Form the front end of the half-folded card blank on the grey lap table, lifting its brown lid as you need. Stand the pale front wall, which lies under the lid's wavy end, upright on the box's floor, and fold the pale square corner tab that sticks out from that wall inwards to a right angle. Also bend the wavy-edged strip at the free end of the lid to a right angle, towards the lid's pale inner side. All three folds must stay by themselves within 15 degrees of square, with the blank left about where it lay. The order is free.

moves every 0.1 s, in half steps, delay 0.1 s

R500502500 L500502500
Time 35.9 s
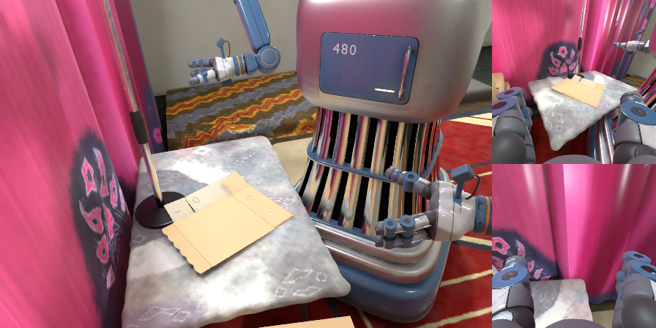C534 R454588500401507485486507599115t500428616i515570617m485570617e490516538 L554606365409507540539485591115t500572616i515429617m485429617e628531359

R508508483508494500500t500505500i500494500m500494500
R520516459519484501500t500511500i500488500m500488500
R528520445525478501500t500511500i500489500m500489500
R529522440528476503500t500510499i500490499m500490499
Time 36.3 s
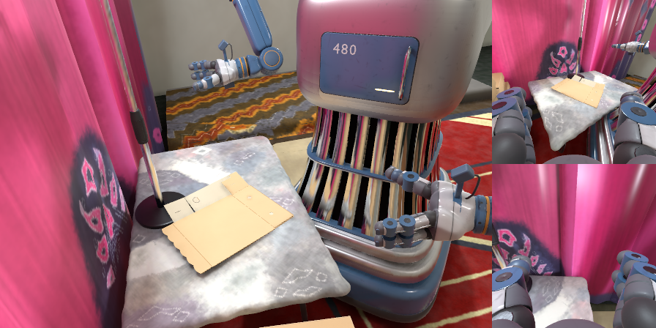C534 R458591493403509476476495597101t500437617i515560618m485560618e488519535 L554606365409507540539485591115t500572616i515429617m485429617e628531359

R529522440529476500500t500506500i500497500m500497500
R527522439529476500500t500506501i500495501m500495501
R529522438527476501500t500501500i500498500m500498500
R529522440527476501500t500503499i500497499m500497499
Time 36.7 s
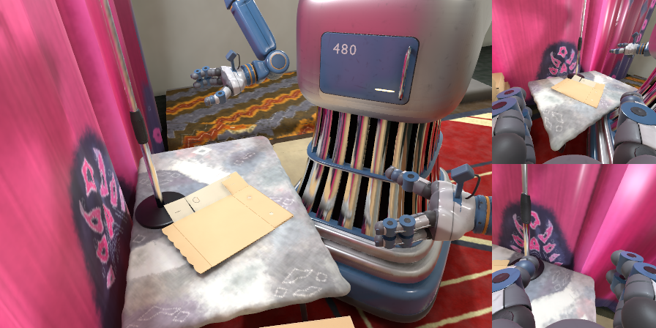C534 R464595480409515462459475588089t500444617i515555618m485555618e483523528 L554606365409507540539485591115t500572616i515429617m485429617e628531359

R527520441528476503500i500497499m500497499
R529522440527476501500t500508500i500495500m500495500
R529522440527476501500t500518499i500486500m500486500
R527520441527476501500t500499500i500501500m500501500
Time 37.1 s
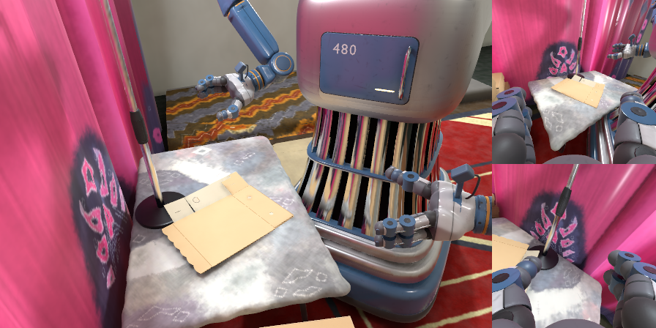C534 R470599468415522451447459574081t500448616i515551618m485551618e480525523 L554606365409507540539485591115t500572616i515429617m485429617e628531359

R529522440529476500500t500495500i500503500m500503500
R529522440529476500500
R529522440527476501500
R529520440527476501500
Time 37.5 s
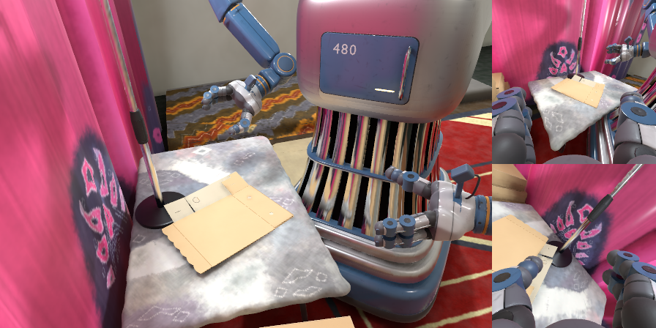C534 R477603454426534442434444550082t500447616i515552618m485552618e473528512 L554606365409507540539485591115t500572616i515429617m485429617e628531359

R529520440528476503500
R527522439528476503500
R529522438529478500500
R529520440529478500500
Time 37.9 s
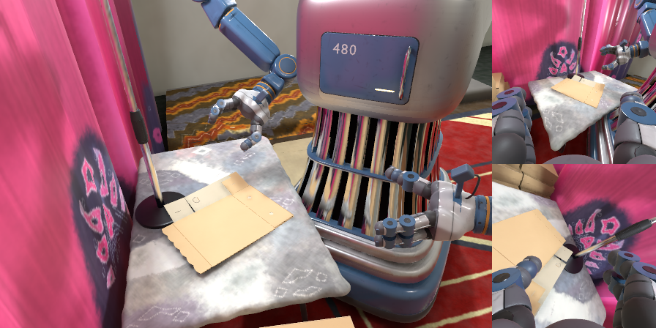C534 R483607440436546438429434525083t500446616i515552618m485552618e469530500 L554606365409507540539485591115t500572616i515429617m485429617e628531359

R529520440527476501500
R529520438527476501500
R529522438529476500500
R529522440529476500500
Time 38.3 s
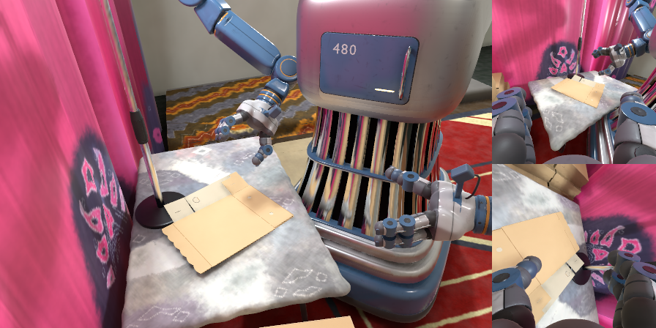C534 R489612427447559439427431497083t500446616i515552618m485552618e466530486 L554606365409507540539485591115t500572616i515429617m485429617e628531359

R527520441527478501500
R527520441527478501500
R526522443529476500500
R525524448529476500500
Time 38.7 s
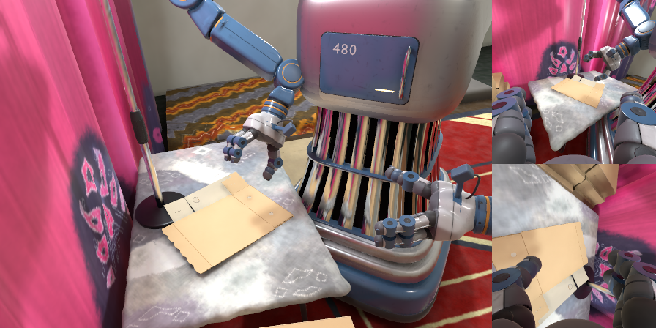C534 R495616414457571444431434470083t500446616i515552618m485552618e464530470 L554606365409507540539485591115t500572616i515429617m485429617e628531359

R524526450527476501500
R521528455527476501500
R518528460530476502500e508484431
R516530467530478502500
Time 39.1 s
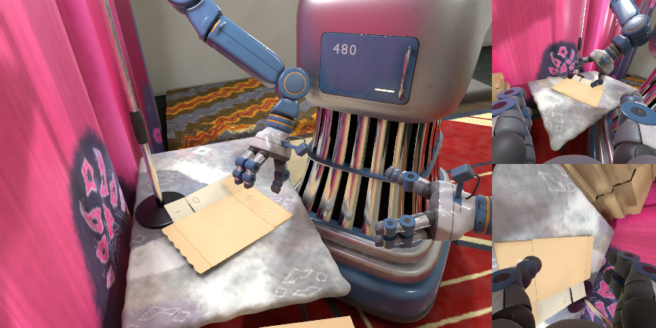C534 R499621405465580452438441448083t500446616i515552618m485552618e465528457 L554606365409507540539485591115t500572616i515429617m485429617e628531359

R512534474527478501500
R510538483527476501500
R506540490529476500500
R503540495529476500500
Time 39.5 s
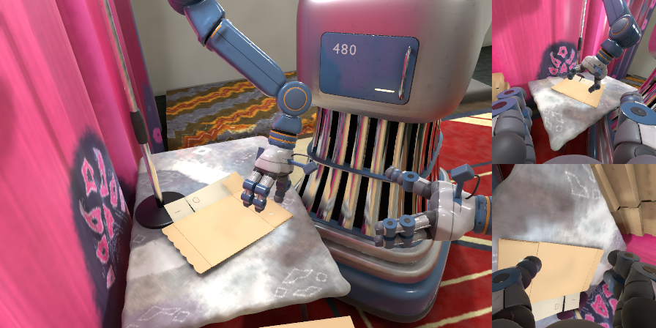C534 R502628400471589464450454427083t500446616i515552618m485552618e468525443 L554606365409507540539485591115t500572616i515429617m485429617e628531359

R499540498527478501500
R499538498523480502500
R500528500519486501500
R500516500510492499500
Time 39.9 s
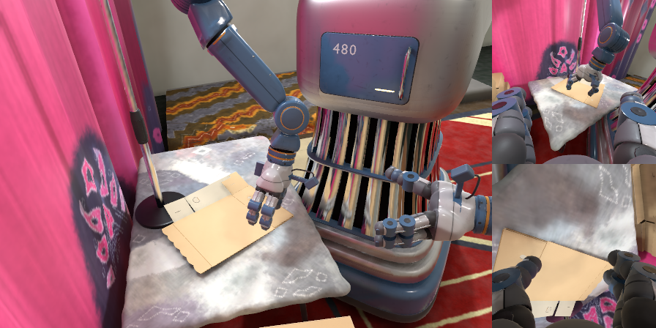C534 R502636400475594478464470412083t500446616i515552618m485552618e475523430 L554606365409507540539485591115t500572616i515429617m485429617e628531359

R500508500504496499500
R500506500502498499500
R500504500
hold
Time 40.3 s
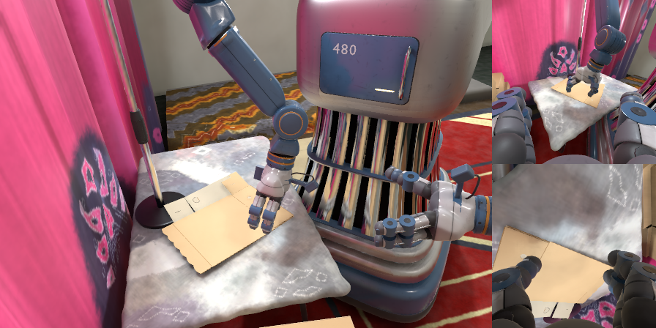C534 R502637400476595480466472410083t500446616i515552618m485552618e475523429 L554606365409507540539485591115t500572616i515429617m485429617e628531359

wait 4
R500504500
hold
hold
R500506500502500499500
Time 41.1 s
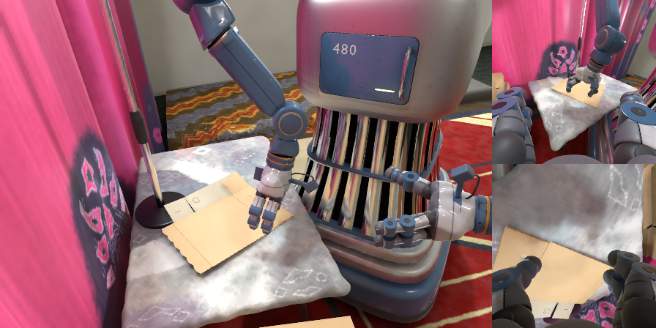C534 R502637400476595480466472410083t500446616i515552618m485552618e475523429 L554606365409507540539485591115t500572616i515429617m485429617e628531359

R498520501510500491500e501496496
R494536500519500478500e503492489
R492542500522500473500
R492542500520500474500
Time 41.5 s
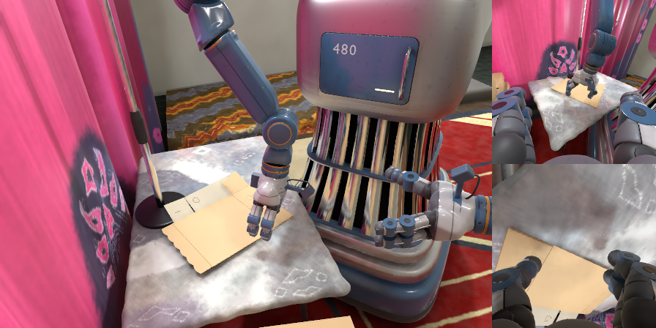C534 R501644400488599491463487408083t500446616i515552618m485552618e477523427 L554606365409507540539485591115t500572616i515429617m485429617e628531359

R493536498515498479500
R495530495511500487500
R499524498506500492500
R500518500
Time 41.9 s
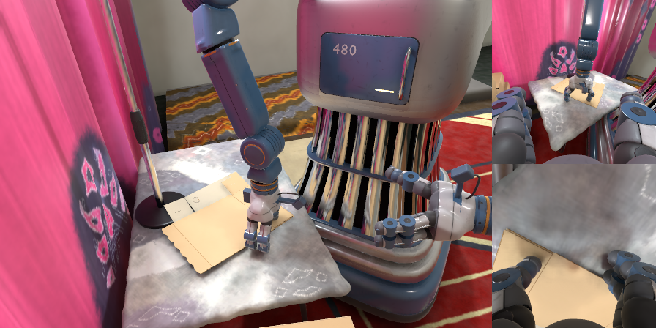C534 R500650399500600499463499407083t500446616i515552618m485552618e483524421 L554606365409507540539485591115t500572616i515429617m485429617e628531359

hold
R501510502
hold
hold
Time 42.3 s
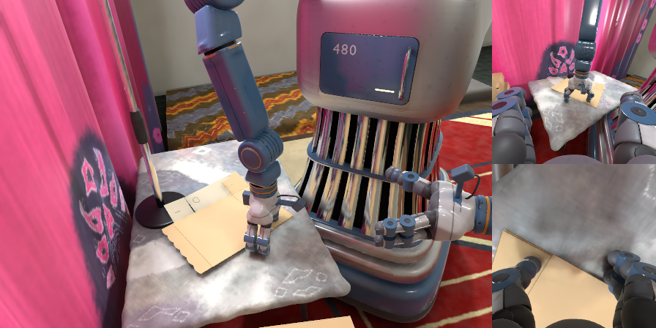C534 R500650399500600500463500407083t500446616i515552618m485552618e484524420 L554606365409507540539485591115t500572616i515429617m485429617e628531359

R497510503499510502500
R493510504499518502500
R491508506498522501500
R491508506498522501500
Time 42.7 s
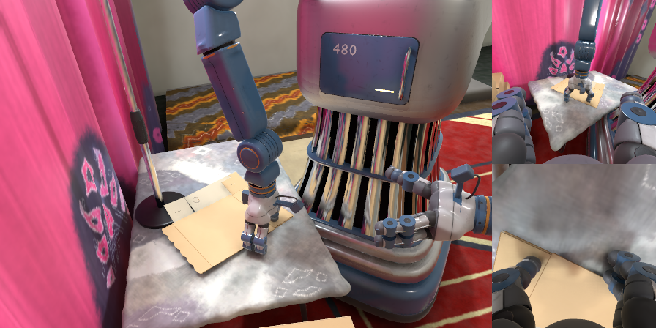C534 R498650400500600500454500411084t500446616i515552618m485552618e483525422 L554606365409507540539485591115t500572616i515429617m485429617e628531359

R495508504
R499508502497506503500
R499504504491502511500
R502498506483502521500
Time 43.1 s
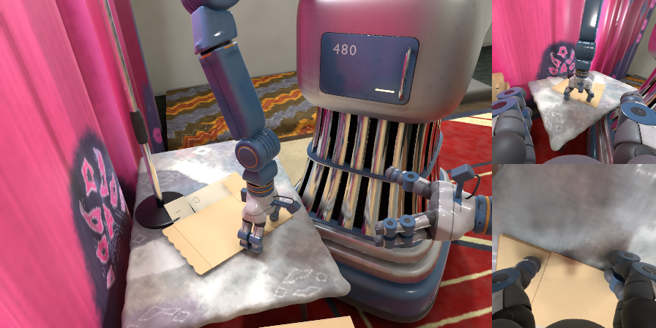C534 R498650401497600498450497414084t500446616i515552618m488553618e481525423 L554606365409507540539485591115t500572616i515429617m485429617e628531359

R501496504476502527500m496499500
R501496504475502530500t500499500
R503498503473502530500m495499500
R504498505473502530500
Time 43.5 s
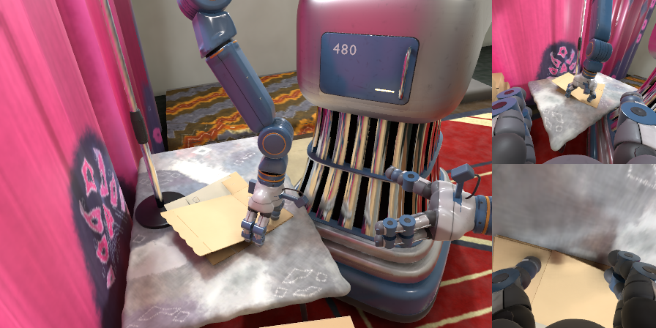C534 R499647402479596484453476415084t500446616i515552618m487552618e478528431 L554606365409507540539485591115t500572616i515429617m485429617e628531359

R506500507471502531500m494500499
R508500508471504531500e515544531
R511502511472504528500e520546528
R516504514473504524500m493500500e525544522
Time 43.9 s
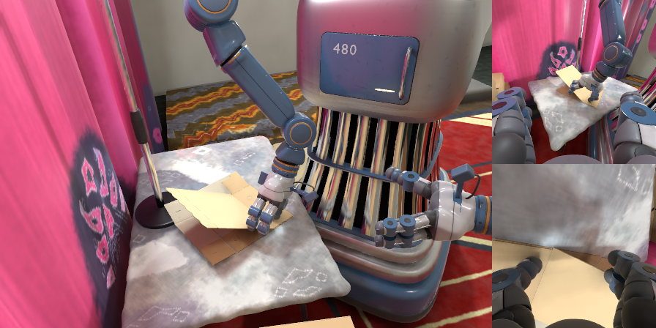C534 R502644404461587470460455420081t500449616i515552618m487553617e480535435 L554606365409507540539485591115t500572616i515429617m485429617e628531359

R519506516478504518500e526540518
R523506517481504515500t500494501m493498500
R527506515485502512500t500490500m501499500
R525506514488502508500t500488500m504499501
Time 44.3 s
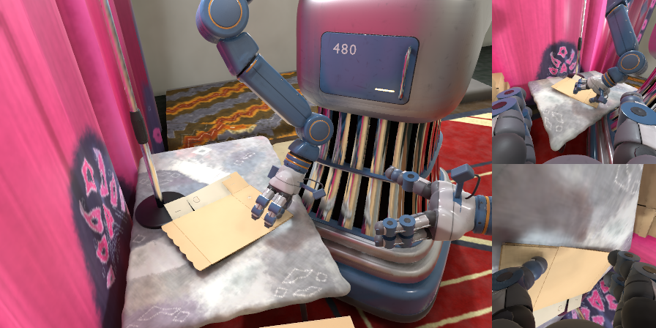C534 R506644407451578461466442426075t500455616i515552618m481553617e485542437 L554606365409507540539485591115t500572616i515429617m485429617e628531359

R515506510491502505500t500485499
R510508506t500483499m502500500
Rt500482499
Rt500480498
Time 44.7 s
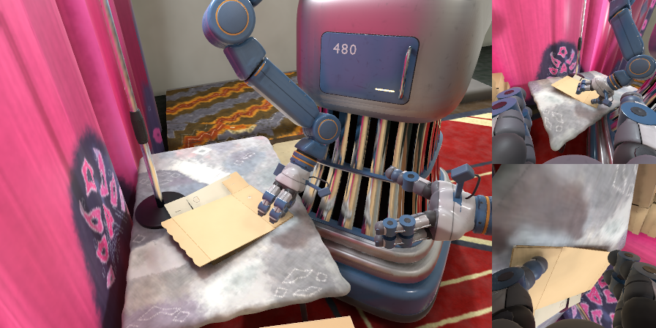C534 R507643408449576459467439428076t500454617i515552618m485553617e487543437 L554605365409507540539485591115t500572616i515429617m485429617e628531359

Rt500479497
Rt500478496
Rt500477496
Rt500476495
Rt500475495
R504514501506496492500t500474494
R500516494519490485500t500473494
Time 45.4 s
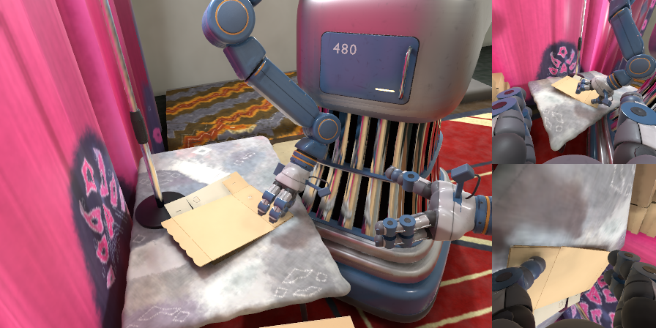C534 R507643408450577460467441426079t500451616i515552618m485553617e486542437 L554606365409507540539485591115t500572616i515429617m485429617e628531359

R497516490524488481500t500473493
R497518490526488481500t500474493
R495520489525490479500
R493522489523492477500e484468486
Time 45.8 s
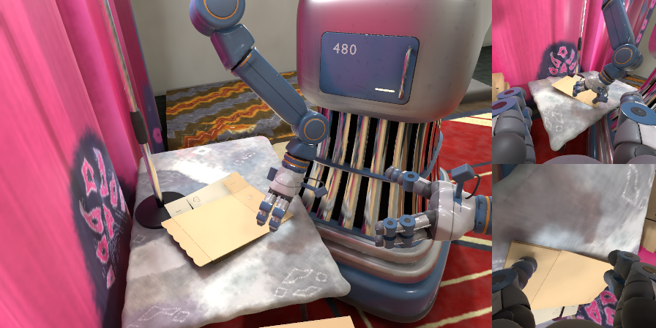C534 R505644405466590473467462413095t500435614i515552618m485553617e481533431 L554606365409507540539485591115t500572616i515429617m485429617e628531359

R491524490522496473500t500490496e485472490
R489524491520498474500t500498499
R489520489520500474500t500506503
R489518491521500471500t500515505
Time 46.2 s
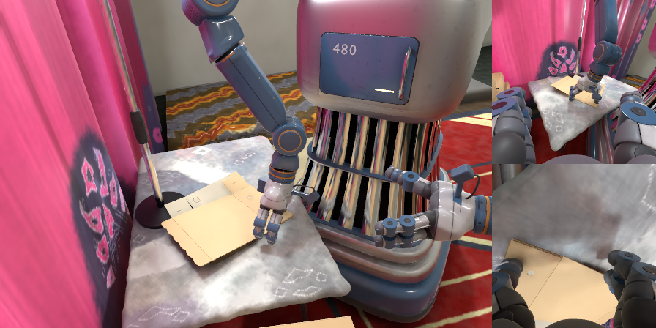C534 R503649403485598489464484408103t500427611i515552618m485553617e481528427 L554606365409507540539485591115t500572616i515429617m485429617e628531359

R490512492513506480500t500518505
R493506498504516491500t500518504
R495504504499520498500t500516502 L500504500
R495506505498520501500t500514502
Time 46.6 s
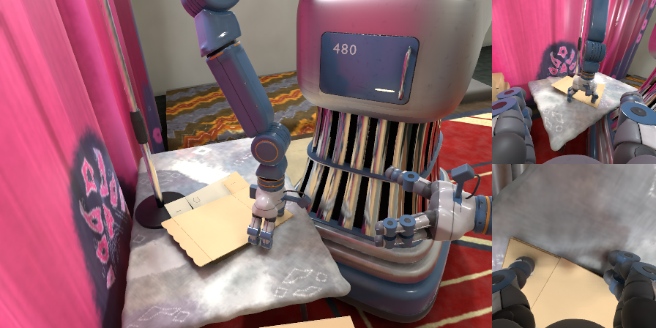C534 R502650403495600496456494410090t500440615i515552618m485553617e482526424 L554605365409507540539485591115t500572616i515429617m485429617e628531359

R497506503496514501500t500510501
R498508501496508501500t500506501i500498500m500498500
R496508501t500505501i500497500m499495501
R498508501499504502500t500503501m498496501
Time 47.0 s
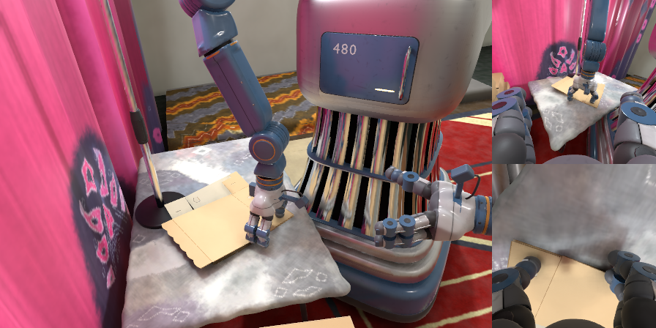C534 R501649403496600496450494414084t500446616i515551618m487553617e480526426 L554606365409507540539485591115t500572616i515429617m485429617e628531359

Ri500499500
Rt500502500i500501500m498498500
hold
Rt500501500
Ri500501500m498499500
R499508498498494501500
R502506493500482500500
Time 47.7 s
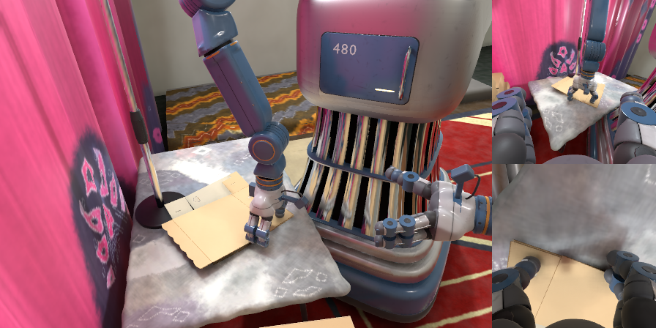C534 R501650403496600496449495414084t500445615i515551618m487553617e480526425 L554606365409507540539485591115t500572616i515429617m485429617e628531359

R499508490502480501500i500502500m499500500
R495508489502482499500
R486510487503488497500e510492485
R481512484503494497500e514494484
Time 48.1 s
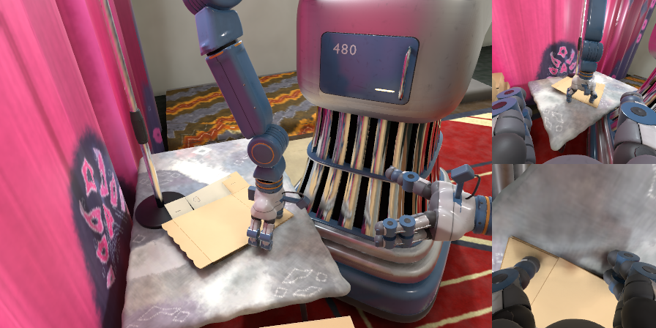C534 R501650401498600498462497408085t500445615i515552618m485552617e484524420 L554606365409507540539485591115t500572616i515429617m485429617e628531359

R484510488499504498500e506496492
R487508497498516501500t500504501e491500506
R493508504498516501500t500505501
R497508503499508502500
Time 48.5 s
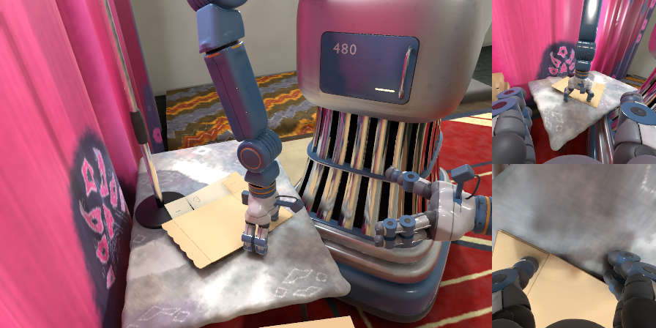C534 R498650399500600499458499409087t500443615i515553618m485552617e485524419 L554606365409507540539485591115t500572616i515429617m485429617e628531359

R501506504494502510500t500505501
R504502505486502518500t500505501m499500500
R504498505479502522500t500505501
R503498503476502525500m498499500
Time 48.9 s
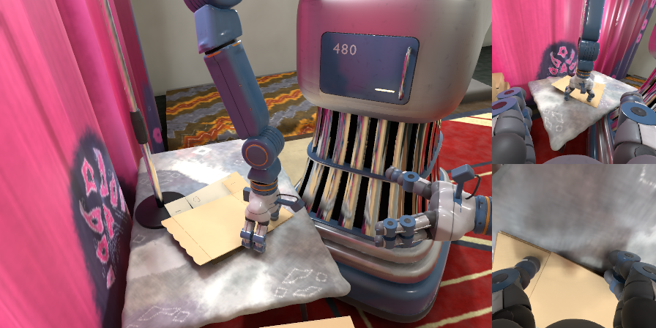C534 R499649401492600495455492411084t500446616i515553618m486553617e481525424 L554606365409507540539485591115t500572616i515429617m485429617e628531359

R505498503474502528500m499499500
R507498504473502530500
R507498504473502530500
R509500504472502528500
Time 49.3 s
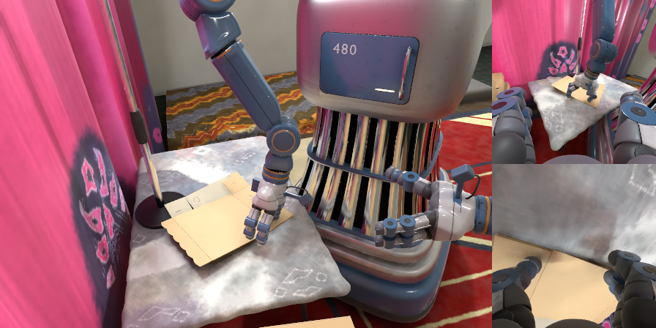C534 R501646402474595481458471414082t500447616i515553618m484553617e480530429 L554606365409507540539485591115t500572616i515429617m485429617e628531359

R510500506471500529500t500502501
R512500507471500529500t500501501
R514500506472502526500t500500501
R514502505473502524500t500498501
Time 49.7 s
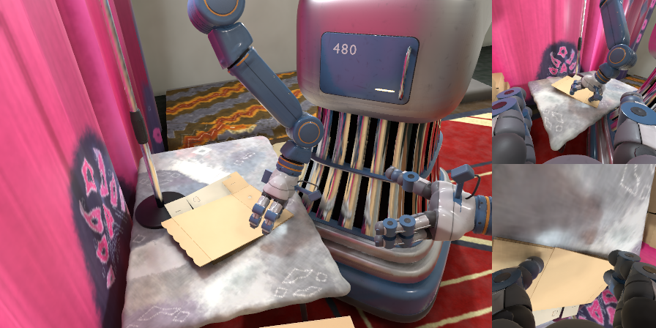C534 R503644405457584467467451419080t500450616i515553618m484552617e484537432 L554606365409507540539485591115t500572616i515429617m485429617e628531359

R511504503478502518500t500496501
R508506500484502511500t500495500
R506508498t500493500
Rt500492500
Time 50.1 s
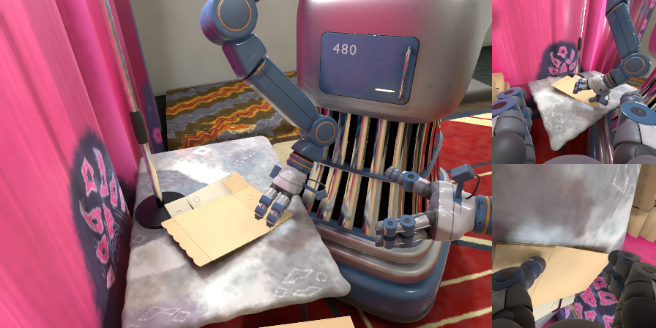C534 R505643406448576460472441424078t500452617i515553618m484552617e488540432 L554606365409507540539485591115t500572616i515429617m485429617e628531359

Rt500491499
Rt500490499
R503508497494500500500t500489499
Rt500488499
Rt500487499
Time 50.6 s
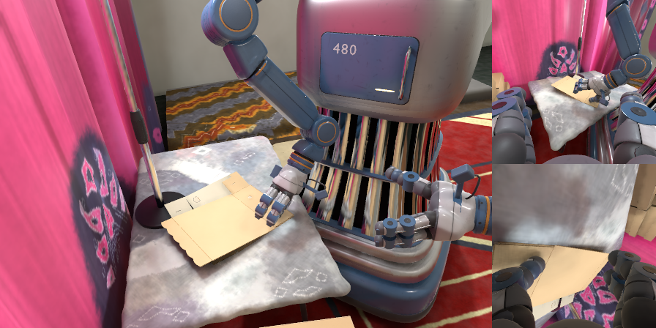C534 R505643406448575459473440425079t500451616i515553618m484552617e488541432 L554606365409507540539485591115t500572616i515429617m485429617e628531359

R499500504495504497500t500487498e489500513
R490480515494508493500t500486498
R476470527495514489500
R467480530497520482500t500499500
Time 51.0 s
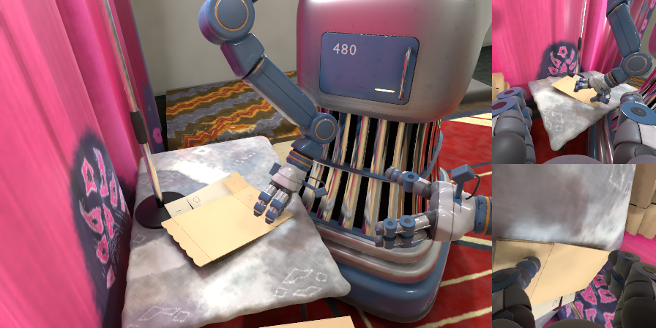C534 R503640408449576460468440427090t500440615i515553618m484552617e482538435 L554606365409507540539485591115t500572616i515429617m485429617e628531359

R463498533498524476500t500506501
R461504533497526474500t500508501
R461504533499528473500
R462506535499526473500
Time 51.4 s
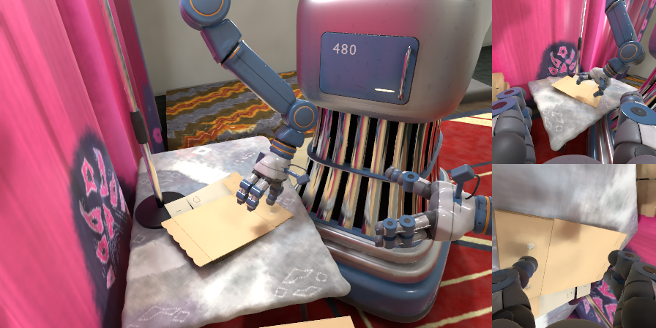C534 R496638414455583466449445434087t500443616i515553618m484552617e474533442 L554606365409507540539485591115t500572616i515429617m485429617e628531359

R462506535499526473500e457468555
R461506533499526473500e459468557
R461504533499526473500e465466553
R462506535499526475500e468466550
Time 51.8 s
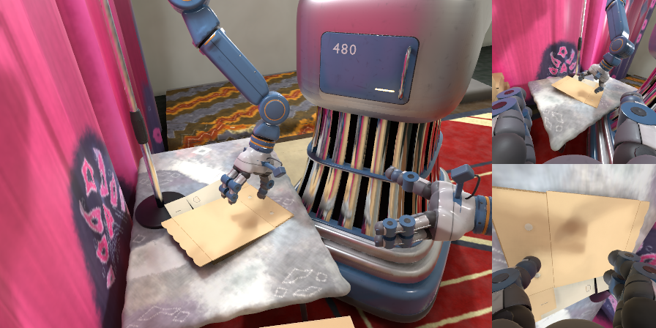C534 R487639423468591475424459449084t500446616i515553618m484552617e464526456 L554606365409507540539485591115t500572616i515429617m485429617e628531359

R462506535499526475500e473468547
R462508535499526473500e477468546
R460512536501526473500e482474542
R462520535501524475500
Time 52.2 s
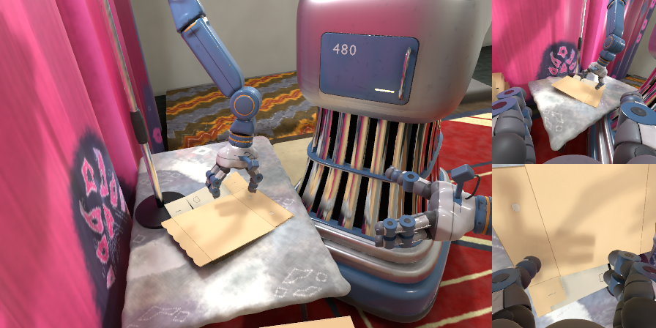C534 R478640431482596479409475466084t500446616i515553618m484552617e460520466 L554606365409507540539485591115t500572616i515429617m485429617e628531359

R467530532499524475500
R471540531498522478500
R482542524500516484500
R491534511500508492500
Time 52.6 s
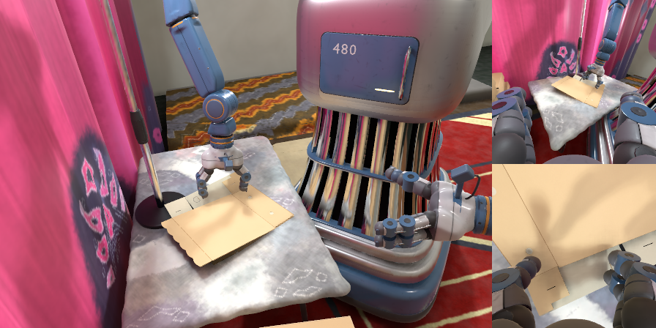C534 R471647438495598481402492482084t500446616i515553618m484552617e460523471 L554606365409507540539485591115t500572616i515429617m485429617e628531359

R498524501499498498500
R501518496499488498500
R504516491501480496500m500501501
R503514489501478496500
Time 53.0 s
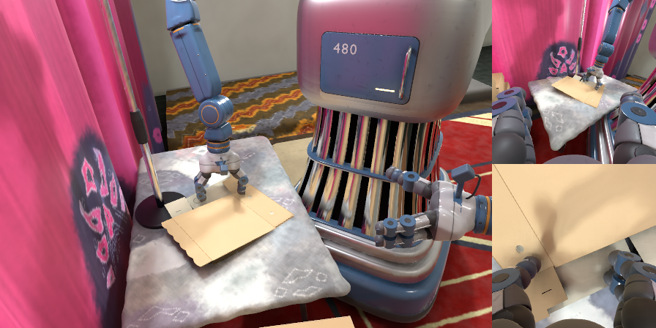C534 R471649438496598481402492479084t500446616i515553618m484552616e461523469 L554606365409507540539485591115t500572616i515429617m485429617e628531359

R504514491499482496500m501501502
R503514495499488496500m502501502
hold
hold
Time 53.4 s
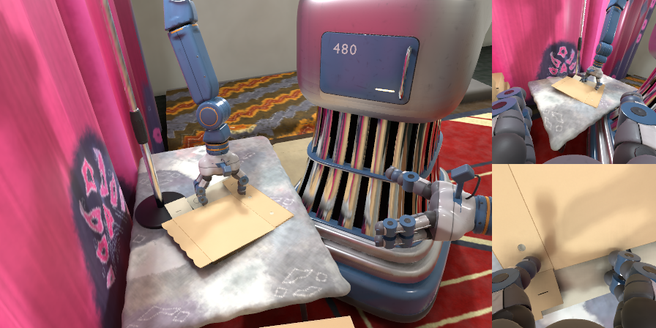C534 R471649436499598481405493470085t500446616i515553618m484553617e461523466 L554606365409507540539485591115t500572616i515429617m485429617e628531359

hold
Rm501499501
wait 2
R499510502504510505500
R498508507511520509500t500501500m501498501
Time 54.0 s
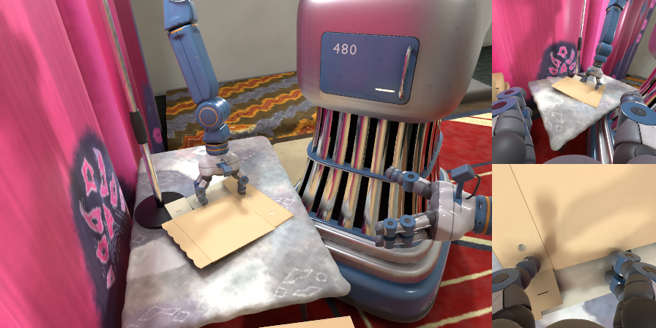C534 R471649437497598482404493473085t500445616i515553618m486553618e461523466 L554606365409507540539485591115t500572616i515429617m485429617e628531359

R499510504519520509500m499498501
R498512501524512506500m499499500
R498512494518500505500t500501501
R500510492507488504500
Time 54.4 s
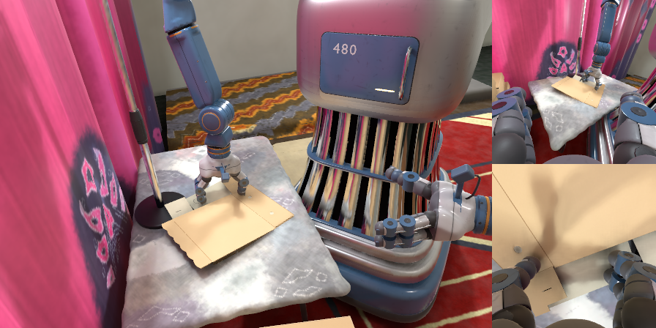C534 R471649437493600497402493480085t500445615i515553618m486552618e463521451 L554606365409507540539485591115t500572616i515429617m485429617e628531359

R502510493501484502500t500502501
R502510493499484502500
R501508496499488504500
R501508498499492504500
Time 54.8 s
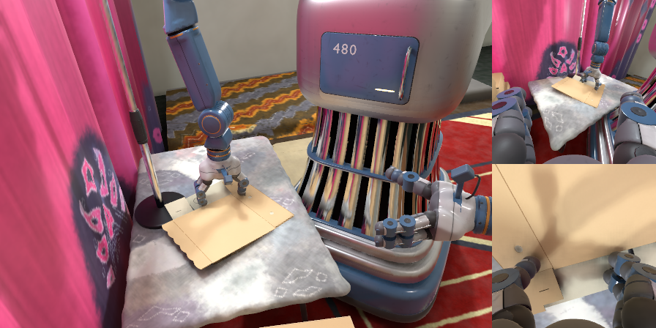C534 R471649436494600497405494471085t500445616i513553618m485552618e464520448 L554606365409507540539485591115t500572616i515429617m485429617e628531359

Rt500503501i503499500
R500510500
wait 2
R503506503485496506500i505498499m500501499
R504504505469494506500t500504500
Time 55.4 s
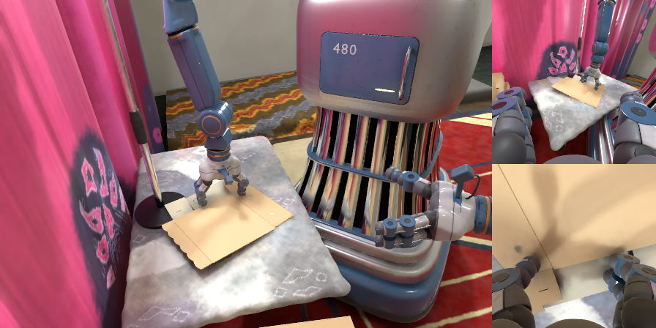C534 R471649435494600496405493470085t500445616i511553617m485552618e463521452 L554606365409507540539485591115t500572616i515429617m485429617e628531359

R502502506461492509500
R502502506461492509500i506497500
R502500506461492511500
R504500505462490514500i507496500
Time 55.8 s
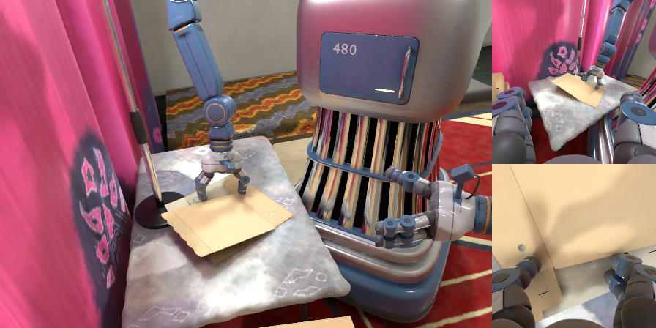C534 R472648437493596473406485470084t500446616i512554616m485553617e461525476 L554606365409507540539485591115t500572616i515429617m485429617e628531359

R505498505464490518500t500502501i507496501
R505498505464490520500i508496501
R508498506465490522500t500501501i508495501
R510496506468490525500
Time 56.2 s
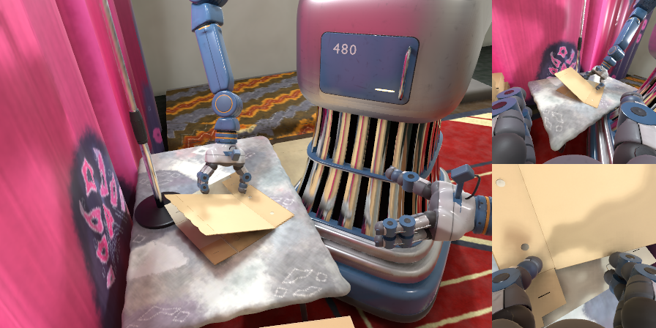C534 R473646439487583446409468473082t500448616i513553617m485553617e480537511 L554606365409507540539485591115t500572616i515429617m485429617e628531359

R510498506474490526500t500499500i508496500
R511502509480492524500t500497500i508496500
R509502510483494523500t500496500i509495500e648554532
R506504507487496522500t500493500e599534513
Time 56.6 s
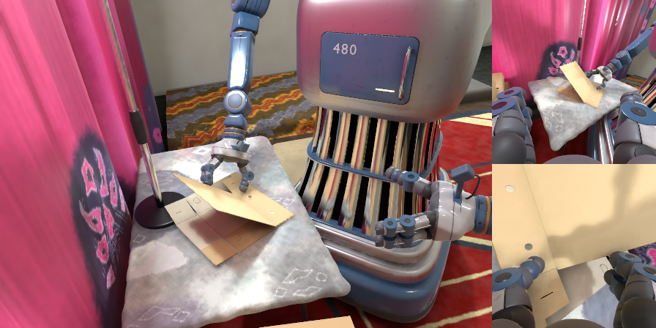C534 R476644441480571432414454477079t500452616i514556617m485553617e508548524 L554606365409507540539485591115t500572616i515429617m485429617e628531359

R504504505491496521500t500491500i509492500e555518506
R505508505493496521500t500490500i509491500e536510503
R505510505495496518500t500489499i509491499e527508501
R504512507496498518500t500487499i509490499e523508500
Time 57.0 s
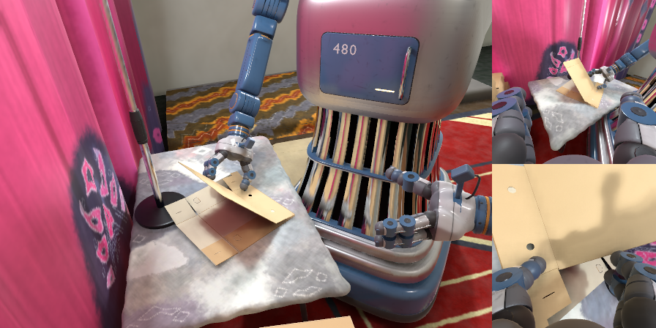C534 R477642442475564427418446481079t500452616i515556618m485553617e513549525 L554606365409507540539485591115t500572616i515429617m485429617e628531359

R504514507498498517500t500486499
Rt500485499i509490499
R504518505501496512500t500484499i508489499
R504518505t500483499
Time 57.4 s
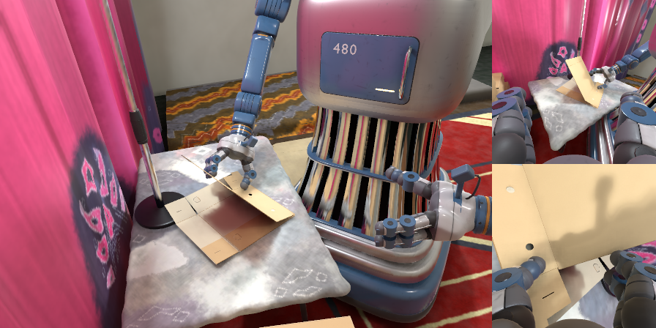C534 R477641442473561425420443483080t500452616i515555617m485553617e514549525 L554606365409507540539485591115t500572616i515429617m485429617e628531359

Rt500482498i508489499
Rt500481498
Rt500481497i508489499
Rt500480497
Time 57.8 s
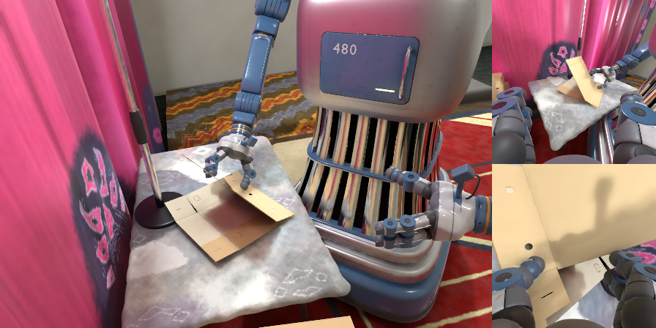C534 R477641442473560425420443483080t500450616i515553617m485553617e514549525 L554606365409507540539485591115t500572616i515429617m485429617e628531359

Rt500479496i508489499
L486506504501502496500t500497500i500504500m500504500
Rt500478495 L451514519500506485500t500491500i500510500m500510500
Rt500478495 L420520532500510477500t500488500i500512500m500512500
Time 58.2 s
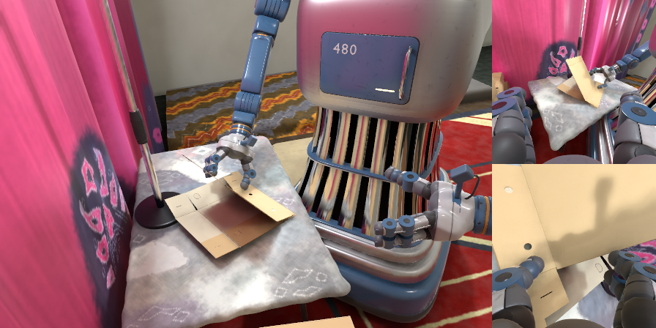C534 R477641442473560425420443483080t500450616i515552617m485553617e514549525 L553606366409508541539484591115t500571616i515430618m485430618e628531359

Rt500484495i501498500 L407522538501512473500t500489499i500511499m500511499
Rt500486496i495506501 L405524538500512471500t500489499i500511499m500511499
Rt500487497i494508501 L405524538498512471500t500489500i500511500m500511500
Rt500489497i495506500 L405522538498514471500t500488500i500512500m500512500
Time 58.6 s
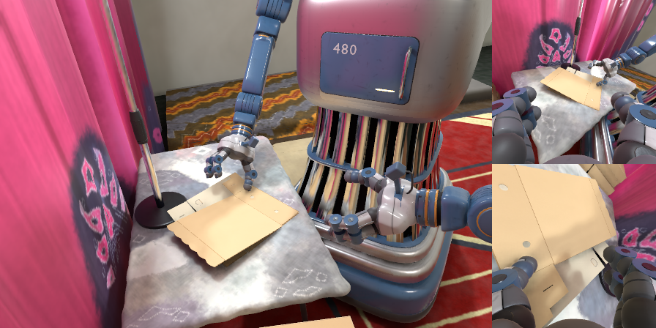C534 R477642443472560425422441482086t500441615i519547617m485553617e515549525 L532611375417526549543475587088t500557616i515446617m485446617e608528354

Rt500490497i497504500 L405522538500512471500t500488500i500512500m500512500
L404524536500512471500t500488500i500512500m500512500
Rt500491498 L407524538498512471500t500488500i500512500m500512500
Rt500492498 L409524539499512473500t500496500i500503500m500503500
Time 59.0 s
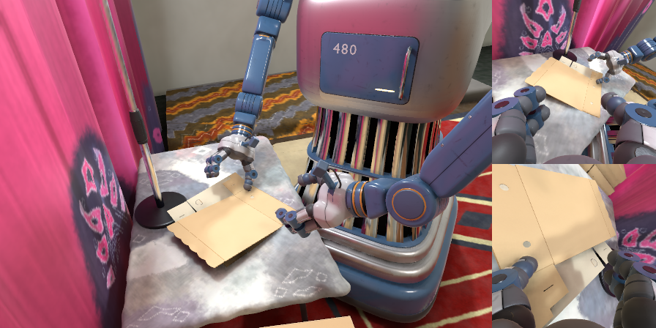C534 R477642443472560425422441481088t500442615i515552618m485553617e515549525 L511615383430543557545465582062t500543616i515459617m485459617e584525357

Rt500493498 L422524540501508479500i500501500m500501500
L436522538500506485500t500497500i500503500m500503500
Rt500494499 L452522536500504492500t500491498i500508499m500508499
Rt500494499 L464522535499500496500t500499500i500501500m500501500
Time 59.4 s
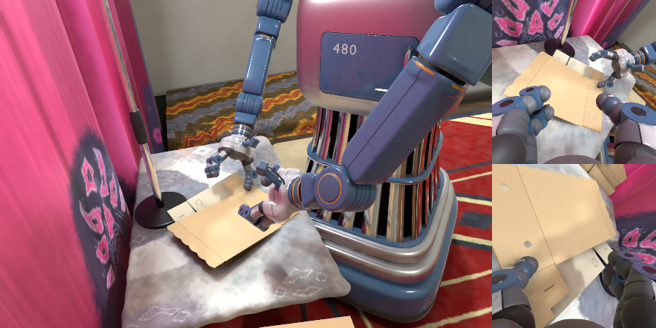C534 R477642443472560425422441481087t500442615i515552618m485553617e515549525 L495619392440552561545459579054t500539616i515463618m485463618e566527367

Rt500495500 L472522535t500497499i500503499m500503499
Rt500495500 L477518529t500501500i500500501m500500501
Rt500496500 L486512516i500501500m500501500
L495506504
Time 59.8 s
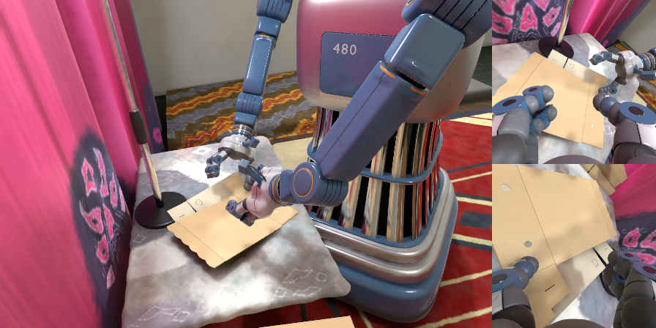C534 R478642443473560425422441481087t500443616i515552618m485553617e515549525 L490623399441553561545459579048t500536615i515466617m485466617e563530373

Rt500496500
Rt500497500
hold
Rt500497500
Rt500498500 L498506499i500499500m500499500
hold
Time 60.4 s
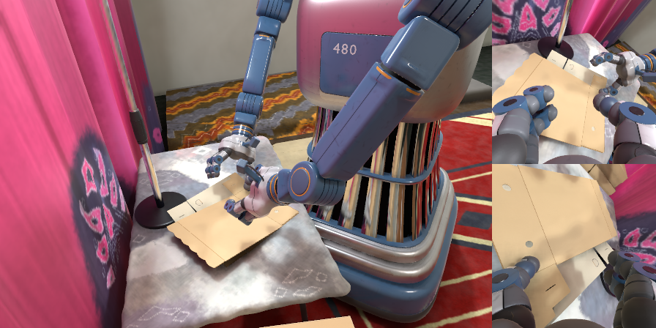C534 R478642443473560425422441481086t500444616i515552618m485553617e515549525 L489623399441553561545459580047t500536615i515466617m485466617e563530372

Rt500498500
Rt500498500
Rt500499500
L499504498t500502501i500498500m500498500
R495500497505502505500 L499504490503494495500t500507501i500493500m500493500
R495486495511504501500t500499500 L499504480506484492500t500509500i500492500m500492500
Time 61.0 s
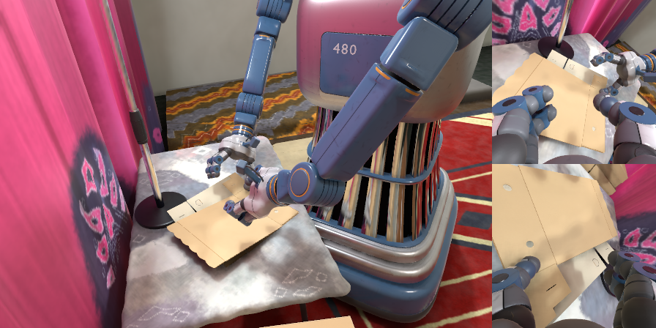C534 R478642443472562426421441480085t500445616i515552618m485553617e516549526 L489623398440553560543458580052t500538616i515463617m485463617e563531373

R494484491517506495500 L499502473508480490500t500507500i500493500m500493500
R494496491525508491500t500501500 L500502471509478487500
R493508489530508488500t500502500 L498502471509478487500
R493510489531508485500 L498502471509478489500
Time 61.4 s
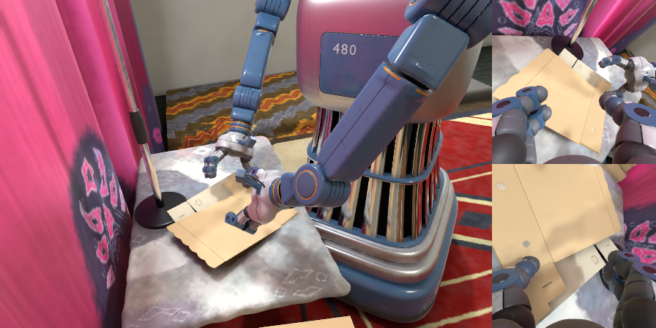C534 R476640441473575440417451475085t500445616i515552618m485553617e513548526 L489623392436555553525449582065t500544616i515457617m485457617e565529370

R493510489529510486500e454496482 L499502473509478489500
R493510489529510486500e443494474 L501502473509476487500
R493510489531510485500e433490466 L500500471509476487500
R493510489531510485500e424488458 L498502471509478489500
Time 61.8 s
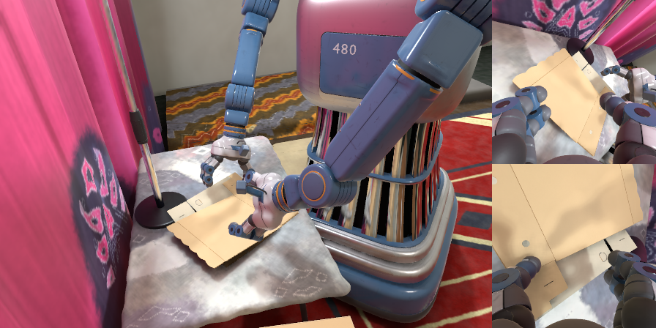C534 R475642439479589460410466472084t500446616i515552618m485553617e501547520 L489623386432558546506442581065t500545616i515457617m485457617e567527367

R494512491531510485500e420484449 L499504480506486492500
R492512492531510485500e422482440
R491510490531510485500e425480431 L499502498
R493512489531510485500e430480426 L500502500500500500500
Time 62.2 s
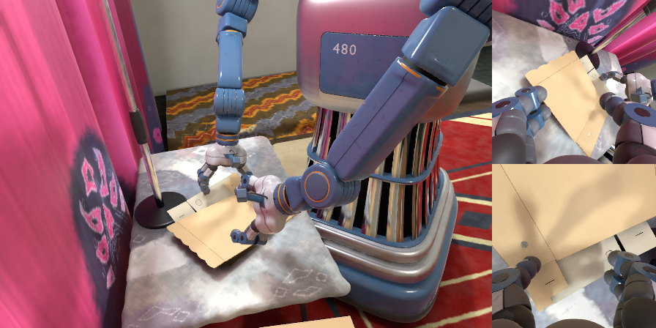C534 R473644437486597480406481473084t500446616i515552618m485553617e489545511 L489623384432559543499440580065t500545616i515457617m485457617e568527366

R495520491522506490500e447482434
R496528495513504494500e465488449
R498528499505502496500e480492466
R500524500e488494480
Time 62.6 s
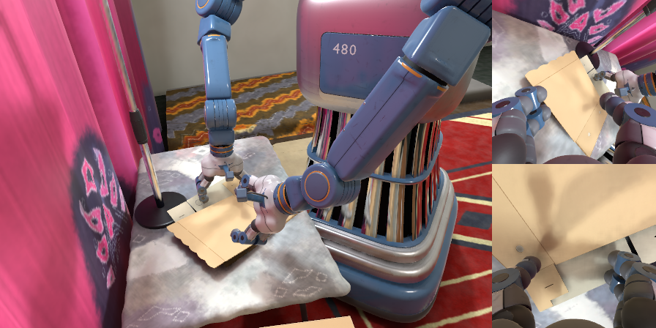C534 R472649436493600495403492476084t500446616i515552618m485553617e477543495 L489623384432559543498440580065t500545616i515457617m485457617e568527366

R500514500e492494492
hold
hold
hold
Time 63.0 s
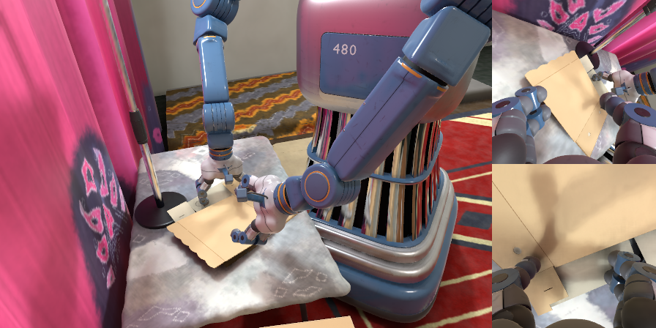C534 R472649436494600496403493476085t500445616i515552618m485553617e475542493 L489623384432559543499440580065t500545616i515457617m485457617e568527366

R501510496499490502500
R502510493499480502500m500499501
R502510491499478504500t500501501
R502510491499480504500
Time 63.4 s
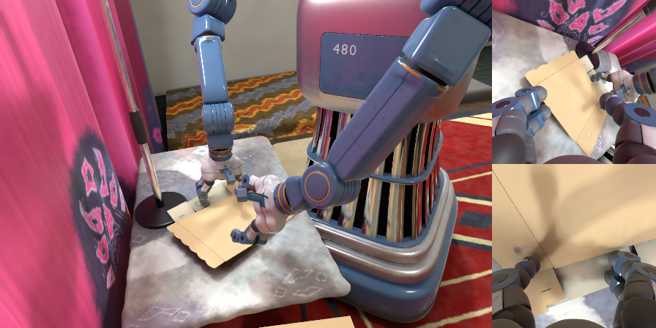C534 R472649434495600495406493466085t500445616i515552618m485553617e474540490 L489623384432559543499440580065t500545616i515457617m485457617e568527366

R501510496497486503500t500502501
R500510500495492504500
R501508504485496504500
R500504506472496503500t500504501e520502559
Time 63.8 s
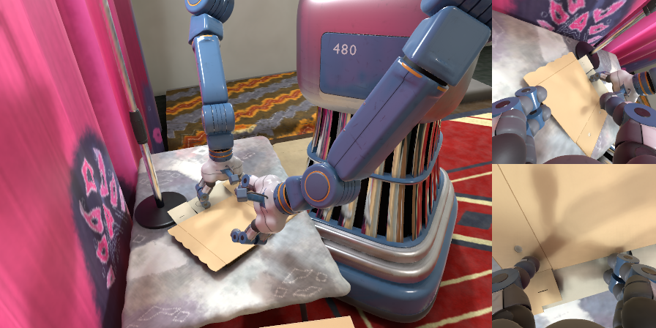C534 R473649434495599491408492461086t500444616i512553618m485552618e473539491 L489623384432559543499440580065t500545616i515457617m485457617e568527366

R500504506466494505500i504500500
R500504506466492505500t500504501i504500500
R502504508466492505500t500505501i505500500
R502504508465492508500i505500499
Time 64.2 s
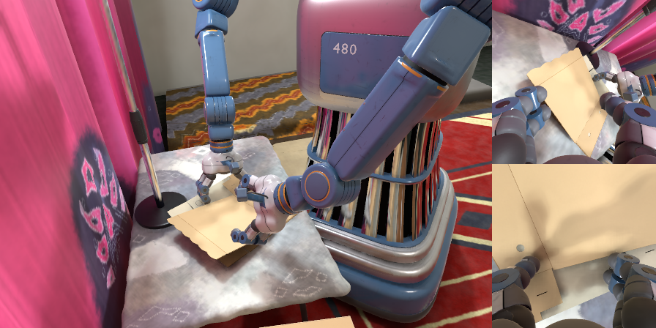C534 R473647435496595468409483462085t500445616i512553618m485552618e477538503 L489623384432559543499440580065t500545616i515457617m485457617e568527366

R504502507466492511500i506500499
R504500507467492515500
R505500509468490519500t500504500i507499500
R506500509468490521500 L496504501
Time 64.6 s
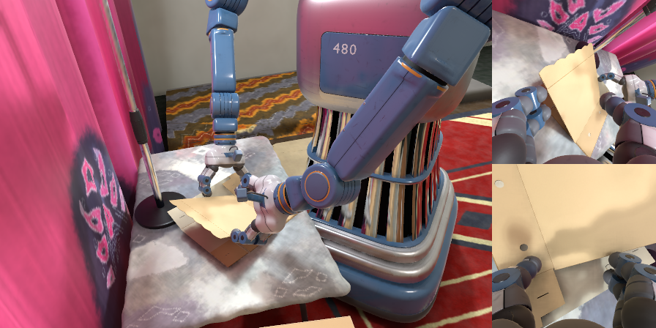C534 R474646437492584447412469464083t500447616i514553617m485552618e486540514 L489623384432559543499440580065t500545616i515457617m485457617e568527366

R507500511469492523500 L486506510
R509498512473494522500t500501500 L476508519
R505502509484496517500i505498500 L471508522
R501508504t500498500 L471508524
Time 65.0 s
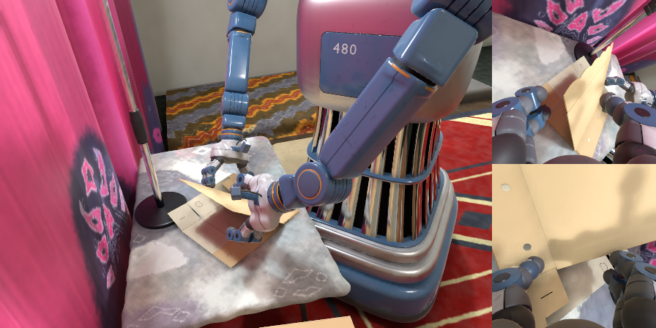C534 R476644439486573433417455468080t500451616i515555617m485552618e498544521 L485623388432559543499440580065t500545616i515457617m485457617e564528370

Rt500496500i505496500 L475506523
L482502524499502502500
Rt500495501 L495494520497504505500
Rt500494501i505495501 L507490517497506505500
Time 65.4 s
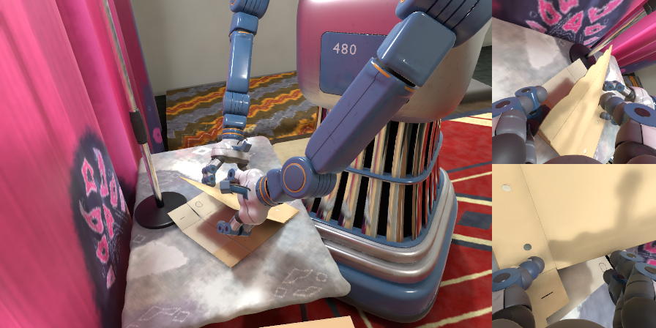C534 R476644439486572432417455468080t500450616i515554617m485552618e498544521 L482623393431558544501441580065t500545616i515457617m485457617e563529372

Rt500493501 L506494509
Rt500493500i505495500
Rt500492500
Rt500491499i505495499 L500502500
hold
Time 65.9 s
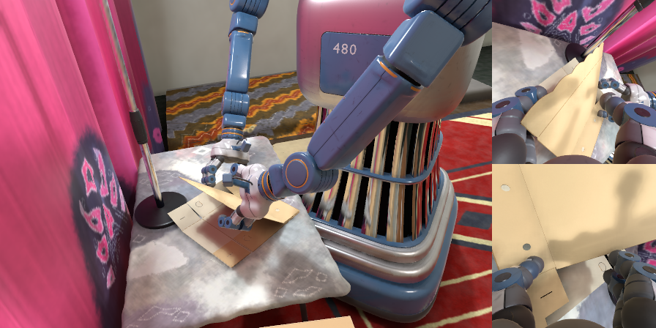C534 R475644439486573432417455468081t500449616i515553618m485552618e497544521 L483622394431558544503441581065t500545616i515457617m485457617e564528370

Rt500490499
L502504499500502500500t500497500i500503500m500503500
Rt500490499 L509504502497508505500i500502500m500502500
L518502504496516507500t500490498i500508499m500508499
Rt500489499 L522500504494520508500t500498500i500501500m500501500
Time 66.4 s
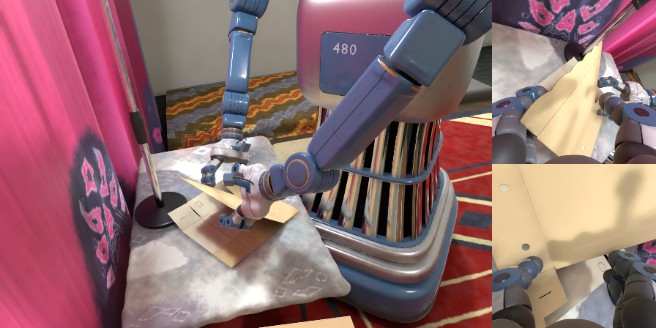C534 R475644439486572432417455468081t500448616i515552617m485552618e497544521 L483622394432557546506442581062t500543616i515458617m485458617e564528370

R501510504500498506500t500489499 L519500503494520508500t500494499i500505499m500505499
R500504506505502495500t500489499 L522502504494520508500t500502501i500500501m500499501
R494498510510506485500t500489498 L520502505494518508500
R478488510505504486500i499501500 L511500503497510505500
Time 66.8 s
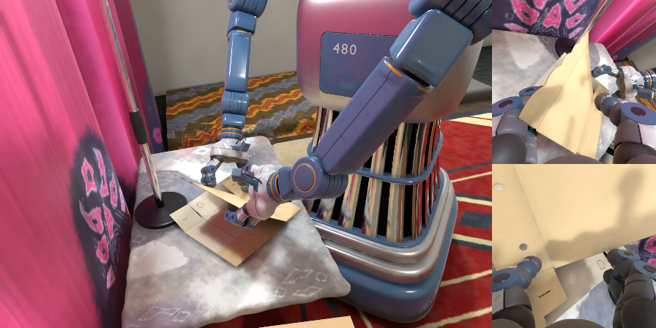C534 R475644439488574434415458468085t500444616i518550617m485552618e495543520 L488621395436555553521446582054t500538615i515462617m485462617e565528369

R458482512494502491500t500500499i496503501 L504502501499504502500
R443484505484500496500t500506501i496503500 Lt500501500
R438488492479500499500t500508501
R441496473477498500500
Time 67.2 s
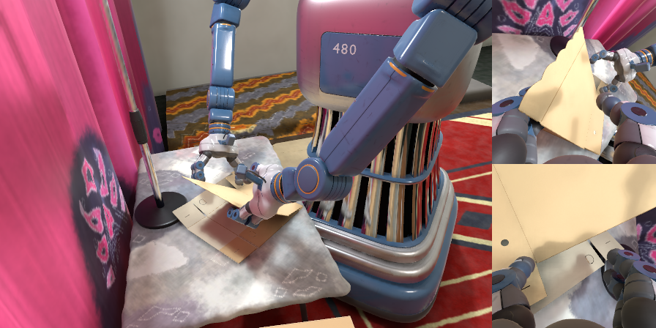C534 R466640441493572431411464472088t500441615i516551617m485552618e484536516 L490621395437554555527449581057t500541616i515461618m485460618e566528368

R449506458477498500500i499501500e475516445
R462518452479498499500e486528440
R476528457484500500500e501536444 Le493490498
R488528472492500500500e507532457
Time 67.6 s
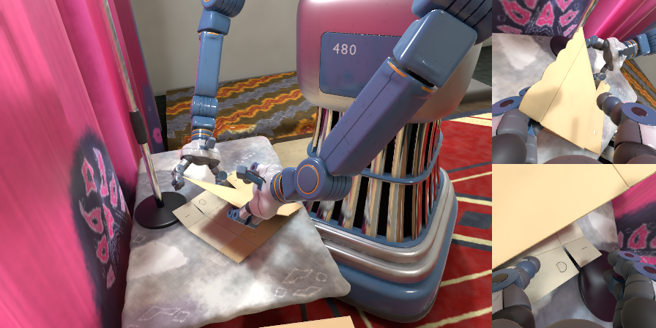C534 R456642432494560420411460476084t500445616i515552617m485552618e481543503 L490621395437554555527448581058t500541616i515461618m485460618e565527368

R496526486496500501500e509520471
R499526496e507514481
R500524500e506512486
R500518500e503506495
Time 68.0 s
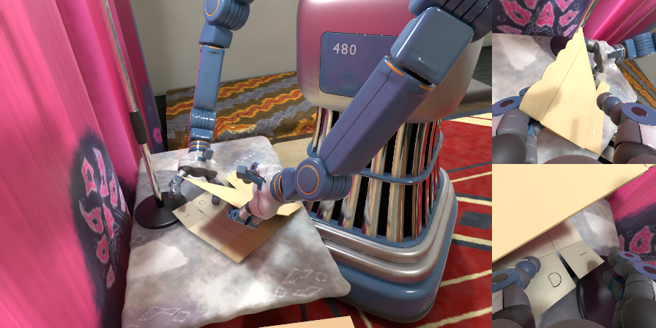C534 R455646430494557418411459478083t500446615i515552617m485552618e482547497 L490621395437554555527449581058t500541616i515461618m485460618e565527369

Re504504499
hold
Rt500498501
R498512501
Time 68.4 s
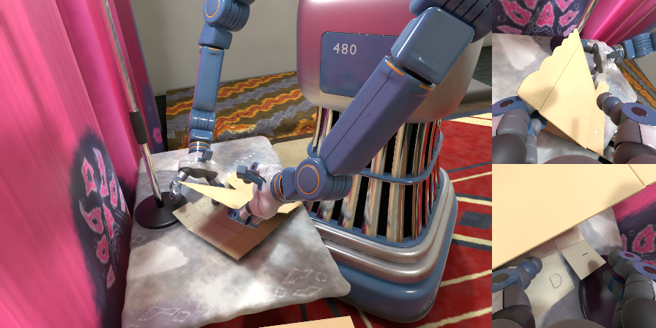C534 R455646430496557418411461478082t500447615i515552617m485552618e482547496 L490621395437554555527449581058t500541616i515461618m485460618e565527369

R496504499502504501500t500497501
R496496501503508495500
R500498500501512489500
R502506501500512485500
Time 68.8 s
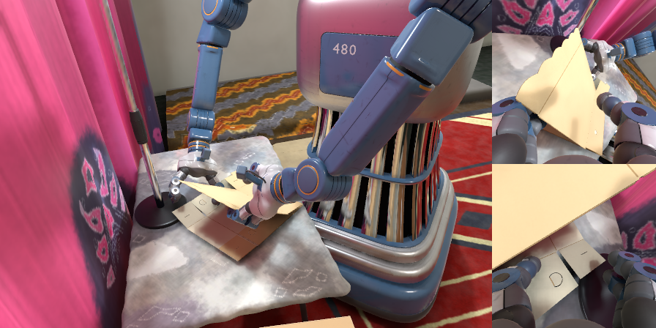C534 R455645430495559419408466482084t500445616i515552617m485552618e481545498 L490621395437554555527448581058t500541616i515461618m485460618e565527369

R502514499502512483500t500501500
R500514500502512485500
R500514500502508491500
R500516500
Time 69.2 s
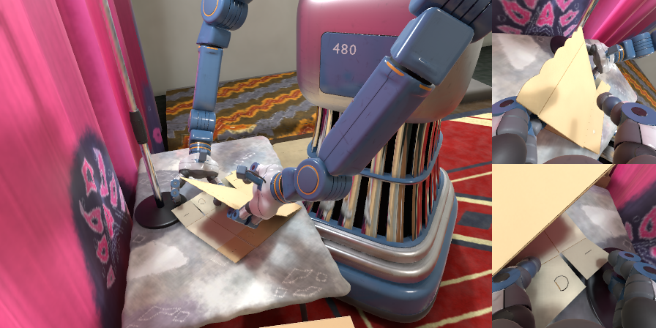C534 R455647430494560420404476489084t500446616i515552617m485552618e481546496 L490621395437554555527448581058t500541616i515461618m485460618e565527369

R500516500
R500518500
hold
Rm499500499
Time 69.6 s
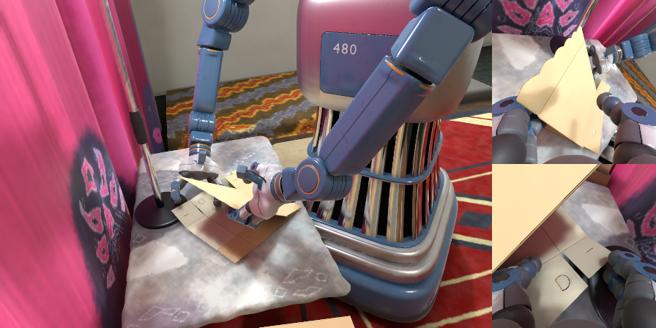C534 R455648430496559420403478489083t500447616i515552617m486553618e481547494 L490621395437554555527449581058t500541616i515461618m485460618e565527369

Rt500499499
hold
Rm498500500 L500502500t500497500i500504500m500504500
R500512500502500508500t500499500m497499500 L511498511499506502500t500497499i500503499m500503499
R498512501501498512500 L523496523498510507500t500491498i500508498m500507498
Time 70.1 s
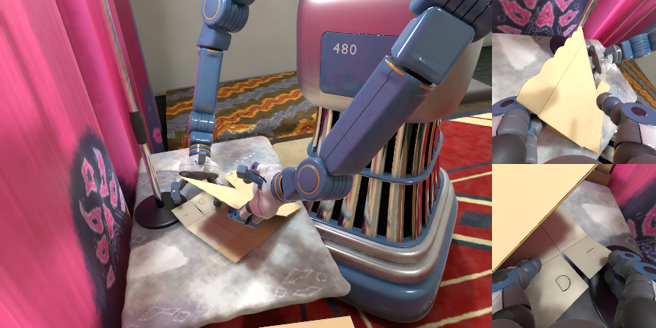C534 R455648430496560420403478489084t500447615i515552617m486553617e481547494 L490621396437554555527449581056t500540616i515462618m485461618e565527368

R498512501t500498501 L528494528496512509500t500486496i500512497m500512497
R499512502 L530494527498512509500t500487496i500511497
Rm501500500 L533496530500512508500t500484494i500514496m500514496
L538498533503512510500t500487495i500512496m500512496
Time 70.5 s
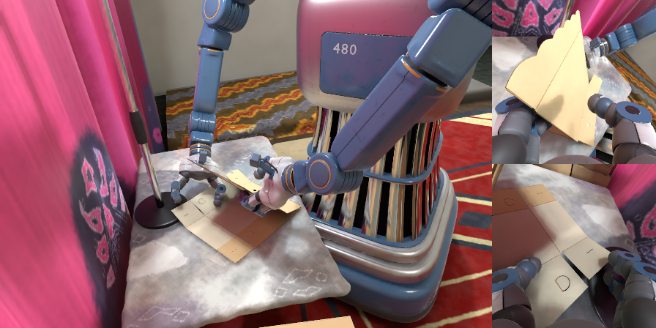C534 R455648430495559420403476489083t500446616i515552617m484553617e482547495 L498619403439551561539453579029t500525612i515474615m485473615e571526364

L540498535506510509500t500507504i500495502m500496502
Rt500498501 L540502535508508508500t500508506i500495504m500495504
L539510535507508504500t500508505i500494503m500494503
L539516535508506500500t500498500i500502500m500502500
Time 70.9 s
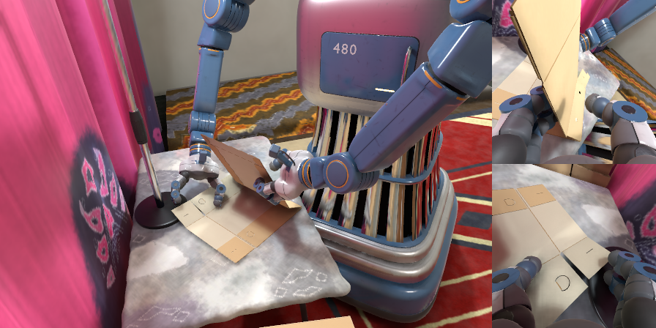C534 R455648430495559420403476489084t500446616i515552617m485553617e482547495 L507619410440544567547451574032t500528615i515473617m485472617e576529363

L537518536511504495500t500491496i500508497m500508497
L535520536510502491500t500489495i500509497m500509497
Rt500498500 L532520535509500489500t500493497i500506498m500506498
L530518533511498487500t500507503i500496502m500496502
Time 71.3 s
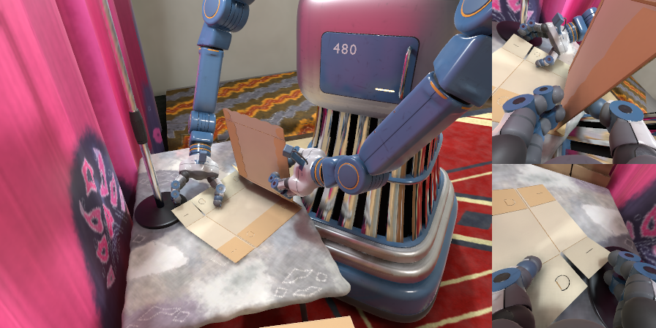C534 R455648430495559420403477489084t500446616i515552617m485553617e482547495 L514622418444542571545444569016t500519611i515480614m485479615e579533364

L525512531508500492500i500494503m500494503
L524506527505502496500t500509504m499493504
Rt500498499 L523502525502504501500t500504502
L521500523499504504500
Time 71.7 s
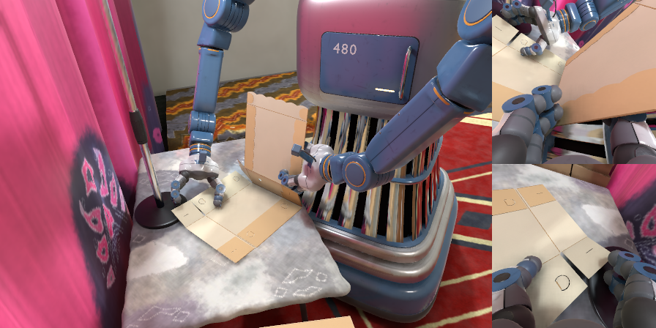C534 R455648430495559420403477489084t500446616i515552617m485553617e482547495 L520623424446541573544439566031t500527616i515475617m485473618e581534364

L518500522499506504500m499498500
L518502520499506502500m499499500
L518504520497504503500
Rt500497500 L517504516497502503500m499501499
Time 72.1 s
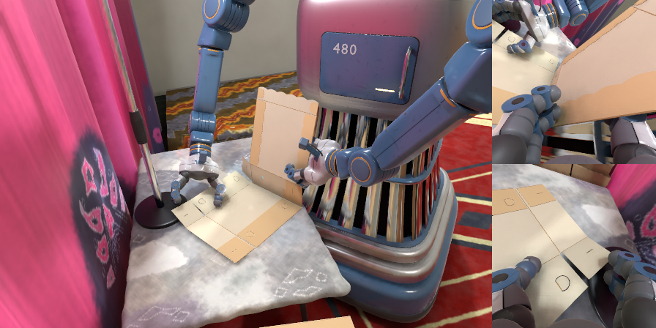C534 R455648430495559420403476489084t500446615i515552617m485553617e482547495 L524623428447541574547441566032t500528616i515474617m485471618e583535364

L511502509
L502502501m499502499
L492502492501500498500m499503499
L483502484503498497500
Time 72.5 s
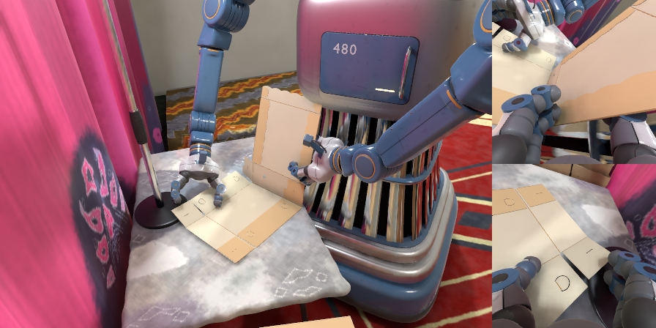C534 R455648430495559420404476489084t500446615i515552617m485553617e482547495 L525623430447541574548443566032t500528616i515474617m485471618e585536364

Rt500497501 L480502481m499503499
L483502482500498500500t500503500i500496500m499500499
L490502486492502508500t500508500i500491500m499493499
L498500492484508517500t500509500i500490500m500491500
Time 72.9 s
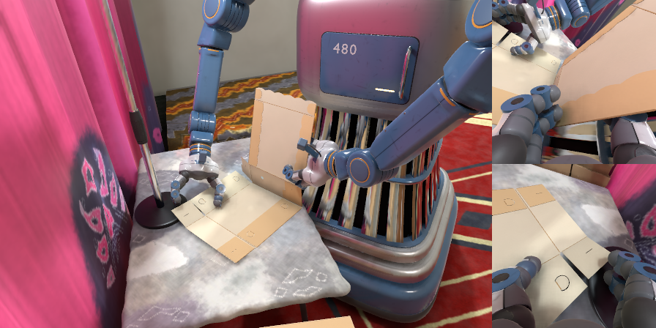C534 R455648430495559419403476489084t500446616i515552617m485553617e482547495 L522623426446541574549444567036t500530616i515472617m484472617e583535364

L501500496481510522500
L501500496483510521500
L502500499489508513500i500498500
L500502500m501499500
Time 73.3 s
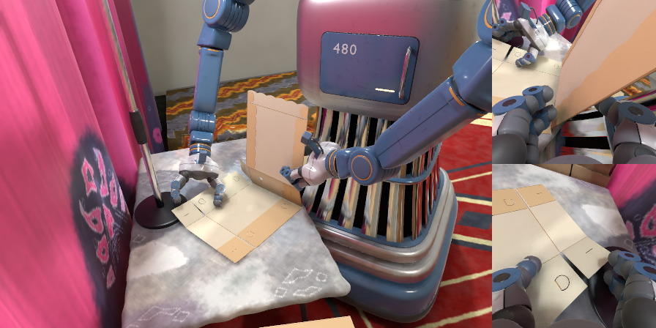C534 R455648430495559420403476489084t500446616i515552617m485553617e482547495 L522622425445542572561460569050t500537616i515465617m484465617e586535363

Rt500498499
hold
R500510500 L501502496
R506484498t500497500 L515492477
R514458492502498508500 L530482457
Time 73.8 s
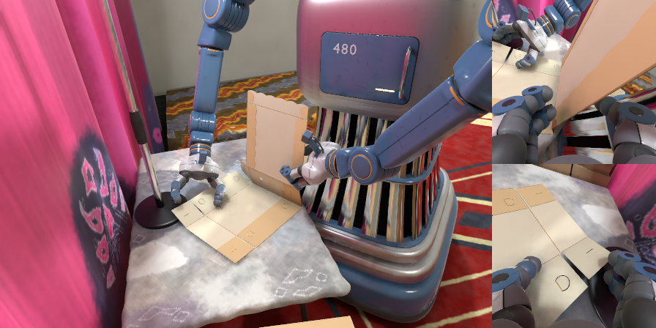C534 R455648430495560420404476488084t500446616i515552617m485553617e481545497 L522622425446542573561460569050t500537616i515464617m485465617e587534361

R527456470508490508500t500499500 L538476442499498502500
R540476448516482506500t500502500 L541476437500496506500t500503500i500497500m500497500
R544496434521476507500 L543476430499494513500t500508500i500492500m500491500e554468469
R546506434523474508500 L544476424497492519500t500513500i500486500m500486500
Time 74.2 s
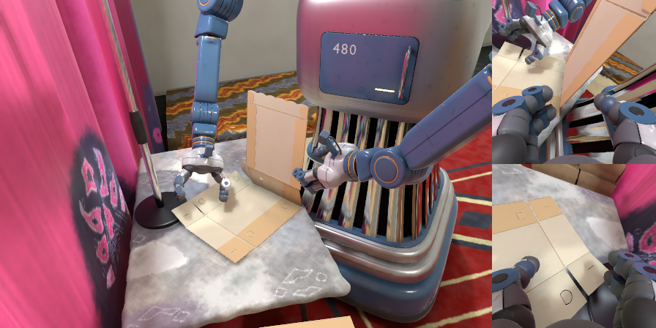C534 R462640422499566425406473478085t500445616i515552617m485553617e476539499 L531616412443541571560463570052t500538616i515463617m485464617e597527355

R545508438523474508500 L544476420498490521500t500514500i500485500m500485500
R545508444523474510500 L546478417498488523500
R545508452524474512500 L546478417496488524500
R544504457522474513500 L544478420496490524500
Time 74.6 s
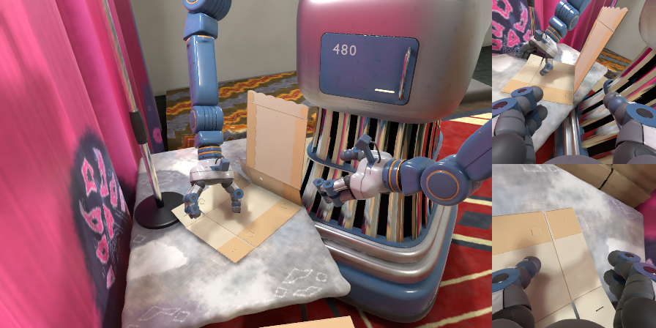C534 R471641410507577436414472458084t500446616i515552617m485553617e471537489 L539611396433533566560473575078t500551616i515450618m485450617e608524352

R541504462522474513500 L544478420496490524500
R540502464521474515500 L542480424498490521500
R539500469521476517500 L527488453500494515500t500501500
R537500475519476518500
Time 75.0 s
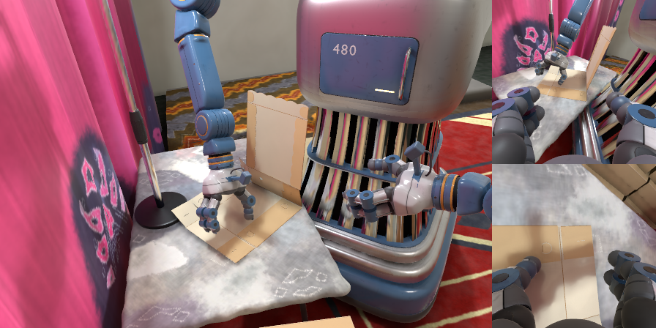C534 R481642400509588453429473435084t500446616i515552617m485553617e466532468 L550605378422522559557486581083t500553616i515448617m485448617e622523353

R532498479519476518500e496476433 L499502498
R530496479518476520500e501478434
R528496482518476522500e504478432
R525496485516476522500e508478431
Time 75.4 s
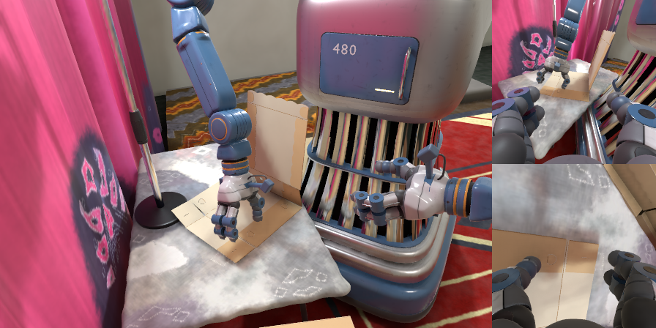C534 R487641396504594466444473422084t500446616i515552617m485553617e466529457 L550605377422521559557486581084t500554616i515448617m485448617e622523353

R523496485516476522500e513478434
R520496488515478523500e516482438
R518498489514480521500e518484443
R514498490512482520500
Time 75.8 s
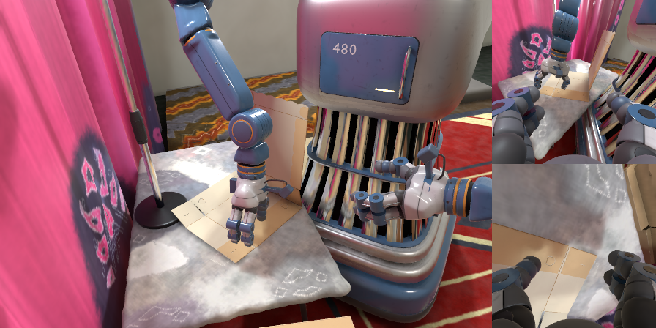C534 R493639393491597478465476409084t500446616i515552617m485553617e470525440 L550605377422521559557486581084t500554616i515448617m485448617e621524353

R511498493508488512500
R508502498504494505500
R502504499503498503500
hold
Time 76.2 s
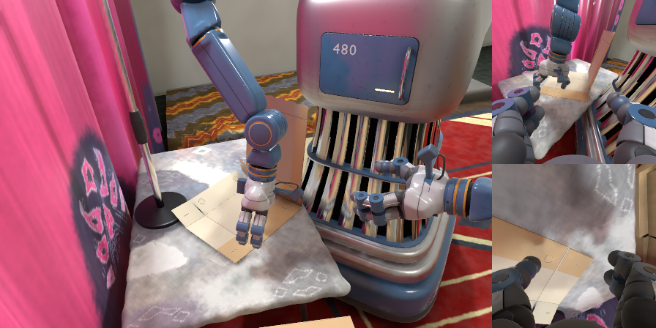C534 R495639392485597482475478406084t500446616i515552617m485553617e472525435 L550605377422521559557486581084t500554616i515448617m485448617e621523353

hold
hold
R500528500511498489500
R498552499523498479500
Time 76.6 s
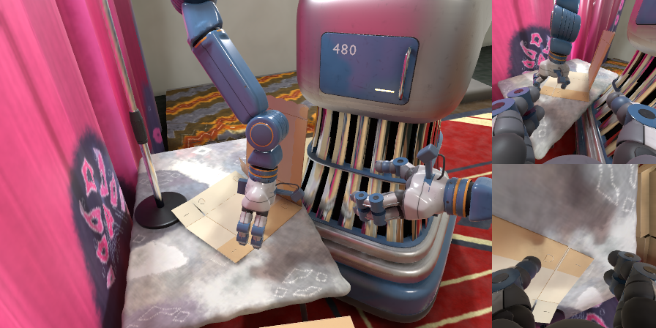C534 R495639392485598484475480405084t500446616i515552617m485553617e474525433 L550605377422521559557486581084t500554616i515448617m485448617e621523353

R496554495523500479500e538514463
R498546492516500483500e533524483
R499534496508500490500e521520494
R500522500503502497500
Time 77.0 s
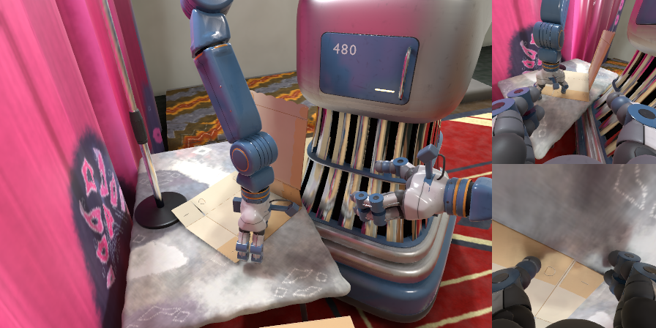C534 R494650391499600498474498403084t500446616i515552617m485553617e482530428 L550605377422521559557486581084t500554616i515448617m485448617e621523353

R495512505502516499500
R492510508500526500500
R496510507498520501500
R499510504499508502500
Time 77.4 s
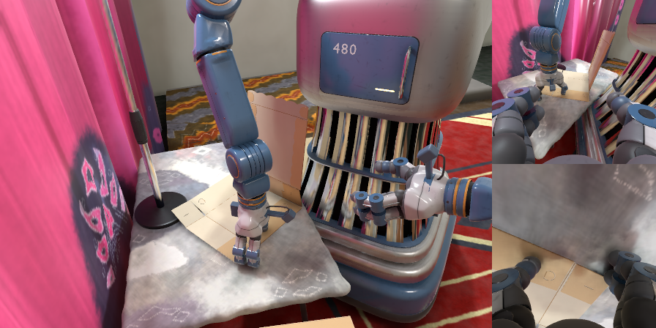C534 R493651391500600500463500407084t500446616i515553617m485553617e481531428 L550605377422521559557486581084t500554616i515448617m485448617e621523353

R504508505499504513500m499499501
R505506505501504525500t500500501m498499501
R505506505500502531500
R505506505499502534500m497498500
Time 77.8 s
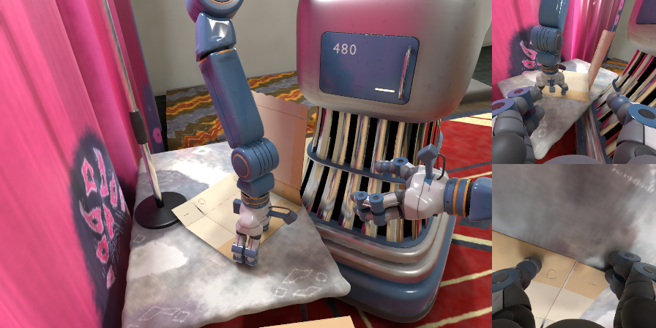C534 R493650392488599501462497408084t500447616i515552617m487554617e485529423 L550605377422521559557486581084t500554616i515448617m485448617e621523353

R504506507497504534500m497498500
R505506509492504533500m497498500
R506504513485504529500t500497500m496498500
R506502515475502523500m496498500
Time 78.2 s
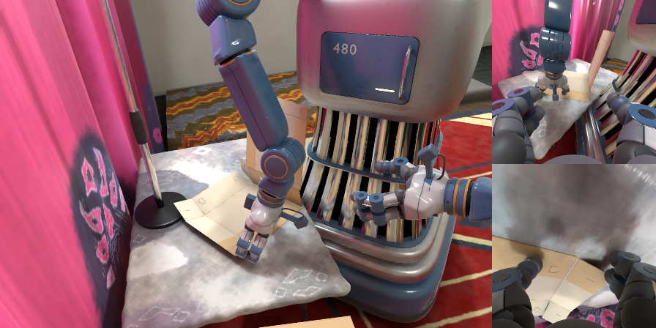C534 R495648393466594501462487408082t500448616i515553617m486553617e491530419 L550605377422521559557486581084t500554616i515448617m485448617e621524353

R511502518472500518500m496498500e492512515
R513502517473498514500t500495500
R511506511480500510500t500493500m496499500
R505512505490502503500t500491500
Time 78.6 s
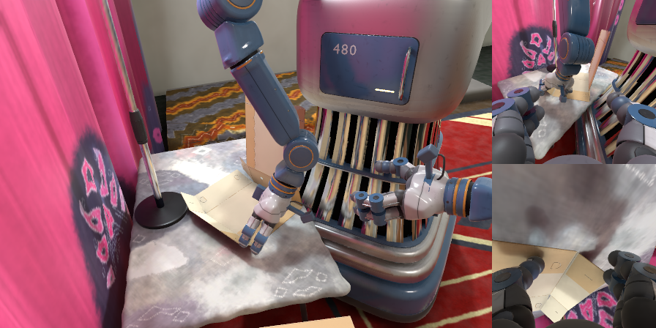C534 R496646395456589486466469411078t500451616i515553617m485552617e489531421 L550605377422521559557486581084t500554616i515448617m485448617e621524353

R498518494507498494500t500490500m496500500
R494524485517494487500t500489499
R492524479515486486500t500489499
R493522481508480485500t500491499m501501500
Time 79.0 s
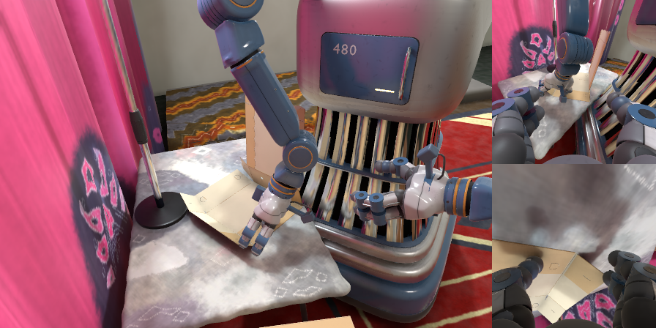C534 R496647394460591492467477408082t500447616i515553617m482552617e490530419 L550605377422521559557486581084t500554616i515448617m485448617e621524353

R484522479507486479500m503501500
R473522478505496474500t500498500
R468518480502510477500t500502501
R470512488500522484500t500507502
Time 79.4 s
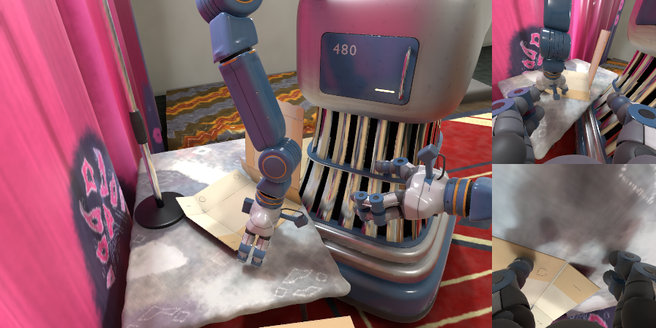C534 R493650389476597498473491404094t500436614i515553617m484552617e490528418 L550605377422521559557486581084t500554616i515448617m485448617e622524353

R480510495497528490500t500509502
R486508502497528497500t500511502
R492506502496520501500t500512502
R496508501496512501500t500512502
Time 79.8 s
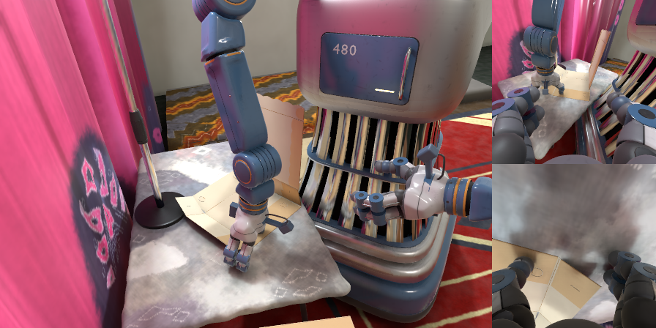C534 R489650388485599503455496411092t500438615i515553617m485552617e487529421 L550605377422521559557486581084t500554616i515448617m485448617e622523353

R498508499t500512502
Rt500512501
Rt500512501
Rt500512501
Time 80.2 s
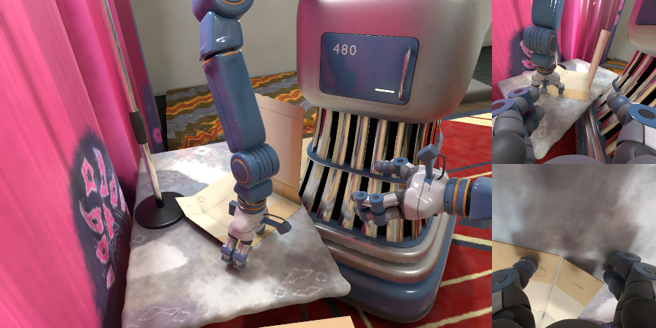C534 R489650389486599504451496413086t500443616i515553617m485552617e487529422 L550605377422521559557486581084t500554616i515448617m485448617e621523353

Rt500511501
Rt500511501
R496510499495502504500
R496510507495506504500
R495510514495510505500
R496510516499510513500t500507500
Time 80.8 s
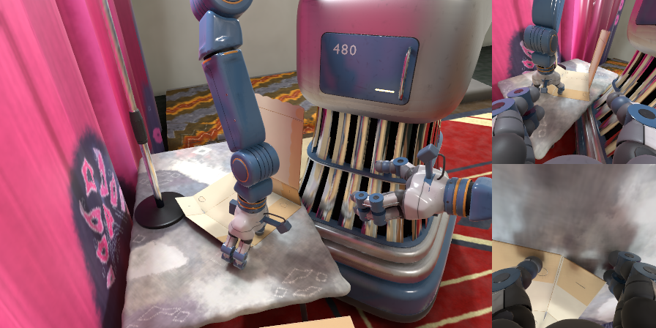C534 R489650390486599504448496415080t500450616i515553617m485552617e486528422 L550605377422521559557486581084t500554616i515448617m485448617e621524353

R500510515502506524500t500504500
R504508514502504531500t500501500
R506506513499502534500t500498501
R509504516491502529500t500495501
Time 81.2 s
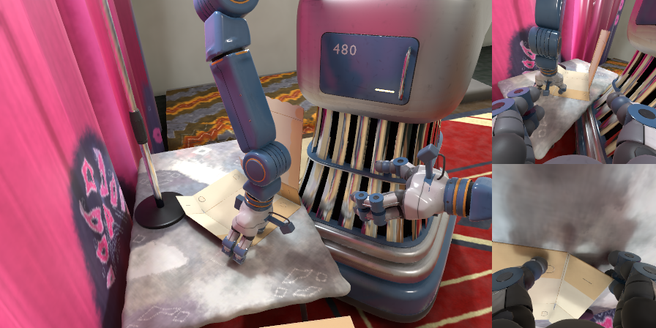C534 R490649393472596508445490417075t500455616i515553617m485553617e491529417 L550605377422521559557486581084t500554616i515448617m485448617e621524353

R511504518485500521500t500492501
R511506516487498512500t500490501
R507508511491500506500t500487500
R506510509495500504500t500485500
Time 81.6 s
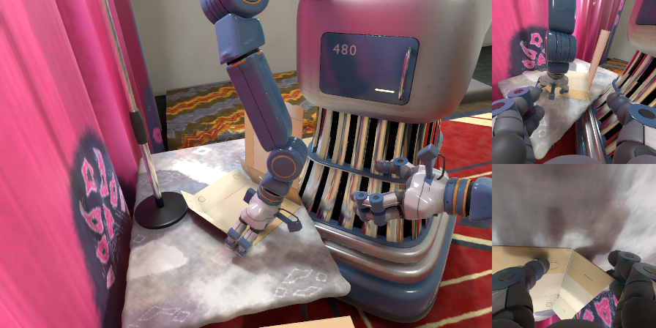C534 R491648394460592502446478418074t500457616i515553617m485553617e492528416 L550605377422521559557486581084t500554616i515448617m485448617e621524353

R506512507497500503500t500484499
Rt500483499m500499500
Rt500482498
Rt500482498
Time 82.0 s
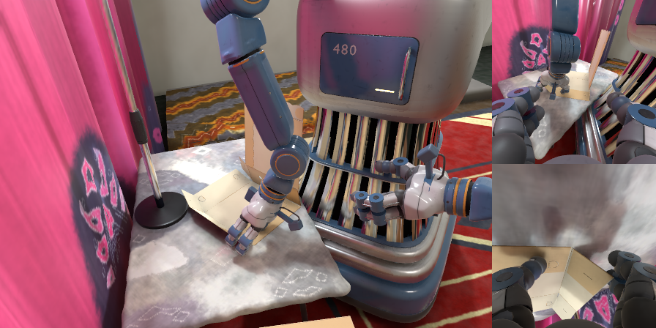C534 R491647394458591500447476419078t500452616i515553617m485553617e493528416 L550605377422521559557486581084t500554616i515448617m485448617e622524353

Rt500483498
R509516510t500484498
R515516517499500498500
R521518525501500498500
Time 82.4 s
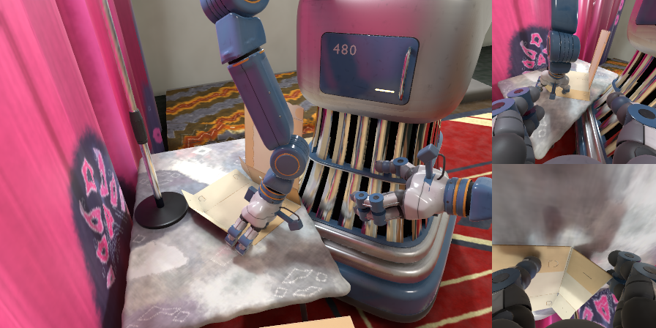C534 R491647395459591501447477419086t500444616i515553617m485553617e492527416 L550605377422521559557486581084t500554616i515448617m485448617e621524353

R524520529501502498500e497510511
R527520530501502496500t500493498m501498500
R527520530503500495500t500496498
R526518528503500495500t500498499
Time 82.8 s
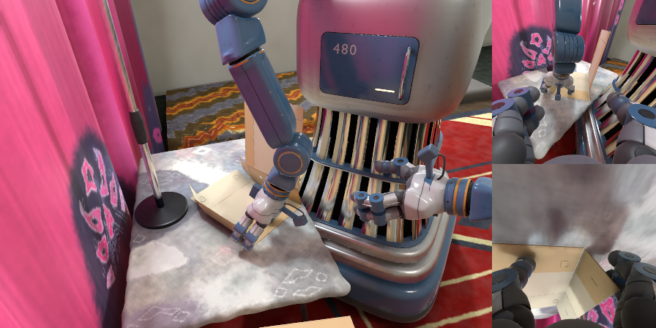C534 R495648399462592504446482418092t500439615i515553617m485553617e492528417 L550605377422521559557486581084t500554616i515448617m485448617e621523353

R523516523501500498500t500500499
R520516519501502498500t500501501
R518514520t500502501m500499501
R517514518499500498500t500502501
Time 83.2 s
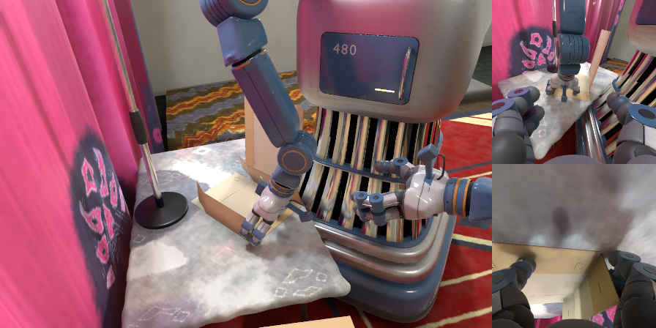C534 R499649403465593509445487417088t500441615i515553617m485552617e492529417 L550605377422521559557486581084t500554616i515448617m485448617e621523353

R512514513t500501501
R509514510
Rt500498500m500496500
Rt500498500
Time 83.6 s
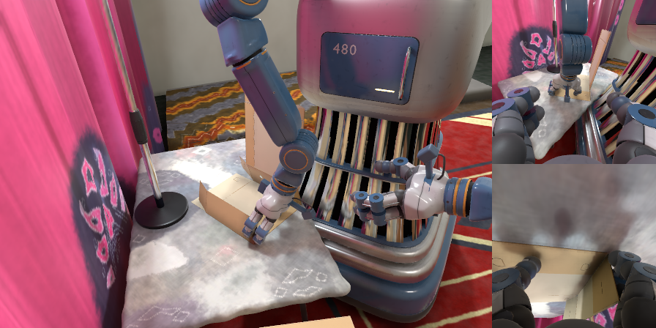C534 R500649405466594510445489417085t500446616i515553617m485555618e492529417 L550605377422521559557486581084t500554616i515448617m485448617e621523353

Rm500495500
hold
Rt500497500m500495500
Rm500494500
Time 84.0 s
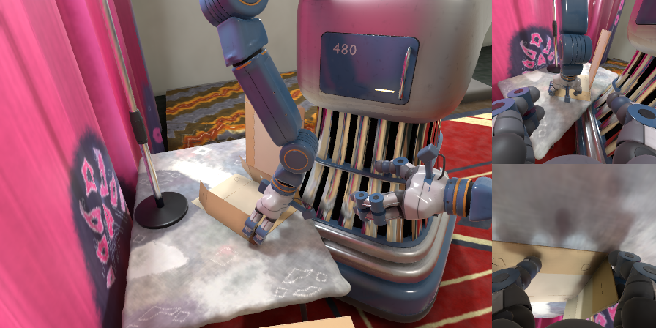C534 R500649405467594510446489417084t500446616i515553617m485554617e492529417 L550605377422521559557486581084t500554616i515448617m485448617e621523353

Rt500501500i500498500m500497500
R506514507t500505500i500496500m500495500
R508514508t500511500i500492500m500491501
R506514507t500513500i500491500m500489501
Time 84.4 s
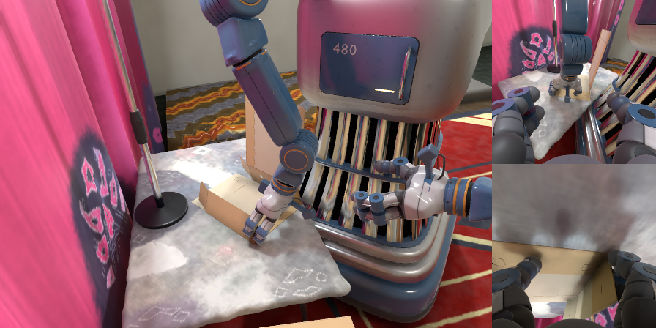C534 R501649405467594510446489417082t500448615i515550617m485554617e492529417 L550605377422521559557486581084t500554616i515448617m485448617e621523353

Rt500508501i500495501m499491501
Rt500507500i500495500m500491500
Rt500504500i500498500
hold
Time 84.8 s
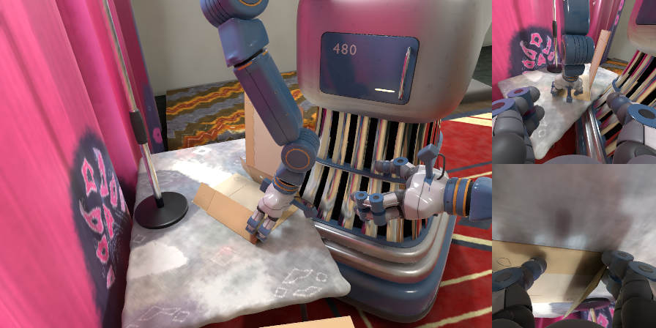C534 R502649406467594510445490417069t500453615i515544618m485547618e492529417 L550605377422521559557486581084t500554616i515448617m485448617e621523353

hold
Rm500498500
Rt500503501
Rm500499500
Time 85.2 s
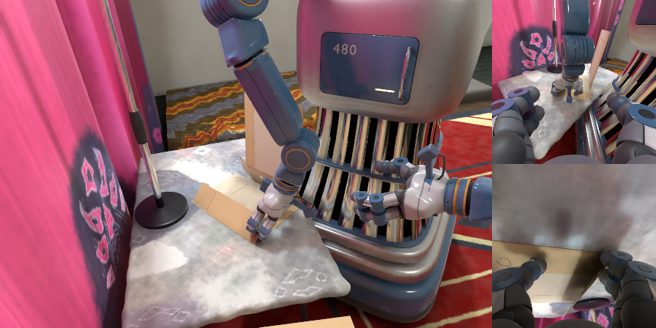C534 R502649406467594510445490417068t500453615i515543618m485546617e492529417 L550605377422521559557486581084t500554616i515448617m485448617e621523353

R493510489496500501500t500500501i500502500m500501500
R488504485498500501500t500496501i500506500m500504500
R488476485498500501500t500494500i500509500m500507500
R494446493498502501500t500494500i500508500
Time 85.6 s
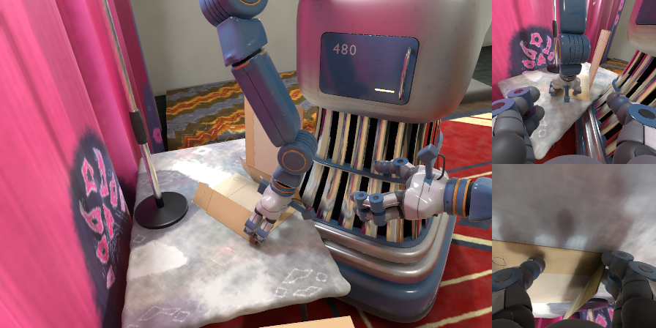C534 R500649404468594511445491417073t500451616i515546618m485547618e492529417 L550605377422521559557486581084t500554616i515448617m485448617e621524353

R499436502496512501500t500496500
R500448508492522502500t500503500i500497500m500497500e460452507
R500470515490528501500t500505500
R500490516490532501500m500495500
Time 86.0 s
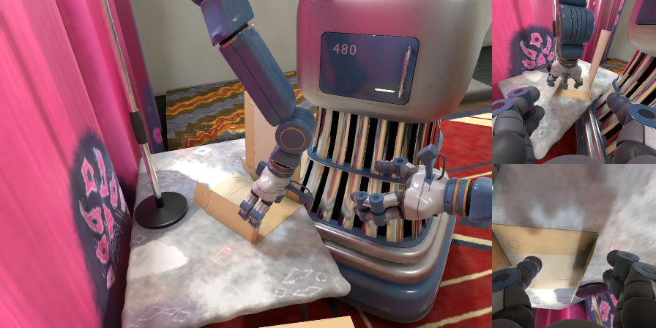C534 R500636405469594511437488424080t500448616i515550618m485550618e485518416 L550605377422521559557486581084t500554616i515448617m485448617e621523353

R502502516492534500500t500505500i500496500m500495500
R500504516492534502500t500505500i500496500m500495500
R501504518490534503500t500503500i500498500m500498500
R503502518490534501500t500510499i500492499m500492499
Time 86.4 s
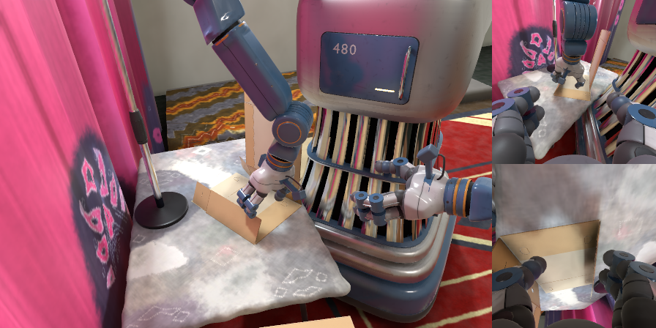C534 R500635409471595512418481446069t500454616i515545618m485545618e480519421 L550605377422521559557486581084t500554616i515448617m485448617e621523353

R500502516490534501500t500502500i500499500m500498500
R500504516490534501500t500499500i500499500e477506529
R503504518490534501500t500497500m500502500e477508531
R500504516492532500500i500501500e479506531
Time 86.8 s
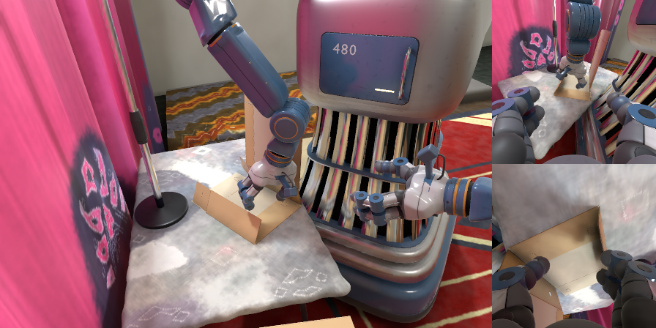C534 R500636413474596512407478471064t500456616i515543618m485543617e476521427 L550605377422521559557486581084t500554616i515448617m485448617e622524353

R500502515492530500500
R502502514492526502500
R501504510494518502500
R501504504498510501500
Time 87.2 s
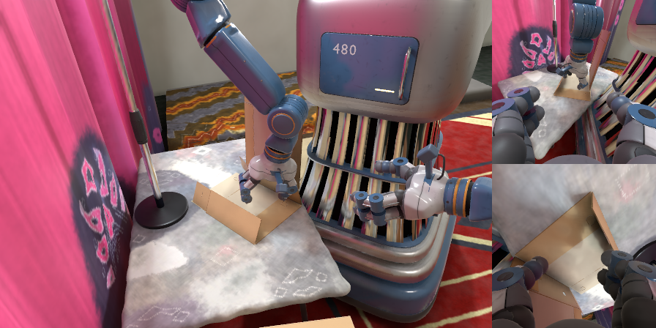C534 R500636416475596511403476490066t500455616i515543617m485544617e473523432 L550605377422521559557486581084t500554616i515448617m485448617e621523353

R501502502
hold
hold
hold
R500526500
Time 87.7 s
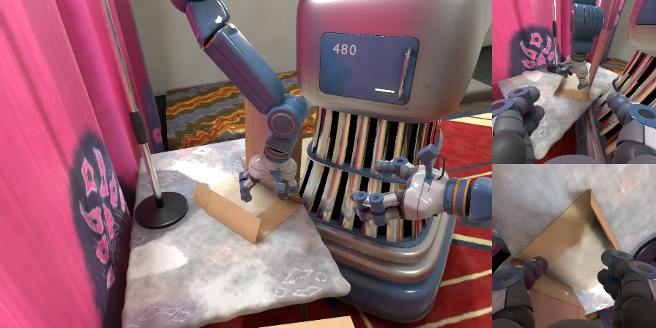C534 R500636416475596512403476492066t500455616i515543617m485544617e473523433 L550605377422521559557486581084t500554616i515448617m485448617e621523353

R500548500
R499554496500502500500
R494546493500504500500
R489528489498508501500
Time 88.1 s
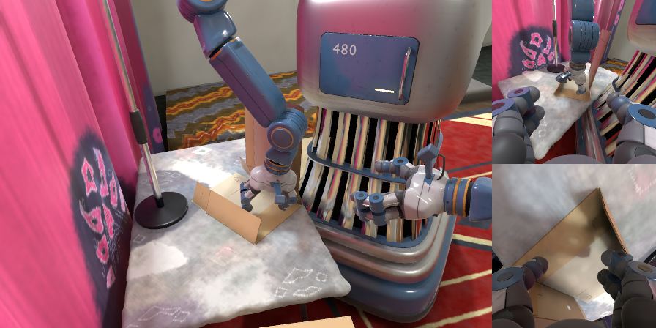C534 R500645416475596512403476493066t500455616i515543617m485544617e478530432 L550605377422521559557486581084t500554616i515448617m485448617e621523353

R483510484498510501500
R483502482500512500500
R483502482500512500500
R485506483500510500500e496500507
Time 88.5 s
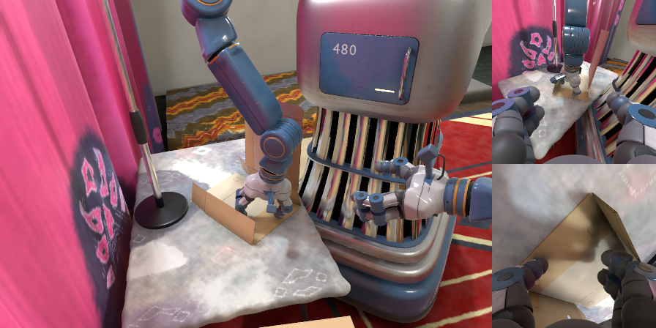C534 R496647412476596514403476502066t500455616i515543617m485544617e478530432 L550605377422521559557486581084t500554616i515448617m485448617e621523353

R489510489500506500500e498504507
R493514496e502504501
R497514497
R497514497
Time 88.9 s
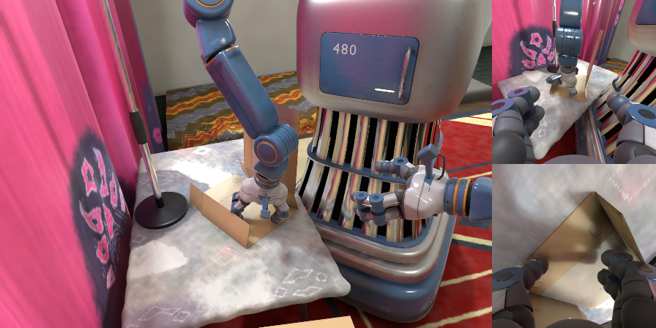C534 R495648411477596515403476504065t500456615i515543617m485544617e479532433 L550605377422521559557486581084t500554616i515448617m485448617e621523353

L500504500
R496512499499502502500t500498501
hold
Rt500497501
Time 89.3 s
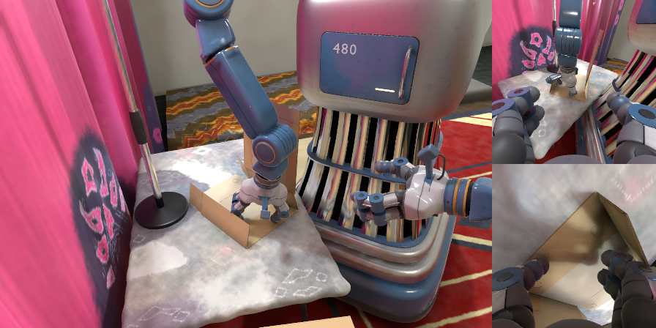C534 R495648411479597514403478504064t500456615i515543617m485544617e478532434 L550605377422521559557486581084t500554616i515448617m485448617e621524353

hold
R495512497t500497502
R489510497500500506500t500496502
R480510495500498508500
R473512493500498508500
R471512491499498511500
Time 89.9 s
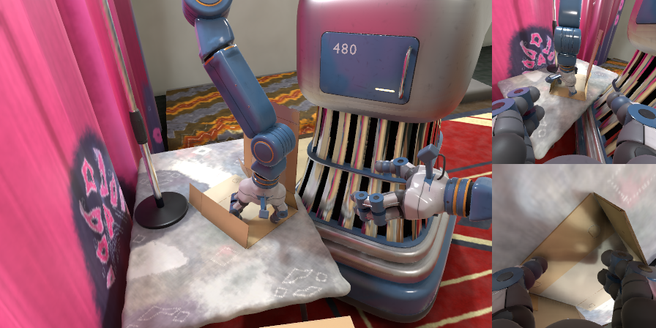C534 R493647410478597514403478502069t500452616i515543617m485544617e478531433 L550605377422521559557486581084t500554616i515448617m485448617e621524353

R471514491t500503500i500498500m500498500
R473514491499500513500t500511499i500494499m500494499
R475514490t500519497i500488498m500489498
R479514491t500523496i500486497m500486497
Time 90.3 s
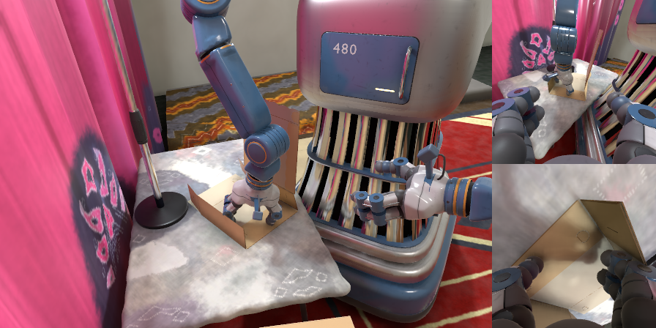C534 R489647408476596513403476501066t500452616i515541617m485541617e478530433 L550605377422521559557486581084t500554616i515448617m485448617e621524353

R483510492501500510500t500515497i500492499m500492499
R490506492500500508500t500503500i500500501m500500501
R494502493t500492503i500506502m500506502
Rt500486503i500512502m500511502
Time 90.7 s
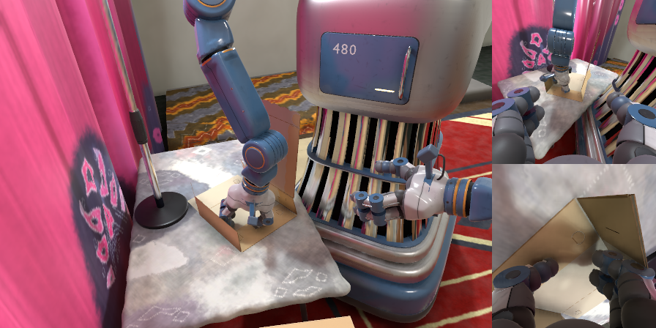C534 R486649407472595513404471502041t500468613i515532616m485533616e480531432 L550605377422521559557486581084t500554616i515448617m485448617e621523353

Rt500485502i500511501
R502506499t500484501i500510500
Rt500484501i500507499
Rt500484501i501506499m500502500
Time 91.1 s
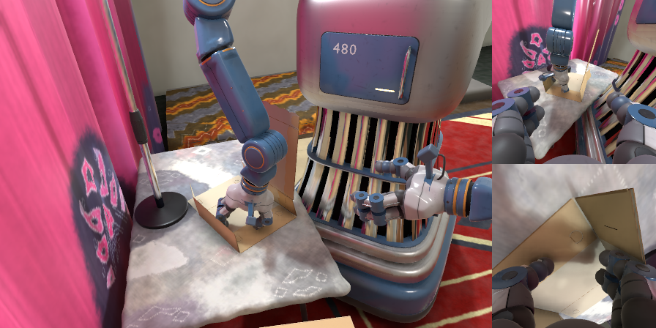C534 R486648406471595513404471502057t500462615i515542618m485542618e479531432 L550605377422521559557486581084t500554616i515448617m485448617e621524353

Rt500484501
Rt500484501i501503500
Rt500484501i500501500
hold
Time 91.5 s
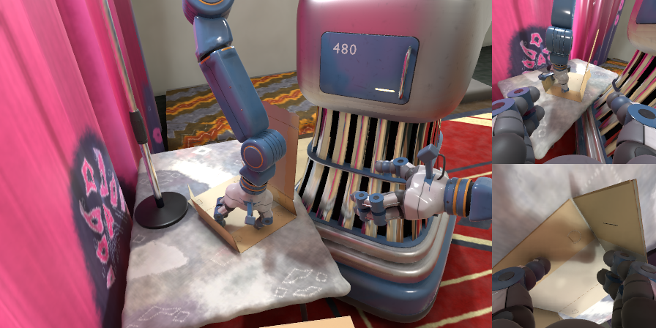C534 R485647406471595513404471502064t500458615i515546617m485543618e479530432 L550605377422521559557486581084t500554616i515448617m485448617e621524353

Rt500484501i500499501
Rt500484500
Ri500498501
R510516499500490500500
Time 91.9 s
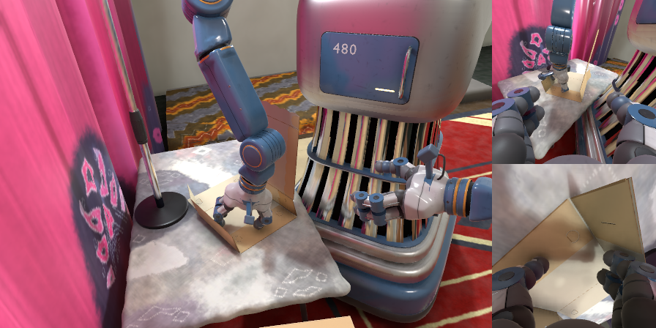C534 R485647406471595513404471502065t500456616i515546618m485543618e479530432 L550605377422521559557486581084t500554616i515448617m485448617e621524353

R509516495500478500500t500484500
R511516493500476500500i501498500
R511516495501478502500t500483499
R512518497501484502500i501499499
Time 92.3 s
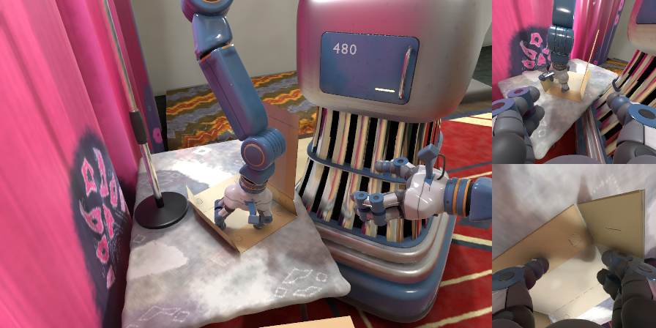C534 R485647405470595508405471487065t500456616i515544618m485543618e479529430 L550605377422521559557486581084t500554616i515448617m485448617e621524353

R510518499502490499500
hold
R511518501501498502500t500483499
hold
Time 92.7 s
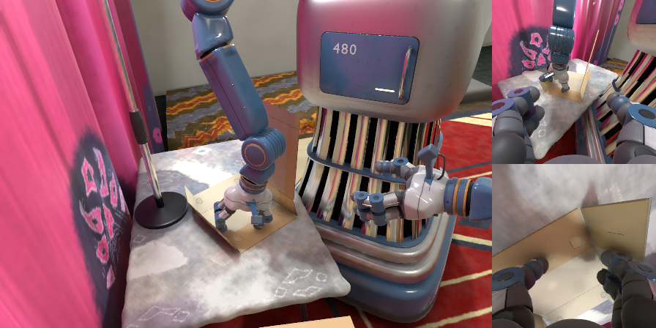C534 R485647404470595507406471483065t500455616i515543617m485543618e479529430 L550605377422521559557486581084t500554616i515448617m485448617e621524353

R511518503
Rt500483499
hold
Ri500501500
R510516508500512500500
R511516511501528502500i500502501
R512516515501536502500t500483499
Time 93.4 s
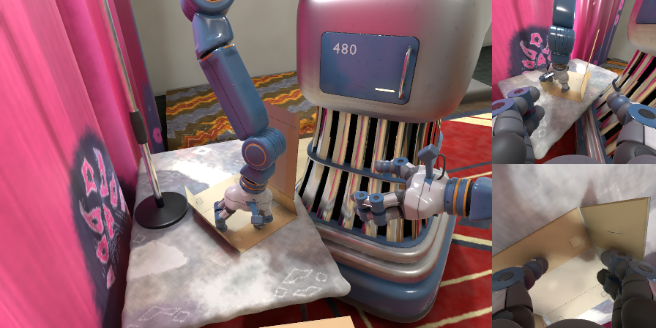C534 R485647405470595509405471489065t500455616i515543617m485543618e479529430 L550605377422521559557486581084t500554616i515448617m485448617e621524353

R512514515500536500500e500516515
R512514513500536500500i500499500e500516516
R514514513501536502500i500499500
R514510513501536502500
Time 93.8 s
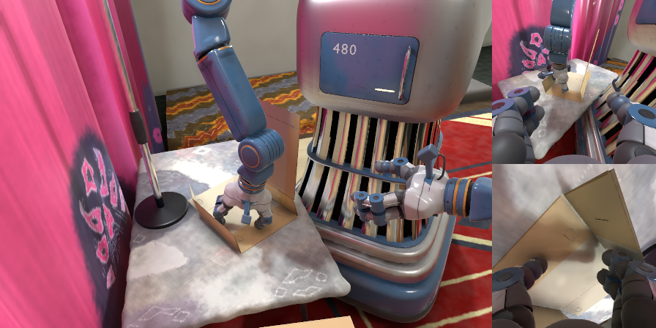C534 R485647407473595516405471511067t500454616i515544618m485543618e478531433 L550605377422521559557486581084t500554616i515448617m485448617e621524353

R510506514500534500500t500482498i500502500m500503500
R496480518500524500500t500479497i500506500m500506500
R485450521m500506500
R462436527501504504500t500501500
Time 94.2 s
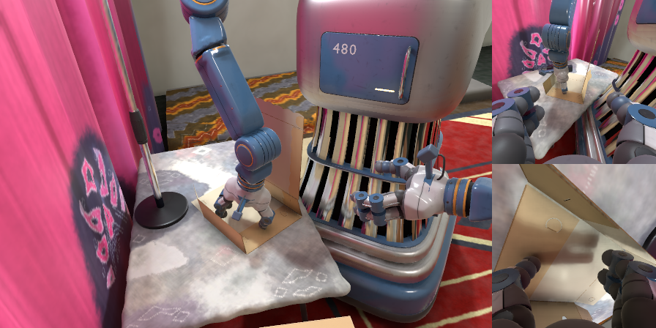C534 R485643411478595521410472534086t500438615i515546618m485546618e473527437 L550605377422521559557486581084t500554616i515448617m485448617e621524353

R445446536t500511502e447442535
R429472544503504503500t500514502
R421494551503504503500
R420504549503504503500
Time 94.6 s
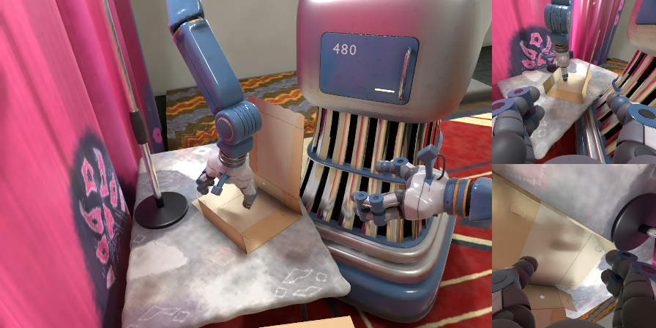C534 R472634419476594523412469535081t500445616i515549618m485549618e464518445 L550605377422521559557486581084t500554616i515448617m485448617e621524353

R427506543501506502500
R448506529501504502500
R473504516
R489502505
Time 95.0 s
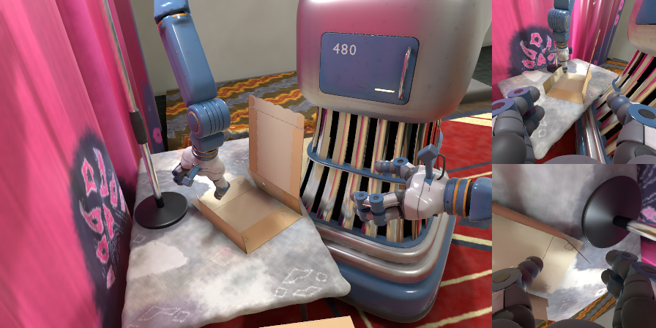C534 R459634427475594524413467537078t500449616i515549618m485549618e462517449 L550605377422521559557486581084t500554616i515448617m485448617e621524353

R495502504e496498509
hold
hold
hold
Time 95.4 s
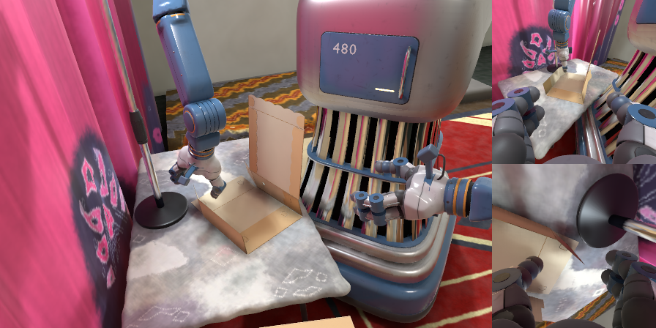C534 R458634428475594525413467537078t500449616i515549618m485549618e461517451 L550605377422521559557486581084t500554616i515448617m485448617e621523353

hold
R510528497
R515552496500498500500
R516558498
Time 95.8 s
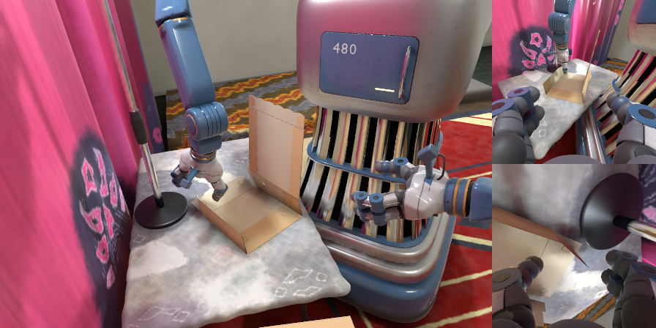C534 R460640427475594524413467537078t500449616i515550618m485549618e464522449 L550605377422521559557486581084t500554616i515448617m485448617e621524353

R512548499500498500500
R508534498
R504520501
R511510509499500502500
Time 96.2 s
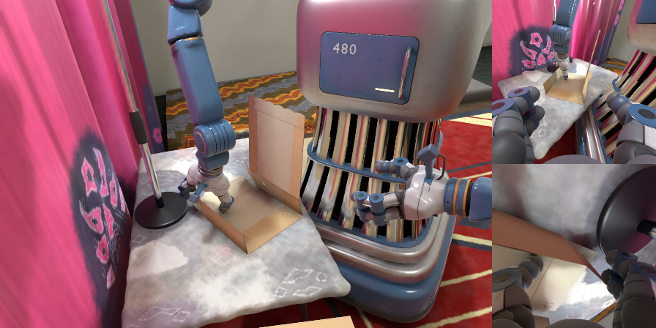C534 R462646427475594524413468536077t500449616i515550618m485549618e468527448 L550605377422521559557486581084t500554616i515448617m485448617e621523353

R522508519501500504500
R531508523504500505500
R534506520504500505500t500497500
R537506515502500506500t500496500
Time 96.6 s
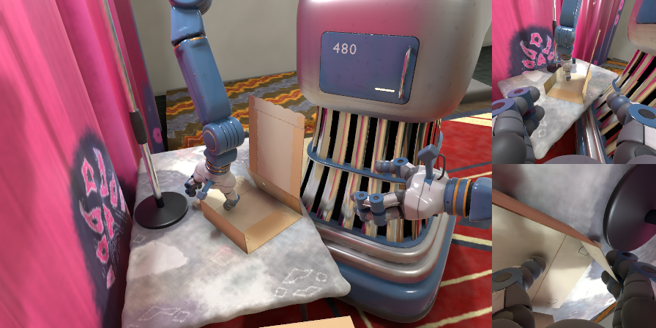C534 R466646430473593524413466536074t500452616i515550618m485549618e468527449 L550605377422521559557486581084t500554616i515448617m485448617e621524353

R538506508502500506500t500495500e504508499
R540506504504500505500t500494500
R541506497t500493500
R541506491503498503500t500492500i500500499
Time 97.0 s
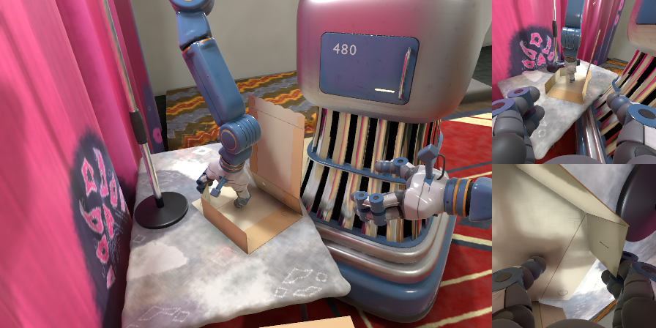C534 R473646431470592525415462536074t500453616i515550618m485549618e469529448 L550605377422521559557486581084t500554616i515448617m485448617e621524353

R538506486t500491500
R533506483
R528508482t500490500
R522508484t500490500
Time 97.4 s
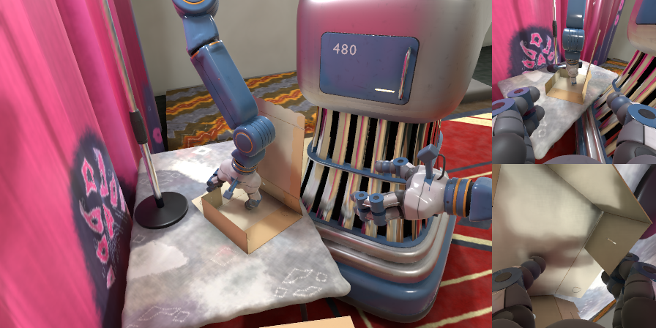C534 R481646428469592525415461535075t500452616i515550617m485549618e472531444 L550605377422521559557486581084t500554616i515448617m485448617e621524353

R519508485
R511508489t500489500
Ri500500501
Rt500489499
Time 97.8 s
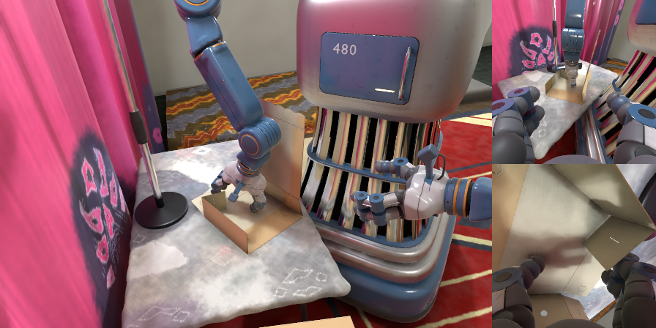C534 R483646426469592525415462535077t500450616i515550617m485549618e473531442 L550605377422521559557486581084t500554616i515448617m485448617e621524353

R504510499
Ri500499500
Rt500494499
Rt500502500i500498500m500497500
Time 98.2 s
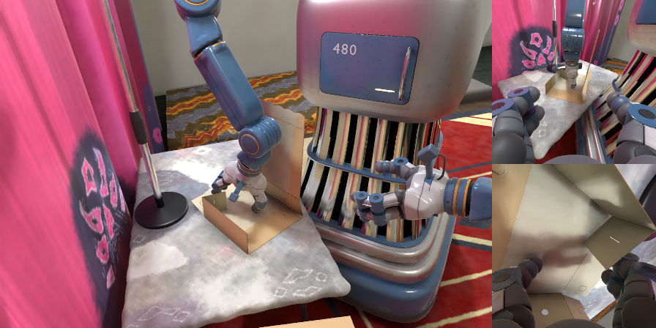C534 R483645425470592525414462535080t500447616i515550617m485549618e472531442 L550605377422521559557486581084t500554616i515448617m485448617e621524353

Rt500507500i500496500m500495500
R499510502t500509500i500494500m500494500
R491510511500500500500t500506500i500496500m500497500
R487510520499500496500t500502500i500498500m501500500
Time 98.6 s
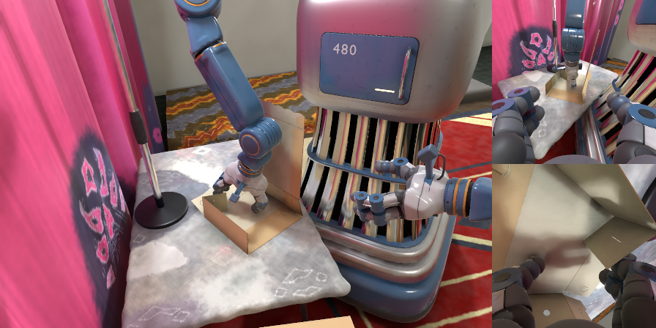C534 R483646425470592525414463535071t500453616i515547617m485545618e473531442 L550605377422521559557486581084t500554616i515448617m485448617e621524353

R484508525500500492500t500499500i500501500m500502500
R485500527499500490500t500498501m500503500
R489470520500500494500t500497501i500502500e468464525
R494438510499500496500t500496500i500503500m500503500e460442519
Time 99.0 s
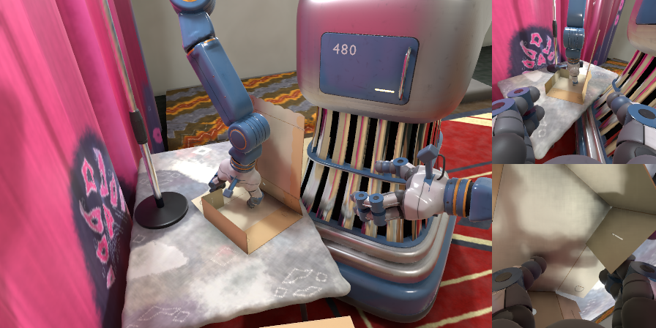C534 R480644431477594523412469536072t500452616i515547617m485547618e467527448 L550605377422521559557486581084t500554616i515448617m485448617e621524353

R496426507498506494500i500503500m500503500e456430522
R498454507498508494500
R499486502
hold
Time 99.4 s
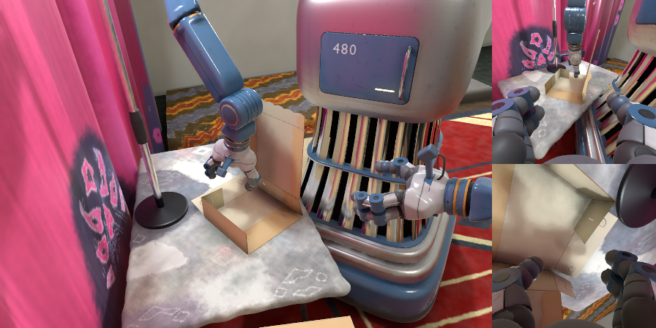C534 R480633432481595523412473539077t500449616i515549617m485549618e462518452 L550605377422521559557486581084t500554616i515448617m485448617e621524353

R500502500
R499490502499502498500
R495474505499506496500t500502500i500499500m500499500
R494468510495516489500t500507500i500493500m500494500
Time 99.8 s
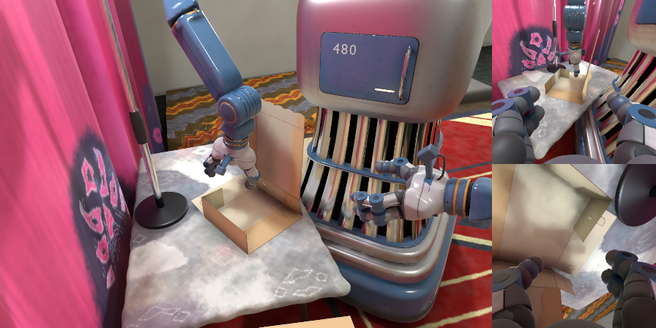C534 R479630432482596523413474541077t500449616i515549617m485549618e460516453 L550605377422521559557486581084t500554616i515448617m485448617e621524353

R492472517491524484500t500513500i500488500m500488500
R489476522490528480500t500512500i500488500m500488500
R489478522492528479500t500511500i500489500m500488500
R489480522492528479500t500504499i500496499m500497499
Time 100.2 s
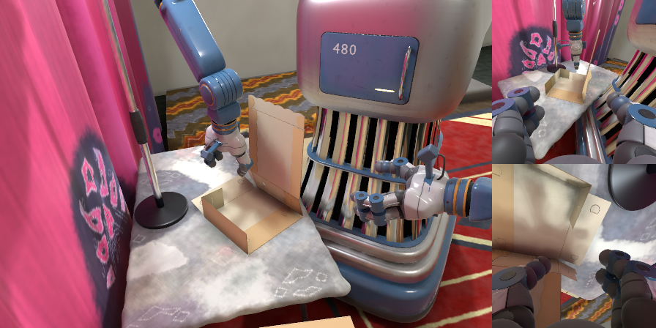C534 R477624437500598518420489559054t500461616i515538618m485538618e455508464 L550605377422521559557486581084t500554616i515448617m485448617e621524353

R491480521492528477500t500501500i500499500m500499500e487468566
R493478521492528477500t500501500i500498500m500498500
R493478521492528479500t500509498i500492498m500492498
R495478520494528479500t500502500i500497500m500497500
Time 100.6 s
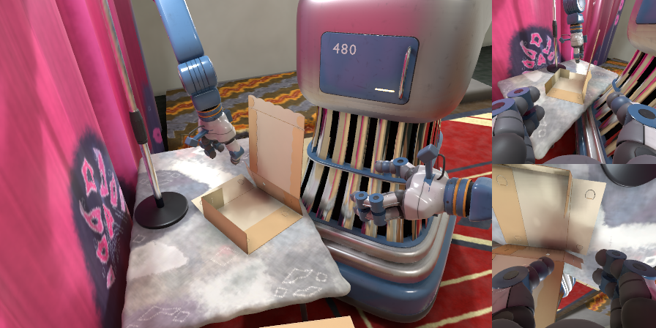C534 R476619441519598510434505575047t500465615i515534617m485535617e454503477 L550605377422521559557486581084t500554616i515448617m485448617e621524353

R495480520494528477500t500505499i500496499m500496499
R497480519494528477500t500498501i500501501m500501501
R499480519496528476500
R503478518498526476500
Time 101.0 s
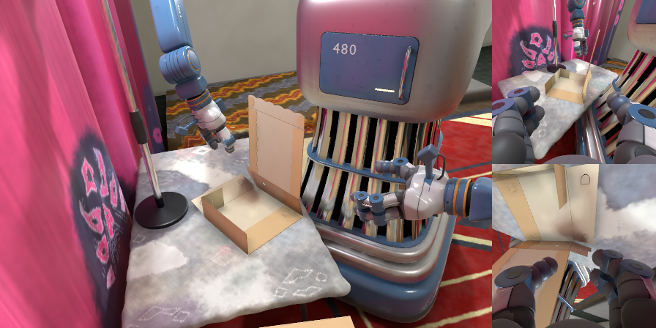C534 R475614445536593500453518586043t500467615i515533617m485533617e455501490 L550605377422521559557486581084t500554616i515448617m485448617e621524353

R503478518498526476500
R503480518498528476500
R505480517497528474500
R505480517499526473500
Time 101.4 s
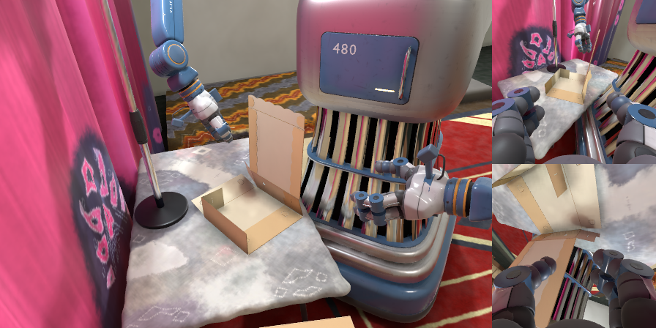C534 R475609449552585489476527593045t500466616i515533618m485534618e458503502 L550605377422521559557486581084t500554616i515448617m485448617e621524353

R505480517499526475500
R504478515499526475500
R506478515497524474500
R508478514498524471500
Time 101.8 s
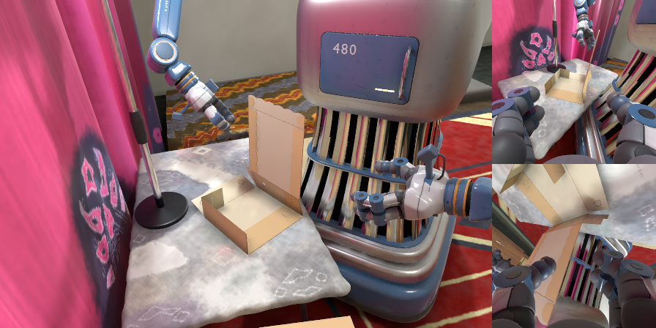C534 R476604453564573477500530595045t500466616i515533618m485534618e463506510 L550605377422521559557486581084t500554616i515448617m485448617e621524353

R509478512500522471500
R509480510500522471500
R511480509500522471500
R515478508502520470500
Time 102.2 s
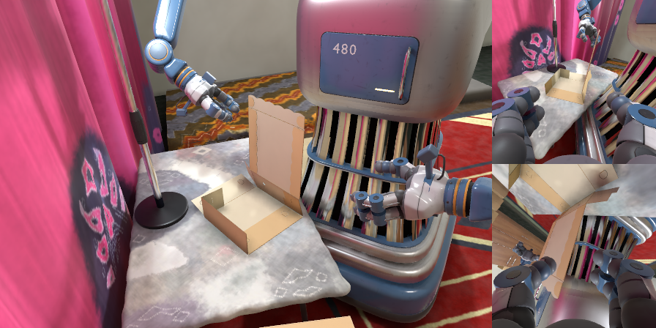C534 R479598455574558465522528593045t500466616i515533618m485534618e466509516 L550605377422521559557486581084t500554616i515448617m485448617e621524353

R517478508502518468500
R516480506502518468500e520518521
R516480506502518468500e528524528
R518478505502518468500e531526529
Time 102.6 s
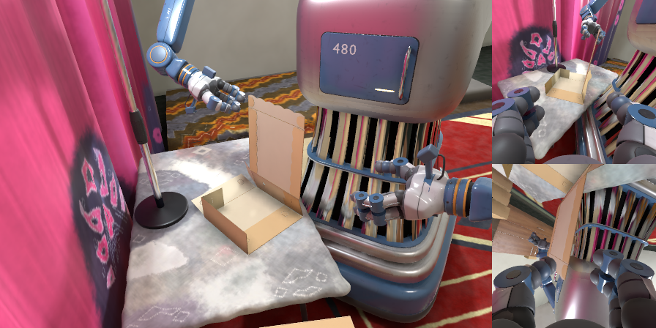C534 R482594457579543457539520590045t500466616i515533618m485534618e469512518 L550605377422521559557486581084t500554616i515448617m485448617e621524353

R518478505502518468500e535528530
R516480506502516470500e536528527
R514482505501514473500e535526524
R511488503501510479500e526518518
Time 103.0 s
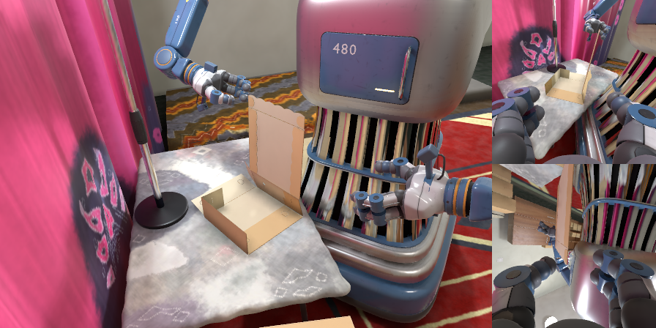C534 R486588458581523446554507584045t500466616i515533618m485534618e479520525 L550605377422521559557486581084t500554616i515448617m485448617e621523353

R507494502501506487500
hold
R500502500499502498500
hold
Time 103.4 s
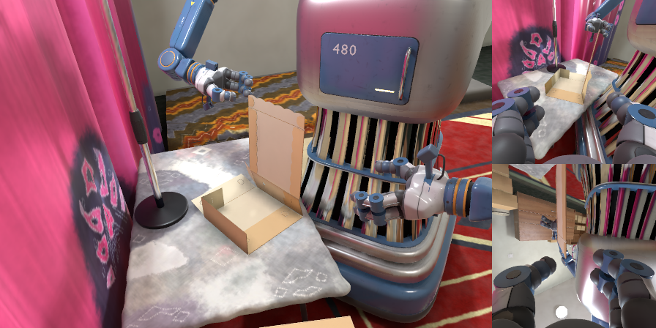C534 R487587458580519443557503582045t500466616i515533618m485534618e481522526 L550605377422521559557486581084t500554616i515448617m485448617e621524353

hold
R512506482
R522510465502498499500
R524510465
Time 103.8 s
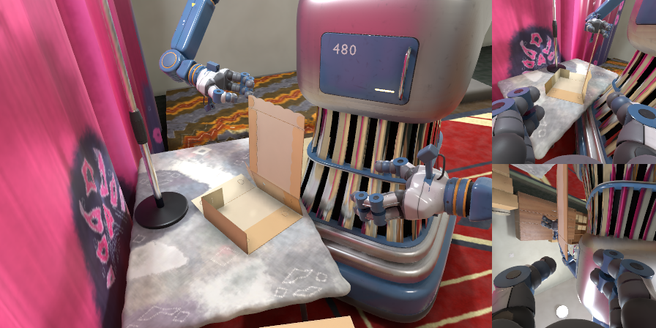C534 R489588455580518443557503582045t500466616i515533618m485534618e480523525 L550605377422521559557486581084t500554616i515448617m485448617e621524353

R521508469
R520508474
R519508478
R511506487
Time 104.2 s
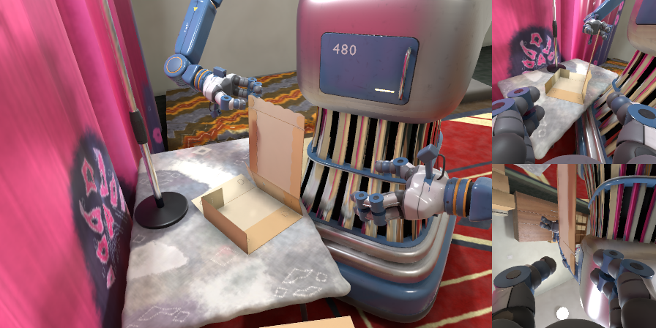C534 R493589449581519444557503582045t500466616i515533618m485534618e480525524 L550605377422521559557486581084t500554616i515448617m485448617e621524353

hold
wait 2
Rt500505500i500495500m500495500
hold
R500502500t500505500i500495500m500494500
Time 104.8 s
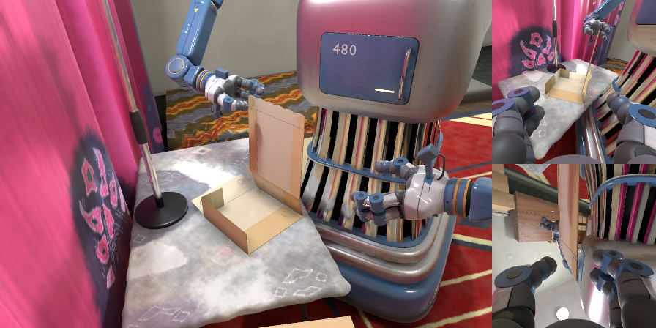C534 R494589448581519444557503582040t500468616i515530618m485531618e480525524 L550605377422521559557486581084t500554616i515448617m485448617e621524353

Rt500505500i500494500m500494500
Rt500505500i500495500m500494500
Rt500505500i500494500m500494500
Rt500505500i500494500m500494500
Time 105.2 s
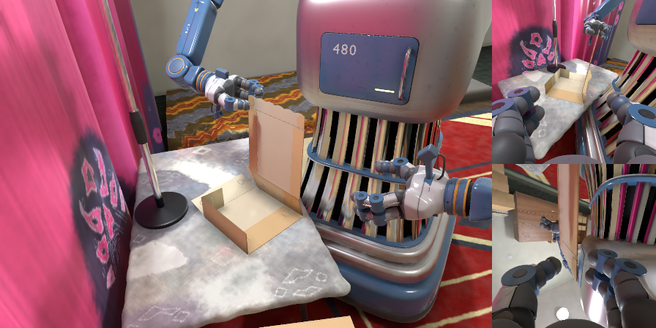C534 R494589448581519444557503582029t500474616i515525618m485525618e480525524 L550605377422521559557486581084t500554616i515448617m485448617e621524353

Rt500505500i500494500m500494500
Rt500505500i500494500m500494500
Rt500505500i500494499m500494499
Rt500505500i500494499m500494499
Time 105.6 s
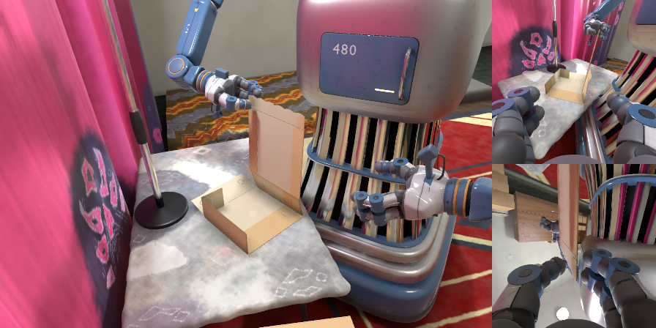C534 R494589448581519444557503582017t500479616i515519618m485519618e480525524 L550605377422521559557486581084t500554616i515448617m485448617e621524353

Rt500505500i500494500m500494500
Rt500505500i500494501m500494501
Rt500505500i500494503m500493503
Rt500505500i500493501m500492501
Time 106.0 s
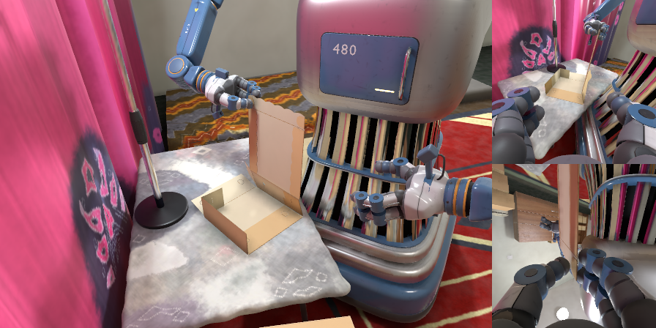C534 R494589448581519444557503582006t500485616i515514620m485514620e480525524 L550605377422521559557486581084t500554616i515448617m485448617e621524353

Rt500505500i500493499
Rt500506500i500493498
Rt500502499i500498499m500497499
Rt500507495i500494497m500493497
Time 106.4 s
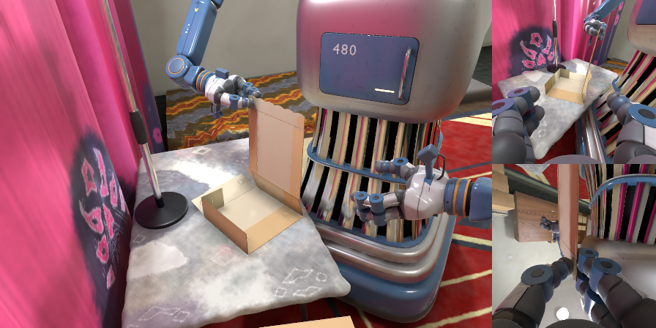C534 R494589448581519444557503582000t500489617i515509620m485509620e480525524 L550605377422521559557486581084t500554616i515448617m485448617e621524353

Rt500511491i500488494m500488494
Rt500513489i500486492m500486492
hold
Ri500488493
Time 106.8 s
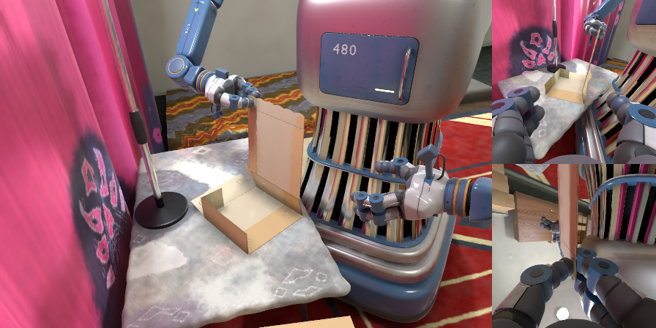C534 R494589448580519444557503582000t500489615i515507619m485507619e480525524 L550605377422521559557486581084t500554616i515448617m485448617e621524353

Rt500513491
Ri500489494
R499502498505500495500
R497502497514500484500e502510493
R495504497520500476500
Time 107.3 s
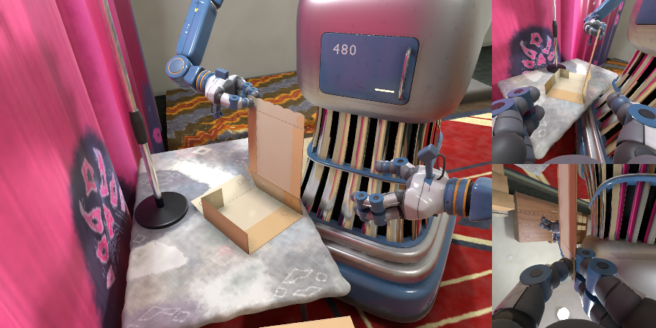C534 R494589448581518444557501582000t500489615i515506619m485507619e480525523 L550605377422521559557486581084t500554616i515448617m485448617e621524353

R495504497524500473500e498514484
R495504495524500473500e500518485
R496504495523500471500
R497506497523500471500
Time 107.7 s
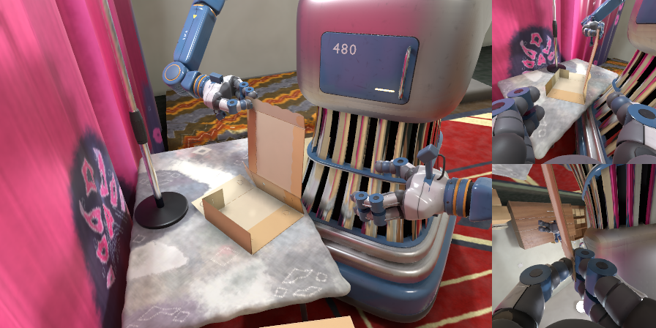C534 R493590447584510447554473580000t500489615i516506619m485507619e480530518 L550605377422521559557486581084t500554616i515448617m485448617e621524353

R497506497524500473500e498510484
R497506497524500473500e507518488
R495506497524500473500i500491495
R495506497524500473500
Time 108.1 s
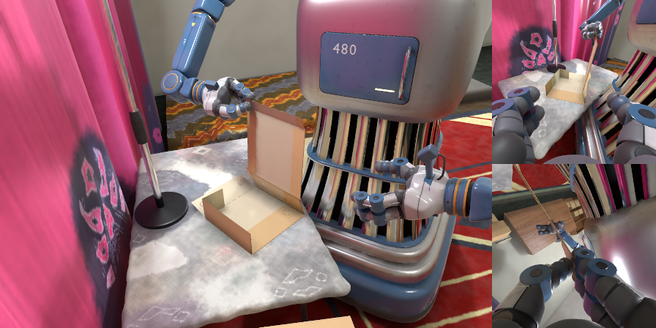C534 R492590447585502447546448572000t500489615i516505618m485508620e480534514 L550605377422521559557486581084t500554616i515448617m485448617e621524353

R497506497524500473500
R497508497523500471500
R497508497523500471500
R497508497524500473500
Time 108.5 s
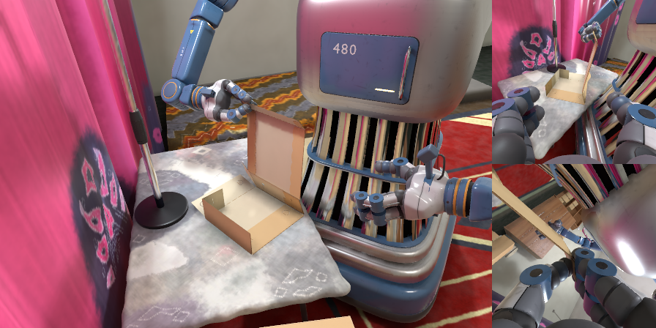C534 R491591446585493447532428561000t500489615i516505618m485508620e478536509 L550605377422521559557486581084t500554616i515448617m485448617e621524353

R498508499524500473500e506512492
R498508499524500473500e515520496
R499508498524500473500e515518496
R498508499523500471500
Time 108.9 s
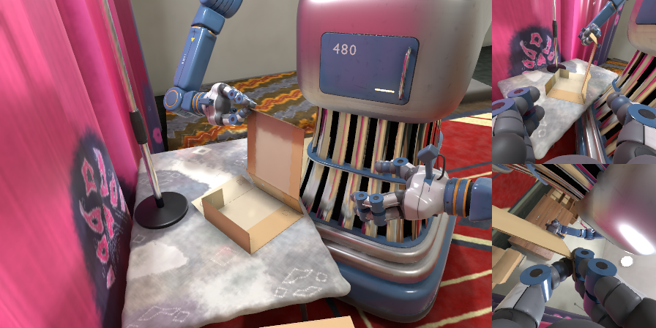C534 R491592446583487446518414549000t500489615i516505618m485508620e480539507 L550605377422521559557486581084t500554616i515448617m485448617e621524353

R498508499523502471500i499492496m500486492
R499510498524500473500
R499510498524500473500
R499508498522500473500
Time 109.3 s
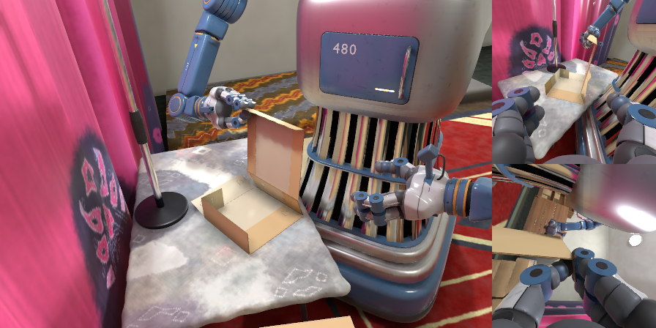C534 R490594445579479442496405530000t500489615i516506619m485507619e482543504 L550605377422521559557486581084t500554616i515448617m485448617e621524353

R500508500522500473500
R500510500523500471500
R500510500523500471500
R500508500524500473500
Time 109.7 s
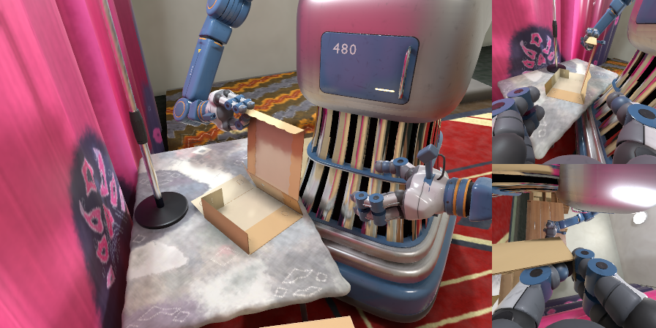C534 R490595445574474438479403515000t500489615i516506619m485507619e484545503 L550605377422521559557486581084t500554616i515448617m485448617e621524353

R501510502524500473500
R502512501520502476500
Ri499489494
hold
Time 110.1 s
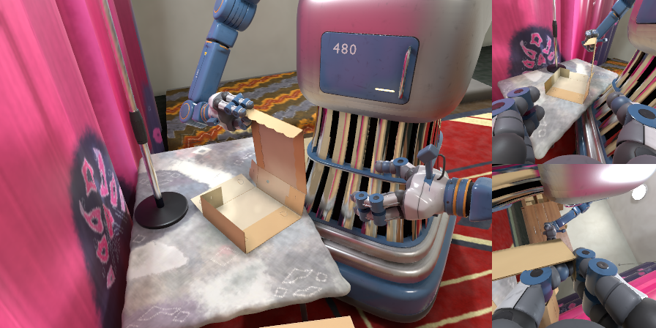C534 R490596445568470433459409499000t500489615i516507619m485507619e488548505 L550605377422521559557486581084t500554616i515448617m485448617e621524353

hold
hold
R508504508
R516504514
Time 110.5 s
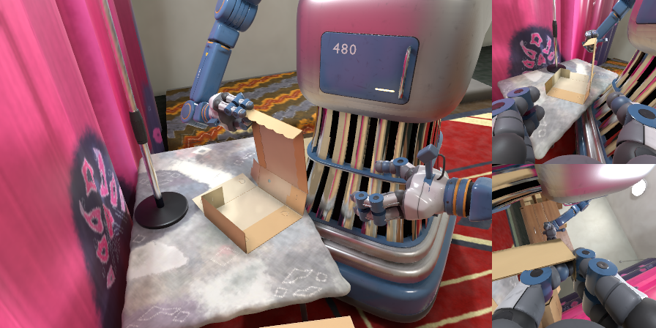C534 R490596445568470433459409499000t500489615i516507619m485507619e488548505 L550605377422521559557486581084t500554616i515448617m485448617e621524353

R519504516
R517504516
R517504516
R516504514
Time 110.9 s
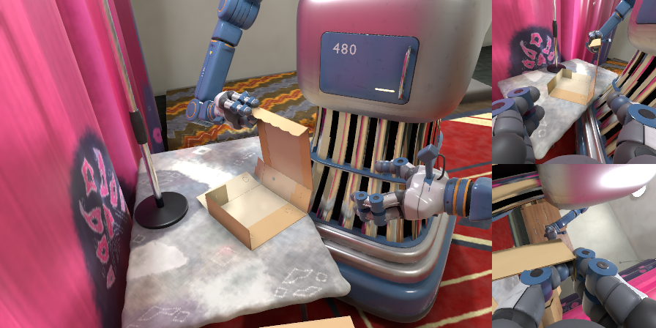C534 R495596449568470433459409499000t500489615i516507619m485507619e491547509 L550605377422521559557486581084t500554616i515448617m485448617e621524353

R511504509
hold
hold
R500504500
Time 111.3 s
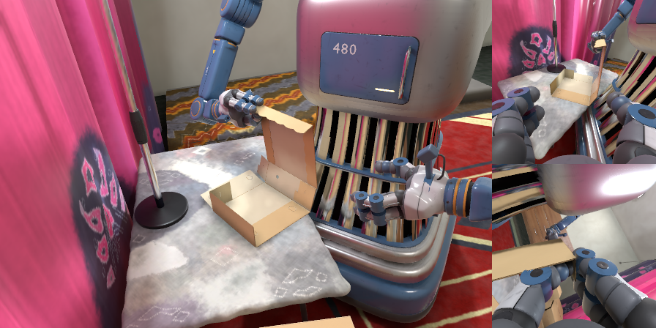C534 R497596451568470433459409499000t500489615i516507619m485507619e491547511 L550605377422521559557486581084t500554616i515448617m485448617e621524353

hold
hold
hold
L488504526496502499500t500495500i500506500m500506500
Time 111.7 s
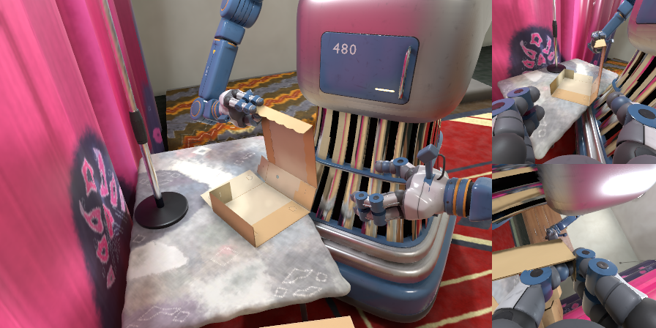C534 R497596451568470433459409499000t500489615i516507619m485507619e492547511 L550605377422521559557486581084t500554616i515448617m485448617e621524353

L477504554493502498500t500490500i500511500m500512500
L472504566491502496500t500489500i500512500m500512500
L474506563491502496500t500489500i500512500m500512500
L474506563491502496500t500488500i500512500m500512500
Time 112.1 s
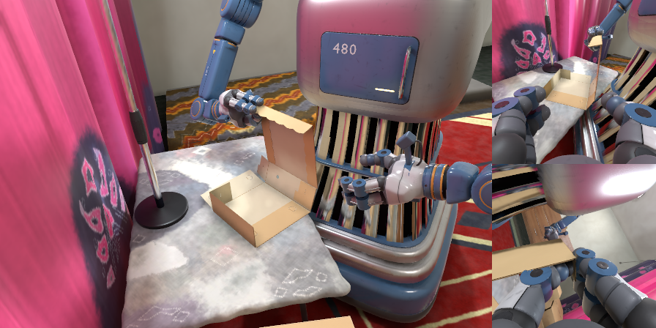C534 R497596451568470433459409499000t500489615i516507619m485507619e492547511 L546605388423525559558490581065t500545616i515457617m485457617e622523353

L472504564489502497500t500488500i500512500m500512500
L472504564489502497500t500496500i500502500m500502500
L474506563491502496500t500490497i500508498m500508498
L475506561493502496500t500495500i500504500m500504500
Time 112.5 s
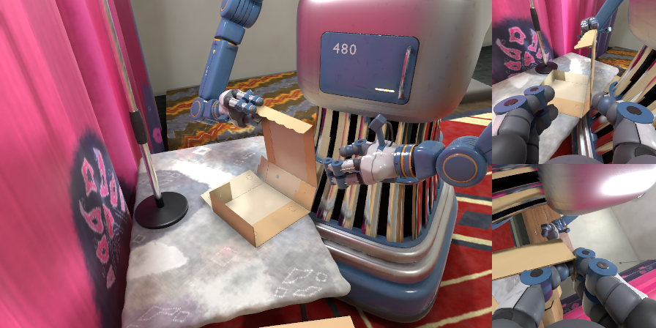C534 R497596451568470433459409499000t500489615i516507619m485507619e491547511 L539606404425532557559495580045t500534616i515467617m485467617e622527355

L474508557493502496500t500493498i500506499m500505499
L475510546t500487495i500511497m500511497
L477512537498502499500t500499500i500501500m500501500
Rm500488493 L479514531t500495499i500504499m500505499
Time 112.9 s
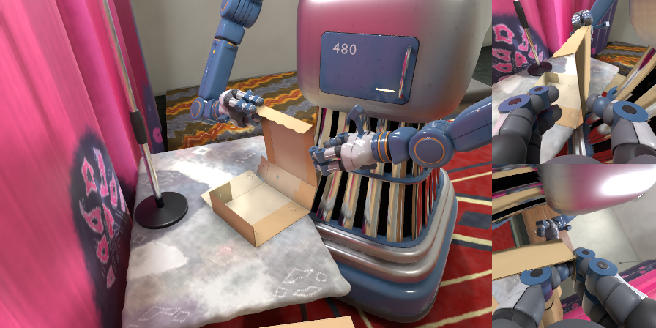C534 R497596451568470433459409499000t500489615i516507619m485507619e491547511 L534608415426536557560497580026t500524613i515475616m485475616e620533358

L479514529t500506503i500497502m500496502
L480514526
L482514524i500497501m500497501
L488510516
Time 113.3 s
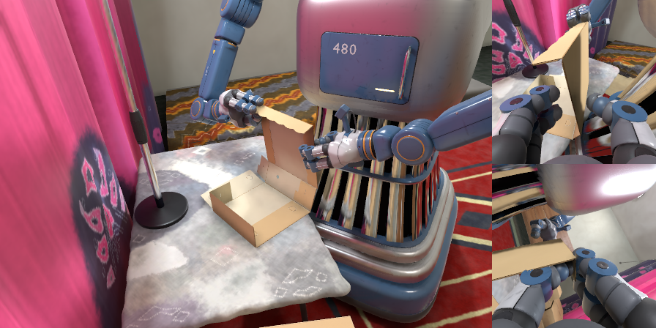C534 R497596451568470433459409499000t500489615i516507619m485507619e492547511 L530610420426536557560497580033t500528616i515473617m485473617e618537361

hold
hold
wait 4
L501502502
hold
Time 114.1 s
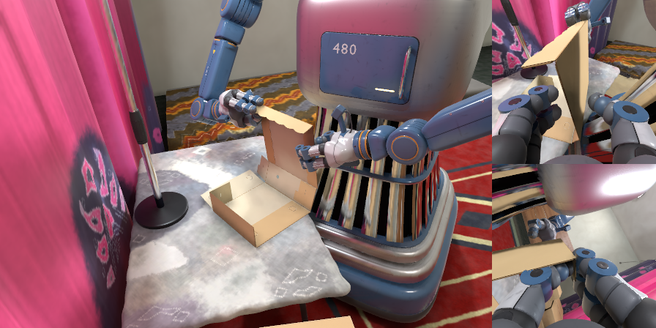C534 R497596451568470433459409499000t500489615i516507619m485507619e491547511 L529611421426536557560497580035t500530616i515471617m485472617e617539362

L500502500
hold
Lt500497500i500502500m500502500
Lt500495500i500505500m500504500
Lt500495500m500504500
Lt500495500i500505500m500504500
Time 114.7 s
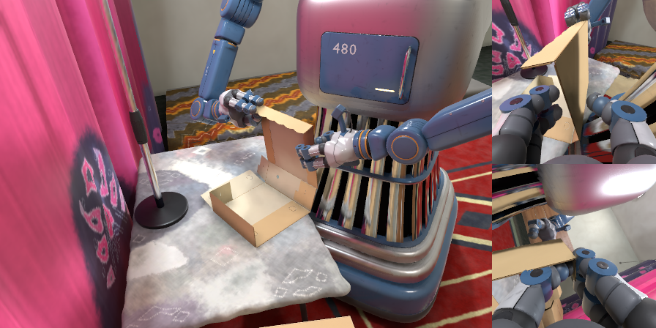C534 R497596451568470433459409499000t500489615i516507619m485507619e491547511 L529611422426536557560497580029t500526616i515474617m485474617e617539362

Lt500494500i500505500m500505500
Lt500495500i500505500
Lt500494500i500505500m500505500
Lt500494500i500505500m500505500
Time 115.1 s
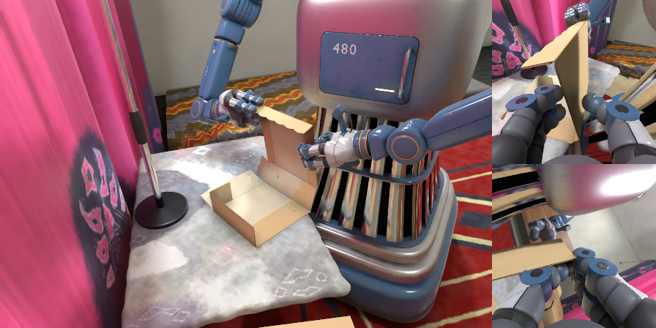C534 R497596451568470433459409499000t500489615i516507619m485507619e491547511 L529611421426536557560497580020t500521616i515479617m485478617e617539362

Lt500494500i500505500m500505500
Lt500494500i500505500m500505500
Lt500494500i500506500m500505500
Lt500494499i500507502m500506501
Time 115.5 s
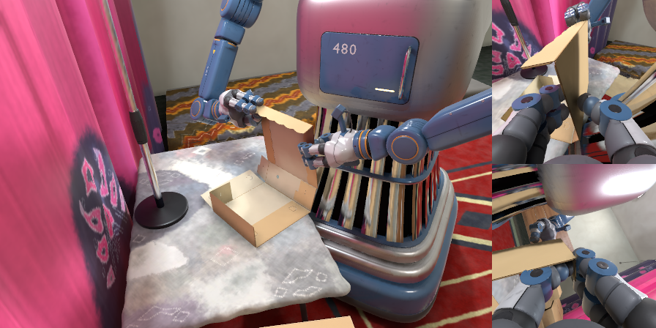C534 R497596451568470433459409499000t500489615i516507619m485507619e491547511 L529611422426536557560497580009t500515616i515484618m485483618e617539362

Lt500494500i500507502m500507503
Ri498489494m500489494 Li500508500m500507501
Lt500500499m500508499
Lt500497498i500504498m500506497
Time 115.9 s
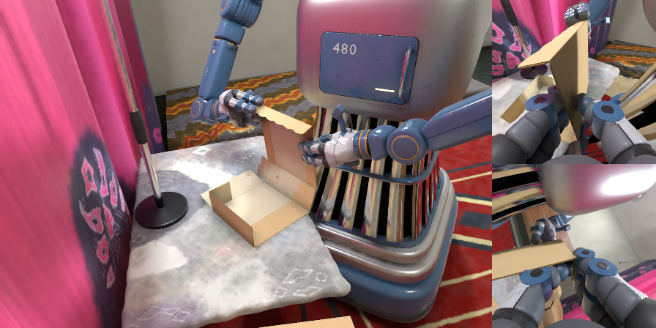C534 R497596451568470433459409499000t500489615i515507619m485506619e492547511 L529611422426536557560497580000t500510617i515489621m485488621e617539362

Lt500490493i500508495m500508495
Lt500484489i500511493m500511493
Lt500483488i500512493m500511493
Lm500511493
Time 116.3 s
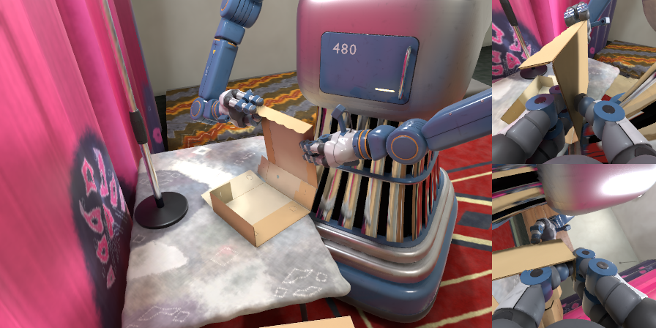C534 R497596450568470433459409499000t500489615i515507619m485507619e492547511 L529611422426536558561497580000t500510616i515492619m485492620e617539362

R495502497498498501500 L495502495t500485489m500510493
R488500495497498503500 L490500492
R481500493496500507500 L483500490500498500500
R479498491492500510500 L480500489
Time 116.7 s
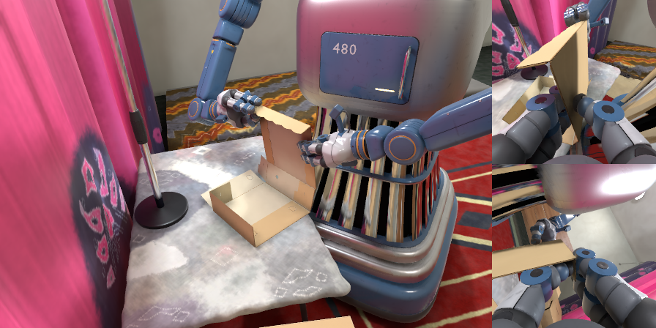C534 R495596450569471434461408500000t500489615i515507619m485506619e491547509 L527610421426536558561497580000t500508615i515491620m485491620e615538362

R477498490492500508500 L478500487
R474498488492500508500 L476500488
R474498488492500508500 L478502489
R477500490492500508500 L478504489
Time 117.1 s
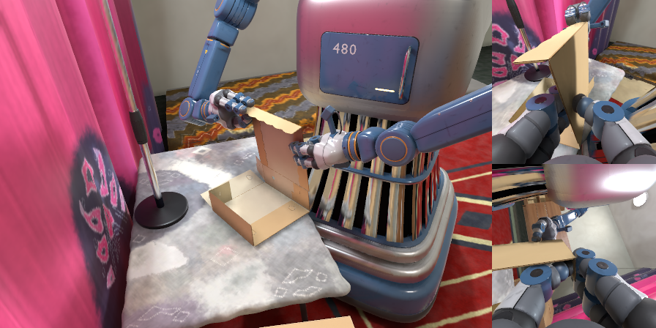C534 R489595447571472435469405506000t500489615i515507619m485506619e487547505 L521609418426536557560497580000t500508615i515491620m485490620e611537361

R477500490492500510500 L478504487
R477500490492500510500 L478502487
R478500489492500508500 L480502489
R481502493493498506500 L485504490
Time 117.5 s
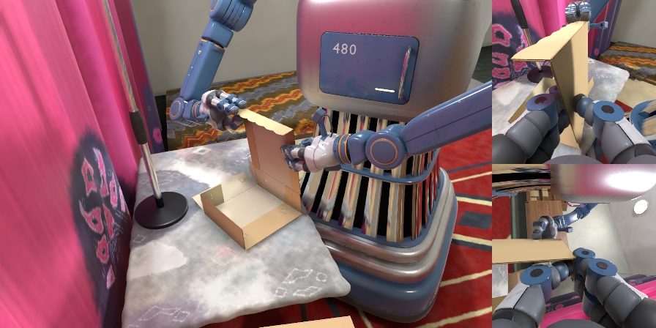C534 R485594445573474437476404512000t500489615i515507619m485506619e485547501 L517609416426536557560496580000t500508615i515491620m485490620e606537360

R486502495495498505500 L488504493
R491502496t500511493i499491495m500492496 L493504496
R493502498501500502500t500504498i500497499m500497499 L498502499
R498502499502500501500t500500499i500501500m500501500 L499502498
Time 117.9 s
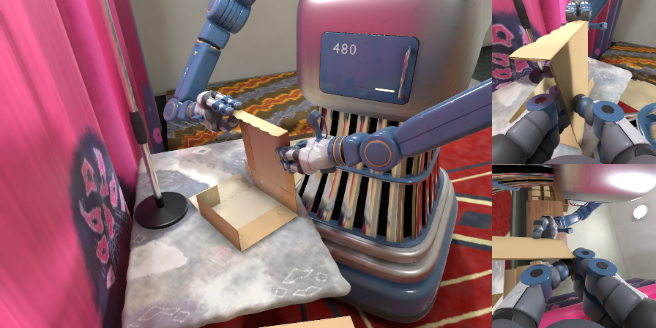C534 R483594444574474438478403514000t500489615i515507619m485507619e484547498 L515610415426536557560497580000t500508615i515491620m485490620e604537360

R498504499503500503500t500499500i500502499
R498504499t500501500i500501500
R499504498503500503500t500501500i500501499 Li500513492m500512493
R499504498503500503500t500500499i500504496m500502501
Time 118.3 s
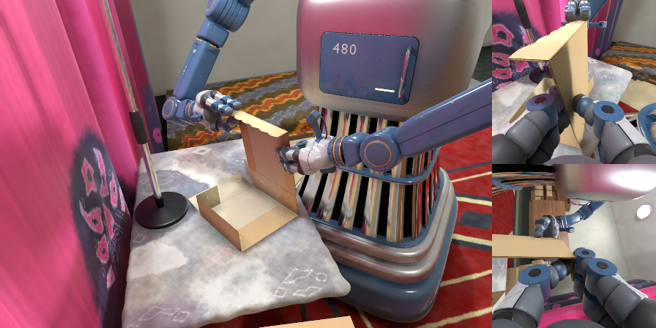C534 R482594443574478437481403512000t500487616i516507619m485507619e483546500 L515610415426536557560497580000t500508615i515491620m485490620e604537360

R496504495506500507500t500493499i500512496m500511497
R495504491509498512500t500497499i500507494m500505494
R494504491510498514500t500493499i500514495m500515493
R494504491509500512500t500498500i500506501m500509499
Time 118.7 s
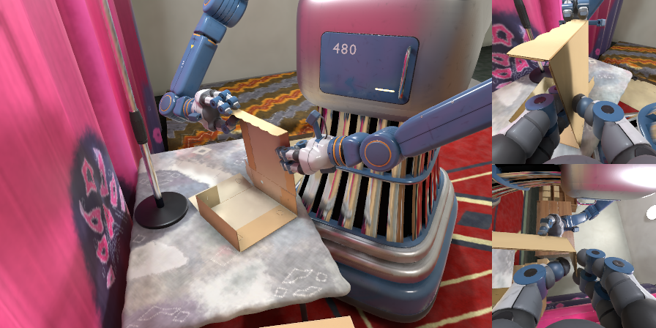C534 R482594442576485437487401507005t500483615i515513614m485510615e482544502 L515610415426536557560497580000t500508615i515491620m485490620e604537360

R494504493509500512500t500493501i500509503m500511503e495480528
R494502493512500513500t500493501i500506504m500508504e493478529
R494502491512500513500t500491500i500508502m500509502
R495502491509500512500t500493500m500507501
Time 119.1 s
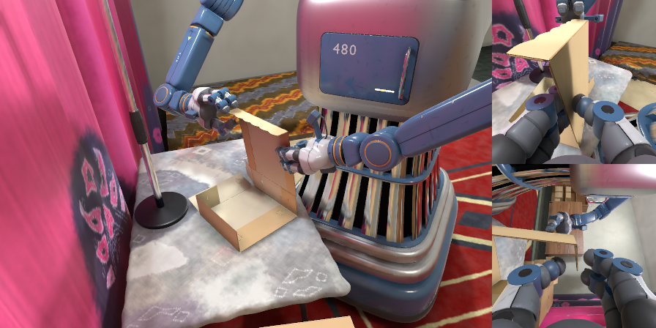C534 R480594440577498436496400499022t500477616i515522617m485521617e480540506 L515609415426536557560497580000t500508615i515491620m485490620e604537360

R498504494506500507500
hold
hold
hold
R500514500
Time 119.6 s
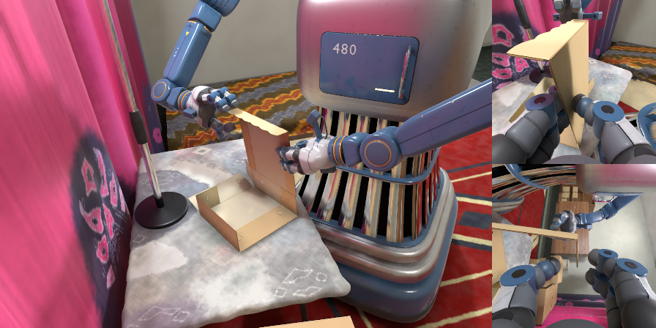C534 R480594439577503436500400495033t500471616i516527617m485527617e479537508 L515610415426536557560497580000t500508615i515491620m485490620e604536360

R501526498
R499526496
R497522497
R497520497
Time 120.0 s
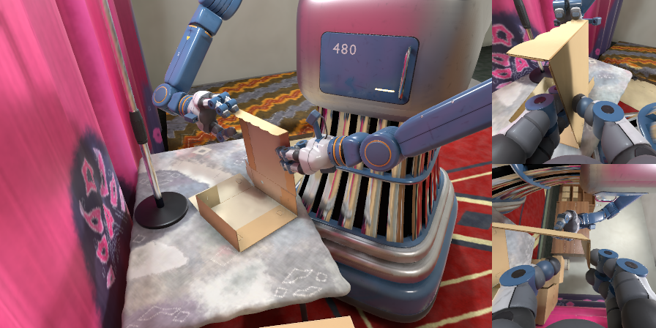C534 R480598439577503436500400495033t500471616i516527617m485527617e479540505 L515610415426536557560497580000t500508615i515491620m485490620e604536360

R498518499
Li500514491
R499506498
hold
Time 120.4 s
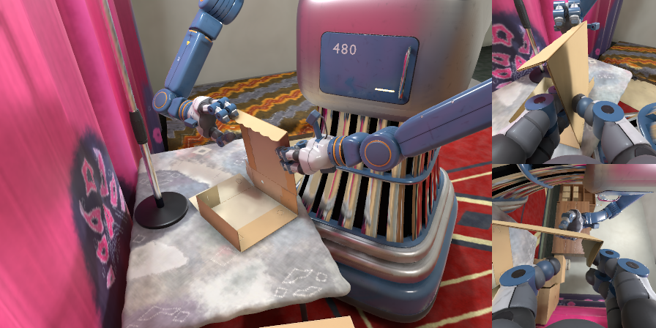C534 R480601439577503436500400495034t500471616i516529618m485527617e479542502 L515610415426536557560497580000t500507615i515490620m485490620e604537360

Ri499498499
hold
Ri499497499
R498502501 Lt500486489i500517489m500514491
R498494501 Lt500483486i500520487m500518489
R495486504t500497500i500500499m500504500 Lt500482485i500521486m500518488
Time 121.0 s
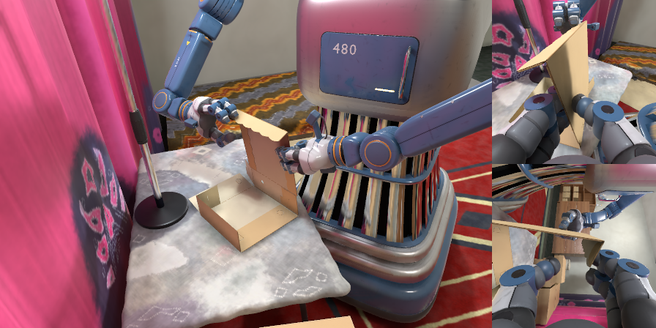C534 R480601438577503436500400495034t500471616i515528617m485527617e479541502 L515610415426536557560497580000t500507615i515490620m485490620e604537360

R487482512i500502500
R479482522t500497500i500503500 Lt500486489i500516490m500514491
R470488535 Lt500495497i500505497m500505498
R463492547t500497500i500504500m500503500 Lt500501500i500499499m500499499
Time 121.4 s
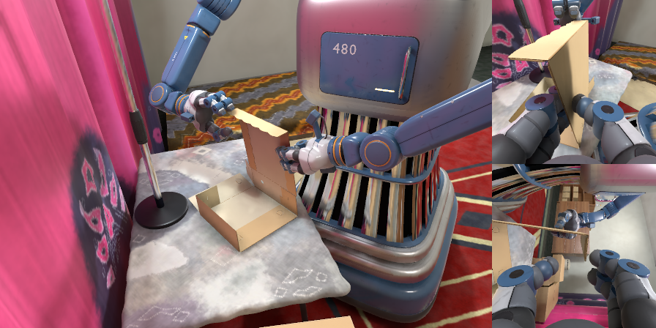C534 R476596442577503436500400495039t500468616i515529617m485530617e478538505 L515610415426536557560497580000t500507615i515491620m485490620e604536360

R461488554t500492500i500509500m500508500 L499502498t500501500i500496499m500496499
R461480556t500487500i500513500m500513500 L498502499t500500499i500500499m500501499
R464476558t500484500i500517500m500517500 Lt500501500i500498499m500498499
R467478555t500487500 Lt500502500i500497498m500499497
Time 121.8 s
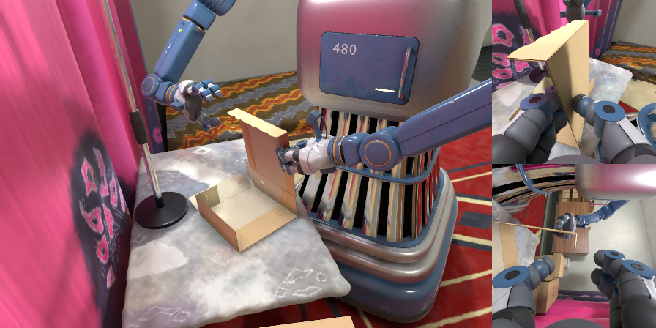C534 R468593454577503436500400495056t500460616i515538617m485538617e476535507 L515610415426536557560497580000t500509615i515487619m485487620e604536360

R478486535 L499502498t500512501i500492497m500490498
Lt500517501i500488499m500487497
R498502501 Lt500513501i500492500m500490499
Lt500506500i500496500m500497500
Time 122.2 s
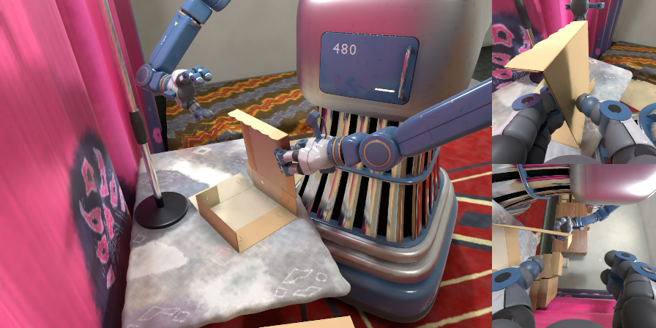C534 R465590460577503436500400495076t500450616i515548617m485549617e475534507 L514609415426536557560497580012t500517616i515483617m485482617e604536360

Lt500501500
Lt500502500i500498500m500499501
hold
L501502496t500503500i500497500m500497500
L513500478t500505500i500495500m500495500
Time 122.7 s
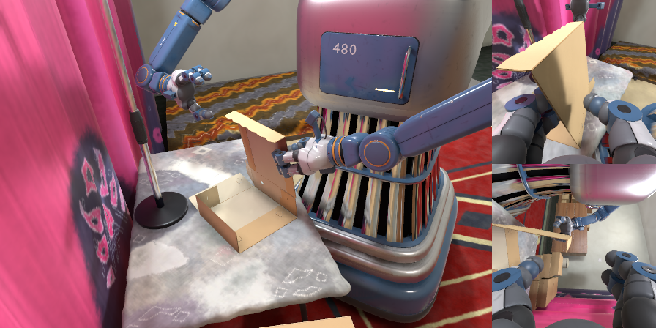C534 R464590460577503436500400495077t500449616i515549617m485549617e475534507 L515609415426536557560497580024t500524616i515478617m485477617e604536360

L526496460
L532494450
L533490445t500503500i500497500m500497500e515458473
L531484440t500507500i500492500m500492500e513452472
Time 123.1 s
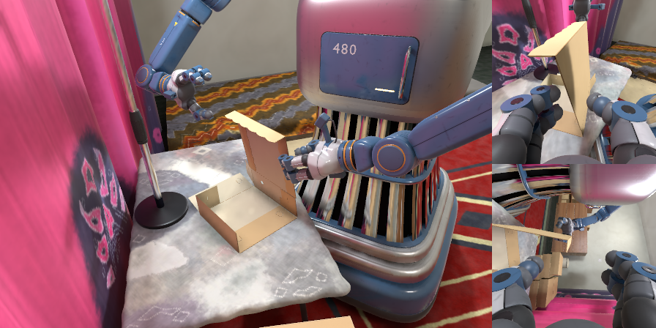C534 R465590460577503436500400495077t500449616i515549617m485549617e475534507 L520608406426536557560497580033t500528616i515473617m485473617e607530355

L530480436t500512500i500487500m500487500e513450472
L530480434t500516500i500483500m500483500e516452475
L526482437t500514500i500485500m500486500e515456479
L516490460i500490500e505470486
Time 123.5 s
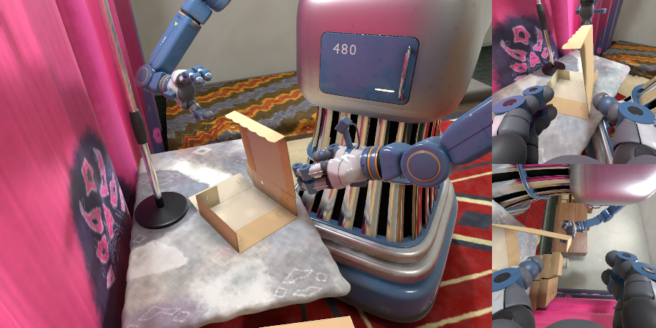C534 R465590460577503436500400495077t500449616i515549617m485549617e475534507 L526604394426536557560497580053t500538616i515463617m485463617e609522351

L505498486
hold
hold
hold
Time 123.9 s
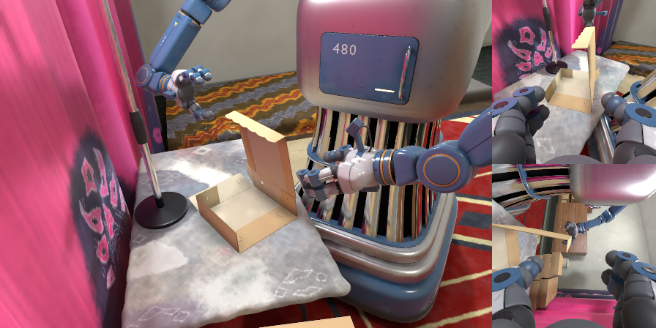C534 R465590460577503436500400495077t500449616i515549617m485549617e475534507 L528602388426536557560497580070t500547616i515454617m485454617e610519350

hold
hold
hold
hold
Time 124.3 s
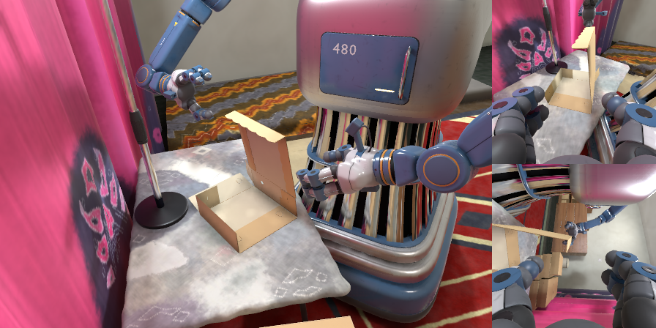C534 R464590460577503436500400495077t500449616i515549617m485549617e475534507 L528602388426536557560497580071t500547616i515454617m485454617e610519350

hold
hold
hold
hold
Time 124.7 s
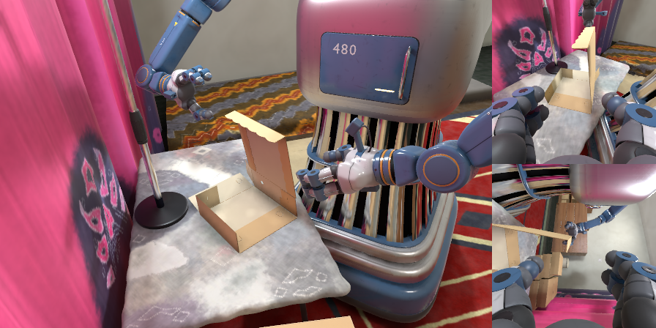C534 R464590460577503436500400495077t500449616i515549617m485549617e475534507 L528602388426536557560497580071t500547616i515454617m485454617e610519350

done
